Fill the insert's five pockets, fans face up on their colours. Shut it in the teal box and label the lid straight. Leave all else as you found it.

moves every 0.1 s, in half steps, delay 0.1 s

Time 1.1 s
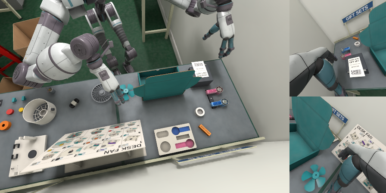C568 R464653319500600499550499413119t521486652i530630654m506630655e347652340 L597639381500600500450500586119t521513652i530370654m506370654e594659490

hold
R500496500 L500496500
R500488500e493476499 L500488500e500488500
R500474500e489456501 L500474500e497476500
R499462502e487442503 L499462502e496464502
R499454502e489438504 L499454502e496458502
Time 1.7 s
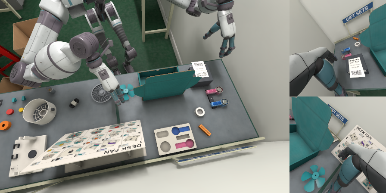C568 R464650319500600499550499413119t521486652i530630654m506630655e346645340 L597635381500600500450500586119t521513652i530370654m506370654e594655490

R500446500e490434502 L499446502e497452500
R500438497498500499500e494430501 L500436500498500499500e498446496
R500444500e496440502 L500444500e498450496
R499454502e495448503 L500456500e497456500
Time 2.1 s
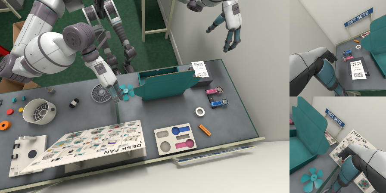C568 R464638319500600499550499413119t521486652i530630654m506630655e345632340 L597624382500600499450501586119t521513652i530370654m506370654e593644489

R500458500e496452505 L500460500e497458500
R501456498e497450503 L501456498e497456497
R501456498e497450503 L500456500e496456499
R500456500e496448505 L500456500e497456500
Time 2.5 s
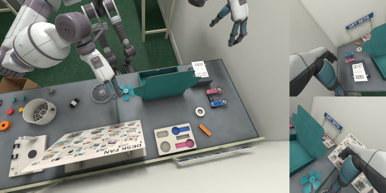C568 R464629319501600499550499413119t521486652i530630654m506630655e344622341 L597615382500600499450501586119t521513652i530370654m506370654e593636489

R500454500e496448505 L500454500e497454500
R500452500e496446505 L500452500e497452500
R500454500e496446505 L500452500e497452500
R499456502e496448505 L500454500e496454502
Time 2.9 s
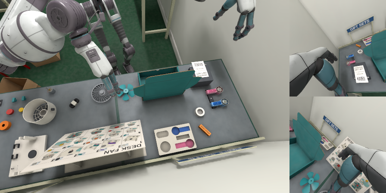C568 R464620319501600499550499413119t521486652i530630654m506630655e344611341 L597605382500600499450501586119t521513652i530370654m506370654e592626489

R500454500e496446505 L500452500e497454500
R500454500e496446505 L500454500e496454502
R500454500e495446506 L500454500e496454502
R500456500e495448506 L500458500e495454503
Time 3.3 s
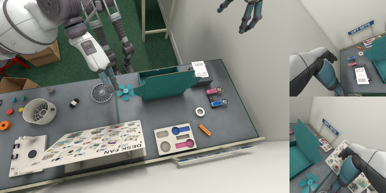C568 R464611319501600499550499413119t521486652i530630654m506630655e343600342 L597596382500600499450501586119t521513652i530370654m506370654e591617489

R500458500e494448508 L500460500e493456505
R500466500e492448509 L500466500e492458506
R500476500e490452512 L500474500e491462511
R500488500502500501500e492466509 L500488500502500501500e491474508
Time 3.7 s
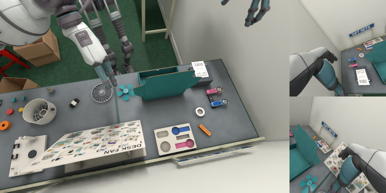C568 R464603319501600499550499414119t521486652i530630654m506630655e342590344 L597588382500600499450501586119t521513652i530370654m506370654e590608491

R498498499 L501502498
R500506500
hold
hold
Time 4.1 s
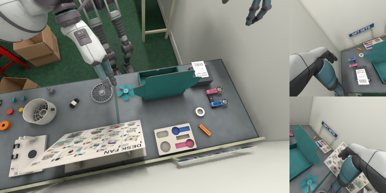C568 R464603319500600500550500413119t521486652i530630654m506630655e341588345 L597589381500600500450500586119t521513652i530370654m506370654e589607491

hold
L495496496500502500500
L475492467500512500500
L454494436500524500500t500499500i500501500m500502500
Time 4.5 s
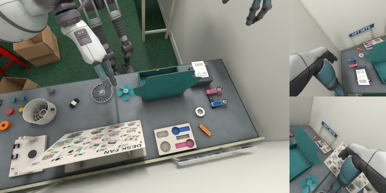C568 R464602320500600499550499413119t521486652i530630654m506630655e341588345 L597588381500600500451500587119t521513652i530370654m506370654e589607489

L446532424500534500500t500495501i500505501m500505500
L451580434500538500500t500492501i500508501m500508500
L465614454500534500500t500490501i500510501m500510500
L479612472498526499500t500489500i500510500m500511500
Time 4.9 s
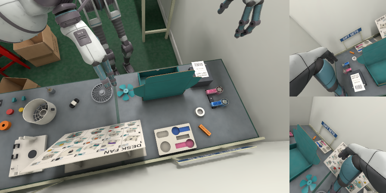C568 R464603319500600500550500413119t521486652i530630654m506630655e341588345 L587594368500600501469499595114t522509653i530376655m506374654e586611482

L490574487497516500500t500489500i500510500m500511500
L495530496t500489500i500510500m500511500
R498498499 Lt500489500i500511500m500511500
Lt500489500i500511500m500512500
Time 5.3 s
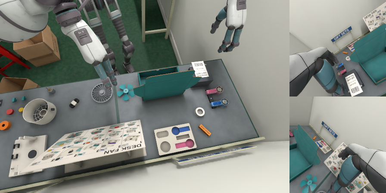C568 R464602319500600499550499413119t521486652i530630654m506630655e341588345 L585610364500600500482500598084t522494653i530390655m506390654e583618484

Lt500489500i500510500m500512500
Lt500490500i500510500m500512500
Lt500491500i500511500m500511500 B506503495
Lt500491500i500511500m500511500 B516508484
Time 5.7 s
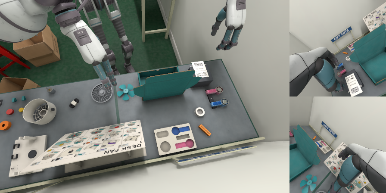C568 R464602319500600499550499413119t521486652i530630654m506630655e341588345 L585610364500600500481500598057t522481653i530403655m506405654e583618484

Lt500491500i500506500m500505500 B529515470
Lt500497500i500505500m500504500 B541520459
Lt500493499i500508499m500503499 B552525451
Lt500501500i500502500m500501500 B558527445
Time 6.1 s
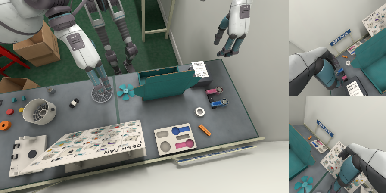C568 R460602309500600499542499409119t521486652i530630654m506630655e340588345 L584609344500600499490501599040t522473653i530413655m506413654e595618458

Lt500498500m500501500 B561528441
Lt500491499i500505499m500503500 B560527441
L496498500t500498500i500499500m499500500 B556526445
Lm500499500 B548523452
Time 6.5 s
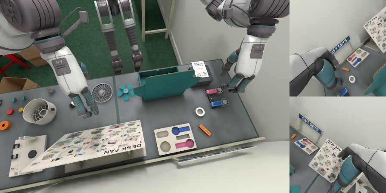C568 R452602289500600499527499404119t521486652i530630654m506630655e339588344 L580610303500600500506500600031t522467653i530417654m506415654e609618415

B538519462
B527513474
B514506487
Lt500501500
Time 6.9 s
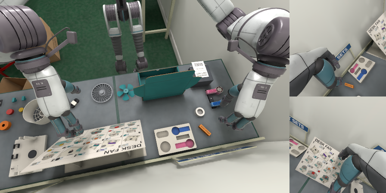C568 R445603278500600500518500402119t521486652i530630654m506630655e338588344 L574611279500600500516500599035t521469653i530414655m506413654e613618392

hold
hold
hold
hold
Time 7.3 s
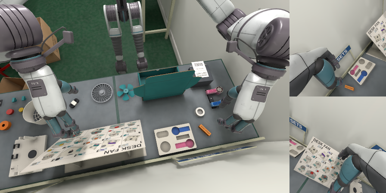C568 R444602279500600499517499402119t521486652i530630654m506630655e337588345 L572609280500600499516501599036t521470653i530414655m506413654e612618393

hold
hold
hold
hold
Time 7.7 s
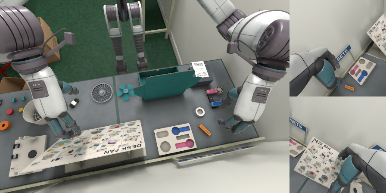C568 R444602278500600499517499402119t521486652i530630654m506630655e338588344 L573610279500600500516500599036t521470653i530414655m506413654e612618393

hold
L529516483500514500500
L556538467499530497500
L566578462499540497500
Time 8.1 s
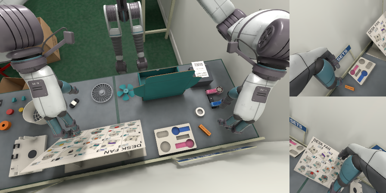C568 R444602278500600499517499402119t521486652i530630654m506630655e338588344 L576612277500600500522500598036t521470653i530414655m506413654e613618393

L552612467499544497500
L539634473500544500500
L531636479500544500500
L524634481499542502500
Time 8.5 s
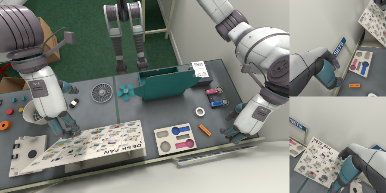C568 R444602278500600499517499402119t521486652i530630654m506630655e338588344 L586634271501600499550500586036t521470653i530414655m506413654e611623395

L520632486502538501500
L517622489502530501500
L511606491500522500500
L506566496500512500500
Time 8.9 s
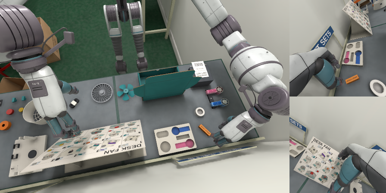C568 R444602278500600499517499402119t521486652i530630654m506630655e338588344 L590660268499600500570500572036t521470653i530414655m506413654e606628393

hold
hold
hold
hold
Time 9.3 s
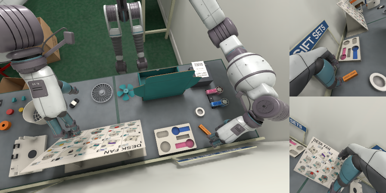C568 R444602278500600499517499402119t521486652i530630654m506630655e338588344 L590665268500600500572500569036t521470653i530414655m506413654e605628392

L490524516
L481546529
L479558537499500497500
L484550528
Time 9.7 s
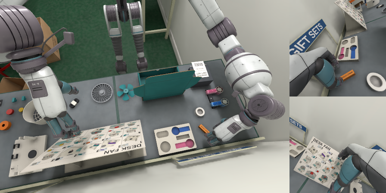C568 R444602278500600500517500402119t521486652i530630654m506630655e338588344 L588671272500600500572500569036t521470653i530414655m506413654e605632398

L490548516
L494544504
L498528499
hold
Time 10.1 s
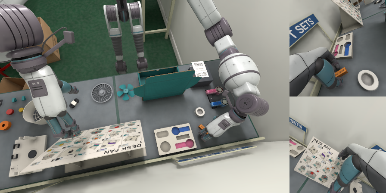C568 R444602278500600499517499402119t521486652i530630654m506630655e338588344 L586680274501600500572500569036t521470653i530414655m506413654e604636401

hold
Lt500499500i500502500m500501500
Lt500495500i500506500m500505500
Lt500492500i500509500m500508500
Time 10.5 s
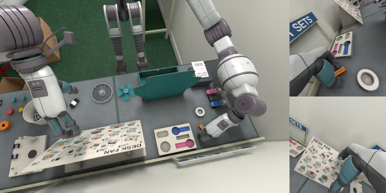C568 R444602279500600499517499402119t521486652i530630654m506630655e338588344 L586681274501600500572500569035t521470653i530415655m506414654e604636401

Lt500490500i500511500m500511500
Lt500490500i500506500m500511500
Lt500492500i500506500m500505500
Lt500501500i500502500m500500499
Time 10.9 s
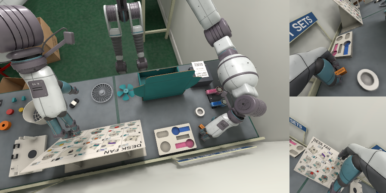C568 R444602278500600499517499402119t521486652i530630654m506630655e338588344 L586681274501600500572500569015t522460653i530425655m506425655e604636401

Lt500497499i500505499m500501499
Lt501493497i500507497m500503498
Lt501489497i500508497
Lt501489497
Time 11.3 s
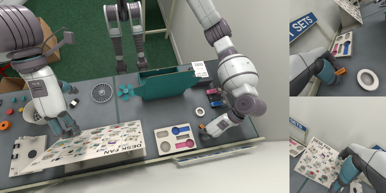C568 R444602278500600499517499402119t521486652i530630654m506630655e338588344 L586681274501600500572500569014t521461653i530427655m506425654e604636401

Lt501488497i500508498m500504499
hold
Lt501489497
hold
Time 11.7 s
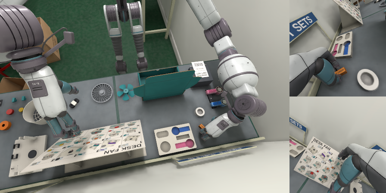C568 R444602278500600499517499402119t521486652i530630654m506630655e338588344 L586681274501600500572500569013t521460653i530427655m506426654e604636401

hold
Le511488500
Le529468502
Le542450502
Le544444502
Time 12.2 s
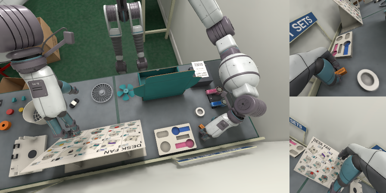C568 R444602278500600499517499402119t521486652i530630654m506630655e338588344 L586681274501600500572499569013t521460653i530427655m506426654e606633401

Le542442500
Le539444499
L502500501499502502500e533444497
Le529444495
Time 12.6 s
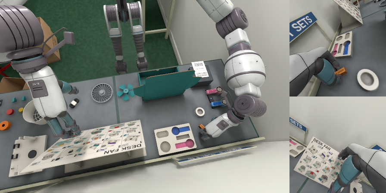C568 R444602278500600499517499402119t521486652i530630654m506630655e338588344 L586681274501600500572499569013t521460653i530427655m506426654e615622401

Le527444495
Le524448491
Le522448491
Le518448489
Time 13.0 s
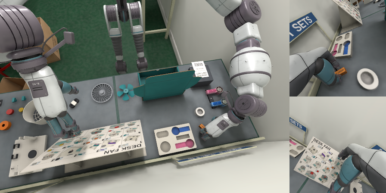C568 R444602278500600499517499402119t521486652i530630654m506630655e338588344 L586681274501600500573500569013t521460653i530427655m506426654e621608399

Le517448489
Le513448488
L502502501e511450487
Le509450486
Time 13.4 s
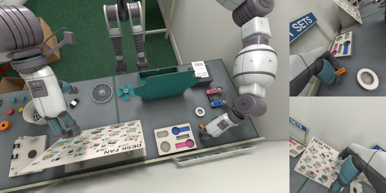C568 R444602278500600499517499402119t521486652i530630654m506630655e338588344 L586680274501600499573500569013t521460653i530427655m506426654e624597397

Le507454486
Le505454485
Le503454484
L502500501e501452484
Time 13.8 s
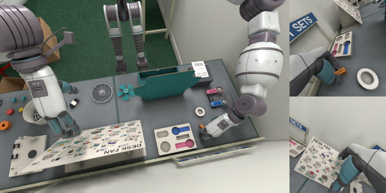C568 R444602278500600499517499402119t521486652i530630654m506630655e338588344 L586681274501600499573500569013t521460653i530427655m506426654e625588393

Le500454481
Le498454480
Le496456480
Le495456479
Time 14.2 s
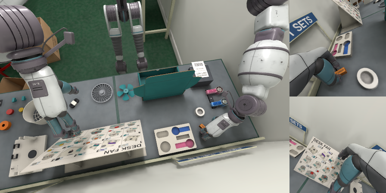C568 R444602278500600499517499402119t521486652i530630654m506630655e338588344 L586681274500600499573500569013t521460653i530427655m506426654e625579390

Le493458478
L500500500
Le497486490
hold
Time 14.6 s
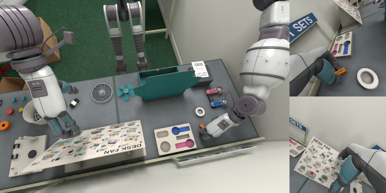C568 R444602278500600499517499402119t521486652i530630654m506630655e338588344 L586681274500600499573500569013t521460653i530427655m506426654e624573387

hold
hold
hold
L500484500501498498500
L500468500501496498500
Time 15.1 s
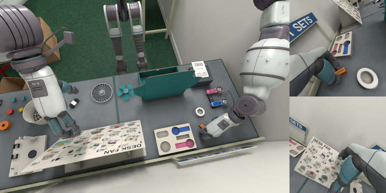C568 R444602278500600499517499402119t521486652i530630654m506630655e338588344 L586681274500600500573500568013t521460653i530427655m506426654e624572387

L498454499501492498500
L495452502501488498500e506454506
L492448499500482494500
L484446497501478490500e498430499
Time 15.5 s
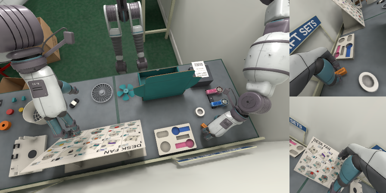C568 R444602278500600499517499402119t521486652i530630654m506630655e338588344 L586672274502600500568499573013t521460653i530427655m506426654e626563388

L476450496504474489500e493436491
L472454496505472487500e486436485
L468462495505472487500e482442479
L465466490505472487500e478452473
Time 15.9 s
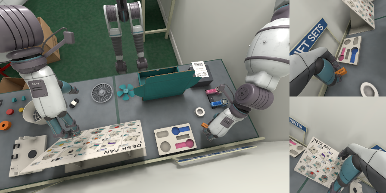C568 R444602278500600499517500402119t521486652i530630654m506630655e338588344 L581662274510599503553492584013t521460653i530427655m506426654e623550386

L463478489506470489500e478474471
L461482484505468491500e478486471
L459492484502468494500e482506473
L457498479499468496500e484520473
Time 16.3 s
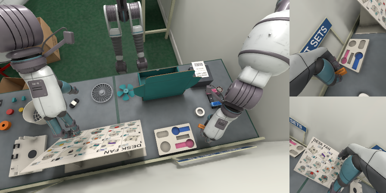C568 R444602278500600499517499402119t521486652i530630654m506630655e338588344 L574657272516598510534485593013t521460653i530427655m506426654e619547380

L456508480496468499500e489536477
L457506477493468502500e484526473
L457508477490470503500
L457508477488472504500
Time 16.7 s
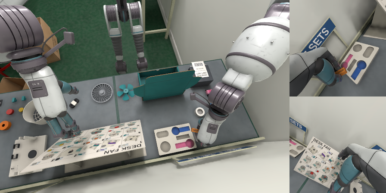C568 R444602278500600499517499402119t521486652i530630654m506630655e338588344 L565658267513599510512488599013t521460653i530427655m506426654e616552375

L458516481488472504500
L460524482488472504500
L467538484489474502500
L475546487491476501500e476534471
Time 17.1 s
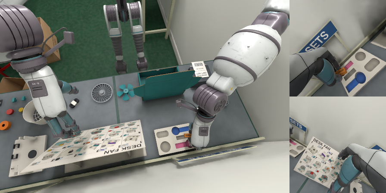C568 R444602278500600499517499402119t521486652i530630654m506630655e338588344 L557662263509599505493496600013t521460653i530427655m506426654e613558370

L484550492494480500500e479532476
L491546495496486499500e483528481
L498530499
L500512500
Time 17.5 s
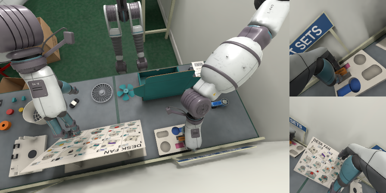C568 R444602278500600499517499402119t521486652i530630654m506630655e338588344 L554671261509600502481499598013t521460653i530427655m506426654e609563366

hold
hold
hold
L499502502500498500500
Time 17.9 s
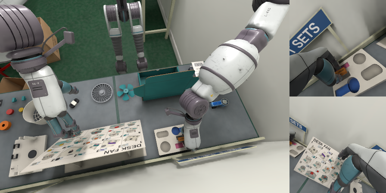C568 R444602278500600499517499402119t521486652i530630654m506630655e338588344 L554672261509600502481500598013t521460653i530427655m506426654e609563366

L498504506t502488497i499509497m500503499
L497506509500496500500
L497506509498496499500
L495508509497496501500
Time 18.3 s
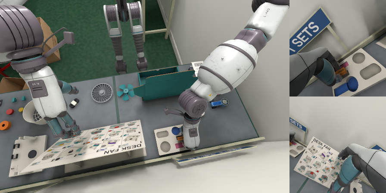C568 R444602278500600499517499402119t521486652i530630654m506630655e338588344 L554673263509600502478500598013t522460653i530427655m506426654e609564366

L495508509499496502500
L498508506
L499508502
hold
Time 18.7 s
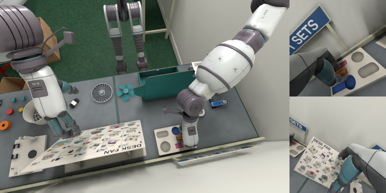C568 R444602278500600499517499402119t521486652i530630654m506630655e338588344 L553674264508600502476500597013t522460653i530427655m506426654e609566366

L497504501
L496502499
hold
L500502500499500504500
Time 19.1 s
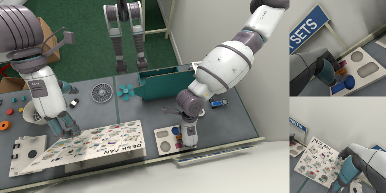C568 R444602278500600499517499402119t521486652i530630654m506630655e338588344 L552675264508600502477500597013t522460653i530427655m506426654e609566366

L504502501497500508500
L506504502498500512500
L504502501498500512500t501491498i500507498m500502500
L502502501499500508500t500497499i500502499m500501500
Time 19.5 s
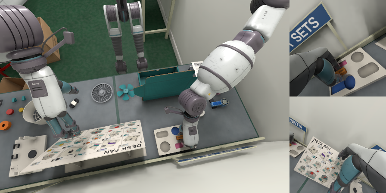C568 R444602278500600499517499402119t521486652i530630654m506630655e338588344 L553676264502600500477500597013t521460653i530427655m506425654e611568369

L500500500499500504500t500501500i500499500m500499500
hold
Lt500501500i500499500
Li500499500m500499500
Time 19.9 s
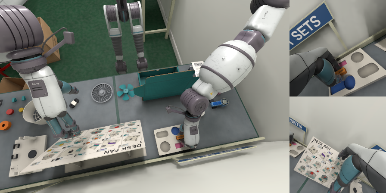C568 R444602278500600499517499402119t521486652i530630654m506630655e338588344 L553676264500600500477500597017t521462653i530425655m506424655e612568369

Lt500503500i500497500m500497500
Lt500504500i500497500m500496500
Lt500503500i500497500
Lt501500500i500497500
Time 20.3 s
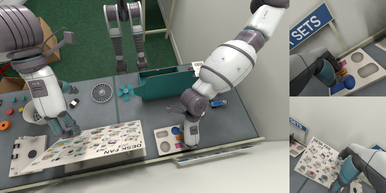C568 R444602278500600499517499402119t521486652i530630654m506630655e338588344 L553676264500600500477500597023t521465653i530422655m506421655e612568369

Lt500498500
hold
Lt500499500
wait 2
L500480500e502482501
L500458500500502500500e506468506
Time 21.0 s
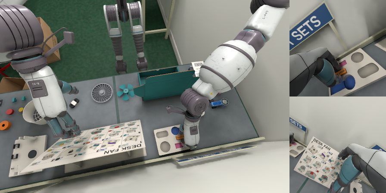C568 R444602278500600499517499402119t521486652i530630654m506630655e338588344 L553676264500600500477500597023t521464653i530420655m506420655e612567369

L499440502500512500500e514460515
L499444508504524501500t500501500i500499500m500499500e516458520
L499450515508534501500t500505500i500496500m500495500
L499452516511540500500t500508500i500492500m500492500
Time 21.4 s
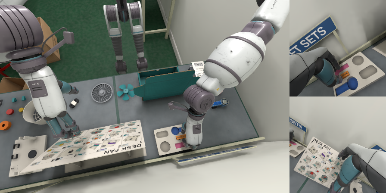C568 R444602279500600499517499402119t521486652i530630654m506630655e338588344 L553665265500600501487499599024t521464653i530420655m506420655e615559373

L497460522513546498500t500511500i500490500m500490500
L495466526515548499500t500511500i500489500m500489500
L496472530518550498500t500512500i500489500m500489500
L499478534518550496500t500512500i500489500m500489500e501472504
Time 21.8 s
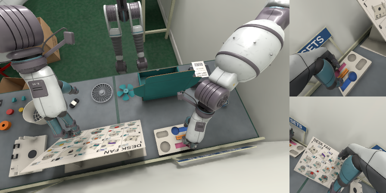C568 R444602278500600499517499402119t521486652i530630654m506630655e338588344 L552657270503600509519490598048t521476653i530408655m505408655e616551376

L505484535518552496500i500492500m500492500e502486505
L511488536517552495500e504498506
L519494532513552494500
L526502530511554493500
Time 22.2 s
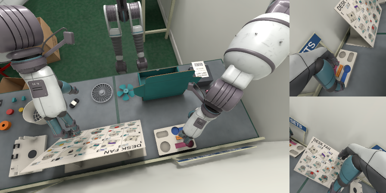C568 R444602278500600499517499402119t521486652i530630654m506630655e338588344 L553653277512598517551479584067t521486653i530399655m505398655e617549377

L531508526508554496500
L536508519504554499500e512530513
L541512516502554501500e514532515
L542512513499554504500e512532515
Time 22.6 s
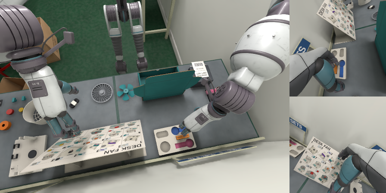C568 R444602278500600499517499402119t521486652i530630654m506630655e338588344 L560655282521597514577475558067t521486653i530398655m505398655e620555380

L543512511497554509500e513536517
L547512512496552511500
L548516515497552514500
L548512515498552518500
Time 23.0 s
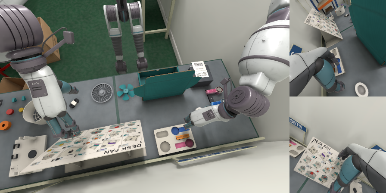C568 R444602278500600499517499402119t521486652i530630654m506630655e338588344 L568657284519598505593480530067t521486653i530398655m505398655e622561383

L549510517500550519500
L549514523502548520500e498530499
L544528532502536518500
L536540536504522514500
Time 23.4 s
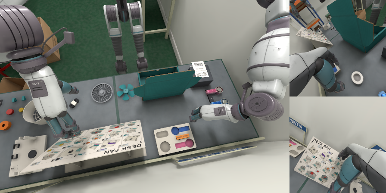C568 R444602278500600499517499402119t521486652i530630654m506630655e338588344 L578660288505600499600495492067t521486653i530398655m505398655e624570385

L524536528504510508500
hold
hold
hold
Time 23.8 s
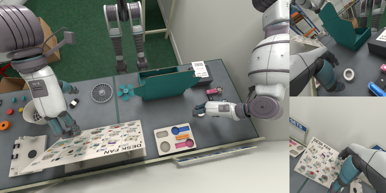C568 R444602278500600499517499402119t521486652i530630654m506630655e338588344 L582665293499600500599501486067t521486653i530398655m505398655e624573387

hold
L502522520
L503544535501500498500
L505558542e511514523
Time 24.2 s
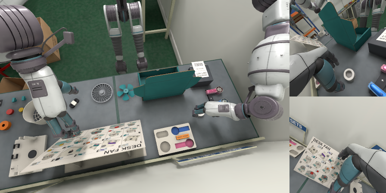C568 R444602278500600499517499402119t521486652i530630654m506630655e338588344 L582667295500600500599500486067t521486653i530398655m505398655e625575389

L503552529e505512515
L501548515e499514502
L500544506
L499526502
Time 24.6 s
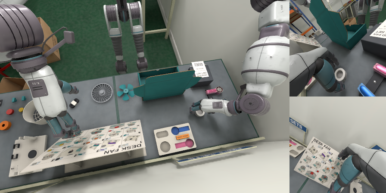C568 R444602279500600499517499402119t521486652i530630654m506630655e338588344 L583678300501600500599500486067t521486653i530398655m505398655e625578390

L500510500
hold
Lt500495500i500502500m500502500
Lt500492500i500505500m500506500
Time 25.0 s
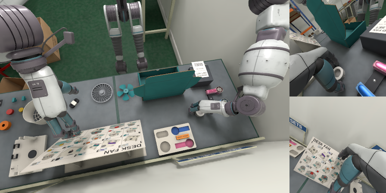C568 R444602278500600499517499402119t521486652i530630654m506630655e338588344 L583680300500600500599500486067t521486653i530398655m505398655e625579390

Lt500489500i500508500m500509500
Lt500489500i500510500m500511500
Lt500501500i500501500m500501500
Lt500498499i500503499m500501499
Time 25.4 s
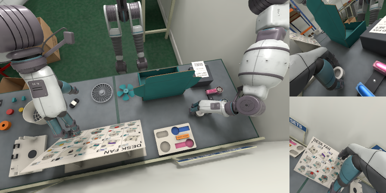C568 R444602278500600499517499402119t521486652i530630654m506630655e338588344 L583680300501600500599500486047t521475653i530407655m505408655e625579390

Lt501493499i500505499m500501499
Lt501487498i500510498m500505499
Li500508499
Li500508499m500504500
hold
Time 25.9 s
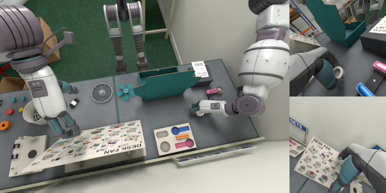C568 R444602278500600499517499402119t521486652i530630654m506630655e338588344 L583680300501600500599500486045t521474653i530408654m505409654e625579390

hold
hold
L500484500
L499466497
L485440482
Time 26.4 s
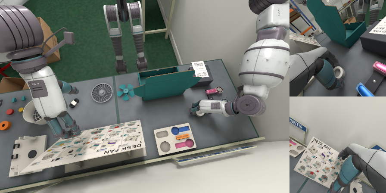C568 R444602278500600499517499402119t521486652i530630654m506630655e338588344 L583677300501600500599500486045t521474653i530409655m505409655e626578390

L466426463498498499500e492470480
L446422437499490502500e481468464
L431428419499478502500e473474450
L422440407501466503500e469480449
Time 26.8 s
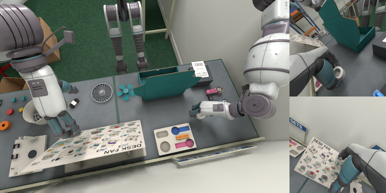C568 R444602279500600499517499402119t521486652i530630654m506630655e338588344 L573663289500600500600500493045t521474653i530409655m505409655e623572384

L420446402499458504500e468480451
L416458401497452503500e467480455
L411470403494448500500e466478452
L399494412491450497500e463478453
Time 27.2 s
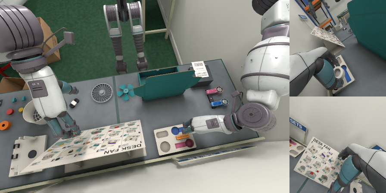C568 R444602278500600499517499402119t521486652i530630654m506630655e338588344 L556654269499600499597501525045t521474653i530409655m505409655e615568373

L389516423489454494500e456478449
L388540438487464494500e448484444
L398560452487476494500e444498442
L426580470e451520453
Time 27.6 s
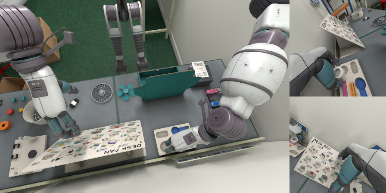C568 R444602278500600499517499402119t521486652i530630654m506630655e338588344 L535660255504600494587499548045t521474653i530409655m505409655e605565362

L455586482492496497500e462536468
L482560492e480528485
hold
Li499508499m501504499
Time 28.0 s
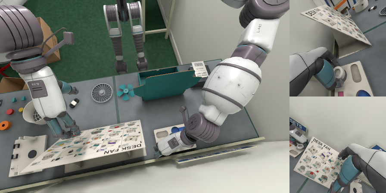C568 R444602278500600499517499402119t521486652i530630654m506630655e338588344 L529672253505599491587500550045t521474653i530409655m505409655e599570357

hold
hold
L500504500
L502508501
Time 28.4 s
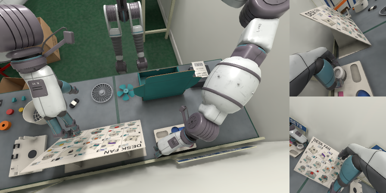C568 R444602278500600499517499402119t521486652i530630654m506630655e338588344 L529672253505599491587500550045t521474653i530409655m506409655e599570357

L504512501
L502512501
L500510500
L500508500
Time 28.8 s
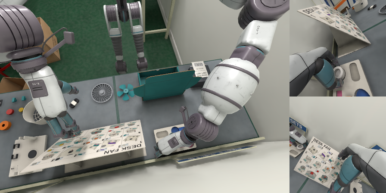C568 R444602278500600499517499402119t521486652i530630654m506630655e338588344 L529674253505599491587500550045t521474653i530409655m506409655e599571357

L500506500
L499504502
hold
L499500502502500501500
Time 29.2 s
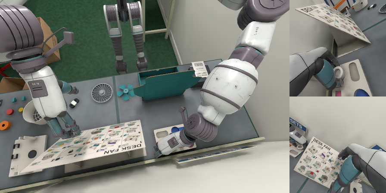C568 R444602278500600499517499402119t521486652i530630654m506630655e338588344 L529675253505599491587500550045t521474653i530409655m506409655e599572357

L501500498507500505500
L501502496513500506500
L503506497514500507500
L502504494511500506500t500494499i500504499m500502499
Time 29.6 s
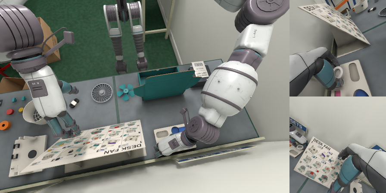C568 R444602278500600499517499402119t521486652i530630654m506630655e338588344 L529675253502600497587500550045t521474653i530409655m506409655e598575356

L503504499505500504500t500499500i500501500m500501500
L500500500t500501500i500499500m500499500
hold
Lt500501500i500499500m500498500
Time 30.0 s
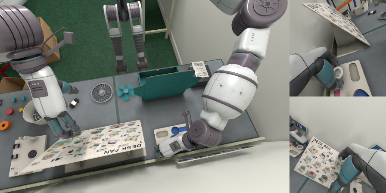C568 R444602278500600499517499402119t521486652i530630654m506630655e338588344 L529676253500600500587500550048t521476653i530407655m506408655e597577356

Li500499500
Lt500504500i500496500m500496500
Lt500503500m500497500
hold
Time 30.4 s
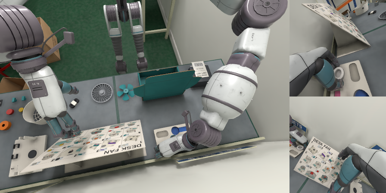C568 R444602278500600499517499402119t521486652i530630654m506630655e338588344 L529676253500600500587500550054t521479653i530404655m506404655e597577356

Li500499500
Li500501500
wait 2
L500480500
L500458500e508470503
L502444501e511460504
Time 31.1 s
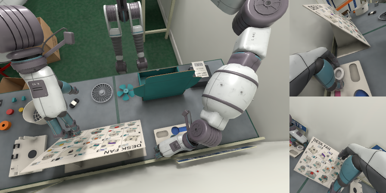C568 R444602278500600499517499402119t521486652i530630654m506630655e338588344 L529672253500600499587500550055t521479653i530404655m506404655e598574357

L502448507t500502500i500499500m500499500e513462506
L505450510500494500500t500505500i500495500m500495500
L506446513498486499500t500509500i500492500m500492500
L509448516497478497500t500511500i500489500m500490500
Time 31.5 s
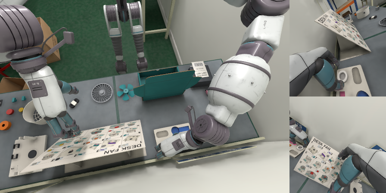C568 R444602278500600499517499402119t521486652i530630654m506630655e338588344 L530661254500600499584500554063t521483653i530400655m506400655e602566359

L510448520495474496500t501512500i500489500m500489500e522418522
L509448522493472495500t501512500i500489500m500489500
L510452525493470495500t500512500i500489500m500489500e513410524
L512456525495470496500t500511500i500489500m500489500e509422522
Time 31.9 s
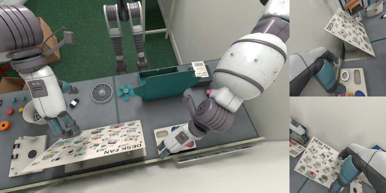C568 R444602278500600499517499402119t521486652i530630654m506630655e338588344 L532651259504600495572501569092t521498653i530386655m505386655e606548364

L512458525496470494500t500511500i500489500m500489500e509430524
L512458525494470494500t500508500i500492500m500491500e514446528
L512462525494470494500e521472531
L515462524496470494500e529494533
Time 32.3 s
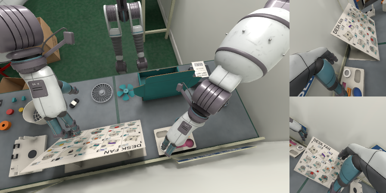C568 R444602278500600499517499402119t521486652i530630654m506630655e338588344 L535643264509599492557501582115t521510653i530374655m505375655e609538369

L517464525496470492500e531512532
L519468526496468492500e533522533
L519466526496468494500e523514525
L519466526498468495500
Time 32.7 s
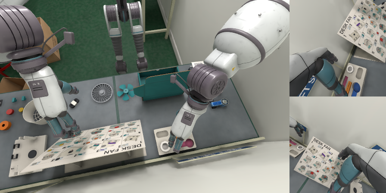C568 R444602278500600499517499402119t521486652i530630654m506630655e338588344 L539635269515598492537502593115t521510653i530374655m505374655e615540376

L520476528499468496500
L521472524499468496500
L525474526499468496500
L529478527501468498500
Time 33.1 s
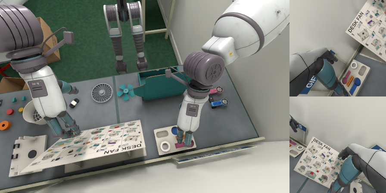C568 R444602278500600499517499402119t521486652i530630654m506630655e338588344 L544630274519598495515502599115t521510653i530374655m505374655e617539379

L529480525500468500500e506486513
L532482524502468501500
L532484524502468501500
L534488524501468503500
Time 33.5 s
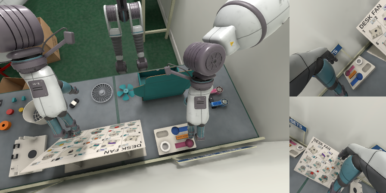C568 R444602278500600499517499402119t521486652i530630654m506630655e338588344 L550626280519598499493502600115t521510653i530374655m505374655e619537382

L534492523501468504500
L537496521501468504500e512498519
L540498518500468506500e509498516
L541502516500470506500
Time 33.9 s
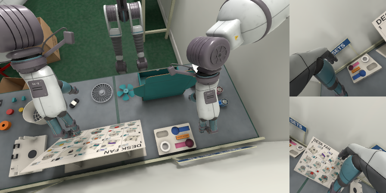C568 R444602278500600499517499402119t521486652i530630654m506630655e338588344 L557625284514599503471501596115t521510653i530374655m505374655e621538386

L540504512497470508500
L541512510497470508500
L543516504497468508500
L542520500497468508500e506510506
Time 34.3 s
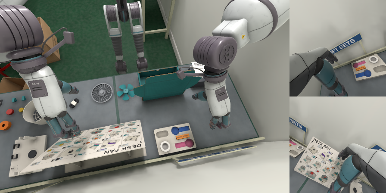C568 R444602278500600499517499402119t521486652i530630654m506630655e338588344 L565627286508600504451501587115t521510653i530374655m505374655e624541389

L541522493495470507500
L538526488496470505500
L535530485496470505500
L533534480496470505500
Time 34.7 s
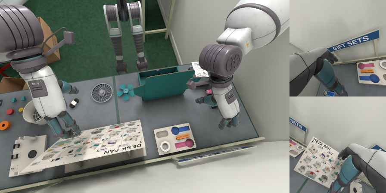C568 R444602279500600499517499402119t521486652i530630654m506630655e338588344 L573632284502600502433500574115t521510653i530374655m505374655e624544389

L532536475497470503500
L528538474497474501500e485512471
L524534472498480499500
L515522482498488499500
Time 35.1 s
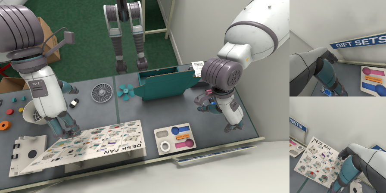C568 R444602278500600499517499402119t521486652i530630654m506630655e338588344 L579639279500600501421499561115t521510653i530374655m505374655e622547384

hold
hold
hold
hold
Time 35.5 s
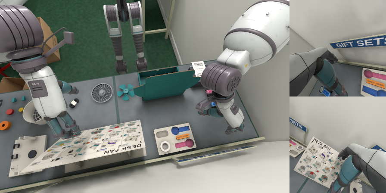C568 R444602279500600499517499402119t521486652i530630654m506630655e338588344 L580640278500600500419500559115t521510653i530374655m505374655e621547383

B500498500
B500493500
B500486500
B501479500
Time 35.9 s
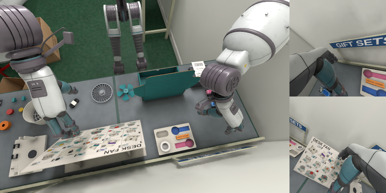C568 R443602278500600499517499402119t521486652i530630654m506630655e337588344 L579641278500600500419500559115t521510653i530374655m505374655e620547383

B501473500
B501468500
B500465500
L500500500 B501464500
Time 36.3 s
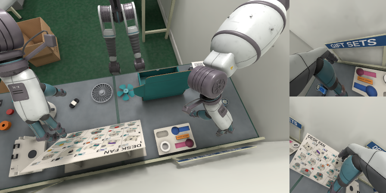C568 R430602275500600499517499402119t521486652i530630654m506630655e323588342 L565640275500600500420500559115t521510653i530374655m505374655e607547380

B501465500
B501467500
B500471500
B500476501
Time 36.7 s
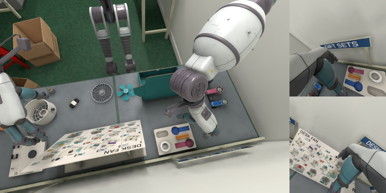C568 R416602273500600499517499402119t521486652i530630654m506630655e310588339 L552640272500600500420500559115t521510653i530374655m505374655e594547377

B500483500
B500491500
hold
hold
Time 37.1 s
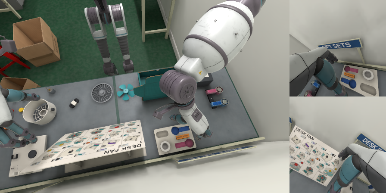C568 R412602272500600499517499402119t521486652i530630654m506630655e305588338 L547640272500600500419500559115t521510653i530374655m505374655e589547377

hold
hold
hold
hold
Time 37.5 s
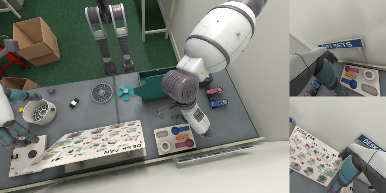C568 R413602272500600499517499402119t521486652i530630654m506630655e306588338 L548640272500600500419500559115t521510653i530374655m505374655e589547377

hold
hold
hold
L536484517500492500500
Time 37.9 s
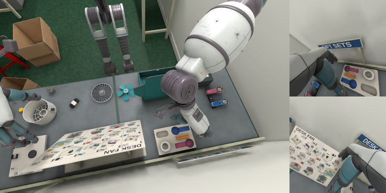C568 R412602272500600499517499402119t521486652i530630654m506630655e306588338 L548640272500600500419500559115t521510653i530374655m505374655e589547377

L574470536499482502500e535492559
L606470556498472506500e544496579
L612486567498466506500e542504580
L615502572498460506500e540518580
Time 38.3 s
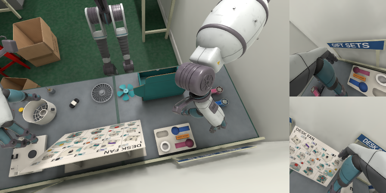C568 R412602272500600499518500402119t521486652i530630654m506630655e306588338 L566636282498600499411498545115t521510653i530374655m505374655e597547391

L610510572499458504500e535518576
L605528575501458503500e529524567
L601530574501458498500e523518561
L598542572503458497500e517518548
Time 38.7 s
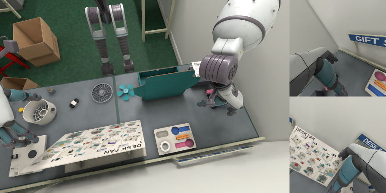C568 R412602272500600499517499402119t521486652i530630654m506630655e306588338 L587640296496600497402496517115t521510653i530374655m505374655e603551405

L595556573504458495500e513522536
L589570567506460496500e509526522
L581574558504464495500e507526517
L566576546504472495500
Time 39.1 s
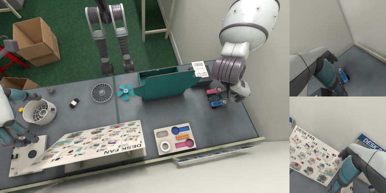C568 R412602272500600499517499402119t521486652i530630654m506630655e306588338 L603651309498600499400498492115t521510653i530374655m505374655e605555411

L549576536503482497500e502538505
L526552522503490499500e501532503
L509522510
hold
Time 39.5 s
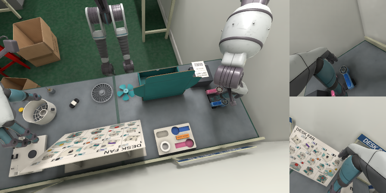C568 R413602272500600499517499402119t521486652i530630654m506630655e306588338 L612663315499600500402500480115t521510653i530374655m505374655e606561412

hold
hold
hold
L501524490498502499500
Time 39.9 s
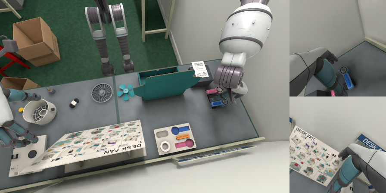C568 R412602272500600499517499402119t521486652i530630654m506630655e306588338 L612663315500600500402500480115t521510653i530374655m505374655e606562412

L502548482
L502560482500502500500
L501552484500502500500
L501544492
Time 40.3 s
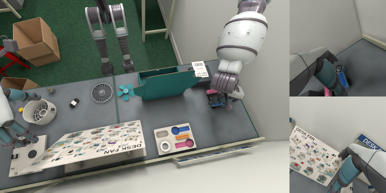C568 R412602272500600499517499402119t521486652i530630654m506630655e306588338 L613673312500600500402500482115t521510653i530374655m505374655e604565407

L501536498e494508481
L501522503
hold
L498500499
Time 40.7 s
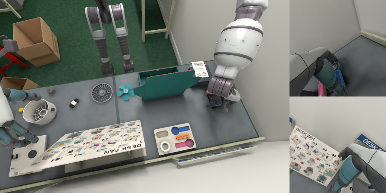C568 R412602272500600499517499402119t521486652i530630654m506630655e306588338 L613678312500600500402500482115t521510653i530374655m505374655e604566404

Lt500498500i500499499m500501499
Lt500495500i500503499m500504499
Lt500492500i500506500m500508500
Lt500490500i500508499m500510500
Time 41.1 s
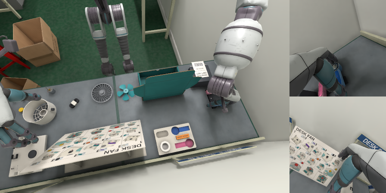C568 R412602272500600499517499402119t521486652i530630654m506630655e306588338 L612678311500600500402500482106t521505653i530379655m506378654e604566404

Lt500490500i500509499m500511500
Lt500495500i500504500m500505500
Lt500499500i499500500m500501500
Lt500495501i500502501
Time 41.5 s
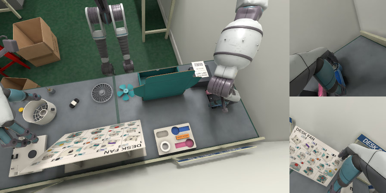C568 R412602272500600499517499402119t521486652i530630654m506630655e306588338 L612678311500600500402500482094t522499653i530384655m505385654e604566404

Lt500490501i500506501m500503500
Lt500486501i500508501m500504500
Lm501505500
hold
Lt500489500
hold
Lm500505500
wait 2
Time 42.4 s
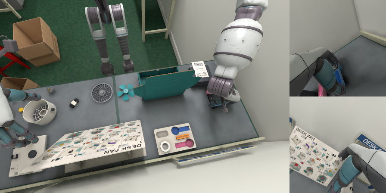C568 R412602272500600499517499402119t521486652i530630654m506630655e306588338 L612678311500600500402500482092t521497653i530385655m505385654e604566404

R501502503501500498500
R506506506504500495500
R509510510507502492500
R514512513510502489500e497502503
R517516517514502484500e494502506
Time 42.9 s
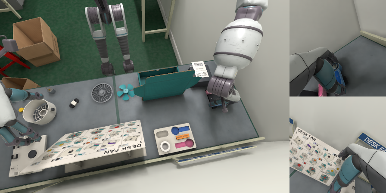C568 R414604274505600504517503401119t521486652i530630654m506630655e305589339 L612678311500600500402500482092t521497653i530385655m505385654e604566404

R522516522517504481500e493504508
R527518526521506478500e492508510
R531518532524506474500e492506510
R532518535527508471500e489510513
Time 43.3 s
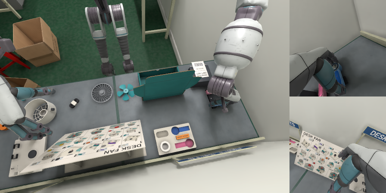C568 R420607280520597517515514402119t521486652i530630654m506630655e304590340 L612678311500600500402500482092t521497653i530385655m505385654e604566404

R535514540531510466500e488512515
R538510543536512464500e488510517
R539506547540514463500e488510517
R539498545545518463500e488510517
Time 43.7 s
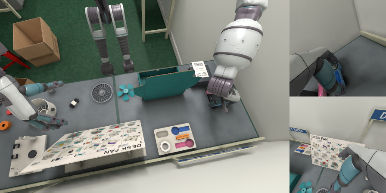C568 R429609289543583536513533407119t521486652i530630654m506630655e302592343 L612678311500600500402500482092t521497653i530385655m505385654e604566404

R539492545550520460500e485512520
R538482543553522457500e484512522
R535474540558526457500e483512524
R531468534563528458500e483512526
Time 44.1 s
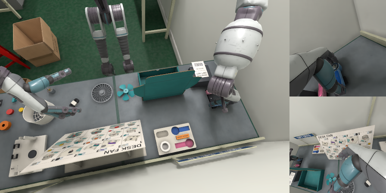C568 R438605299569551551513561422119t521486652i530630654m506630655e299594347 L612678311500600500402500482092t521497653i530385655m505385654e604566404

R526458528568530458500e483508526
R524450523572532457500e479504529
R517444517576534459500e477502530
R512436508580536460500e474496531
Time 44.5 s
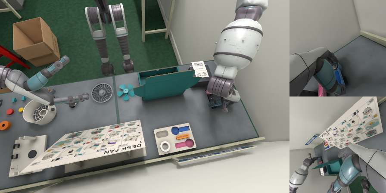C568 R444593304588502547521587455119t521486652i530630654m506630655e295595353 L612678311500600500402500482092t521497653i530385655m505385654e604566404

R504436501583536461500e471494534
R496436492588538461500e470488536
R488442481592538462500e470486538
R479452469593538463500e470486538
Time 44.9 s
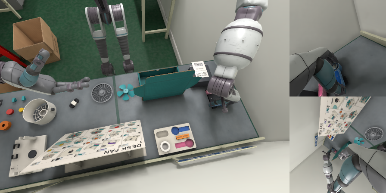C568 R444578301591460511540591503119t521486652i530630654m506630654e289593359 L612678311500600500402500482092t521497653i530385655m505385654e604566404

R471466460597536466500e470484538
R465482454599536467500e472484537
R458494449600536469500e474482538
R454514450600536469500e474482538
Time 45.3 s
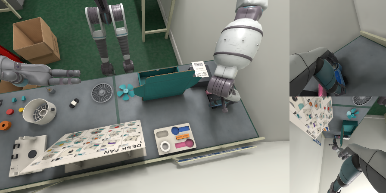C568 R436573290576451457565562544119t521486652i530630654m506630654e284589367 L612678311500600500402500482092t521497653i530385655m505385654e604566404

R451528453599536471500
R447544456599536471500
R445554464597534472500
R446568473594534473500
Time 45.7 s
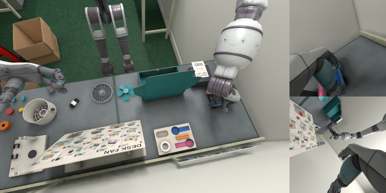C568 R425582279552484416585511551119t521486652i530630654m506630654e279586374 L612678311500600500402500482092t521497653i530385655m505385654e604566404

R445576483591534475500
R446582496591536477500
R447584507586536479500
R452582517581534481500
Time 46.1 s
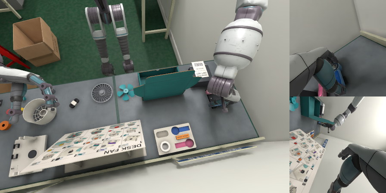C568 R413601277532533411593470522119t521486652i530630654m506630654e275581380 L612678311500600500402500482092t521497653i530385655m505385654e604566404

R453582526578534483500
R455576533574534483500
R460574541569532486500
R463568544563530488500
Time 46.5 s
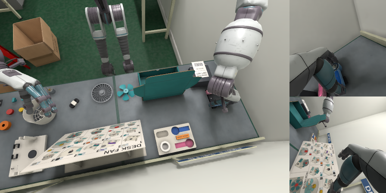C568 R403618284520571433589457481119t521486652i530630654m506630654e273576385 L612678311500600500402500482092t521497653i530385655m505385654e604566404

R467562546558528491500
R469554546553526493500
R473546548549524494500
R478540545542522496500
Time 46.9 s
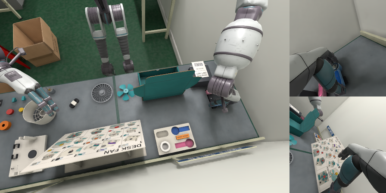C568 R397631294516591461580465451119t521486652i530630654m506630654e271572388 L612678311500600500402500482092t521497653i530385655m505385654e604566404

R482534540537520496500
R484528535530518498500
R488520530524514498500
R491516525520510498500
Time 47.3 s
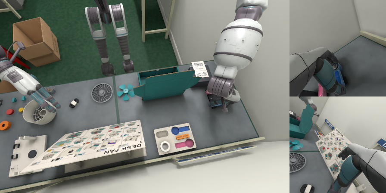C568 R393637303514597480572476434119t521486652i530630654m506630654e271570390 L612678311500600500402500482092t521497653i530385655m505385654e604566404

R494510517513506498500
R497506509508504501500
hold
hold
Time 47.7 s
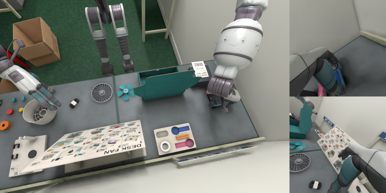C568 R393638305514598486569480430119t521486652i530630654m506630654e271570391 L612678311500600500402500482092t521497653i530385655m505385654e604566404

L500498500
R500494500 L500484500
R500490500t500502501i500499501m500498500 L500468500500502500500
R500486500502498501500t500505501i500495501m500495500 L499448497500512500500
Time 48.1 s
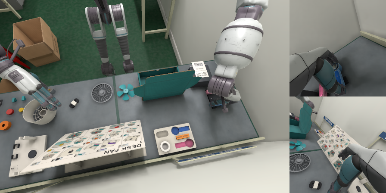C568 R393637305514598486569480430119t521487652i530630654m506630654e270570391 L612675311500600500402500482092t521497653i530385655m505385654e604566406

R500488500503496503500t500508501i500492501m500492500 L495440496500524500500
R500498500503494503500t500510501i500491500m500490500 L489436490499536502500e512474544
R500512500503494503500t500510500i500495499m500489500 L484440486501546504500
R499520497503496503500t500511500i500497498m500489500 L479446482501552504500
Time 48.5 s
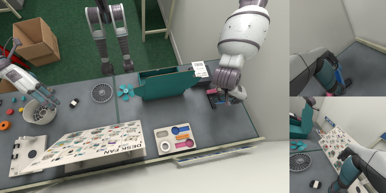C568 R393637305512599488572483433099t522498653i530617656m506619654e271570390 L610663309499600500400499505092t521497653i530385655m505385654e606561414

R501522498503496503500t500511500i500496499m500489500 L477454481500554506500
R501520498503496503500t500511500i500493499m500489500 L472456477500554506500
R500520500503494503500t500511500i500490500m500488500 L468460476502556507500
R500520500t500511500i500489500m500488500 L464466477502556507500e504490525
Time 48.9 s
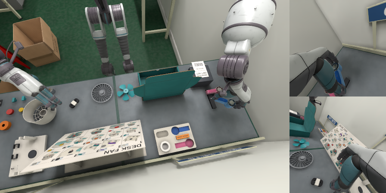C568 R392641305510599491574486434076t522511653i530609654m506605654e272573388 L605654305496600502409495542092t521497653i530385655m505385654e608560422

R500520500501496503500t500510500i500489500m500488500 L462472476502556507500e504490525
R500520500503496503500t500509500i500489500m500495500 L457476477502556507500t501488501i498507500m502505500e502492513
R500520500503494503500t500501500i500490500m500495500 L457480479502556505500
R501520498t500501500i500495500 L453484477502556505500
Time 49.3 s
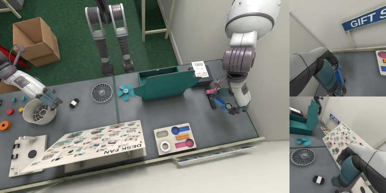C568 R393645305509599493577489437054t522521653i530596655m506595654e272575386 L596648301494600506433491574092t522497653i530386655m506385654e608558425

R500522500501496503500t500502500i500496500 L452492479502556505500
R500520500501496503500t500504500i500497500 L451494477502556505500
R500520500503494503500t501517497i500488498m500494498 L452496479503556503500
R501520498503496503500t500501500i500499500m500499500 L452498479501556503500e496490480
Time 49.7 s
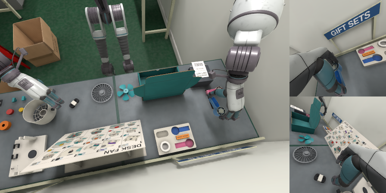C568 R392650305507600495579491439044t522526653i530590654m506592654e273577385 L587647297496599511467489594092t522497653i530385655m506385654e608558423

R501520498501496503500i500502500m500501500 L450500478501558503500
R500520500501496503500 L451500477501558503500
R500520500501496503500 L451502477501556503500
R500518500503496503500 L451506477499556502500
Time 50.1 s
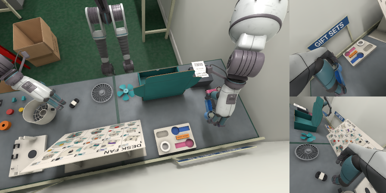C568 R392654305505600496581493441047t522524653i530592654m506592654e274580384 L577647293500599512506488599092t522497653i530385655m506385654e607557417

R500518500501496503500 L449510476499556502500e490500456
R501518498501496503500 L452508475499556502500e487500451
R500520500501496503500 L452508475499556502500e486506449
R500518500501496503500 L452510473497556501500e485512450
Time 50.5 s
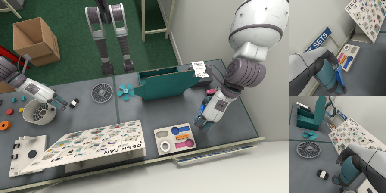C568 R393657305504600497582495443048t522524653i530592654m506592654e275582382 L568648287504599511544488589092t522497653i530385655m506385654e605557408

R500520500501496503500 L454516473497558501500e482518443
R501516498501498503500 L456516470497556501500
R500516500501498503500 L456522468499556502500
R502518501503498503500 L460530469499556502500t499488500m501505500
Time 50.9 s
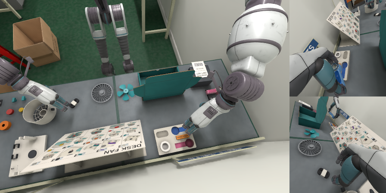C568 R393661305502600498584498445048t522524653i530592654m506592654e276584381 L559652282507599507575490566092t522497653i530385655m506385654e601561396

R500516500501496503500 L462532470497554501500e469530432
R500514500 L467540474497552501500e466530433
R500514500502498501500 L472546477500548500500e464532434
R500514500502500501500 L483556483500540500500e467538444
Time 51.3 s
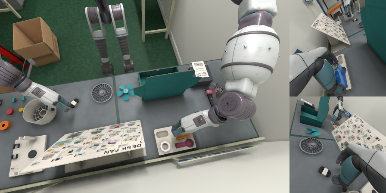C568 R392664305501600499585499447048t522524653i530592654m506592654e276586380 L552660276508600503594492534092t521497653i530385655m506385654e594568383

R500512500 L489558488501530498500e471534456
R500506500 L495542496501518498500e483522477
hold
hold
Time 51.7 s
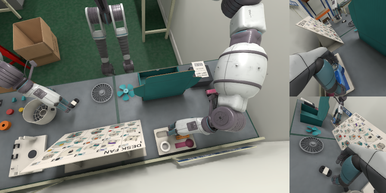C568 R393666305500600500584500446048t522524653i530592654m506592654e277587380 L550668274509600502598491520092t521497653i530386655m506385654e590573377

hold
hold
L501502498
L503508499
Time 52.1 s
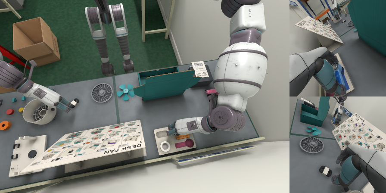C568 R393666305500600500584500446048t522524653i530592654m506592654e277587380 L550668274509600502597491520092t521497653i530386655m506385654e590573377

L504510499499500502500
L504512501
L504510501
L502512501
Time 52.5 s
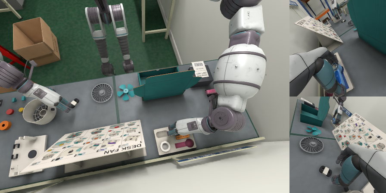C568 R393666305500600500584500446048t522524653i530592654m506592654e277587380 L551670274508600502598492520092t521497653i530386655m506385654e590574377

L503510499
L500510500
L498508499t501488501i500506501m500505500
L498508499
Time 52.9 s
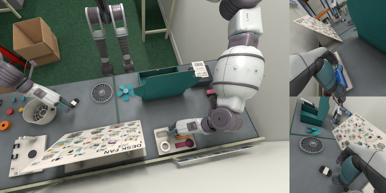C568 R393666305500600500584500446048t522524653i530592654m506592654e277587380 L551672274508600502598492520092t521497653i530386655m506385654e589575377

L500510500499500502500
L500512500499500504500
L503512499498500506500
L503510499497500508500
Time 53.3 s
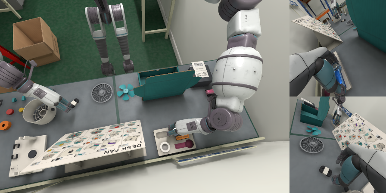C568 R393666305500600500584500446048t522524653i530592654m506592654e277587380 L551674274506600501598494520092t522497653i531385655m505385654e589577377

L504508501499500508500
L504504501499500508500t500493500i499504500m501503500
L504502501t500498500i500501500m500501500
Lt500501500i500499500m500499500
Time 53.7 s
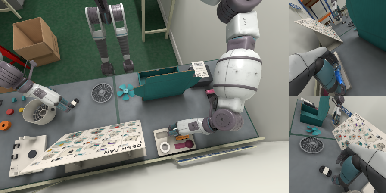C568 R393666305500600500584500446048t522524653i530592654m506592654e277587380 L551675274501600500598499520093t522498653i531385655m505384654e590580378

hold
Lt500501500i500499500m500499500
Li500499500m500499500
Lt500502500i500497500m500497500
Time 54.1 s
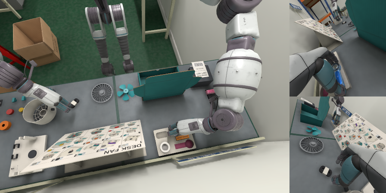C568 R393666305500600500584500446048t522524653i530592654m506592654e277587380 L552675274501600500598499520096t522499653i531384655m505383654e590580378

Li500498500
Lt500502500i499500500m500499500
Lt500502500
Li499500500
Lm501500500
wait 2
R512522515
R521544531
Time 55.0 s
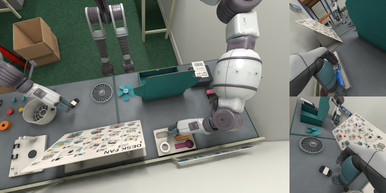C568 R393667306500600500584500446048t522524653i530592654m506592654e277587380 L552675274501600500598499520101t522502653i530381655m506381654e590580378

R524556536
R517552525499498502500
R510548514
R504542506500500500500
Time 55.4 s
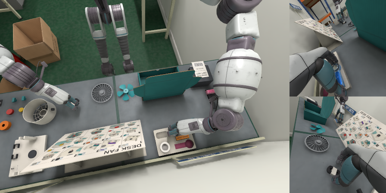C568 R397678311500600500585500447048t522524653i530592654m506592654e279593379 L552675275501600500598499520101t522502653i530381655m506381654e590580378

R500526500
hold
hold
Rt500502500i500499500m500499500
Rt500506500i500495500m500495500
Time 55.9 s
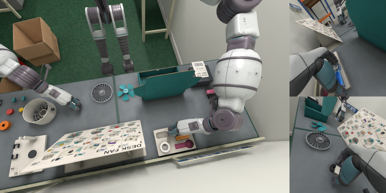C568 R397681311500600500585500447048t522524653i530592654m506592654e279595379 L552675274501600500598499520101t522502653i530381655m506381654e590580378

Rt500509500i500492500m500492500
Rt500511500i500490500m500490500
Rt500510500i500490500m500489500
Rt500502499i500499500m500499500
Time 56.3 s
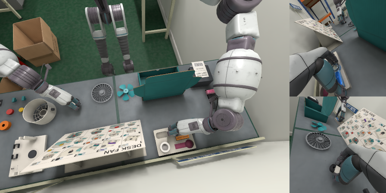C568 R397681311500600500585500447027t522534654i530582655m506582654e279595379 L552675274501600500598499520101t522502653i530381655m506381654e590580378

Rt500505498i500497499m500500499
Rt501510497i500495498m500500499
Rm500498499
Rt501509498i500493498m500496499
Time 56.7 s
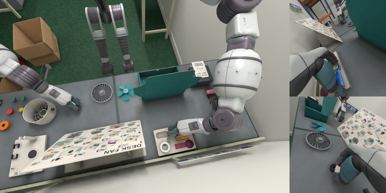C568 R397681311500600500585500447026t522536653i530582654m506583654e279595379 L552675274501600500598499520101t522502653i530381655m506381654e590580378

hold
Rt501509498
hold
hold
R500484500 L500480500e504484501
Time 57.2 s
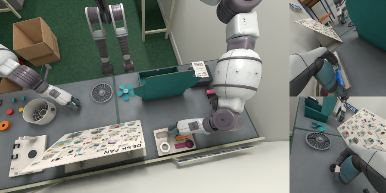C568 R397681311500600500585500447026t522535653i530581654m506582654e279595379 L552675274501600500598499520101t522502653i530381655m506381654e590580378

R502466501 L500458500e508474507
R512442502 L503440503500496500500e514466515
R528428504501502503500 L509444512500490500500t500498500i500501500m500502500e519468524
R554416504505506510500 L518444521501482498500t500494500i500504500m500506500
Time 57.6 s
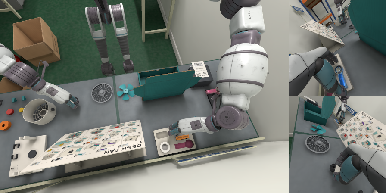C568 R399671312500600500584500446025t522535653i530581654m506582654e279592378 L552665275501600500597499523100t522502653i530382655m506381654e592574381

R576418505507512517500 L528446529501474498500t500491500i500508500m500509500
R591426500508516526500 L538452537501470498500t500489500i500510500m500511500
R596438498510518531500 L542462542501470498500t500489500i500511500m500511500
R600448493513518534500e640564354 L540470544501472498500t500489500i500511500m500511500
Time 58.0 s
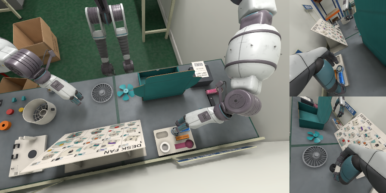C568 R415656313485599507577516439025t522535653i530581654m506582654e293604360 L559655282503600501591497541078t522491653i530392655m506393654e600568394

R597454489515518537500e655546353 L539476539499472497500t500490500i500511500m500511500
R596460485515518537500e665528361 L539480539499472497500t500490500i500511500m500511500
R601466482517518536500e674518372 L541486542501472498500t500491500i500511500m500511500
R607468478517518536500 L542486542501472498500t500492500i500505500m500505500
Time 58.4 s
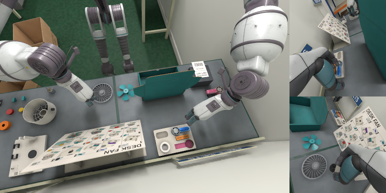C568 R433648311465591521563539433025t522535653i530581654m506582654e324611333 L567651291505600501581495558052t522479653i530406655m506407654e605564408

R612474471518520534500 L544488543501470498500t500498500i500505500m500504500
R617478467517522529500e666454412 L546490546501468498500t500498500e516486569
R621482462514524522500e643406417 L547492548501466498500t500501500m500501500
R621484457508524513500e626374425 L549492549501464498500t500495499i500504499m500502499
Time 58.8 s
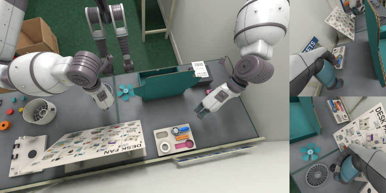C568 R456642305452579538542559431025t522535653i530581654m506582654e358603314 L576649300506600503566494575044t522475653i530411655m506410654e608562422

R619492457503524503500e606378444 L551498549503464499500t500498500i500501500m500501500
R616494454498526493500e593416465 L551500548503464499500t500496500i500503500
R613498448489526483500e577464485 L552500546503466499500t499500500i500498500
R611506450481526476500e563502496 L551500548504464499500
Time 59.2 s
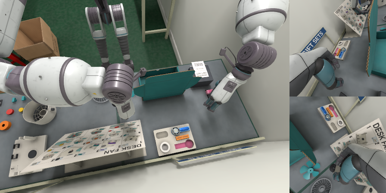C568 R480641296460579546530558425025t522535653i530581654m506582654e378585306 L586649310505600506545492589039t522472653i529413655m506411654e610562436

R609510449473526469500e548514502 L554502546504464499500
R605518448468524465500e537520504 L556506547504464499500t500501500
R599526446461522465500 L556508547504466499500
R595536446459522467500 L558510546504466499500
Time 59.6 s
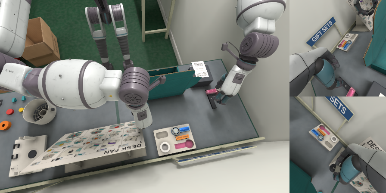C568 R502644285484593533526536410025t522535653i530581654m506582654e388588307 L597650319503599510522489597041t521473653i530411654m506411654e610563447

R591550447461520467500 L561514544504464499500
R586560447464514469500 L561516543504464499500
R573574449469508474500 L562524541504466499500
R560584455475504481500 L563530539504466501500
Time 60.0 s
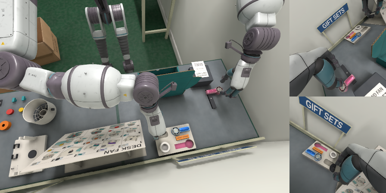C568 R520655273505599510520509403025t522535653i530581654m506582654e396597310 L610653328500599514497486599042t521473653i530411654m506411654e609565456

R541592468484502486500 L553540531504470501500
R526592481491500490500 L539548522503478499500
R510570491 L521540512503488499500
R501536496 L507520505
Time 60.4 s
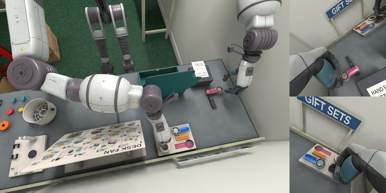C568 R527671268511599503520501402025t522535653i530581654m506582654e400608314 L618662333496599516481484597042t521473653i530411654m506411654e609565457

L500504500
hold
hold
hold
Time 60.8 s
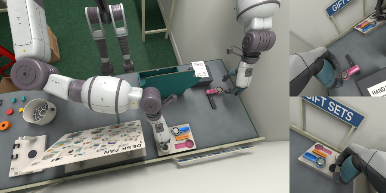C568 R526672268512599503520500402025t522535653i530581654m506582654e400608314 L618662333497599516481484597042t521473653i530411654m506411654e609565457

hold
R501502498
hold
L500500500
hold
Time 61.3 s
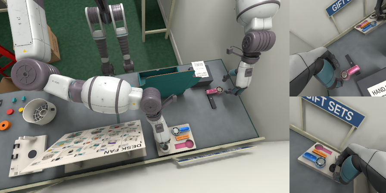C568 R527673268512599503520500402025t522535653i530581654m506582654e400609314 L618662333497599516481484597042t521473653i530411654m506411654e609565457

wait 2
R499504496
R501506492
R500506489500502500500
R501506492
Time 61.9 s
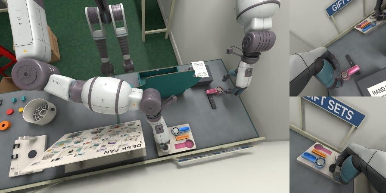C568 R527674267512599503520500402025t522535653i530581654m506582654e400609314 L618662333497599516481484597042t521473653i530411654m506411654e609565457

R499508496
R501510498
R498506499498500499500
hold
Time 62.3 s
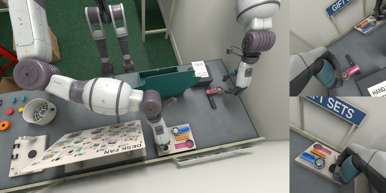C568 R527675266512599502519500402025t522535653i530581654m506582654e401610315 L618662333497599516481484597042t521473653i530411654m506411654e609565457

R496502499
R496502499t500506499i500496499m500498499
Rt500501500i500499500m500499500
Rt500499500i500501500m500501500
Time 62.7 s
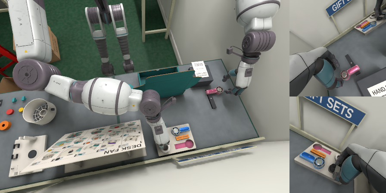C568 R526675266512599502519499402026t522535653i530581654m506582654e400610315 L618662333497599516481484597042t521473653i530411654m506411654e609565457

hold
Ri500501500m500502500
Rt500499500i500501500m500502500
Rt500497500i500504500m500505500
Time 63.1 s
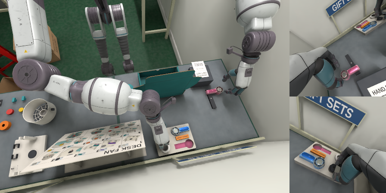C568 R526675266512599502519499402029t522533653i530583654m506583653e400610315 L618662333497599516481484597042t521473653i530411654m506411654e609565457

Rt500496500
Rt500497500i500502500m500505501
Rt500499500
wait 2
L475520493
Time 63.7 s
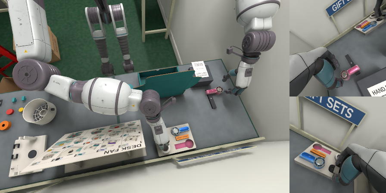C568 R526675266512599502519499402036t522530653i530586654m506587653e400610315 L618662333497599516481484597042t521473653i530411654m506411654e609565457

L450538491
L438550489498500499500
L450550491
L468550493
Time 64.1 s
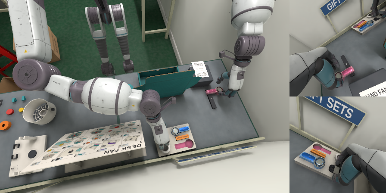C568 R526675266512599502519499402036t522530653i530586654m506588654e400610315 L609670331497599515481485597042t521473653i529411654m506411654e609566453

L488546498500500500500
Rm500500501 L497530501
hold
hold
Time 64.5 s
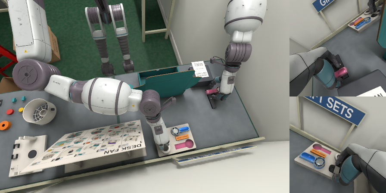C568 R526675266512599502519499402036t522530653i530586654m506587654e400610315 L606677331497599515481484597041t521473653i529411654m506411654e609567449

Lt500499500i500501500m500501500
Lt500496500i500504500m500505500
Lt500493500i500508500m500508500
Lt500490500i500510500m500511500
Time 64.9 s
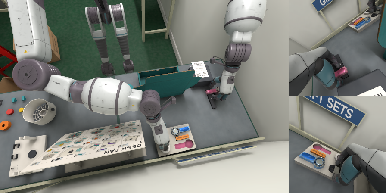C568 R526675266512599502519499402036t522530653i530586654m506587654e400610315 L606677331497599515481484597036t521470653i529413654m506414654e609567450

Lt500490500i500511500m500510500
Lt500492500i500504500m500505500
Lt500503500i500502500m500499500
Lt500498499m500501499
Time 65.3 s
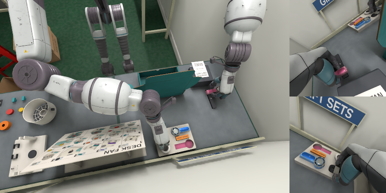C568 R526675266512599502519499402036t522530653i530586654m506587654e400610315 L606677331497599515481485597020t522463654i529422655m506422655e609567450

Lt500493497i500505498m500503498
Rm500500499 Lt501488497i500507498m500505498
Li500506498
hold
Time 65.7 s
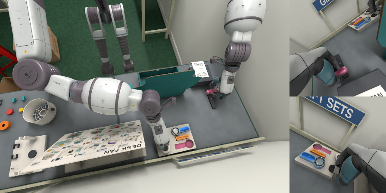C568 R526675266512599502519499402036t522530653i530586654m506587654e400610315 L606677331497599515481485597019t522462653i530423654m506423654e609567450

Rm500500501 Li500506498
hold
hold
R500480500e498484493 L501486498
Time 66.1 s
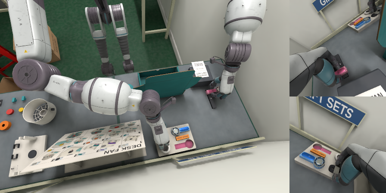C568 R526675266512599502519499402035t522530653i530586654m506586654e400610315 L606677331497599515481485597019t522462653i530423654m506423654e609567450

R500460500502500501500 L501466498
R500444500 L501436490499498502500
R499448502t500499500i500501500 L501418479498498506500
R496446501502502501500m500501500 L494412449495498520500
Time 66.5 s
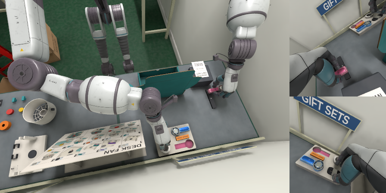C568 R526666266512599502519500402036t522530653i530586654m506587654e399605313 L607666329495599514480485597019t522462653i530423654m506423654e609566453

R494442500504504501500i500502500e496470488 L485422421491498533500
R492438499504504501500t500499500e495464485 L463442400489498545500e503490431
R489434500504504501500e492464487 L441462397489496549500e500490420
R486432504504506499500e489468488 L420474400488496547500e499494419
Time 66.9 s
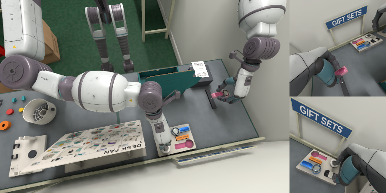C568 R524654266511599504517502401038t521529653i530588654m506588654e398599310 L599653311468595507482487598019t522462653i530423654m506423654e610564441

R482428504504506499500 L406484410489496538500e497500425
R478430507506506502500 L395490417491498525500e494500426
R476430509506506502500 L391492418494498511500e491494423
R471434509506506502500 L384496419497498490500
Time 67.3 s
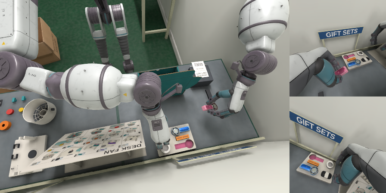C568 R520639268512599507512505401038t521529653i530588654m506588654e395592308 L578650293451587502483489598019t522462653i530423654m506423654e609563425

R463438508504506501500 L385500417500500477500
R456444512504506499500 L387508416502502465500
R450454516504506499500 L397520418502502458500e458464365
R443468518506508502500e453488496 L423542412501500456500
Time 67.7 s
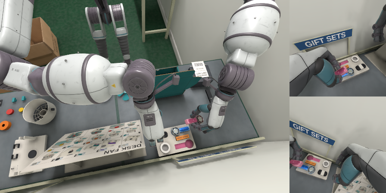C568 R512628271512599509508508401038t521529653i530588654m506588654e388589307 L557652277470595503482491598019t522462653i530423654m506423654e603558403

R438480521506506502500e448490499 L454562408502500458500
R436490520506506502500e442496503 L485572410500500470500
R437508523506504500500e441510505 L506572422500500483500
R457508515 L514548448
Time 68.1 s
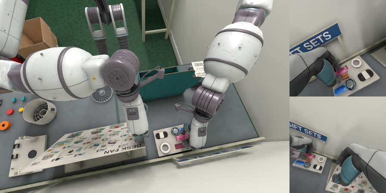C568 R499626275513599511503511401038t521529653i530588654m506588654e376588307 L552665259490599504481494598019t522462653i530423654m506423654e591558378

R480504508
hold
hold
L502502501498500499500
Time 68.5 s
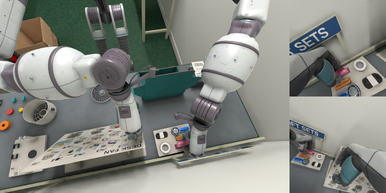C568 R496626276513598512504512401038t521529653i530588654m506588654e374589307 L553668256491599504480494598019t522462653i530423654m506423654e590560376

hold
hold
hold
hold
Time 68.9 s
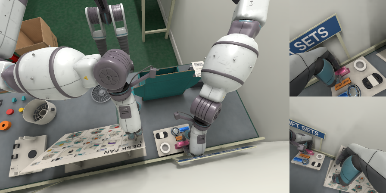C568 R496626276512598512503512401038t521529653i530588654m506588654e374589307 L553668256491600503480495598019t522462653i530423654m506423654e590560376

R501498503 L501498503
L501498503
hold
hold
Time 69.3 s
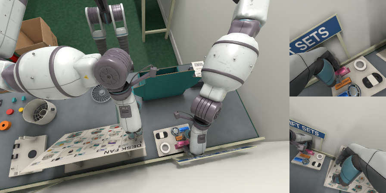C568 R496626276512598512504512401038t521529653i530588654m506588654e374589307 L553668256491600503480495598019t522462653i530423654m506423654e590560376

hold
L499502497
L498506495
L498510493500498500500
L499510491
L499508491500498500500
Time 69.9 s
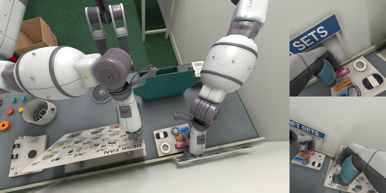C568 R496626276512598512503512401038t521529653i530588654m506588654e374589307 L553669255491600503480495598019t522462653i530423654m506423654e589561375

L498508493
L499510497
L500510500
L502508501
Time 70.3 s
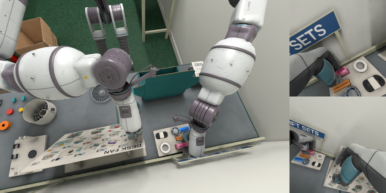C568 R496626276512598512503512401038t521529653i530588654m506588654e374589307 L553671254491600503479495598019t522462653i530423654m506423654e588562374

L500506500
L500508500501500498500
L498510499501500496500
L498510499502500494500
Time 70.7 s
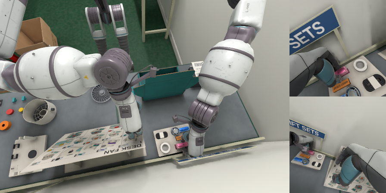C568 R496626276512598512503512401038t521529653i530588654m506588654e374589307 L553673254492600504479495598019t522462653i530423654m506423654e588563373

L496508501501500492500
L494506500501500490500
L496504501503500492500t500495499i500503500m500502500
L498502499501500496500t501500500i500501500m500501500
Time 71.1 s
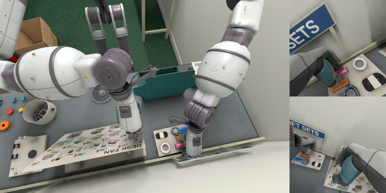C568 R496626276512598512503512401038t521529653i530588654m506588654e374589307 L552674254497600505479495598019t522462653i530423654m506423654e586563371

Lt500501500i500499500m500499500
hold
Lt500501500i500499500m500498500
Li500498500m500498500
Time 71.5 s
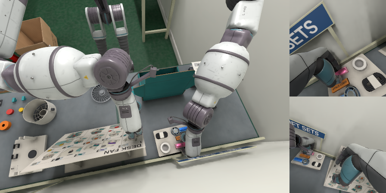C568 R497626276512598512504512401038t521529653i530588654m506588654e374589307 L552674254498600505479495598021t522463653i530422654m506421654e586563371

Lt500504500i500496500m500496500
Lt500503500
Lt500503500i500498500
hold
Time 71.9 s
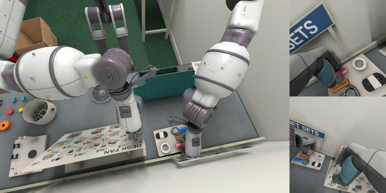C568 R496626276512598512503512401038t521529653i530588654m506588654e374589307 L552674254498600505479495598027t522465653i530418654m506418654e586563371

Lt500503500
hold
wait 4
L500502500t500502501
L498502499
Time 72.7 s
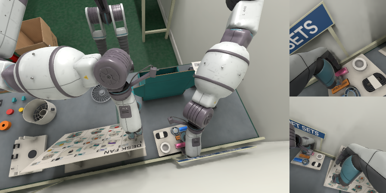C568 R496626276512598512503512401038t521529653i530588654m506588654e374589307 L552674254498600505479495598028t522466652i530418654m506418654e586563371

hold
hold
hold
R518488496507512498500 L499480502
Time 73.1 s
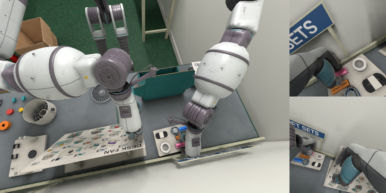C568 R496626276512598512504512401038t521529653i530588654m506588654e374589307 L552674254498600505479495598029t521467653i530418654m506418654e586563371

R537480492517524495500 L500460506502498501500
R550476490520532492500 L501452532505490504500m500499500e518466527
R550486490520536492500 L505462565509478510500i500499500
R551494488518538491500e564494499 L504466591512466515500m500499500
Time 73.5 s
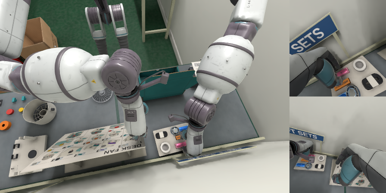C568 R505622274521596521485525404038t521529653i530588654m506588654e385589307 L552667260495600507472491596030t521468653i530418654m506417654e590558376

R551500488518538491500e556478496 L506466599515456518500i500498500m500499500
R549504487514538490500e549482498 L507464600514450520500
R544506488513538488500e547500504 L509458594512448519500
R544516490513538488500e544522509 L513450583510446520500
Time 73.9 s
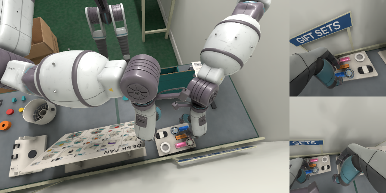C568 R516623272534591525463537415038t521529653i530588654m506588654e396587307 L553659280479597511445479581032t521468653i530416654m506416654e598556391

R542518489512540485500e541526510 L514438562509446522500
R539526490510540484500 L518430534509446524500
R539530492508540484500 L520424505505448527500
R535536491506538483500 L521428478502450530500e505484517
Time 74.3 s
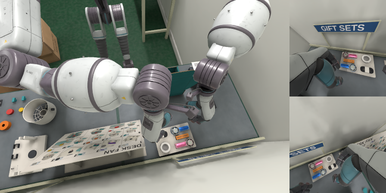C568 R524627270549584521446548431038t521529653i530588654m506588654e404593309 L555645288460592503424465555032t521468653i530416654m506416654e603553402

R534540495505538480500 L519440458500452532500
R529544495505538480500 L516460442495452532500
R527548497503538480500 L513480432491452533500
R522552497501536479500e500550519 L511510432489454532500
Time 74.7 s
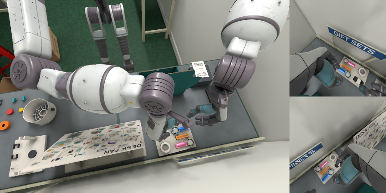C568 R531635269564576508437559449038t521529653i530588654m506588654e407603313 L558636277442580484420448530032t521468653i530416654m506416654e602553401

R517554500501534479500 L507538437487456531500
R511556500501528479500e493564527 L503562450484462526500e494530481
R508556503500520483500e494566530 L502574465486470523500e496532486
R504536501500512489500 L502552482489482513500
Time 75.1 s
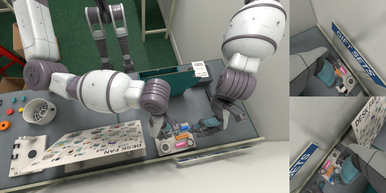C568 R534646268574567495437568462038t521529653i530588654m506588654e406615318 L558646265435565461426435514032t521468653i530416654m506416654e601559397

R502514501
hold
hold
hold
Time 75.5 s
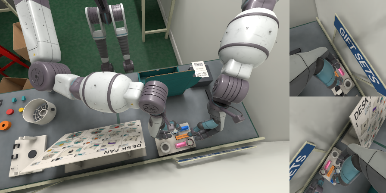C568 R535648268576565493438569463038t521529653i530588654m506588654e406617319 L558648264435563458427433514032t521468653i530416654m506416654e601560397

hold
hold
R501500498 L501502498
hold
L498500499
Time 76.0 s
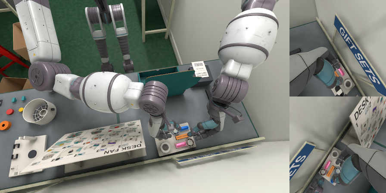C568 R535648268575565493437569463038t521529653i530588654m506588654e406617319 L559648264435563458427434514032t521468653i530416654m506416654e601560397

R498502499
hold
hold
Lt505498500i500495501m500499500
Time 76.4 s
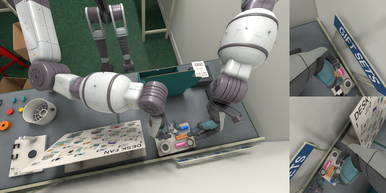C568 R535648268575565493437569463038t521529653i530588654m506588654e405617319 L558648264435563458426434514032t521468653i530416654m506416654e601560397

Lt534484497i502471501m500484504
Lt558459483i504441491m499451504
Lt559437462i506423473m500416487
Lt529427447i506440469m501421475
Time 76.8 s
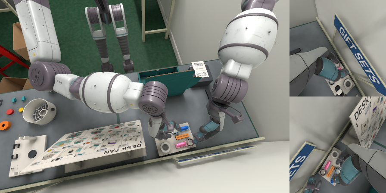C568 R535648268575565493437569463038t521529653i530588654m506588654e405617319 L558648264435563458426434514050t578434640i533360648m505368659e601560397

Lt495438452i504465474m501444469
Lt485463469
Lt487485490i501493493m500489489
Lt492497500m500496495
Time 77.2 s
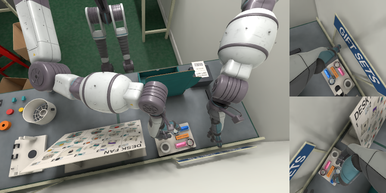C568 R535648268575565493437569463038t521529653i530588654m506588654e405617319 L558648264435563458426434514034t576373591i537325622m506312628e601560397

Rt505502501i500505501m500501500 Lt496499501
Rt535518497i501525501m500517504
Rt559543482i504558489m499548503
Rt560566462i507574472m500583484
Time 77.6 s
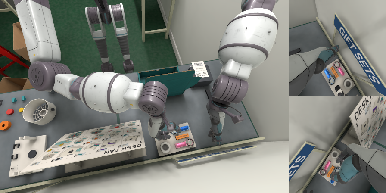C568 R535648268575565493437569463045t554544651i531614655m506606659e405617319 L558648264435563458426434514036t573373592i538323620m506311626e601560397

Rt528575447i506559469m501579471
Rt496562452i504534476m501552471
Ri502515486m501521483
Rt486516489m500508492
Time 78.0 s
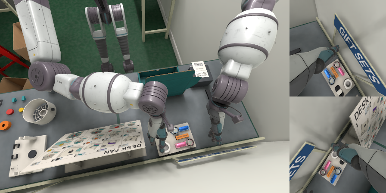C568 R535648268575565493437569463037t581623594i537675622m506686630e405617319 L558648264435563458426434514036t573372592i538323620m506310626e601560397

Rt491505499
R506508502500498500500 L490506499
R511524504500496500500 L470518496500498500500
R518536504500496500500t501500499 L451526494500496500500
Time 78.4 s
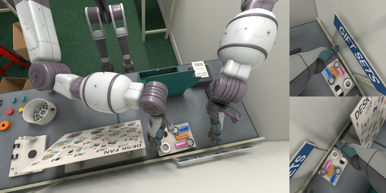C568 R535649268576565494438569462035t573628593i538677619m506689626e406617319 L557649264435563458426434514036t573372592i538323620m506310626e601560396

R514540503500496500500t501500499 L446530492
R510536501t500500499 L454532492500498500500
R504534501 L467536497500498500500e488508475
R501530503 L484538499e491508482
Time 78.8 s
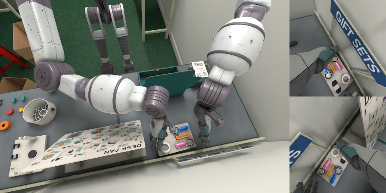C568 R538658268576565496439569461035t573628592i538677619m506689626e408621322 L547656262436563456426434512036t573372592i538323620m506310626e598563390

R499528502498500499500 L496540501e494510487
R497526501 L499536502
R501512498
hold
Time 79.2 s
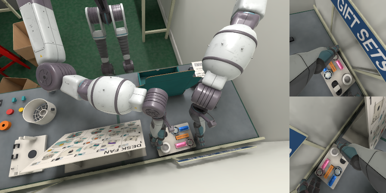C568 R538662268576565496439568461035t573628592i538677619m506689626e407623323 L546663262436563456426434512036t573372592i538323620m506310626e597565388

hold
hold
hold
hold
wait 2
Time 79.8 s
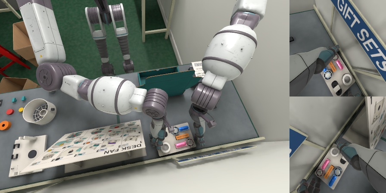C568 R538662268576565495439568461035t573628592i538677619m506689626e408623323 L546662262436563456426434512036t573372592i538323620m506310626e597564388

R498502499 L500500500
hold
R498504499
R501502498 L501502498
hold
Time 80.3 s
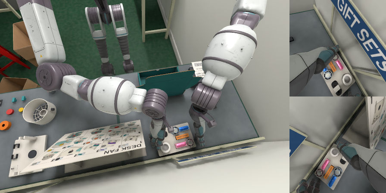C568 R538663268576565495439568461035t573628592i538677619m506689626e407623323 L546663262436563456426434512036t573372592i538323620m506310626e597565388

R500502500
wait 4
Rm499501499
hold
R501502498
hold
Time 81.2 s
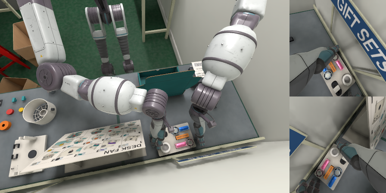C568 R538663268575565495438568460035t573628592i538677619m506690626e408623323 L546663262436563456426434512036t573372592i538323620m506310626e597565388

L500502500
hold
hold
hold
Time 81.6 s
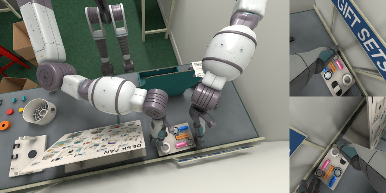C568 R538663268575566495438568460035t573628592i538677619m506690626e408623323 L546663262436563456426434512036t573372592i538323620m506310626e597565388

R504494501 L494494498
R509486503 L488488498
R516486503 L484490499
R516492501 L483496500
R517498500 L483502500
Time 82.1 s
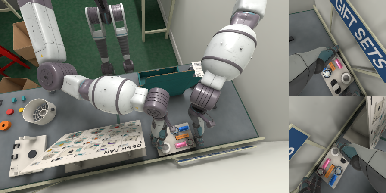C568 R540661269576565495439568461035t573628592i538677619m506690625e410622323 L544661262436563456426434512036t573372592i538323620m506310626e596564387

R520498498m501499500 L484500499
R520500498m501498502 L481500500
R519498500 L481500500m500503504
R515498501m502497504 L483500500501500503500i500500499m500504505
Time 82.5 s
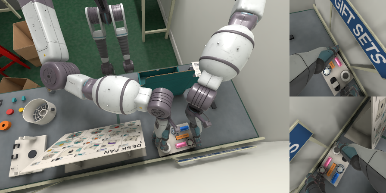C568 R542661268575566495438568461037t573628592i538677619m505694620e413622323 L542661262437564456426434511038t573372592i538323620m507307621e596564386

Rm502493509
Rm503491512 Li499501501m499506508
Rm503489513 Lm499507509
R508498503m503489513
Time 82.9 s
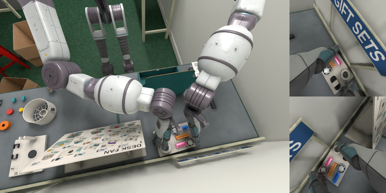C568 R543661268575566495437568461038t573628592i538677619m505695618e414621323 L540661262437564456425434511039t573372592i538322618m507304618e596564386

Rm503489513 Li499502502m499510512
Lm498511513
Li499502502m498512514
Rm503488514 Li499501502
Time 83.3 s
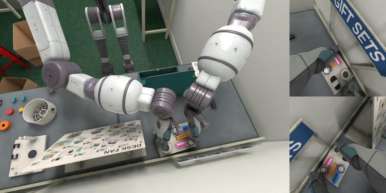C568 R543661268574567495437567461038t573628592i538677619m506695619e415621323 L541661262438565456425435511038t573372592i538323619m506305619e596564386

Rm503487515 Li499502502m499512514
R507486505m503486515 L489488500i499501502m499513515
R509472505m502485516 L489472500i499501501m499514515e502486505
R510444508m502484517e498480489 L490444503m499515516e506476513
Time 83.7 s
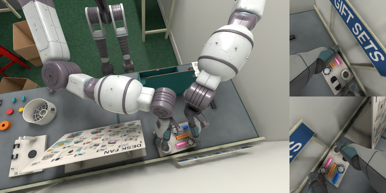C568 R543659268574567494437567461037t573628592i538677619m506693622e414620323 L541659262438565456425435511037t573372592i537324621m506306620e596563386

R511422512e499470485 L490422505i499500500m499516517e510470520
R512404515500498494500m502484516e502466482 L488406509e512468527
R512398515m502484517e506464483 L490398509498504506500i500499499m500516517e513466530
R513396517m502483517e510464484 L490398511m500517518e513468530
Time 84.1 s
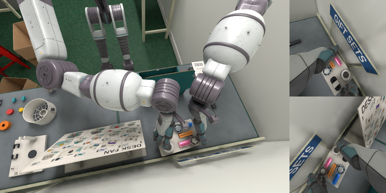C568 R543642270574567494436567462036t573628592i538677619m506692623e415613319 L541642264438565456424436511037t573372592i537324621m506307621e598556391

R516394516500498494500m502483517e507450479 L490396509i500499499e511470529
R516394516m503483518e504430472 L490396511m499518519e510472527
R516396516m503482518e503430473 L492396512m499519520e508472526
R516394516e500420475 L492394512500504506500i500500499m498520521e507472523
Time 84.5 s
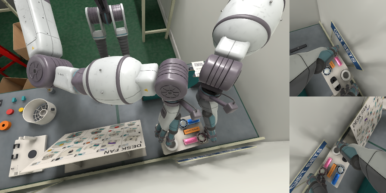C568 R544621272574567493435566462036t573628592i538677619m506692624e416599314 L542622267438565456424436512037t573372592i537322619m507307622e600550397

R517396519503498492500e503422478 L492396510m498520520e505474521
R519392517m503482518e507418481 L492396510501504509500i501500500m498521520e504474520
R521398518m503481518e506414483 L494398511501504509500i500500501m498522520e502476518
R523396514500496494500e503394484 L495394509i500500501m497522520e502474518
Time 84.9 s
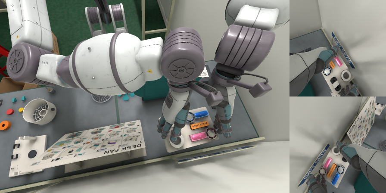C568 R545601275573568492435567464036t573628592i538677619m506692624e417582310 L544601269438566457424436512037t573372592i538322619m507309624e601544401

R524396515e500390489 L495396507499504508500e500474513
R527398514501498492500m503480519e504390495 L498400506e501476509
R530406511e506392502 L501406503499504508500m497521520e497478508
R532426505m503479520e504406506 L503426499
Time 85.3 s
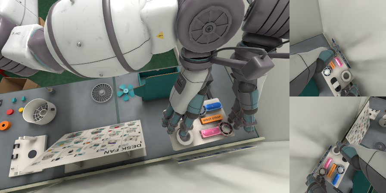C568 R548581276573568491434566464036t573628592i538677619m506691624e419558309 L546582271438566458424436513036t573372592i538322620m507309624e601538404

R532448500501498492500e506428508 L502448494499504510500m497522520
R524476498m503478520e502464505 L498478495
R519490500 Lm497523521
Rm503477521 L487496495499502508500
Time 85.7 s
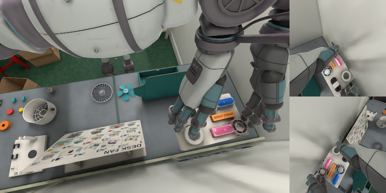C568 R550574276572568491433566465036t573628592i538677619m506691624e421546310 L549575270437565458424436514036t573372592i538322620m506309625e601536404

Lm497523521
hold
Lm498524521
R513500505 B497500500
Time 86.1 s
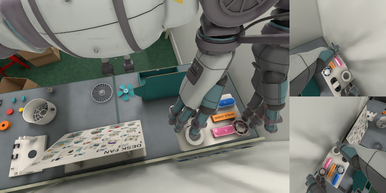C568 R550574276572568491433566465036t573628592i538677619m506690625e421546310 L549575270437566459424436514036t573372592i538322620m506310625e601536404

R513500505m504477521 L484500499 B488501500
B476503500
B463504500
Rm503476521 B452505500
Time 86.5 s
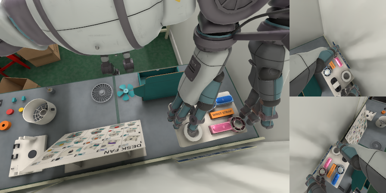C568 R549575282572569491433566466036t573628592i538677619m506691624e420546319 L548576276437566459424436514036t573372592i538322620m506310625e600536412

B443506501
Rm503476522 B436507500
Lm498524521 B432507500
Rm503476521 B430508500
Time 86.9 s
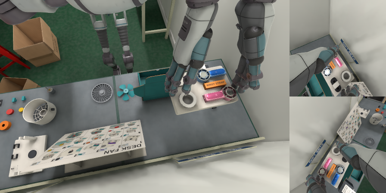C568 R548574309572569491433566465036t573628592i538677619m506690625e419546343 L547575303437566459424436514036t573372592i538322620m506310625e598536437

B431508501
B433507500
Rm503476521 B438506500
B445506500
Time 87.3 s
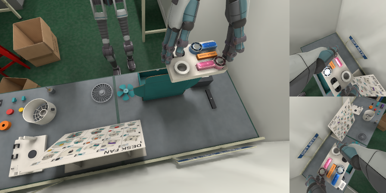C568 R546574337572569491433566465035t573628592i538677619m506690626e417546371 L545574331437566458424436514036t573372592i538322620m507310625e596536465

B454505501
Lm497524521 B465504500
B477502500
hold
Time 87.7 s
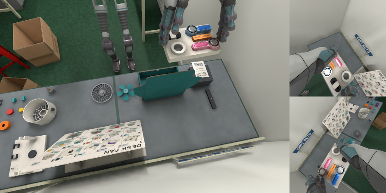C568 R545574353572569490433565465035t573628592i538677619m506690626e416546386 L544574347437566458424437514036t573372592i538322620m506310625e595536480

hold
Lm497525521
hold
hold
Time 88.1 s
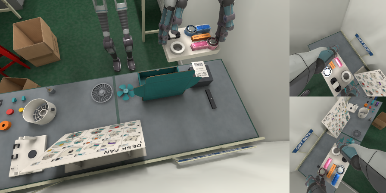C568 R545575351572569491433566465035t573628592i538677619m506690626e416546386 L544575345437566459424437514036t573372592i538322620m506311626e595536480

hold
hold
Lm498524521
hold
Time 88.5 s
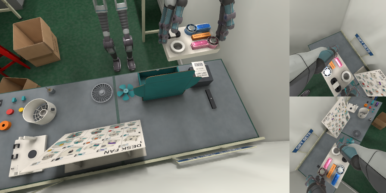C568 R545574353572569491433566465035t573628592i538677619m506690626e416546386 L544574347438566458424437514036t573372592i538322620m506311626e595536480

hold
hold
R499498502500500500500 L499498502500500500500
R500502506501500498500 L496502505499500502500
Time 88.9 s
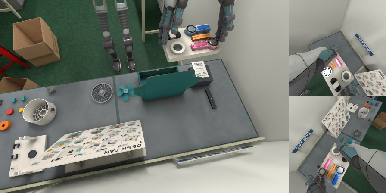C568 R544574352571570490432565466034t573628592i538677619m506687628e417546387 L545575346439567458423438514034t573372592i538323620m506313628e595536480

R507516515500498489500e481506493 L477516511499504510500
R510540525500496483500m503481516e467524486 L460540518498506516500m498519516
R500558530m503482516e459540484 L452560521499506515500m498518516
R491580531500498489500m503480518e457556483 L452580523500506511500
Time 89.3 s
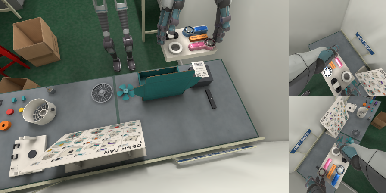C568 R543580355572569489433566466035t573628592i538677619m506689626e412548385 L542581350437566459424437515036t573372592i538323620m506310626e597539483

R485592524e459562484 L451592519500506511500
R482600515501500490500e457566485 L450600510500506511500m498521520
R481604506e458576487 L451604500500506511500m498521520
R482604496501500490500e461592491 L452604492
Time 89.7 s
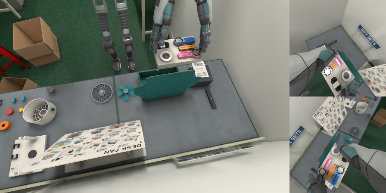C568 R537599358572568487432566467035t573628592i538677619m506690626e405558382 L535600352435566461425436518037t573372592i538323620m506308624e597544482

R482604490e463600496 L452604485501504509500m498521520
R484606486501500492500e466598499 L453604482499506508500
R485600482499500491500e468582501 L455600476m498522520
R486602480500500489500e467574503 L458602475500504511500
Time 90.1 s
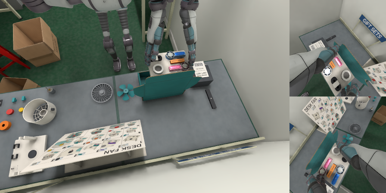C568 R531619354571569486431566469035t573628592i538677619m506690626e400575382 L529620348434566463425437520037t573372592i538323620m506309624e596549475

R491596478500500489500e471564505 L461596473500504511500m498523521
R494586481e476556507 L464588477499504508500m498525522
R500568487499498491500e485548505 L469570485m498526522
R506542494m503478519e488534504 L475544493499502508500m498526522
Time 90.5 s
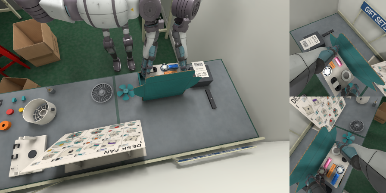C568 R527636349571568485431566470036t573628592i538677619m506690625e396584383 L525637344434566465426437521036t573372592i538323620m506310625e593554467

R512522502e492522504 L481522500
Lm498525521
hold
Rm503477520 Lm498525521
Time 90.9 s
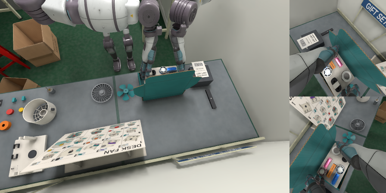C568 R527639349571568484431566470035t573628592i538677619m506690625e396585383 L525640344434566465425437521035t573372592i538323620m506311626e592555466

hold
hold
hold
R514500507500500489500e497544509 L487502500500506511500
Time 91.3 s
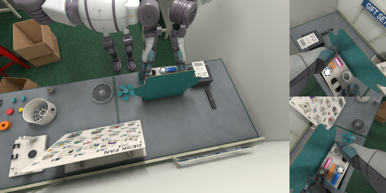C568 R527639349571568484430566471035t573628592i538677619m506689625e396585383 L525640343434566465425437521035t573372592i538323620m506311626e592555466

R512504508500504489500e500576517 L492506499500510511500
R513510507500506489500m503478520e503582522 L494510500500510511500m497525521
R515510501499504491500m503478520e504566518 L489512502500508511500
R515514501m503478519 L487516502m498521519
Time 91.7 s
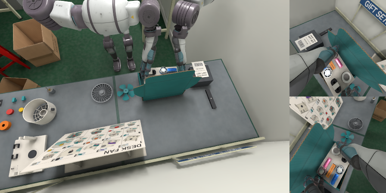C568 R527640349570568481429566475035t573628592i538677619m506689627e398597386 L527641343432565468427436525034t573372592i538323620m506313628e593556467

R513522505m503479519 L484524503m498521518
R514520503498498489500m503480518 L485520501
R512516502 L485518501m498520518
Lm498520517
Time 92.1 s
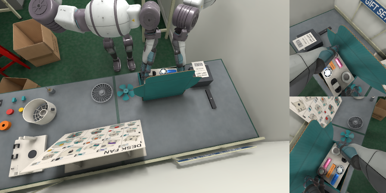C568 R527645350571568480429566475035t573628592i538677619m506689627e398601387 L527645344431565469428436526034t573372592i538323620m506313629e593558466

Rm503480518 Lm498519516
Rm503481517
Lm498518516
hold
R514500503m503482517 Lm498517515
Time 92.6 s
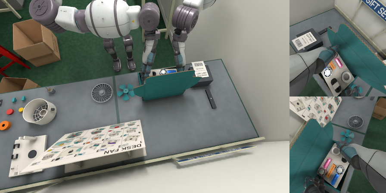C568 R527645350571568480429566475035t573628592i538677619m506688627e398601387 L527645344431565468428436526035t573372592i538323620m506312628e593558466

R515500505499494491500 L486502504
R515502505m504482516 L488504504502500507500
R513504505 L488506504m498517515
R512508502 L487510502
R512512502 L485512501
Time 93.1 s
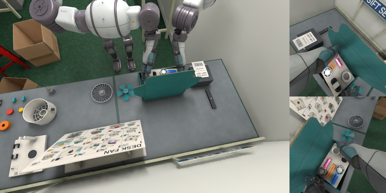C568 R527646350571568481430567474035t573628592i538677619m507688627e398602388 L527646344432566468427436525035t573372592i538323620m506311627e593559466

R512514502m503483515 L485514501m499517516
R511512504m502484515 L485514501e498502495
R511510504 L485514501
R511510504m502484514 L485512501m498517516
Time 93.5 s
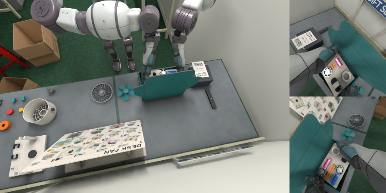C568 R527648350571567481430567474035t573628592i538677619m507688627e397603388 L527649344431566468427436525035t573372592i538323620m506311626e592559466

R512510502m502484515 L487510502
L487506502
hold
Rm502485515
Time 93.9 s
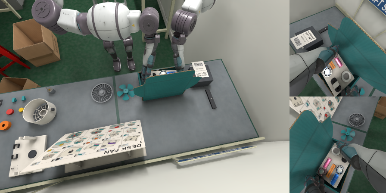C568 R527650350571567481430567474035t573628592i538677619m506689626e398604388 L527650344431565468427436525035t573372592i538323620m506311626e592559466

hold
R510502501 L485504501m498516515
R510516501m503484515 L485518501
R509530503 L487532502
R511538504m503484515e495518507 L487540502
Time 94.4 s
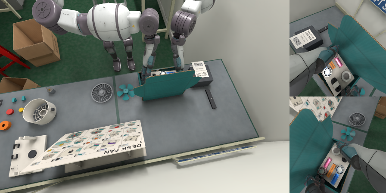C568 R527653350571567481430567474035t573628592i538677619m506690626e397606389 L527653344431565469428436525036t573372592i538323620m506311626e592561465

R512534502 L487536500
R512528502 L487530500
R509526503 L487526502
R509518503 L487520502
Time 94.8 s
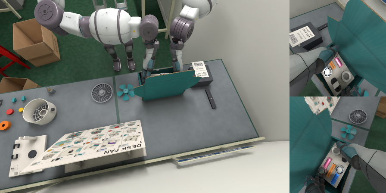C568 R527659350571567481430567474035t573628592i538677619m506690626e397608390 L527659344431565469428436525035t573372592i538323620m506311626e591563464

R510512501 L487516502
R512508502 L487510502
L487506502m498515515
R511502504 Lm498515515
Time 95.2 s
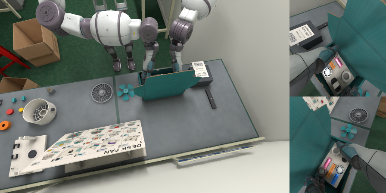C568 R527661350571567481430567474035t573628592i538677619m507689626e398609391 L527661344431566468427436525035t573372592i538323620m507311626e591564463

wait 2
Rm502485514 Lm497515514
hold
R511504506495496496500 L487506500502500507500
R511512517486494504500e508512507 L489510496501498503500
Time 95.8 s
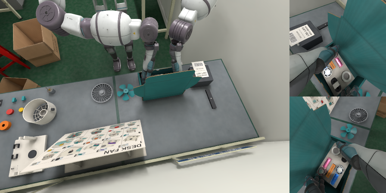C568 R527661350571568481430566474035t573628592i538677619m507689627e398609391 L527661344432566468427436525035t573372592i538323620m507311626e591564463

R513518524478494509500m501486513e516524514 L490512492501496498500
R512522527475494510500e521536520 L490514492501496496500
R507520522478496509500e517536519 L492512493501496498500m497512511
R507516517483496507500m501490510e511530517 L494510494502498501500m497510510e492496487
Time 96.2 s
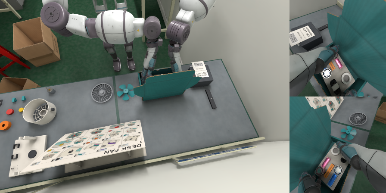C568 R527665354565571473425555463033t573628592i538677619m507685630e402613393 L527663343437570466423441523034t573372592i538323620m506314630e589564460

R507510511489498502500m500492508e507520511 L495508496501498503500m497509508
Rm499494507 Lm498508507
R504504501m499493507 Lm499507507
Rm499493506 Lm499506506
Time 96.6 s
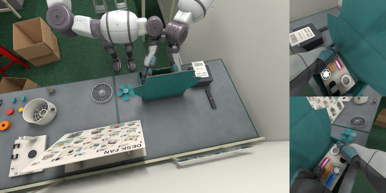C568 R528666355562572468423549460033t573628592i538677619m508685631e403615395 L527664342439571465421443521033t573372592i538323620m505316632e589563458

R504504501m499492507 Lm499505505
Rm499494505
Rm499496504 Lm500505504
Rm499497503 Lm500504503
Rm498498502 Lm500502502
Rm498499501 Lm500501501
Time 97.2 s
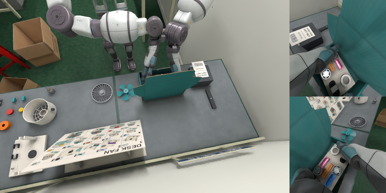C568 R528666355563571468423549459033t573628592i538677619m507685630e403615395 L527664342438571466421442521034t573372592i538323620m506315630e588563458

R502502501m498500500e494512506 Lm500500501
R500502500m498500500e493520508 L500504500
Rm499500500e493518508 Lm500501501
Rm499501499
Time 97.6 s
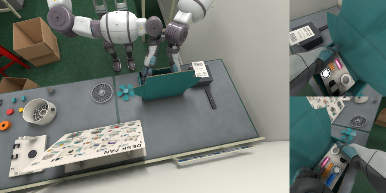C568 R528666356563571469424550459034t573628592i538677619m506687629e403618396 L527664342438570466422441521035t573372592i538323620m506313629e589564459

R500498500
Rm500501499 Lm500500499
Rm501501499 L500500500500500500500m500499499
hold
Lm500498499
Rm501501499 Lm500499499
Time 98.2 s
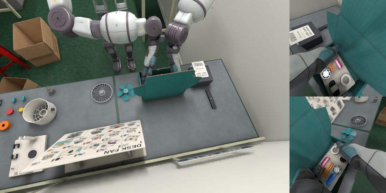C568 R528666356564570469424551459035t573628592i538677619m506689627e402618396 L526664342437570466422441522035t573372592i538323620m506312628e589564459

Lm500499499
hold
Lm500499498
L501500503m500499498
R499500502
hold
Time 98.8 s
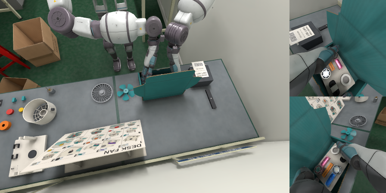C568 R528666356564570469424551459035t573628592i538677619m507689627e402618396 L526664342437570466422441522035t573372592i538323620m506312627e589564459

Lm500498498
Rm500501498
Rm499501498
L500498500m500497497
R503500499499498502500e504510508
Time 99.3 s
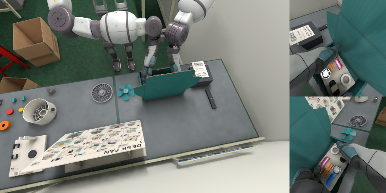C568 R528666356564570469424551459035t573628592i538677619m507689626e402618396 L526664342437570466423441522035t573372592i538323620m506311627e589564459

Re506514508 L497498501501500498500
Rm500501499
Lm500498497
hold
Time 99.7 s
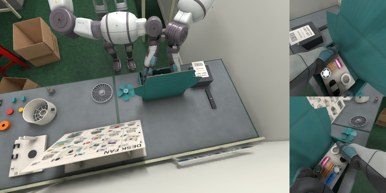C568 R528666356564571469424550458035t573628592i538677619m506689626e403620397 L526664342437570466422441522036t573372592i538323620m506310625e589563459

Lm500499498
R500500500 Lm500499499
Rm501501499
Lm500499499
hold
Rm501501499 L502498501m500500499
R500496500500502500500e502508505 L502496501m500500499
R501494498e505514510 L502494501m500500499
R502490501e504518512 L500490500m500499500
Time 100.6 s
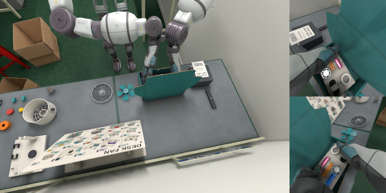C568 R528666356564571469424550459035t573628592i538677619m506689626e403621397 L526664342437570466422441521035t573372592i538323620m506311626e589563459

R500484500e503514510 L500484500m500500501
R502480501 L497480501m500500501
R503474497 L497474501m500501500
R504470499m499501500 L498470499m500500499
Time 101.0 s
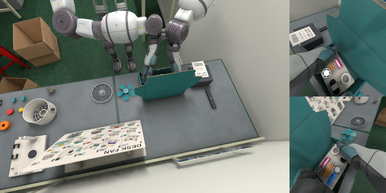C568 R528662355563571469424550459035t573628592i538677619m507690625e404623399 L526660343438570466422441521036t573372592i538323620m506311626e589562460

R502470501m499500500 L501468498
R500478500 L500478500
Rm500499501
hold
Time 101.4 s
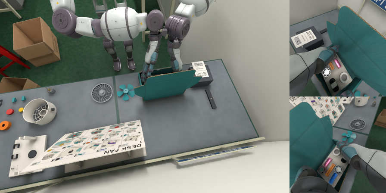C568 R529657355563571469424550459035t573628592i538677619m506690626e405621398 L526655343438570466422441521036t573372592i538323620m506311625e590560461

hold
hold
R492484506503494486500 L494492500499496508500
R484470509503486473500e432514495 L487486500499492515500
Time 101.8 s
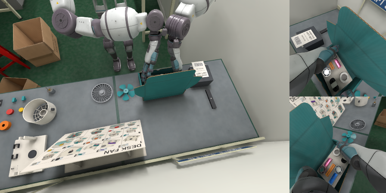C568 R529657356566569470426553458035t573628592i538677619m506690626e403622398 L526655343437569465423440521036t573372592i538323620m506311625e590560461

R485470501501484473500 L483482500498488518500
R496478492499484478500 L478480503498490518500
R507488487498484482500 L474478527498498525500e516502533
R510490482498486482500 L469476551495508532500e528506559
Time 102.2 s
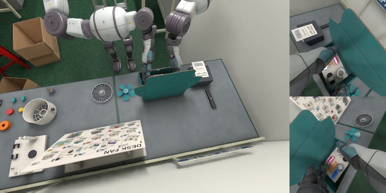C568 R527652356578559477438562452035t573628592i538677619m506690626e393624398 L522651343432561461429432517036t573372592i538323620m506311625e591561463

R517490476496484475500 L460474566494514536500e532512571
R517496474495482471500 L450476569493518538500e526524564
R499500478498480470500 L444478557491518537500e519526553
R478506490502482471500 L444486546493516538500e513528541
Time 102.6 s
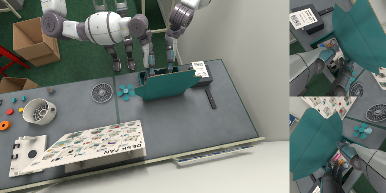C568 R531649351590542488459571443035t573628592i538677619m506690626e384627399 L511644357414538466452417527036t573372592i538323620m506311625e597565477

R470518500504486476500 L453494538494516536500e510532531
R478516501502490482500 L467496533494516534500
R490512499 L483502526495512528500
R498508493m500500499 L495504520495508520500
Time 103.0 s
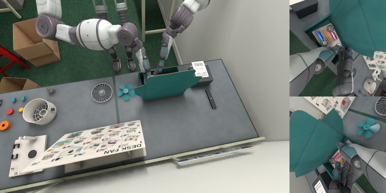C568 R527652351595531495472576442035t573628592i538677619m506689626e375632402 L503643364405517474474410534036t573372592i538323620m506311625e599571483

R501508490 L498504512
R502506488 L498504506499502504500m499500501
R501502485m499500500 Lm497500501
R502502484m499500501e504490495 L498502499501500503500m497501502
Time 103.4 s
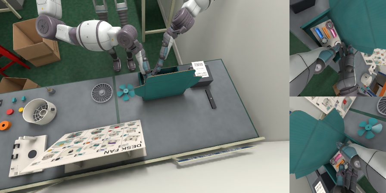C568 R527652349595531495472576441035t573628592i538677619m507688627e375632402 L503643365404513476478410537036t573372592i538323620m509310625e599574485

R504502482 Lm496501502
R504502482m499502498
R503502486 Lm497500500
R502502488501498498500m499503497 Lm497502502
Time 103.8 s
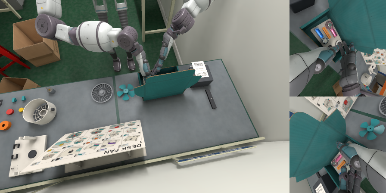C568 R528652346595532495471576442034t573628592i538677619m506688628e376630401 L503643365404513476479409537036t573372592i538323620m507309625e599574485

Rm500503496 Lm496501501
Rm500503496
Rm500503496 Lm496499498
Rm500503496 Lm497499497
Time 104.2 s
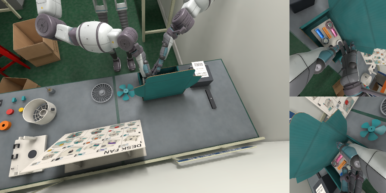C568 R528652345595532495472576442035t573628592i538677619m506689627e377630401 L503643365404513476479409537035t573372592i538323620m506312629e599574485

Rm500503496
Rm500503496 Lm497498496
Lm497497495
R498500499m499502498 L501498498m497497494
R498498506 L505494491504498501500m497497493
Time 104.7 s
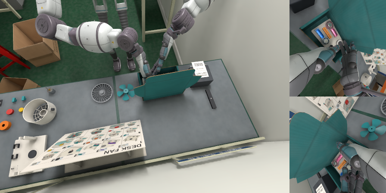C568 R528652345595531496472576442035t573628592i538677619m507690625e377630401 L503643365404513476479409537035t573372592i538323620m506313629e599574485

R497484509m499502498 L519482490m497496493
R499464510 L536464494m499498494
R499442510m500500501e497476484 L559446502m502499500
R498432516m500499502e497470480 L575438509m503501503
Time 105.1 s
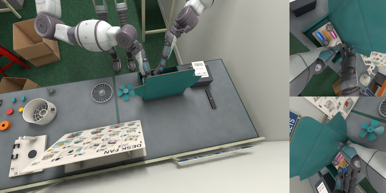C568 R527646347595531496472577442036t573628592i538677619m506692623e376628400 L509637364404513475479409535036t573372592i538323620m504310622e600572488

R491428520501494504500m500498502e489464477 L566440511501506498500m503499502
R478432520501484509500m500500499e479456476 L534446506504518495500m501501502
R462436518502472513500m500500499e464442470 L505448498504530489500
R449446518500460517500m500499500e454432469 L493456495505540485500
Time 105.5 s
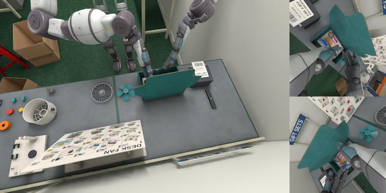C568 R524632352593536504474575440036t573628592i538677619m506691624e372620395 L518625366402516485479409536036t573372592i538323620m506310625e601568491

R443452518497452520500m500499501e451430470 L491460495504548482500
R442452520495450521500e454430473 L492462497504552482500
R440454519491450520500e457434477 L494462500500556481500
R440456515489448519500 L494462500498558480500
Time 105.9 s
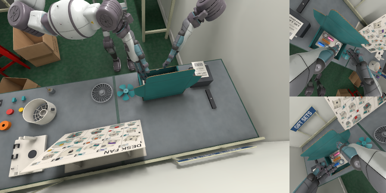C568 R512624357582549531484570430035t573628592i538677619m506690625e363606389 L517618367406528519481410540036t573372592i538323620m506310625e598565478

R438458508485448518500 L494462500498558482500e468474421
R437458503484448516500 L495464496496560482500e463470417
R439458500483450513500 L501470492493560483500e461474423
R441460492481450510500 L507476486493560483500e458478422
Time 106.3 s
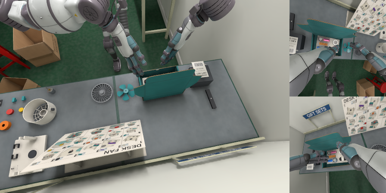C568 R498616359561562549503561420035t573628592i538677619m506690625e356596387 L517612368425540552488414549036t573372592i538323620m506310625e591560463

R445460487480450508500 L513480481493560485500e454480420
R447464481480448508500 L514490477491560484500e452482424
R448460473481448506500 L515490476488560487500e455482435
R451460470481448506500 L517492476487560489500e457482442
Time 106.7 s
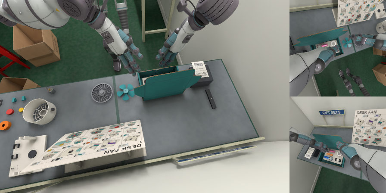C568 R487608356538572558529550418035t573628592i538677619m506690625e352588386 L522609365455551574501418557036t573372592i538323620m506310625e582556449

R452466466482448504500 L517496476487560489500
R458466464482446504500 L517498476487560489500
R460468458484446503500 L517496476486560491500
R463466455484446503500 L518498479485560495500e474486472
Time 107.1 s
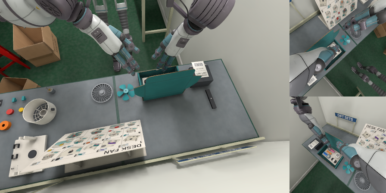C568 R477602349515580558557541429035t573628592i538677619m506690625e354582385 L527608361491560580521423560036t573372592i538323620m506310625e575554440

R465470454482446504500 L517500481483560494500e480486478
R468470453482444504500 L519500481482560496500e488490487
R472472452482444504500 L517498483482560498500e492490493
R476474449482444504500 L521500482483560500500
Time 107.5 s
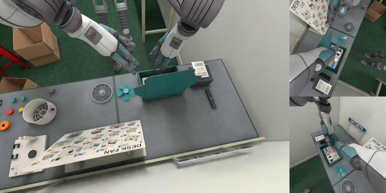C568 R470597340494586551577536447035t573628592i538677619m506690625e358577383 L531609357521568571540428557036t573372592i538323620m506310625e572552437

R482478447480444503500 L521500482482560502500
R489488445480442503500 L522506485482560502500
R504496446480442503500 L522504485482558504500
R520502454478444503500 L524502485483558507500e519502519
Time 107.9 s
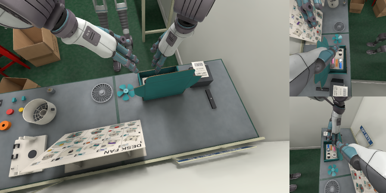C568 R466593327474592530593532480035t573628592i538677619m506690625e371569380 L537609352547577544565436542036t573372592i538323620m506310625e573552438

R537516466476444502500e563480495 L526504486482558509500e520500522
R548528479474444501500e556488498 L529504485484558509500
R556530492475444498500 L527502484483558511500
R559540502476444496500 L529506485485558514500
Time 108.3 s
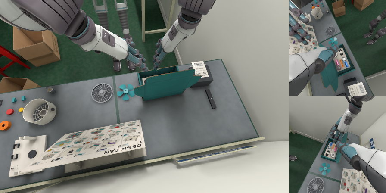C568 R474597321467595502594532512035t573628592i538677619m506690625e383566380 L543610347554583513581445519036t573372592i538323620m506310625e577553443

R557544505477446494500 L531510483485558514500
R561542509475446491500 L532508482486558516500
R558544510479446488500 L532510482488558517500e516518520
R559548512482446485500 L533512480489558519500e511518512
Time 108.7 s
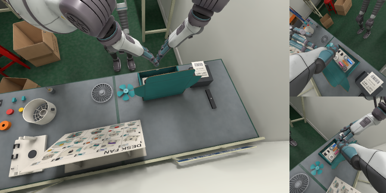C568 R487606322477594476585532542035t573628592i538677619m506690625e389572380 L549612343543589484588455489036t573372592i538323620m506310625e582557448

R555550511485450482500 L533516478490556522500e507522511
R554552510486450480500 L534524476491554525500e501528503
R549556506490456481500 L533538471491542526500
R545564503495464485500e521538507 L530558468492526529500
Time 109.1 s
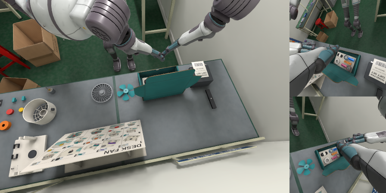C568 R498617323499593462570528566035t573628592i538677619m505689625e392580382 L554617337519592466586468460036t573372592i538323620m507310625e582563449

R534552499498478489500m501500501 L523556472494510523500
R517530500499488496500 L512530483m496501502
Rm505503497 Lm495502503
Rm506502498
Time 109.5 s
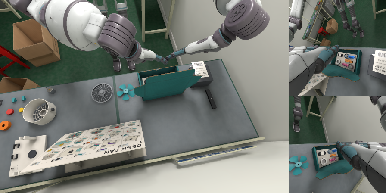C568 R503624322507592462565524572034t573628592i538677619m502686630e394584382 L557625333507593463586476455037t573372592i538323620m512308623e581568447

Rm507502497 L497494501499496502500m493503503
Rm508503496 Lm492503504
Rm508504495 Lm492503504
Rm509505494 Lm496501502
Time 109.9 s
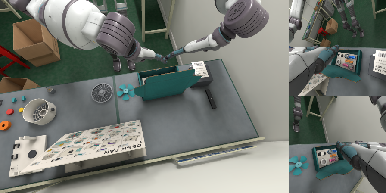C568 R503623323508592462565524572033t573628592i538677619m503686629e394584382 L557625334506592462585476454036t573372592i538323620m511309624e581568447

Rm509505494 Lt513509505i499506507m496505505
Rm509505494 L499494497t527539525i496519519m496516515
Rm509505494 Lt517576547i494531526m495533525
Lt476605556i494539526m495548528
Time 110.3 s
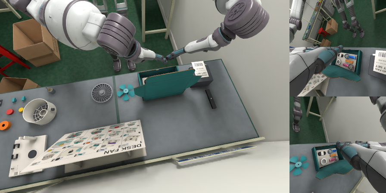C568 R503624322507592462566525571033t573628592i538677619m505686629e394584382 L556624334506593463585476454057t597405614i534340637m513317632e581568447

Rm509506493 Lt427606539m493551523
Rm499502498 Lt436571516i498518508m496528509
Rm494499502 Lt456538499m498515502
Rm494498503
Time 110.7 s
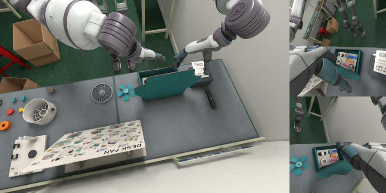C568 R503624323507592462564525572036t573628592i538677619m510692623e394584382 L557624333506593463586476456119t530508654i530370653m506366655e581568447

Lt492506498
Rt502499501i499498502
Rt521480513i498489512m499493508
Rt526446535i495475523m499480518
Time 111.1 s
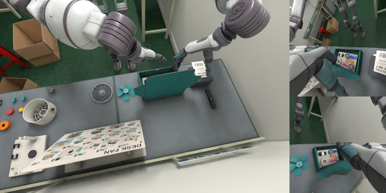C568 R503623323507592462564525572037t578625594i537675622m507689627e394584382 L557624333507593463587476456119t522514652i530370653m506370654e581568447

Rt504410554i494464527m499461525
Rt453390552i494465522m499450521
Rt430412531i497475513m500462512
Rt439442508m500478504
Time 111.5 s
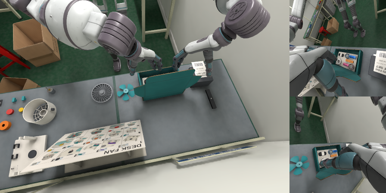C568 R503623323507592462564525572102t555513655i530635651m506638654e394584382 L557624333507593463587476456119t522514652i530370653m506370654e581568447

Rt468473496
Rt487488497
Rt495495498
hold
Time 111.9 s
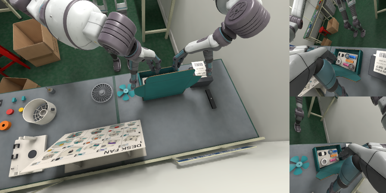C568 R503623323507592462564525572119t522487652i530630653m506630655e394584382 L557624333507593463587476456119t522514652i530370653m506370654e581568447

hold
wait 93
Le496522499
Le494540498
L498502499e491550495
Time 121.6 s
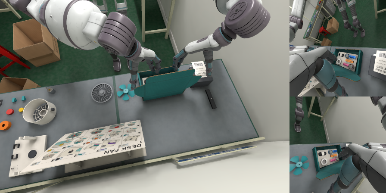C568 R503623323507592462564525572119t522486652i530630653m506630655e394583383 L557624333507593463587476456119t522514652i530370653m506370654e580572447

Le491548495
Le489546494
Le487546493
Le484546492
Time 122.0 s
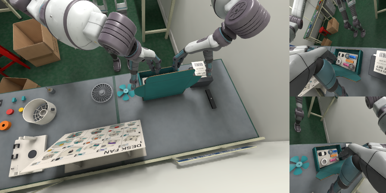C568 R503624323507592462564525572119t522486652i530630653m506630655e394584382 L557624333507593463587476456119t522514652i530370653m506370654e578581446

L500500500e482546491
Le480546491
Le478546490
Le475546487
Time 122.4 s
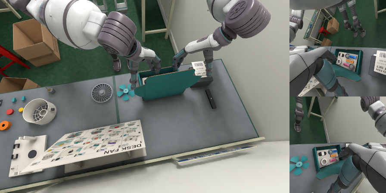C568 R503624323507592462564525572119t522486652i530630653m506630655e394583383 L557624334506593463587476456119t522514652i530370653m506370654e575591444

Le477538488
hold
hold
hold
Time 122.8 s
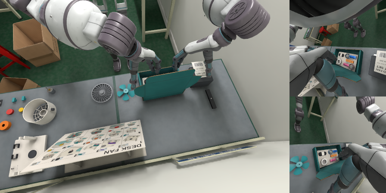C568 R503624323507592462564525572119t522486652i530630653m506630655e394583383 L557624333506593463587476456119t522514652i530370653m506370654e572596443

hold
hold
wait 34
R505506493500498500500t500505502i500498501m500498500 L502502501498498499500t500495501i500505501m500503500
R509510486500496500500t500507502i500495501m500495500 L503506499496496499500t500493501i500507501m500505500
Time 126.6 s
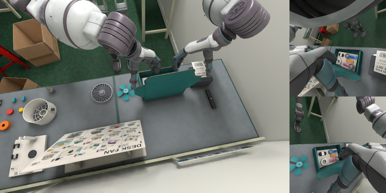C568 R503624323507592462564525573119t522487652i530630654m506630655e395583383 L557624333507592463587476457119t522513652i530371654m506370654e572596443

R509516486 L503512499m500505500
R505518491t500506500i500495500m500496499 L503518497t499495500i500505500m500506500
R502522494i500495500m500496500 L501520496t499497500m500505500
R499522496t499504500i500495500m500495500 L500522494t500495501i500503501m500501500
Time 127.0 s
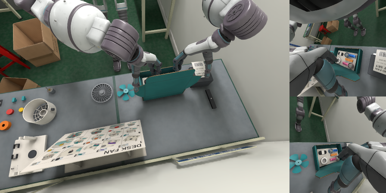C568 R505627320508592462563525574107t522495653i530622655m506624654e398584383 L557627333508592462587475458106t521505653i530379654m506377654e572597444

R499522496t499503500i500496500m500495500 L500522494t500489501i500507501m500503500
R501522496t500504500i500496500m500495500 L501522496t500496500i500504500m500503500
R501522496t500504500i500496500m500495500 L501522496t500498500i500503500m500505500
R501522496i500498500m500499500 L501522498t500500499i500502499m500505500
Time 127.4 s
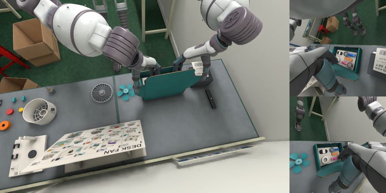C568 R505632320508592462563525574097t522500653i530617655m506618654e399586384 L558632332508592462587475458096t521499653i530384655m506381654e571599444

R501522498t500509501i500494501m500497500 L499524497t500498500i500503500m500505500
R501522498t500503500i500497500 L499522497t500496500i500504500m500505500
R501522498t500504500i500496500m500495500 L501522498i500503500m500505500
R500522500t500502499i500498499m500495500 L500520500t500495500i500503500m500501500
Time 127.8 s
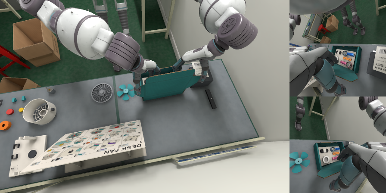C568 R505636319508592462563525574088t521505654i530612655m506615654e399589384 L557636331508592462587475458088t522496653i530388655m506387654e570601444

R500520500t500503500i500496500m500495500 L500518500t500489500i500507500m500502500
R497516501501500498500t500504500i500495500m500495500 L500516500t500498500i500502500m500503500
R495508502501506496500t500504500m500495500 L503508503499494502500t500497500i500504500m500505500
R492500506501510496500t500504500i500495500m500495500 L506502508501488504500t500499500i500503500m500505500
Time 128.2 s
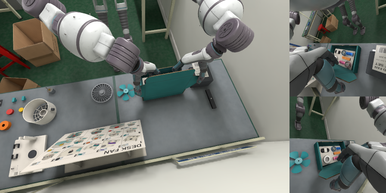C568 R505640319508592462564524573078t521509653i530607655m506608654e398591385 L558640332508592462588475459079t521490653i530393655m506390654e570602445

R492496506500514494500t500504500i500496500m500495500 L507496511500486506500t500497500i500504500m500505500
R493496508500514494500t500502500i500498500m500499500 L505496510498486506500t500496500i500505500m500505500
R491500507502514494500t500509500i500495500m500497500e467508497 L503498510498486506500t500496500i500504500m500505500
R495496507502514494500t500501500i500497500 L502498507498486506500t500496500i500505500m500505500
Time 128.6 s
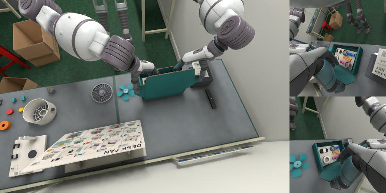C568 R503639321508592462572521566070t522513653i530603655m506605654e392593384 L559639334509592462592478469069t521487653i530398655m506396654e573604449

R494496504502514494500t500504500i500495500m500495500 L502498507500486506500t500496500i500504500m500505500
R497498508502514494500t500503500i500495500m500495500 L502496507498486506500t500501500i500505500m500505500
R498498506500514494500i500495500m500495500 L499496508498486506500i500504500m500505500
R498498506500512494500t500499500m500495500 L499498508498488506500t500499500i500501500m499500500
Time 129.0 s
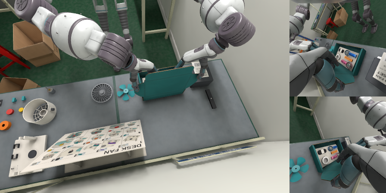C568 R502638322508592462579518559061t521517653i530597655m506600655e387595384 L559638335509592462596482478062t521485653i530404655m506402654e575606452

Rt500503500i500498500m499498500 Lt501490500i500504500m500501500
R499498502501504498500t501510499i500494499m499496499 L502500501499498502500t502482498i500508499m500503499
Rt502518498i500490499m499495499 Lt502481498i500511499m500505499
Rt502517497i500490498m500494498
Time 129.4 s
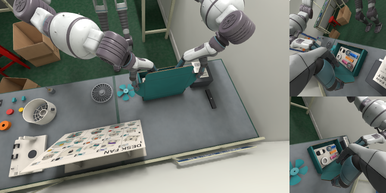C568 R502638322508592462581516556051t521523653i530590654m506599655e385596385 L559638335508592462597484481046t521474652i530411654m506403654e575607454

R500500500t502516498i500490499m500490499 Lt501490499i500506499m500509499
Rt502509499i500495500 L498500499500498500500t501495500i500502500
R502500501501506498500t502509499i500497500 L497500501499492502500t501497500m499508500
R501498503499510496500t502507499 L497498503499488504500
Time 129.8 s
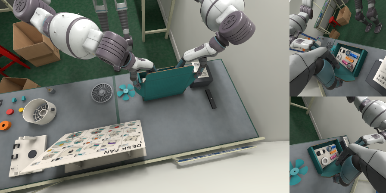C568 R502638322508592462581516556037t520530652i530582653m507594655e385596385 L559638336508592462597484482040t520471653i530416654m507406654e575607454

R501498504500514494500t502505499i500501500m499495499 L496498505498484506500t502491498i500503499m499507499
R500498506500516494500t502508499i500498500m499492499 L496498505497484508500t503490498i500504499m499507498
R500498506500516494500t503514497i500494499m499490498 L496498505497484508500t503486497i500506499m500508498
R501498504500516494500 L496498505498484506500
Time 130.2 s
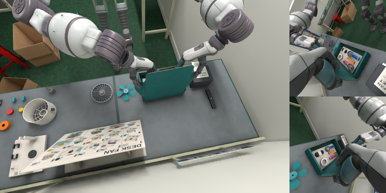C568 R502638323508592462586513549035t519531652i530581653m506592655e383598385 L558638336508592462599488490036t519470652i530419653m506408654e576608456

R502498505500516494500t503515497i500494499m500490498 L496498505498484506500t503485497i500506499m500509498
R502500505500516494500t503514497i500496499m500491498 L494498504498484506500t503486497m499509498
R502500505500516494500i500496499 L494500504497484508500t503487497i500504499
R502500505503516492500t503512498i500496500m499493499 L495500502497484508500t503488498i500503500m499508499
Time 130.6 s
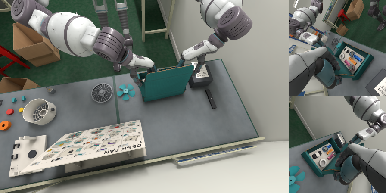C568 R502638324508592462592508539018t520540651i530573652m507584653e379600386 L558638337508592462600492502022t520463651i530425652m506414654e578611461

R504500506502514494500i500497500 L495498502498484506500t503489498i500503500
R505498504500514494500t503511498i500497500m500494499 L495498502498484506500t503489498i500503500m500507499
R505500504500514494500t503511497i500496499m500493498 L493500502498486506500t503488497i500504499m500508498
R504500506500516494500t503511497e486504504 L493500502497486508500t503488497
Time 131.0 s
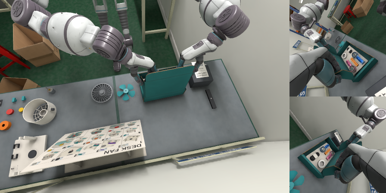C568 R503637325508592462595504530010t520544651i529569651m506580653e376602387 L557638338508592462599496512014t520459651i529429652m506419653e579613464

R504500506500516494500i500497499m500494499 L494500500498486506500i500503499m500506499
R505500504500514494500t502510498i500498500 L495500502498484506500t503489497i500502500
R507504505502514494500i500498500m500497500 L493502502498486506500i500502500m500504500
R507502505502514494500t502510497i500497500m500497500 L494502500498486506500t502490497i500502500
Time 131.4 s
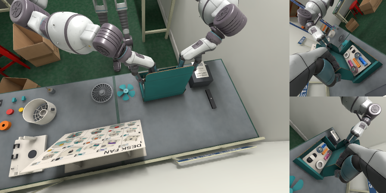C568 R503638325508592462598500520004t520546651i529567651m506575653e374603387 L556638338508592462598500522006t521455650i529432651m506425653e580614467

R507500505500514494500t503511497i500495499m500496500 L494502500498486506500i500503500m500503500
R505500504500514494500t503512497 L494500500498486506500t502489497
Rt503513496 L494500500498490506500i500504499m500503499
R503500503501504498500t504514496i500495499m499497499 Lt503488497i500504499
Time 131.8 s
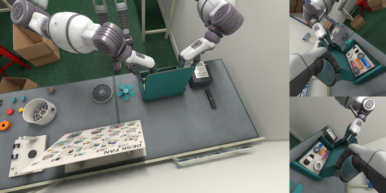C568 R504638326508592462599496512003t520546652i530566652m507572653e373605388 L555638338508592462595504530004t520454651i529433652m507427653e580616470

Rt504515495i500494498m499497499 Lt503488497i500505499m499503500
hold
Ri500494498 Lt503487496i500506498
Lt503485496i500506498m500503500
hold
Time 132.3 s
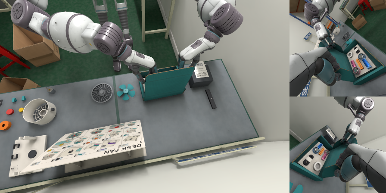C568 R504638326508592462599496511002t520546652i530566652m506571653e373605388 L555638338508592462595505531003t520454651i530434652m506429653e580616470

Li500507498
hold
Rt505516495i499494498m500498500
hold
R502502501498500499500 L497504501
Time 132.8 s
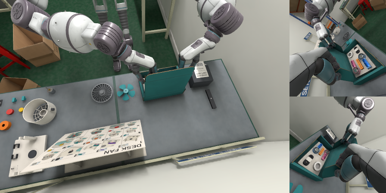C568 R504638326508592462599496511002t520546652i529565653m506570653e373605388 L555637338508592462595505531001t520454652i530434653m506431653e580616470

R500506506494500498500t505517495i500492497 L497508508494500498500e510500519
R499510515490500499500 L497512516489500496500t504485495
R496514522484500497500 L494516523484500497500
R498518529480500497500 L492520529480502495500t504483495i499509497m500501500
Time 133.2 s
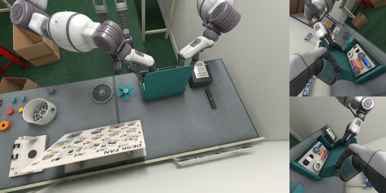C568 R504638328510589456599495512001t520546652i529565653m506570653e370608389 L555638341510589456595505531001t520454652i530434653m506431653e583617476

R496524537476498496500 L489526537476502496500
R496530543472498495500e459536521 L485532542472502495500
R495536545468500493500 L485538543468502493500t504483494i500509496
R496542543468500493500 L485542542467502493500
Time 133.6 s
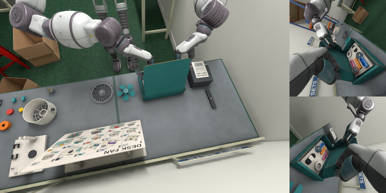C568 R502642335513578439599493513001t520546652i529566653m506569653e361615393 L553642348514579440595507530000t520453652i529434653m506432653e586621493

R496546541468500493500 L487546538467502493500
R498548537468500493500t505517494m500501501 L488550534468502493500
R498550535468500493500 L487552531468502493500
R498552531468500493500 L488554530468500493500
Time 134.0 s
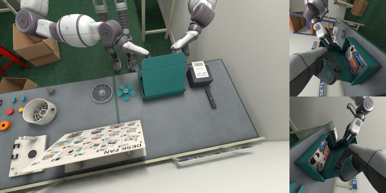C568 R501649343517562424599491515001t520546652i529566653m506568653e355628403 L552649355517562423596508528000t520453652i529434653m506433653e586626511

R500550525468500493500 L489552526470500494500t504484494i500510496m500498501
R499548521472500496500 L493550521472502495500
R495544515474500495500 L498546516477502494500t505482494
R490540511478500496500 L504542514480500495500
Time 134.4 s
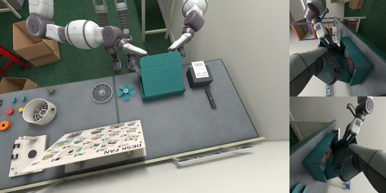C568 R499656347519545413598490517001t520546652i529566653m507569653e353642414 L551657359519545413596510526000t520453652i530434653m507432653e581633523

R489534507484500497500 L506534508484500497500
R493522502490500499500 L504524506489500496500
R497514501t505516495i500489496m499498500
hold
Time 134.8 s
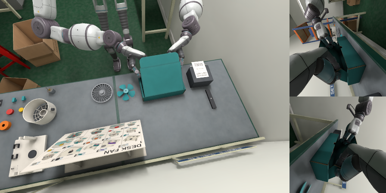C568 R498660348520537410598490518000t520548652i529566653m506570654e351648421 L552660361520537409596510525000t520452652i530434653m507430654e576640527

hold
R501504498500500500500
hold
R501504498
R500504500 L499504502 B501500500
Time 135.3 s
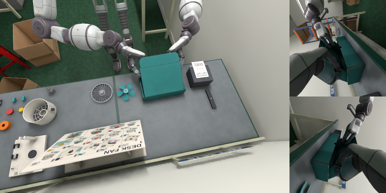C568 R498660348520537409598490518000t520548652i530565653m506570654e351648421 L552660361520537409596510525000t520452652i530434653m507430654e576640527

R500504506 L498504506 B503500500
R500504513 L498506512 B506500500
R500504519 L496506518 B509499500
R498504523 L494504523 B512499500
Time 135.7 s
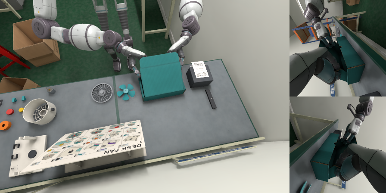C568 R498660348520537409598490518000t520547652i530565653m506569654e351648421 L552661361520537409596510525000t520451652i530434653m506430654e576639527

R497504527 L493504525 B514499500
R496504528 L494504530 B515499500
R498504531 L496504530 B515499500
R498502531 L495504532e504488531 B516499500
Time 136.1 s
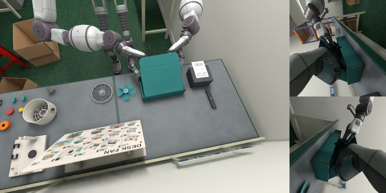C568 R498661348520537409598490518000t520548652i530565653m506569654e350651417 L552661361520537409596510525000t520451652i530434653m506430654e577638527

R498504531 L495504532e504488531 B516499500
R498502531 L494504530500500500500t505485495i499511496e502490530 B515499500
R499504527t506516494m500499499 L495504528 B514500500
R500502525e499506510 L496504524 B512500500
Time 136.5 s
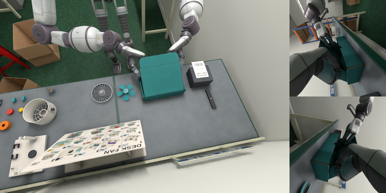C568 R498661348520537409598490518000t520548652i530565653m506569654e350653414 L552661361520537409596510525000t520452652i529434653m506430654e578636527

R499502521e497504508 L497504520 B510499500
R499504515e500504506 L497504514 B507499500
R499504508e501504504 L497504509 B505500500
hold
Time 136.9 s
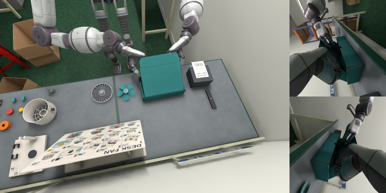C568 R498661348520537409598490518000t520548652i530565653m506569653e350654412 L552661361520537409596510525000t520452652i529434653m506431654e578635527

R502502501
hold
hold
R500500500500500500500t504511497i500493497m500500501 L500500500500500500500
Rt501502499i500498499m500500501
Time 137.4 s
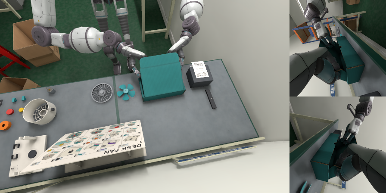C568 R498661348520537409598490518000t520548652i530565653m506569653e350654412 L552661361520537409596510525000t520452652i529434653m506430654e578635527

Rt500499500i500501500m500500499
Rm500500499 Lt506485494i500510495
Rt501500500i500502500m500501499
Rm500502500
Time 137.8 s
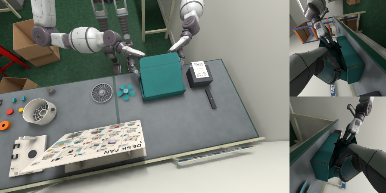C568 R498660348520537409598490518002t520545652i530566653m506569653e350654412 L553660361520537409596510525000t520452652i530434653m506430654e578635527

Rt501497499i500504500m500505500
Rm500505500
Rt501498499
hold
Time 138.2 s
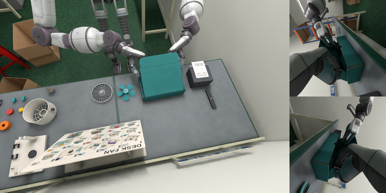C568 R498661348520537409598490518010t520542652i530570653m506574653e350654412 L553660361520536409596510525000t520451651i530434653m506430654e578635527

R501500504t501496501i500506501m500503501
R498496516t502495501i500507501m500504501
R498492531t501494501i500508501m500505501
R490488545i500506501m500504501
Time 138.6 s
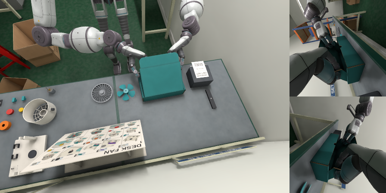C568 R498660350520537409598490518018t521538652i530576654m506578654e349654413 L553660361520537409596510525000t520451651i530434653m506430654e578635527

R481486559
R466484573t500497500i500504500m500504500
R453480585t500498501i500503500
R443476595e446506545 Lt507486495i499511496
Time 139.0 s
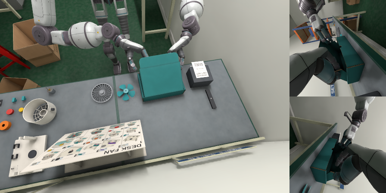C568 R494658360520537409598490518025t521535653i530581655m506581655e346656418 L553661361520537409596510525000t520451651i530434653m506430654e578635527

R439468584504500499500
R444450552515498501500
R457432515527498501500t500498500i500502500m500501500
R479418480539496503500t500495500i500505500m500505500
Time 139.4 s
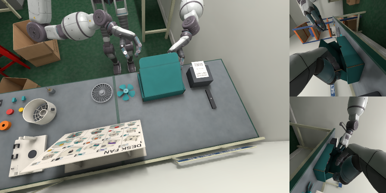C568 R481649377521542412598489519029t521533654i530583655m506583654e333652420 L552660361520537409596510525000t520451651i529434653m506430654e578635527

R499416466549498505500t500491500i500509500m500508500 Lt507491497i500507497m499499500
R515416458552506503500t500489500i500511500m500510500
R525424460552516503500t500488500i500511500m500511500e577450406
R529432459548526502500t500488500i500511500m500511500e593466422 Lt506488496i500509496m500501500
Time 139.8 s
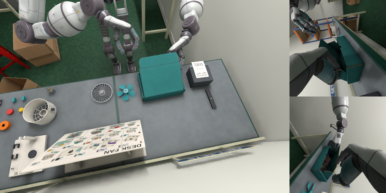C568 R481635372519568430598486513049t521524654i530593655m506593654e342640401 L552661361520537409596510525000t521452652i529434653m506429654e578635527

R530436462544532501500t500488500i500511500m500512500 Lt505487496i500510496m500502500
R534444463542536496500t500489500i500511500m500511500 Lt505486495i500511495
R537446462537538492500t500489499i500511499m500511500
R541452461533540490500t500489499i500511499m500511500 Lt505485495i500512495m500503499
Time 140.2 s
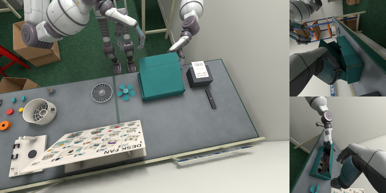C568 R487623365508587452598484487076t521510654i530607655m506607654e361636390 L552661361520537409596510525000t522452652i529434653m506429655e578635527

R545456463530542487500t500488500i500511500m500511500
R551462465522544485500t501488500i500512500m500512500
R555468464517546483500t501489500i500507501m500511500e571480478
R559476465510548482500t500492499i500508500m500508500e552456465
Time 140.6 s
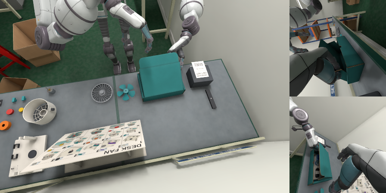C568 R496615359505595469588481456106t521495653i530621654m506621654e379635387 L552661361520537409596510525000t522451652i530434653m506430654e579635527

R561482466504550482500e549448464
R566490468498552482500m500502500e567470483
R570498469493552485500
R574506471488552485500
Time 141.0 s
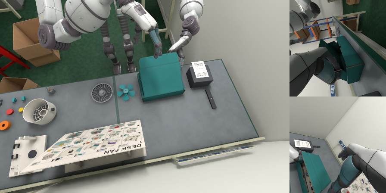C568 R508611352506595470564474428118t521489652i530627654m506627655e393628383 L552661361520537409596509525000t522451652i530435653m506430654e578635527

R572516470486552486500
R568530471486550486500e586506522
R559546472486544485500e558494510
R545566475488528479500e516506508
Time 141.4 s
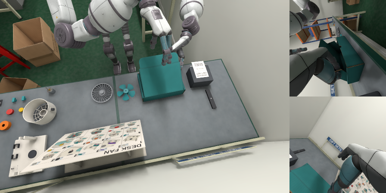C568 R522615346503593463532464412118t521489652i530627655m506627655e410628386 L552661361520537409596510525000t522451652i530434653m506430654e578635527

R527576484490514480500e486526514 Lt504485495
R506568500
R498548512498500495500
R497528516
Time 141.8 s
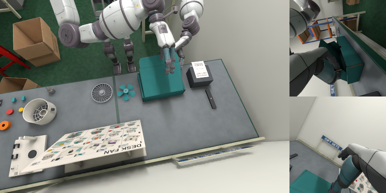C568 R527628344509590458519457412118t521489652i530627655m506627654e408633389 L552661361520537409596510525000t522451652i530435653m506430654e578635527

R498520512
R500510506
hold
hold
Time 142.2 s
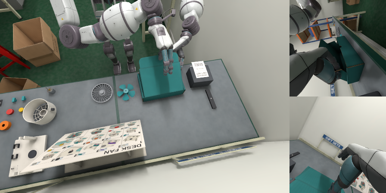C568 R527631346509590457519456412118t521489652i530627655m506627654e407635390 L552661361520537409596510525000t522451652i530434653m506430655e578635527

hold
Lt502490497i499508497m500502499
Lt500498499i500502499m500501500
Lt500501500i500499500m500499500
hold
Lt501501500i500499500m500498500
Li500499500
Lt501504500i500496500m500495500
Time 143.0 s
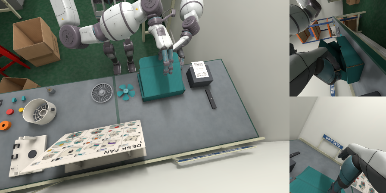C568 R527631346509590457519456412118t521489652i530627655m506627654e407635390 L553661361520537409596510525003t522454652i530432653m506428655e578635527

Lm500496500
hold
Lt500502501i500496501
L499498504t499504501i500495501m500498500
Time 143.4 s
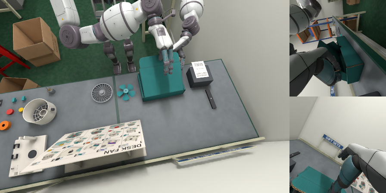C568 R527631346509590457519456412118t521489652i530627655m506627654e407635390 L552661361520537409596510525011t522457652i530428653m506424655e578635527

L493496514t499505501i500494501m500497500
L488492530t500503501m500498500
L488488547t500505500i500495500m500496500
Rt501500500 L493486563t500502500i500498500m500499500
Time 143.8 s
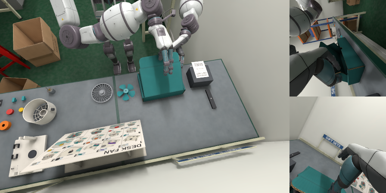C568 R527631346509590458519457412118t521489652i530627655m506627654e407635390 L551659366520537409596510525020t521462654i530422654m506421655e579633532

L501484581t500505500i500495500m500496500e484478581
L506482598t500504500m500497500e469480599
L513478608e452486612
L523472603502500501500e449488603
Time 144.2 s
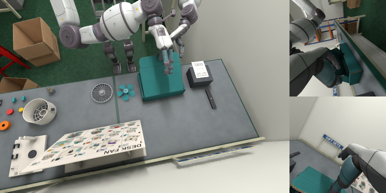C568 R527631346509590458519457412117t522489652i530627655m506627654e407635390 L551656385520537409596510525029t521467653i530417654m506417655e573629551

L550468570508500503500e477476566
Rt499500500 L574464526512502508500t500502500i500498500m500498500e519464513
Rt499499500 L589460470516508516500t500505500i500495500m500495500
L588462431517512523500t500508500i500492500m500492500e577466406
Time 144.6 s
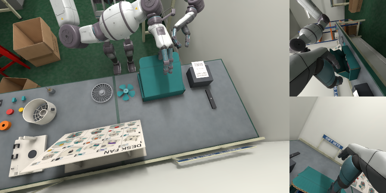C568 R527631347509590457519456412117t522489653i530627655m506627654e407635390 L563649392515544412596514523033t521469653i530415654m506415655e574623556

L571464413512514525500t500509500i500492500m500492500e577468389
L551474414510512525500i500494500m500494500e561478392
L537478420507512524500e542494398
L526478425505510521500e532498403
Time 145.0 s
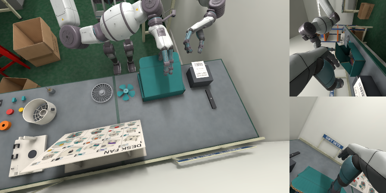C568 R527631346509590458519457412117t521489653i530627655m506627654e407635390 L574643375498552415594529516050t521477653i530407654m506407655e587619534

L517486428506510519500e525498409
L511492427507508515500e519502409
L505492425508508513500e515502408
L495492424511506510500e511502408
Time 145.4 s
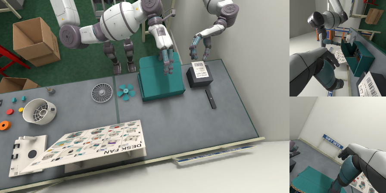C568 R527631346509590457519456412117t521489653i530627655m506627654e407635390 L576641361486555418591540511050t521477653i530407654m506407655e591619515

L489494422514504509500e498518404
Rt501500500 L484496420517504506500e483536399
L470500415525502502500e474540387
L458502409531500496500e468534374
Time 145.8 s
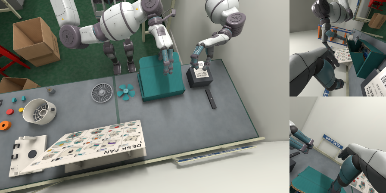C568 R527631346509590457519456412117t521489653i530627655m506627654e407635390 L573641345480564426590542513050t521477653i530407654m506407655e589625494

Rt500499500 L445502404537500490500e461526363
L429508405544498484500e452518352
L417512410550496479500e444512347
L408514419551494475500e447492354
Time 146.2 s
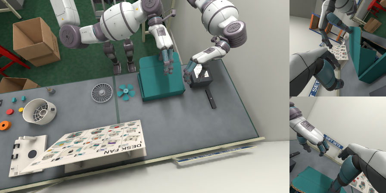C568 R527631346509590457519456412117t522489653i530627655m506627654e407635390 L560643327488585448593529524051t521478653i530407654m506407655e579629465

L402522430551494475500
L398530439550496479500
L403544451545498486500
L418560463536498494500
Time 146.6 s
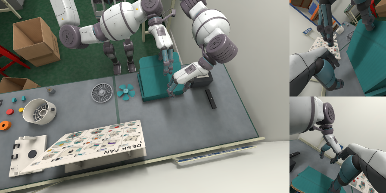C568 R527631346509590457519456412117t522489653i530627655m506627654e407635390 L541650316501598480594506532051t521478653i530407654m506407655e569624438

L445556476522498497500
L474534491
L494506500502500501500
L501500503
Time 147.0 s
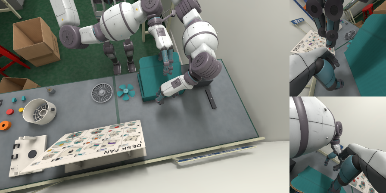C568 R527631346509590458519457412117t521489653i530627655m506627654e407635390 L533658313502600490594501534051t521478653i530407654m506407655e563624431

hold
R498502499 L498504499
R495514509 L497524501
R490528522 L498546506498500499500
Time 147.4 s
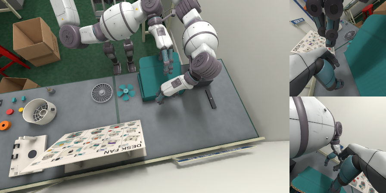C568 R526632347509590458519456412117t522489653i530627655m506627654e407635391 L533659313502600490594501534051t521478653i530407654m506407655e562624432

R491544531e482524515 L499562510
R492550529500498500500e482524515 L498558512
R493556525e481524517 L497544516
R493564525e484530522 L496526518
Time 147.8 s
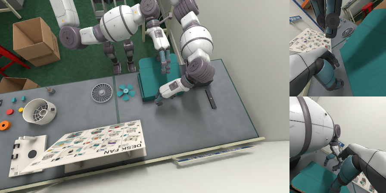C568 R525642352510590458519457412116t522490653i530627655m506627654e403641394 L532670315502599490594501534051t521478653i530407654m506407655e561629435

R496562522t499498499e486526523 L497508516
R496562518e486524521 L497502516
R497554509e488520517 L496500511
R498550506t500498499e491518514 L499502508
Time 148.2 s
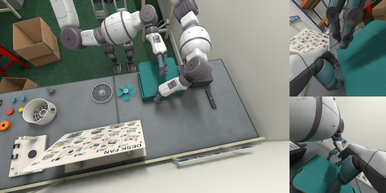C568 R524653356510590458520457412117t521489652i530627655m506627654e400645398 L532671318503599490594501534051t521478653i530407654m506407655e563631438

R499546504e492514512
R499542502
R501538498
R501536496
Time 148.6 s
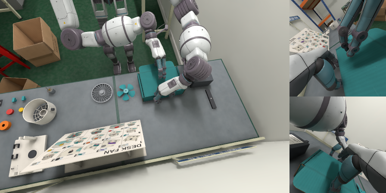C568 R524661356510590458520457412119t521487652i530627655m506627654e399648400 L532671319502599490594501534051t521478653i530407654m506407655e563631439

R501532492
R502528488t501500499 L501502498
R501520490t501499499
R500516494
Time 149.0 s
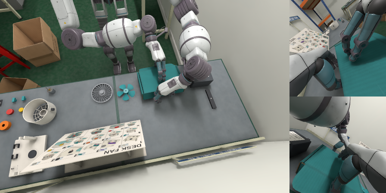C568 R524665356509591459520458411119t520483649i530627655m506627654e399649401 L532671319502599490594501534051t521478653i530407654m506407655e563631439

R499512504504500501500
R496510511513500505500e504500499
R496512518523500506500e508500501 Lt501500500
R495514520525500507500e511502504
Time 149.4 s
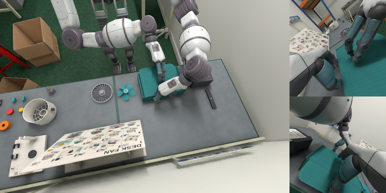C568 R524667358507595468521468408119t521484649i530627655m506627654e400649401 L532672319502599490594501534050t521477653i530407654m506407655e563631439

R494514523518500504500e506506508
R494508523e499506508
R499504510t500501501
R503504492498500499500t500504503
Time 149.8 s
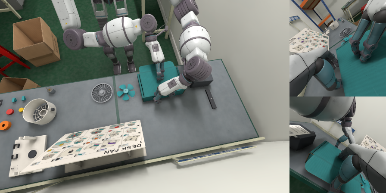C568 R523669362505597476521475406119t521484650i530627655m506629654e400650403 L532671319502599490594501534050t521477653i530407654m506407655e563631439

R503504486t500504503
Rm500499500
R499502496t500503501
Rt500502501m500498501
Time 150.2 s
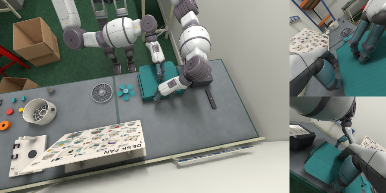C568 R523669361506597475521474406119t521487652i530627655m506627654e400650403 L532671319502599490594501534050t521477653i530407654m506407655e563631439

Rt500507502i500496501m500497501
R502502494498502499500t500510503i500495502m500496501
R504502489496502499500t500514504i500493502m500495501 L500500500502498501500t501499500
R505500485494500498500i500496501m500496500
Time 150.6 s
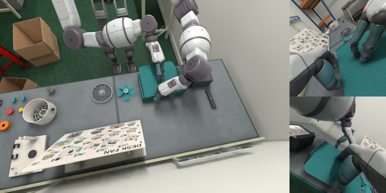C568 R523669360506596473521472406116t521487652i530623656m506626655e400650403 L532671319502599490594501534050t520477653i530407654m506407655e563631439

R503494484494500498500t501510503i500498501m500497500
R500488487494500498500t500515504i500496501m500497500 Lt504500500
R501486492494500498500t500520504i500494501m500497500 Lt506500500
R501484492494500500500m500497500
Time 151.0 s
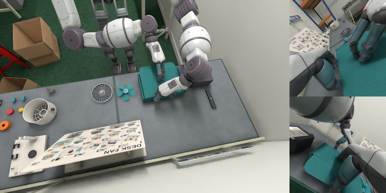C568 R524667359507595469521469407112t521488652i530619657m506622655e400650402 L532671318502600490594501534050t518477653i529406654m506407655e563630438

R501484490494500500500t500521504i500493501m500495500 Lt507501501
R500482487t500519504 Lt508501501
R501484485 L498502506
R501484485e502488488 Lt509501501i502501501
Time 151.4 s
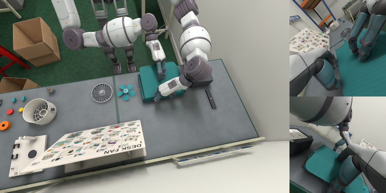C568 R524664358507594467521466408103t521493654i530616657m506617655e401649401 L532671318502600490594501534050t518477653i529406654m506407655e563630438

R501486485498502499500e502488488 L498502506t509501500
R502490484t501509502i500499500m500502500
R502492484498500499500t501504501i500502500m500503500 Lt509500500i501501500
R502492484498500499500t501503501 Lt509500500
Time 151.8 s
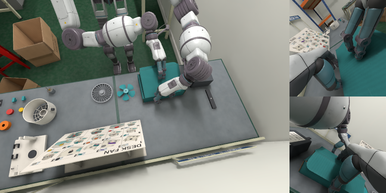C568 R524661356508594466520465409101t521495654i530616657m506618655e401647400 L532671318502600490594501534051t521478653i530407655m506407655e563630438

R503492486t501505501 Li500501499
R503492486498500499500t501509502i500498499m500498500 Lt507499500
R502492488494500498500t501511502i500497499
R502492488490500499500
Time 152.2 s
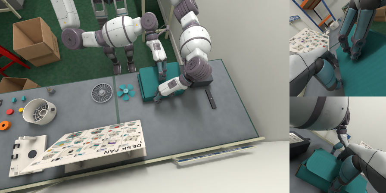C568 R525660354508593465521464409099t521496655i530614657m506618655e401646399 L532671319502600490594501534051t523478653i530408654m506407655e563630438

R503494491488502498500t501511502i500499500m500498500 Lt505498500
R501498490489502496500t501506501i499500500m500499500 Li500499500
R503500492489500496500t501510502i500497501m500499500 Lt504498500
R500502494490500499500t501509501m500499500
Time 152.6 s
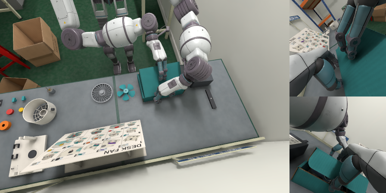C568 R525659353510590458519457412093t521502656i529614657m506617655e400647399 L532671319502600490594501534051t524478653i530407654m506407655e563630438

R500502494492500499500t501512501i500495500m500496500 Lt503498500i499500500
Ri500496500
Lt502498500
Rt500507499i500496499m500497499
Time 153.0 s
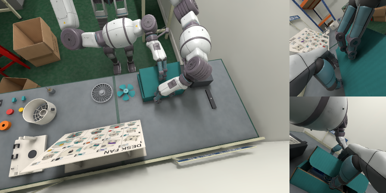C568 R525660352510589455519454414081t521510656i530609657m506613655e400647399 L532671319502600490594501534050t523477653i530407654m506407655e563630438

Lt502498500
Ri500495499 Lt502498500
Rt501509499i500492500m500496500 Lt501499500
R501502498508500501500t501510499i500491500m500496500
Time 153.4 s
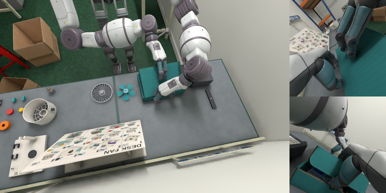C568 R525660352510589455519453414076t522513655i530608656m506611654e400647399 L532671319502600491594501534050t523477653i530407654m506407655e563631438

R501504496516500502500t501514498i500488499m500493500e508494494
R502506494524500504500t500515498i500485499m500492500 Lt501499500
R502510494528500505500i500483499m500491500
R501516496531500509500 Lt501499500
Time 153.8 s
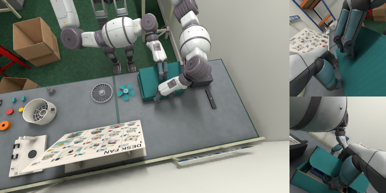C568 R525659351509593464520463409075t521514654i530609655m506609654e401645398 L532671319502600490594501534050t522477653i529407654m506407655e563631439

R501524498531500509500m500490500
R500526500527500507500t501518499i500484500 Lt501499501
R501524498
Rt501516497i500488498m500489499
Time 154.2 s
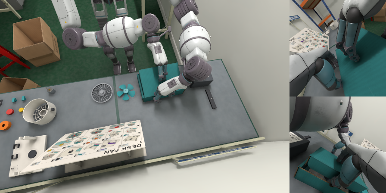C568 R525661352506597475521474406061t521519654i529599655m506602654e404645398 L532672319502600491594501534049t521476654i529407654m506407655e563631439

Rt501511498i500492499m500491500 Lt501500500
Rt500504499i500495499m500493500
Rt500497500i500499500m500496500 Lt501501499
Rt500498500
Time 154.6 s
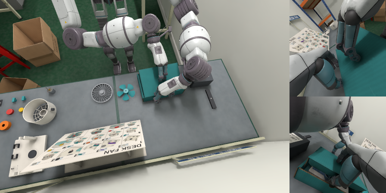C568 R525661352505597476521475405059t522519653i529597654m506601654e404645398 L532671319502600491594501534049t522476654i529407654m506407655e563631439

R499506508
R497506516506500502500
R497508516512500502500t500504500 Lt500501500
R499508510520500505500t500505500e509496499
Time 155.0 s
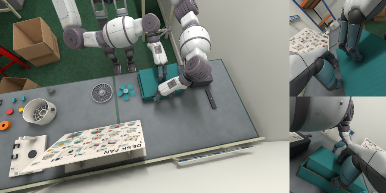C568 R525662354505598479521478405063t522516653i530598654m506602654e404646399 L532671319502600491594501534050t522477653i529407654m506407655e563631439

R501512504528500505500t500507500i500496500m500493500e518492498
R501514503533500507500t500505500e524490498
R499516502535500508500t500503499i500497500e526492499
R500514500533500507500e519482488 Lt499500500
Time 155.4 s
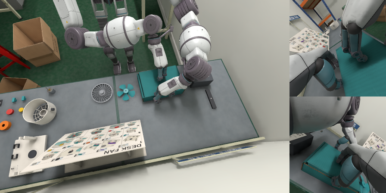C568 R525664356500600499522499402054t522521653i529596654m506596654e408644398 L532671319502600491594501534050t522477653i529407654m506407655e563631439

R500510500522500504500t500497500i500502500m500502500e509476482
R501504498512500502500t500495500i501504500m500504500e500478481
Ri501505500
hold
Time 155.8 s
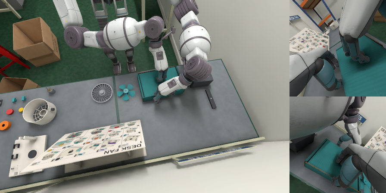C568 R524664356498600509522509403059t522518653i530597654m506598654e409640395 L532671319502600491594501534050t521477653i529407654m506407655e563631439

Rt500499500i501505501m500501500
hold
R501502498500500500500m500501500
hold
Ri500505500
hold
Ri500505500
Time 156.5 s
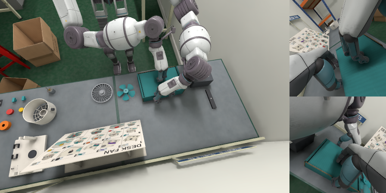C568 R525664356499600509522509403062t522516653i530599654m506599654e409640395 L532671319502600491594501534050t521477653i529407654m506407655e563631439

R501498498 L501500496
R501484498 L503494484
R496472501500498500500 L506482477500502500500
R481466510498490499500i500497500 L505458479
R469468517497482501500t500503500i500498500m500498500 L508442494499498502500
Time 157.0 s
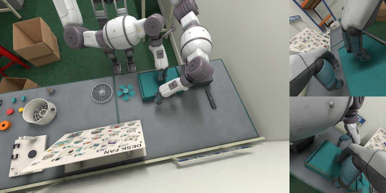C568 R523660357498600509524509403064t522516653i530603655m506599654e408639394 L533668315502600491594501533050t521477653i529407654m506407655e562628435

R468464514495472502500t500505500i500495500m500495500 L523446525497490508500
R478456507495466502500i500495500 L540456550496482511500t500498500i500502500m500503499
R492452499496462501500t500504500i500495500m500495500e468470470 L553456565495468515500t500494500i500505500m500507499
R500450494497460501500t500503500i500495500m500496500 L557444567495458515500t500491500i500508500m500510500
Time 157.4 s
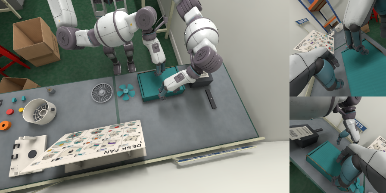C568 R518652358496600504545505411054t522521653i530597655m506594654e400636390 L539657323497599488589508545046t521475653i529409654m506409654e570629446

R503452486496460501500t500503500i500495500m500496500 L556438569496452511500t500494500m500506500
R504456482496460499500t500503500i500495500m500496500 L552440569497452508500t501496500i500503500m500501500
R506458477496460499500t500503500i500495500m500496500 L550450575495450507500t500501500m500501500
R509462475496460499500t499503500i500495500m500496500 L551462577493450508500t500498500i500503500m500503500
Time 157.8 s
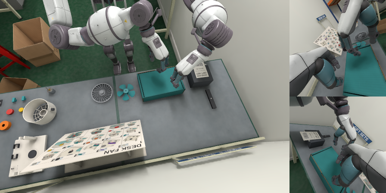C568 R519642355495600499568503427045t522524653i530591655m506589654e396629384 L550645337496599483568515571034t521469653i529415654m506415654e581628468

R511466474496462499500t499503500i500495500m500496500 L549472577490454511500t500497500i500504500m500504500e545484632
R511472474498464499500t500504500i500495500m500496500 L544478573487460512500t500496500e542472633
R512478472498468499500t500504500i500495500m500496500 L536486566483466513500t500494499i500503499
R509484474498470499500t500504500i500494500m500496500 L533490558481470510500t500501500i501500500
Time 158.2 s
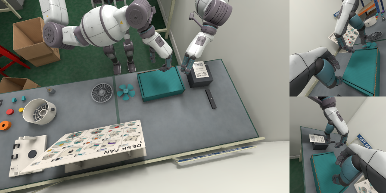C568 R521637350495600496583502444037t521528653i530586655m506585654e395625381 L558640350495597475546524585028t522466653i529419654m506418654e588625488

R509488474498472499500t500504500i500494500m500496500 L528496552481472510500t500499500i501500500e508486609
R510490472498472499500t500504500i500494500m500496500 L527496550480474510500t500494499i500504500m500502500e500494604
R510492472498472499500t500504500i500494500m500496500 L525498549478476509500t501486497i500509498m500505499
R510494472497470501500t500504500i500494500m500496500 L526500552473476510500t500499500i500499500m500501500
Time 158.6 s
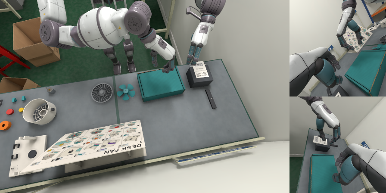C568 R524634344496600493593501464025t522533653i530578655m506580654e396619378 L564638361494591459525541588018t522460652i530423654m506420654e589624515

R514494467496466501500t500504500i500494500m500496500 L530500555469474510500t500505502i500496501m500498501
R516498461496462501500t500504500i500494500m500496500 L533506562463472508500t499509502m500497501
R517504457496460501500t500505500m500496500e519470490 L536512566459470507500
R517508457496460499500t500505500m500496500e522470491 L539516564458470504500
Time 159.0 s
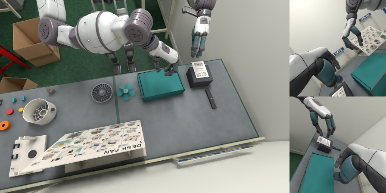C568 R527634336498599489599501489015t522537653i530571655m506575654e399614375 L570638372498578437506563577025t521465653i530419655m506419655e571640536

R516514459494460498500t500505500m500496500 L540522563459470503500
R515524463494462498500t500505500m500497500 L540530561460474501500
R512534472496468499500t500505500 L540546554464482500500
R509536480496476499500t500502499i500498499 L541554546469488498500
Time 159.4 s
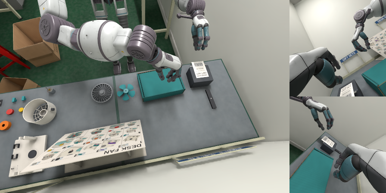C568 R530638329502599486599500515007t522543653i530570655m506571654e404610375 L579642383510558419494582557026t521465653i530419655m506419655e554647553

R506530489498486499500t499500500i500500499 L530546530479494499500
Rt500502500i500499500 L514524514
Rt500510498i500495499m500497499 L502506501498500499500
Rt502518494i499489496m500495498
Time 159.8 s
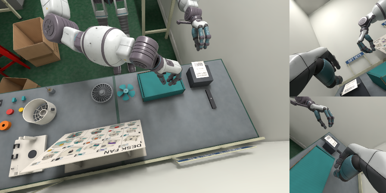C568 R531642328503599486598500522002t522546653i530568654m506570654e406611376 L583647387512550414493587549026t521466653i530419655m506419655e561637559

Rt500499500i500502500m500500501
Rm500502501
Rt500494502
hold
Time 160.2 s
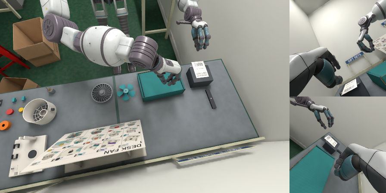C568 R531642328503599486598500521003t522547653i530570654m506570654e406611376 L583647387512550414493587549026t521466653i530419655m506419655e560637559

R502500501 L500502500
hold
hold
hold
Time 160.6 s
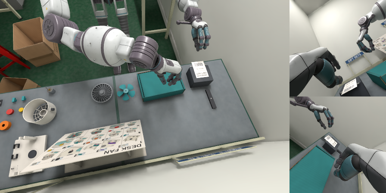C568 R531642328503599486598500521004t521546653i530570654m506570654e406611376 L583647387512550414493587549026t521466653i530419655m506419655e561637559

L503538499
L506576496
L506592489
L505576479
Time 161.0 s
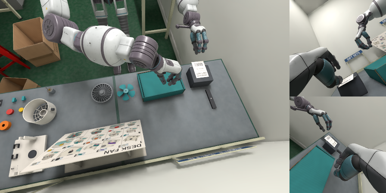C568 R531642328503599486598500521004t521546653i530570654m506570654e406611376 L584659386512550414493587549026t521466653i530419655m506419655e564635556

L505550468
R498500499 L503526461
L503508461
L503502467
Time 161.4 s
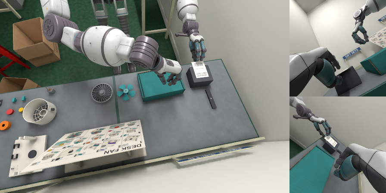C568 R531642328503599485598500521004t521546653i530570654m506570654e406611376 L585666379512549414493587549026t521466653i530419655m506419655e565639548

L504502476
L503500484
hold
hold
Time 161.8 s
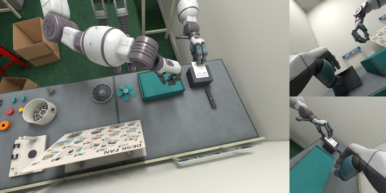C568 R531642328503599486598500521004t521546653i530570654m506570654e406611376 L585666375512550414493587549026t521466653i530419655m506419655e566641545

hold
L500500500t500496500i500504500m500504500
Lt500494500i500505500m500505500
Li500505500m500506500
Lt500495500i500506500m500506500
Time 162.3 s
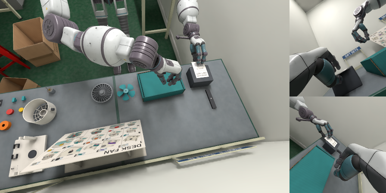C568 R531642328503599486598500521004t521546653i530570654m506570654e406611376 L585666375512550414493587549019t521462653i530423655m506423655e565641545

Lt500496500i500505500m500506500
Lt500496500i500506500m500506500
Lt500496500i500506500m500506500
Lt500496500i500506500m500506500
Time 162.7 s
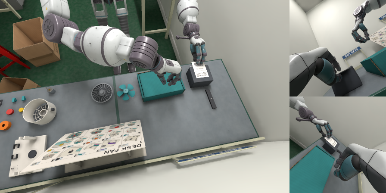C568 R531642328503599486598500521004t521546653i530570654m506570654e406611376 L585666375512550414493587549007t521457653i530429655m506430655e565641545

Lt500496500i500506500m500505500
Lt500495500m500501499
Lt501492498i500506498m500503498
Lt502484494i499510495m501506496
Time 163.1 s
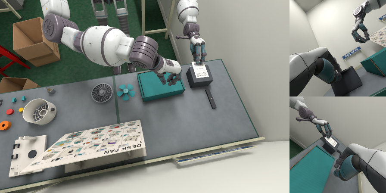C568 R531642328503599486598500521004t521546653i530570654m506570654e406611376 L585666375512550414493587549001t521454654i530433656m506433655e566641545

Lt503478491i499515493m501509496
Li499516493
Lt502480492i499517493m500510496
hold
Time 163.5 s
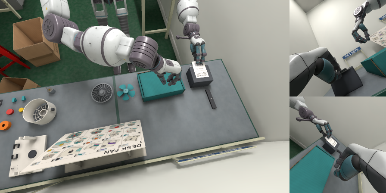C568 R531642328503599486598500521004t521546653i530570654m506570654e406611376 L585665375512549414493587549000t522451652i530434655m506434654e566641545

hold
L502492501500500500500
L504476499
L503458497
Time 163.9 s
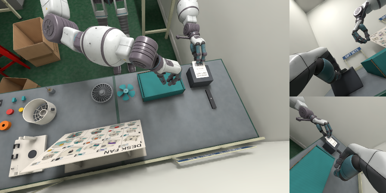C568 R531642327503599486598500521004t521546653i530570654m506570654e406611376 L585663375512549414493587549000t521450652i528435654m505435654e566641545

L504444495
L503436491
L503426484
L502416482
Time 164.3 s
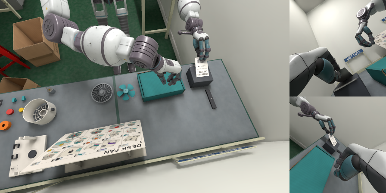C568 R531641328503599486598500521004t521546653i530570654m506570654e406611376 L586651373512550414493587549000t521450652i528435654m505435654e563644545

L499410485
L482430490496498499500
L461458491494496500500
L426482487492496499500
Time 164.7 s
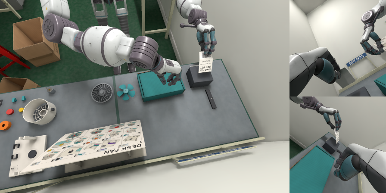C568 R531642328503599486598500521004t521546653i530570654m506570654e406611376 L583637371513548413493588548000t521450652i528435654m505435654e553654539

L397488479492496499500
L371496470492496497500
L358500463492496499500e333584437
L351506458492496499500e336566440
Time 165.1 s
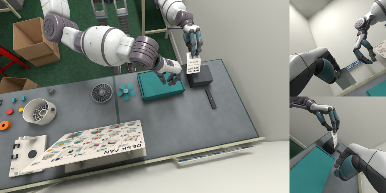C568 R531642328503599486598500521004t521546653i530570654m506570654e406611376 L559636365517544412492590543000t521450652i528435654m505435654e522673528

L354512457492496499500t501481492m501507496e341548444
L366520453492496497500e358532452
L386524451492498497500e386518458
L419534448494498500500e428508464
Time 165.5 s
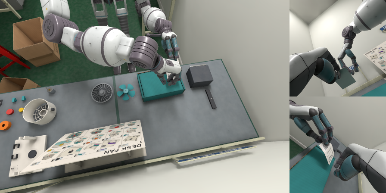C568 R531641328503599486598500521004t521546653i530570654m506570654e406611375 L532639356520538410492592538000t521450652i528435654m505435654e492681517

L450540451496498501500e464504470
L477548469e501500492
L492558493498500499500e519498517
L499554508
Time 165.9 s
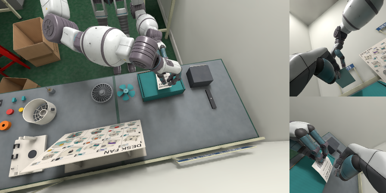C568 R531642327503599486598500521004t521546653i530570654m506570654e406611376 L526649349522536409492593535000t521450652i528435654m505435654e489681515

L498544512
L497534516
L495532520
L497528520
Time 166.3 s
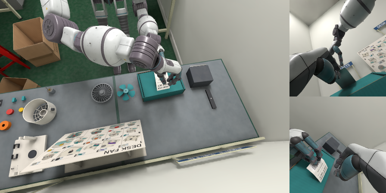C568 R531642328503599486598500521004t521546653i530570654m506570654e406611376 L525656352522536409492593535000t521450652i528435654m505435654e492680521

L497522516t500486495i501512495m501505497
L499514508t500495498i501504498m500502499
Lt500501500i500499500m500499500
L500500500
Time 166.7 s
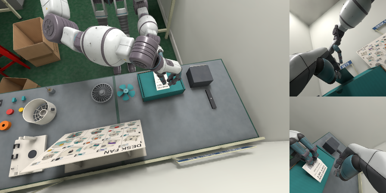C568 R531642328503599486598500521004t521546653i530570654m506570654e406611376 L525660354521536409492593535000t521451652i529435654m505435654e493680524

Lt500501500i499499500m500499500
Lt500501500i499499500m500499500
Lt500502500i499498500m500498500
Lt500502500i500498500
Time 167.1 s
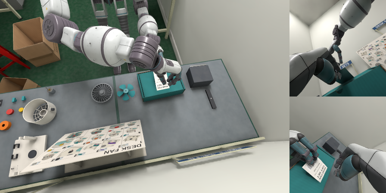C568 R531642328503599486598500521004t521546653i530570654m506570654e406611376 L525659354521536409492593535000t521453652i527433654m505433654e493680524

Li500499500
L500502500t500505500i500495500m500495500
L499504502i501496500m500496500
Lt500509500i501493500m500493500
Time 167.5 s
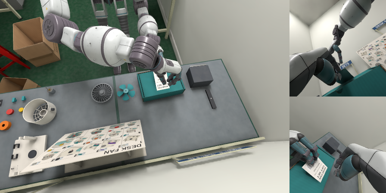C568 R531642328503599486598500521004t521546653i530570654m506570654e406611376 L525660355521536409492593535008t521457652i528429654m505429654e493680524

L499502502t501509501i502495500m500495500
Lt501508501
L500502500t501505501
hold
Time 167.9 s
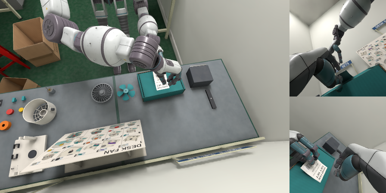C568 R531642328503599486598500521004t521546653i530570654m506570654e406611376 L524660355521536409492593535021t522466653i529424654m505424654e493680524

hold
Lt500499500
hold
Lt500497500
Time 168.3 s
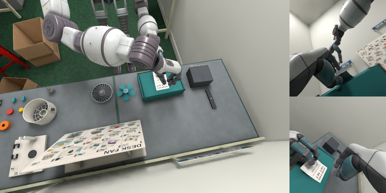C568 R531642328503599486598500521004t521546653i530570654m506570654e406611376 L524660355521536409492593535022t522466653i529424654m505424654e493680524

L498498499
Lt499497500
hold
Lt499498500
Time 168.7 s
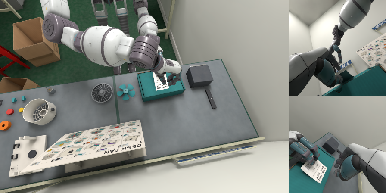C568 R531642328503599486598500521004t521546653i530570654m506570654e406611376 L524660355521536409492593535019t521463653i529424654m505424654e493680524

hold
hold
R487522500500496500500
R477544500
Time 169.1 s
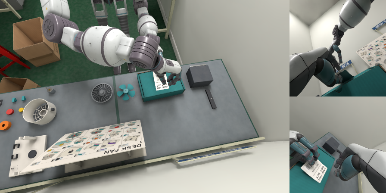C568 R530642328503599485597500522004t521546653i530570654m506570654e406612376 L524660355521536409492593535018t521462653i529424654m505424654e493680524

R476566502500496500500 L498500499500498500500
R490568503 L496498499
R498566506 L496498499500498500500
R500560506
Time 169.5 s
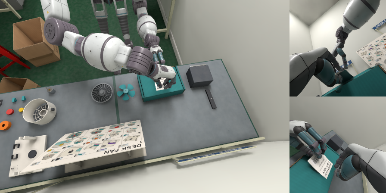C568 R527656328504599486597500524004t521546653i530570654m506570654e403619379 L524660355522536409491593535018t521462653i529424654m505424654e491680524

R498544506 L500500500500498500500
R499534504 L498500499
R499520504 L496500499500498500500t500501500
R499516504
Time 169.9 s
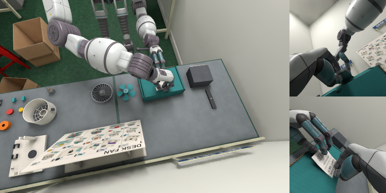C568 R527663329503599485597500524004t521546653i530570654m506570654e403622381 L523660354523536410491593535018t521462653i529424654m505424654e489680523

hold
Lt501500500
hold
hold
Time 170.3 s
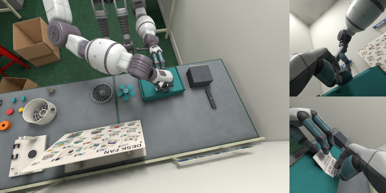C568 R527664329503599485597500524004t521546653i530570654m506570654e402623381 L524660354524536410491593535019t522463653i529424654m505424654e488680523

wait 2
Ri500500501
hold
Lt500499500
R498502499i500501500
hold
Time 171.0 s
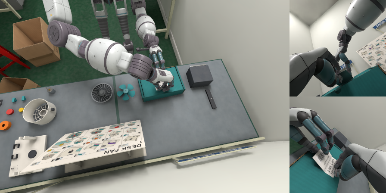C568 R527664329504599485597500524004t521545653i530569655m506570654e402623381 L523660354524536410491593535018t522463653i529424654m505424654e488680523

hold
Ri500501500
R500504500
R500506500
Lt499500500
R500508500
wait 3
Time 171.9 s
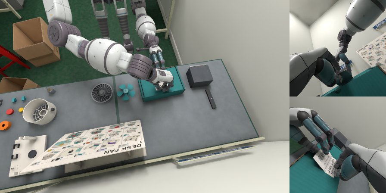C568 R527664329504599486597500524004t521545653i530570654m506570654e402623381 L523660354524536410491593535018t521463653i529424654m505424654e488680523

hold
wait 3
L501500504t499501499i500499500m500499500
L499500508
L499498510
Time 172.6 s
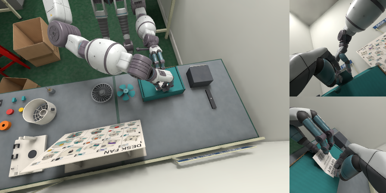C568 R527664330504599486597500524004t521545653i530570654m506570654e402623381 L523660355524536410491593535021t521465653i529424654m505423654e488680524

Ri500502501 L499496510
hold
Ri500503501 L498498506t500496499
hold
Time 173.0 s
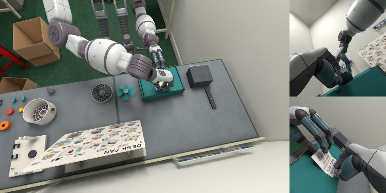C568 R527664330504599486597500524004t521545653i530569654m506570654e402623381 L523660356524536410491593535023t521466653i530423654m505423654e488680525

Lt500495499
hold
Ri500504501
Lt501496500
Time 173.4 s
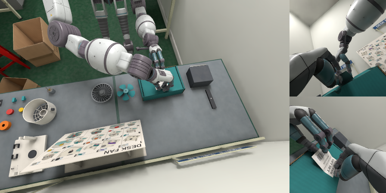C568 R527664330504599486597500524004t521545653i530569654m506570654e402623381 L523660356524536410491593535021t521464653i530423654m505423654e488680525

L501500498
L503500492
L501502490t500499500
L501502492t500501500
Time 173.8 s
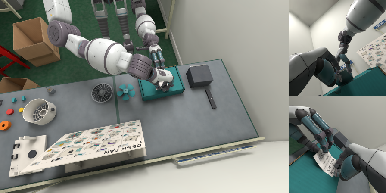C568 R527664330504599486597500524004t521545653i530570654m506570654e402623381 L523660355524536410491593535017t522461653i530423654m505423654e488680524

L501502496t500501500
hold
hold
hold
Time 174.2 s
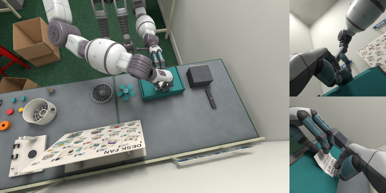C568 R527664330504599486597500524004t521545653i530570654m506570654e402623381 L523660355524536410491593535018t521462653i530423654m505423654e488680523

Ri500504502
hold
L501502498
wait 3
R501510498i500505501
R501512498
hold
L501502498
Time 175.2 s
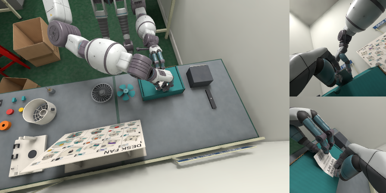C568 R527664330504599486597500524004t521545653i530569654m506570654e402623381 L523660355524536410491593535018t521462653i530423654m505423654e488680523

R501514498
Ri501506501
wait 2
R499512497
Ri500506502
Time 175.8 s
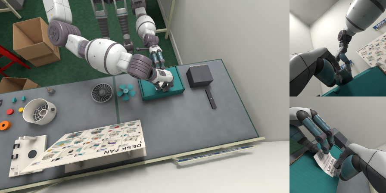C568 R527664330504599486597500524004t522546653i530570654m506570654e402623381 L523660355524536410491593535018t521462653i530423654m505423654e488680523

R501514498
hold
hold
hold
Ri500506503
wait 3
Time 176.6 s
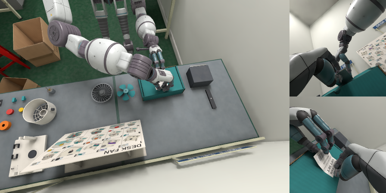C568 R527664330504599486597499524003t521546653i530569655m506570654e402623381 L523660355524536410491593535018t521462653i530423654m505423654e488680523

L501500503
Ri500508502 L500500506
L499500508
R499514497 L497500508
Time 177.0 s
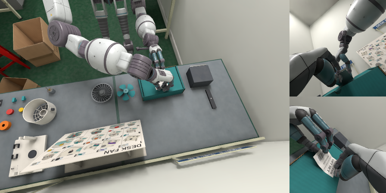C568 R527664330504599486597499524003t521546653i530569655m506570654e402623381 L523659356524536410491593535018t521462653i530423654m505423654e488680525

Ri501509502
hold
hold
L503502499
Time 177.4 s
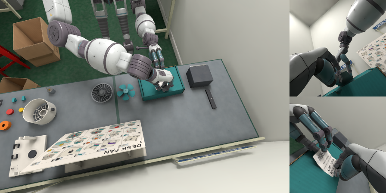C568 R527664330504599486597499524004t521546653i530570655m506570654e402623381 L523659357524536410491593535018t521462653i530423654m505423654e488680525

hold
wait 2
L499500510
Ri500507502 L494498523t500501500i500498500m500498500
L491498539
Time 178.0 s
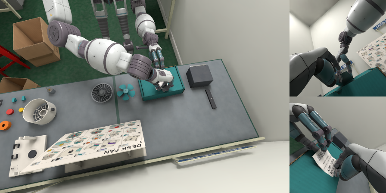C568 R527664330504599486597499524004t521546653i530570655m506570654e402623381 L522659359524536410491593535019t521462653i530423654m505423654e487679528

L488498551t500502500i500497500m500497500
L486496571t500503500i500497500m500497500
L481490584
L482480576t500504500i500496500m500497500
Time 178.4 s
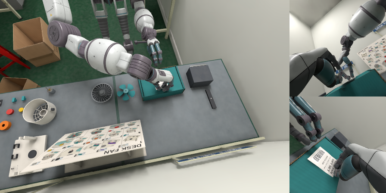C568 R527664330504599486597499524004t521546653i530570655m506570654e402623381 L519658373524536410491593535025t521465653i530419654m505419654e485675542

L486472559
L490468545
L492472542
L495482526
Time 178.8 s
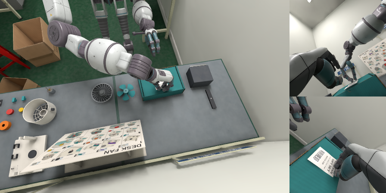C568 R527664330504599486597499524004t521546653i530570655m506570654e402623381 L516652383524536410491593535030t521467653i530417654m505417654e482671550

L499492510
hold
hold
R501516498
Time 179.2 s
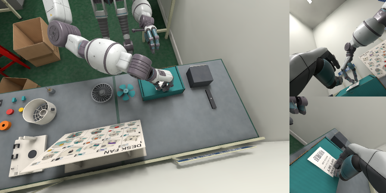C568 R527664330504599486597499524004t521546653i530570655m506570654e402623381 L516650386524536410491593535030t521467653i530416654m505417654e481670554

hold
R501514504
R497510514
R496510524
R495510528
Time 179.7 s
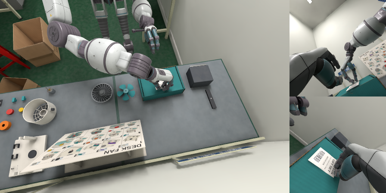C568 R526664332504599486597499524005t521546653i530572655m506570654e401624381 L516651385524536410491593535030t521467653i530416654m505417654e481670554

R494508530
R493508527
R494508530i501503501
R493508533i501502500
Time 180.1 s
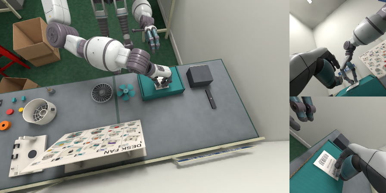C568 R525664337504599485597500524006t521546653i530574656m506570654e397627382 L516651385524536410491593535030t521467653i530416654m505417654e481670554

R492508535i501500500
R491508537
R492506535i500499500
R492506535i500499500
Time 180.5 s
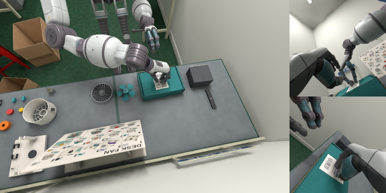C568 R523664344504599485597500524006t521546653i530573655m506570654e394629384 L516651385524536410491593535030t521467653i530416654m505417654e481670554

R491506533i500498500
R494506530
R495506521i500499500
R497506516
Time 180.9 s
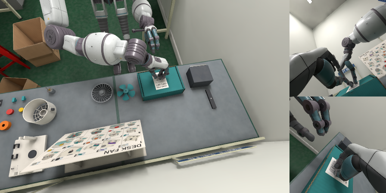C568 R522665349504599485597500524004t521546653i530570655m506570654e391632385 L516650385524536410491593535030t521467653i530416654m505417654e481670554

R499506510i500500499
hold
R499506502
hold
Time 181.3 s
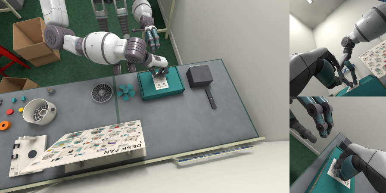C568 R522665351504599485597500524004t521546653i530569654m506570654e391632385 L516651385524536410491593535030t521467653i530416654m505417654e481670554

Ri500501501
hold
Ri500502501
R500498500t500498500i500504501m500502500
R500486500i500505501
R500468500
R497438508t500496500i500503500m500504500
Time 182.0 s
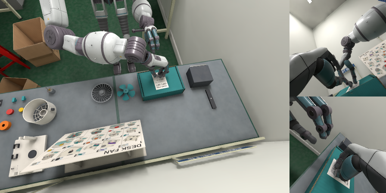C568 R522662351504599485597500524008t521544653i530574655m506572654e391631384 L516651385524536410491593535030t521467653i530416654m505417654e481670554

R495416520t500499500i500500499m500502500
R491402537t500496500i500503499m500504500
R488404553t500499500i500501500m500501500
R486414559t500495500i500504500m500504500
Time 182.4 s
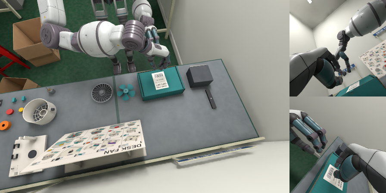C568 R520644358504599485597500524014t521541653i530576654m506576654e389626381 L516651385524536410491593535030t521467653i530416654m505417654e481670554

R486432557t500495500i500504500m500505500
R491464537i500504500
hold
hold
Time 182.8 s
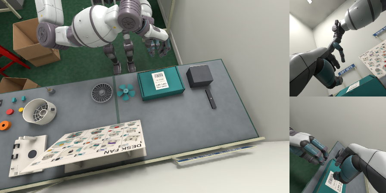C568 R518635365504599485597500524023t521536653i530580655m506580654e388624380 L516651385524536410491593535030t521467653i530416654m505417654e481670554

hold
hold
hold
hold
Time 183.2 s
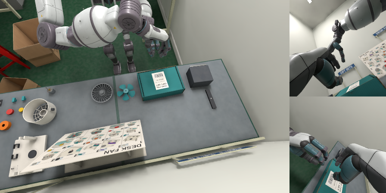C568 R518635365504599485597500524024t521536653i530580655m506581654e389624380 L516651385524536410491593535030t521467653i530416654m505417654e481670554

hold
R500500500
hold
hold
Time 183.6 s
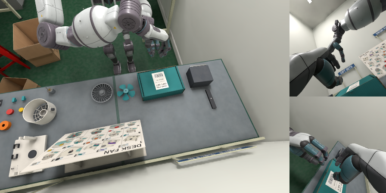C568 R518635365504599485597500524024t521536653i530580655m506581654e389624380 L516651385524536410491593535030t521467653i530416654m505417654e481670554

hold
hold
hold
hold
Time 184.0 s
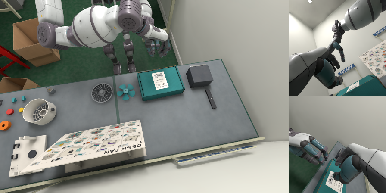C568 R518635365504599485597500524024t521536653i530580655m506581654e389624380 L516651385524536410491593535030t521467653i530416654m505417654e481670554

done
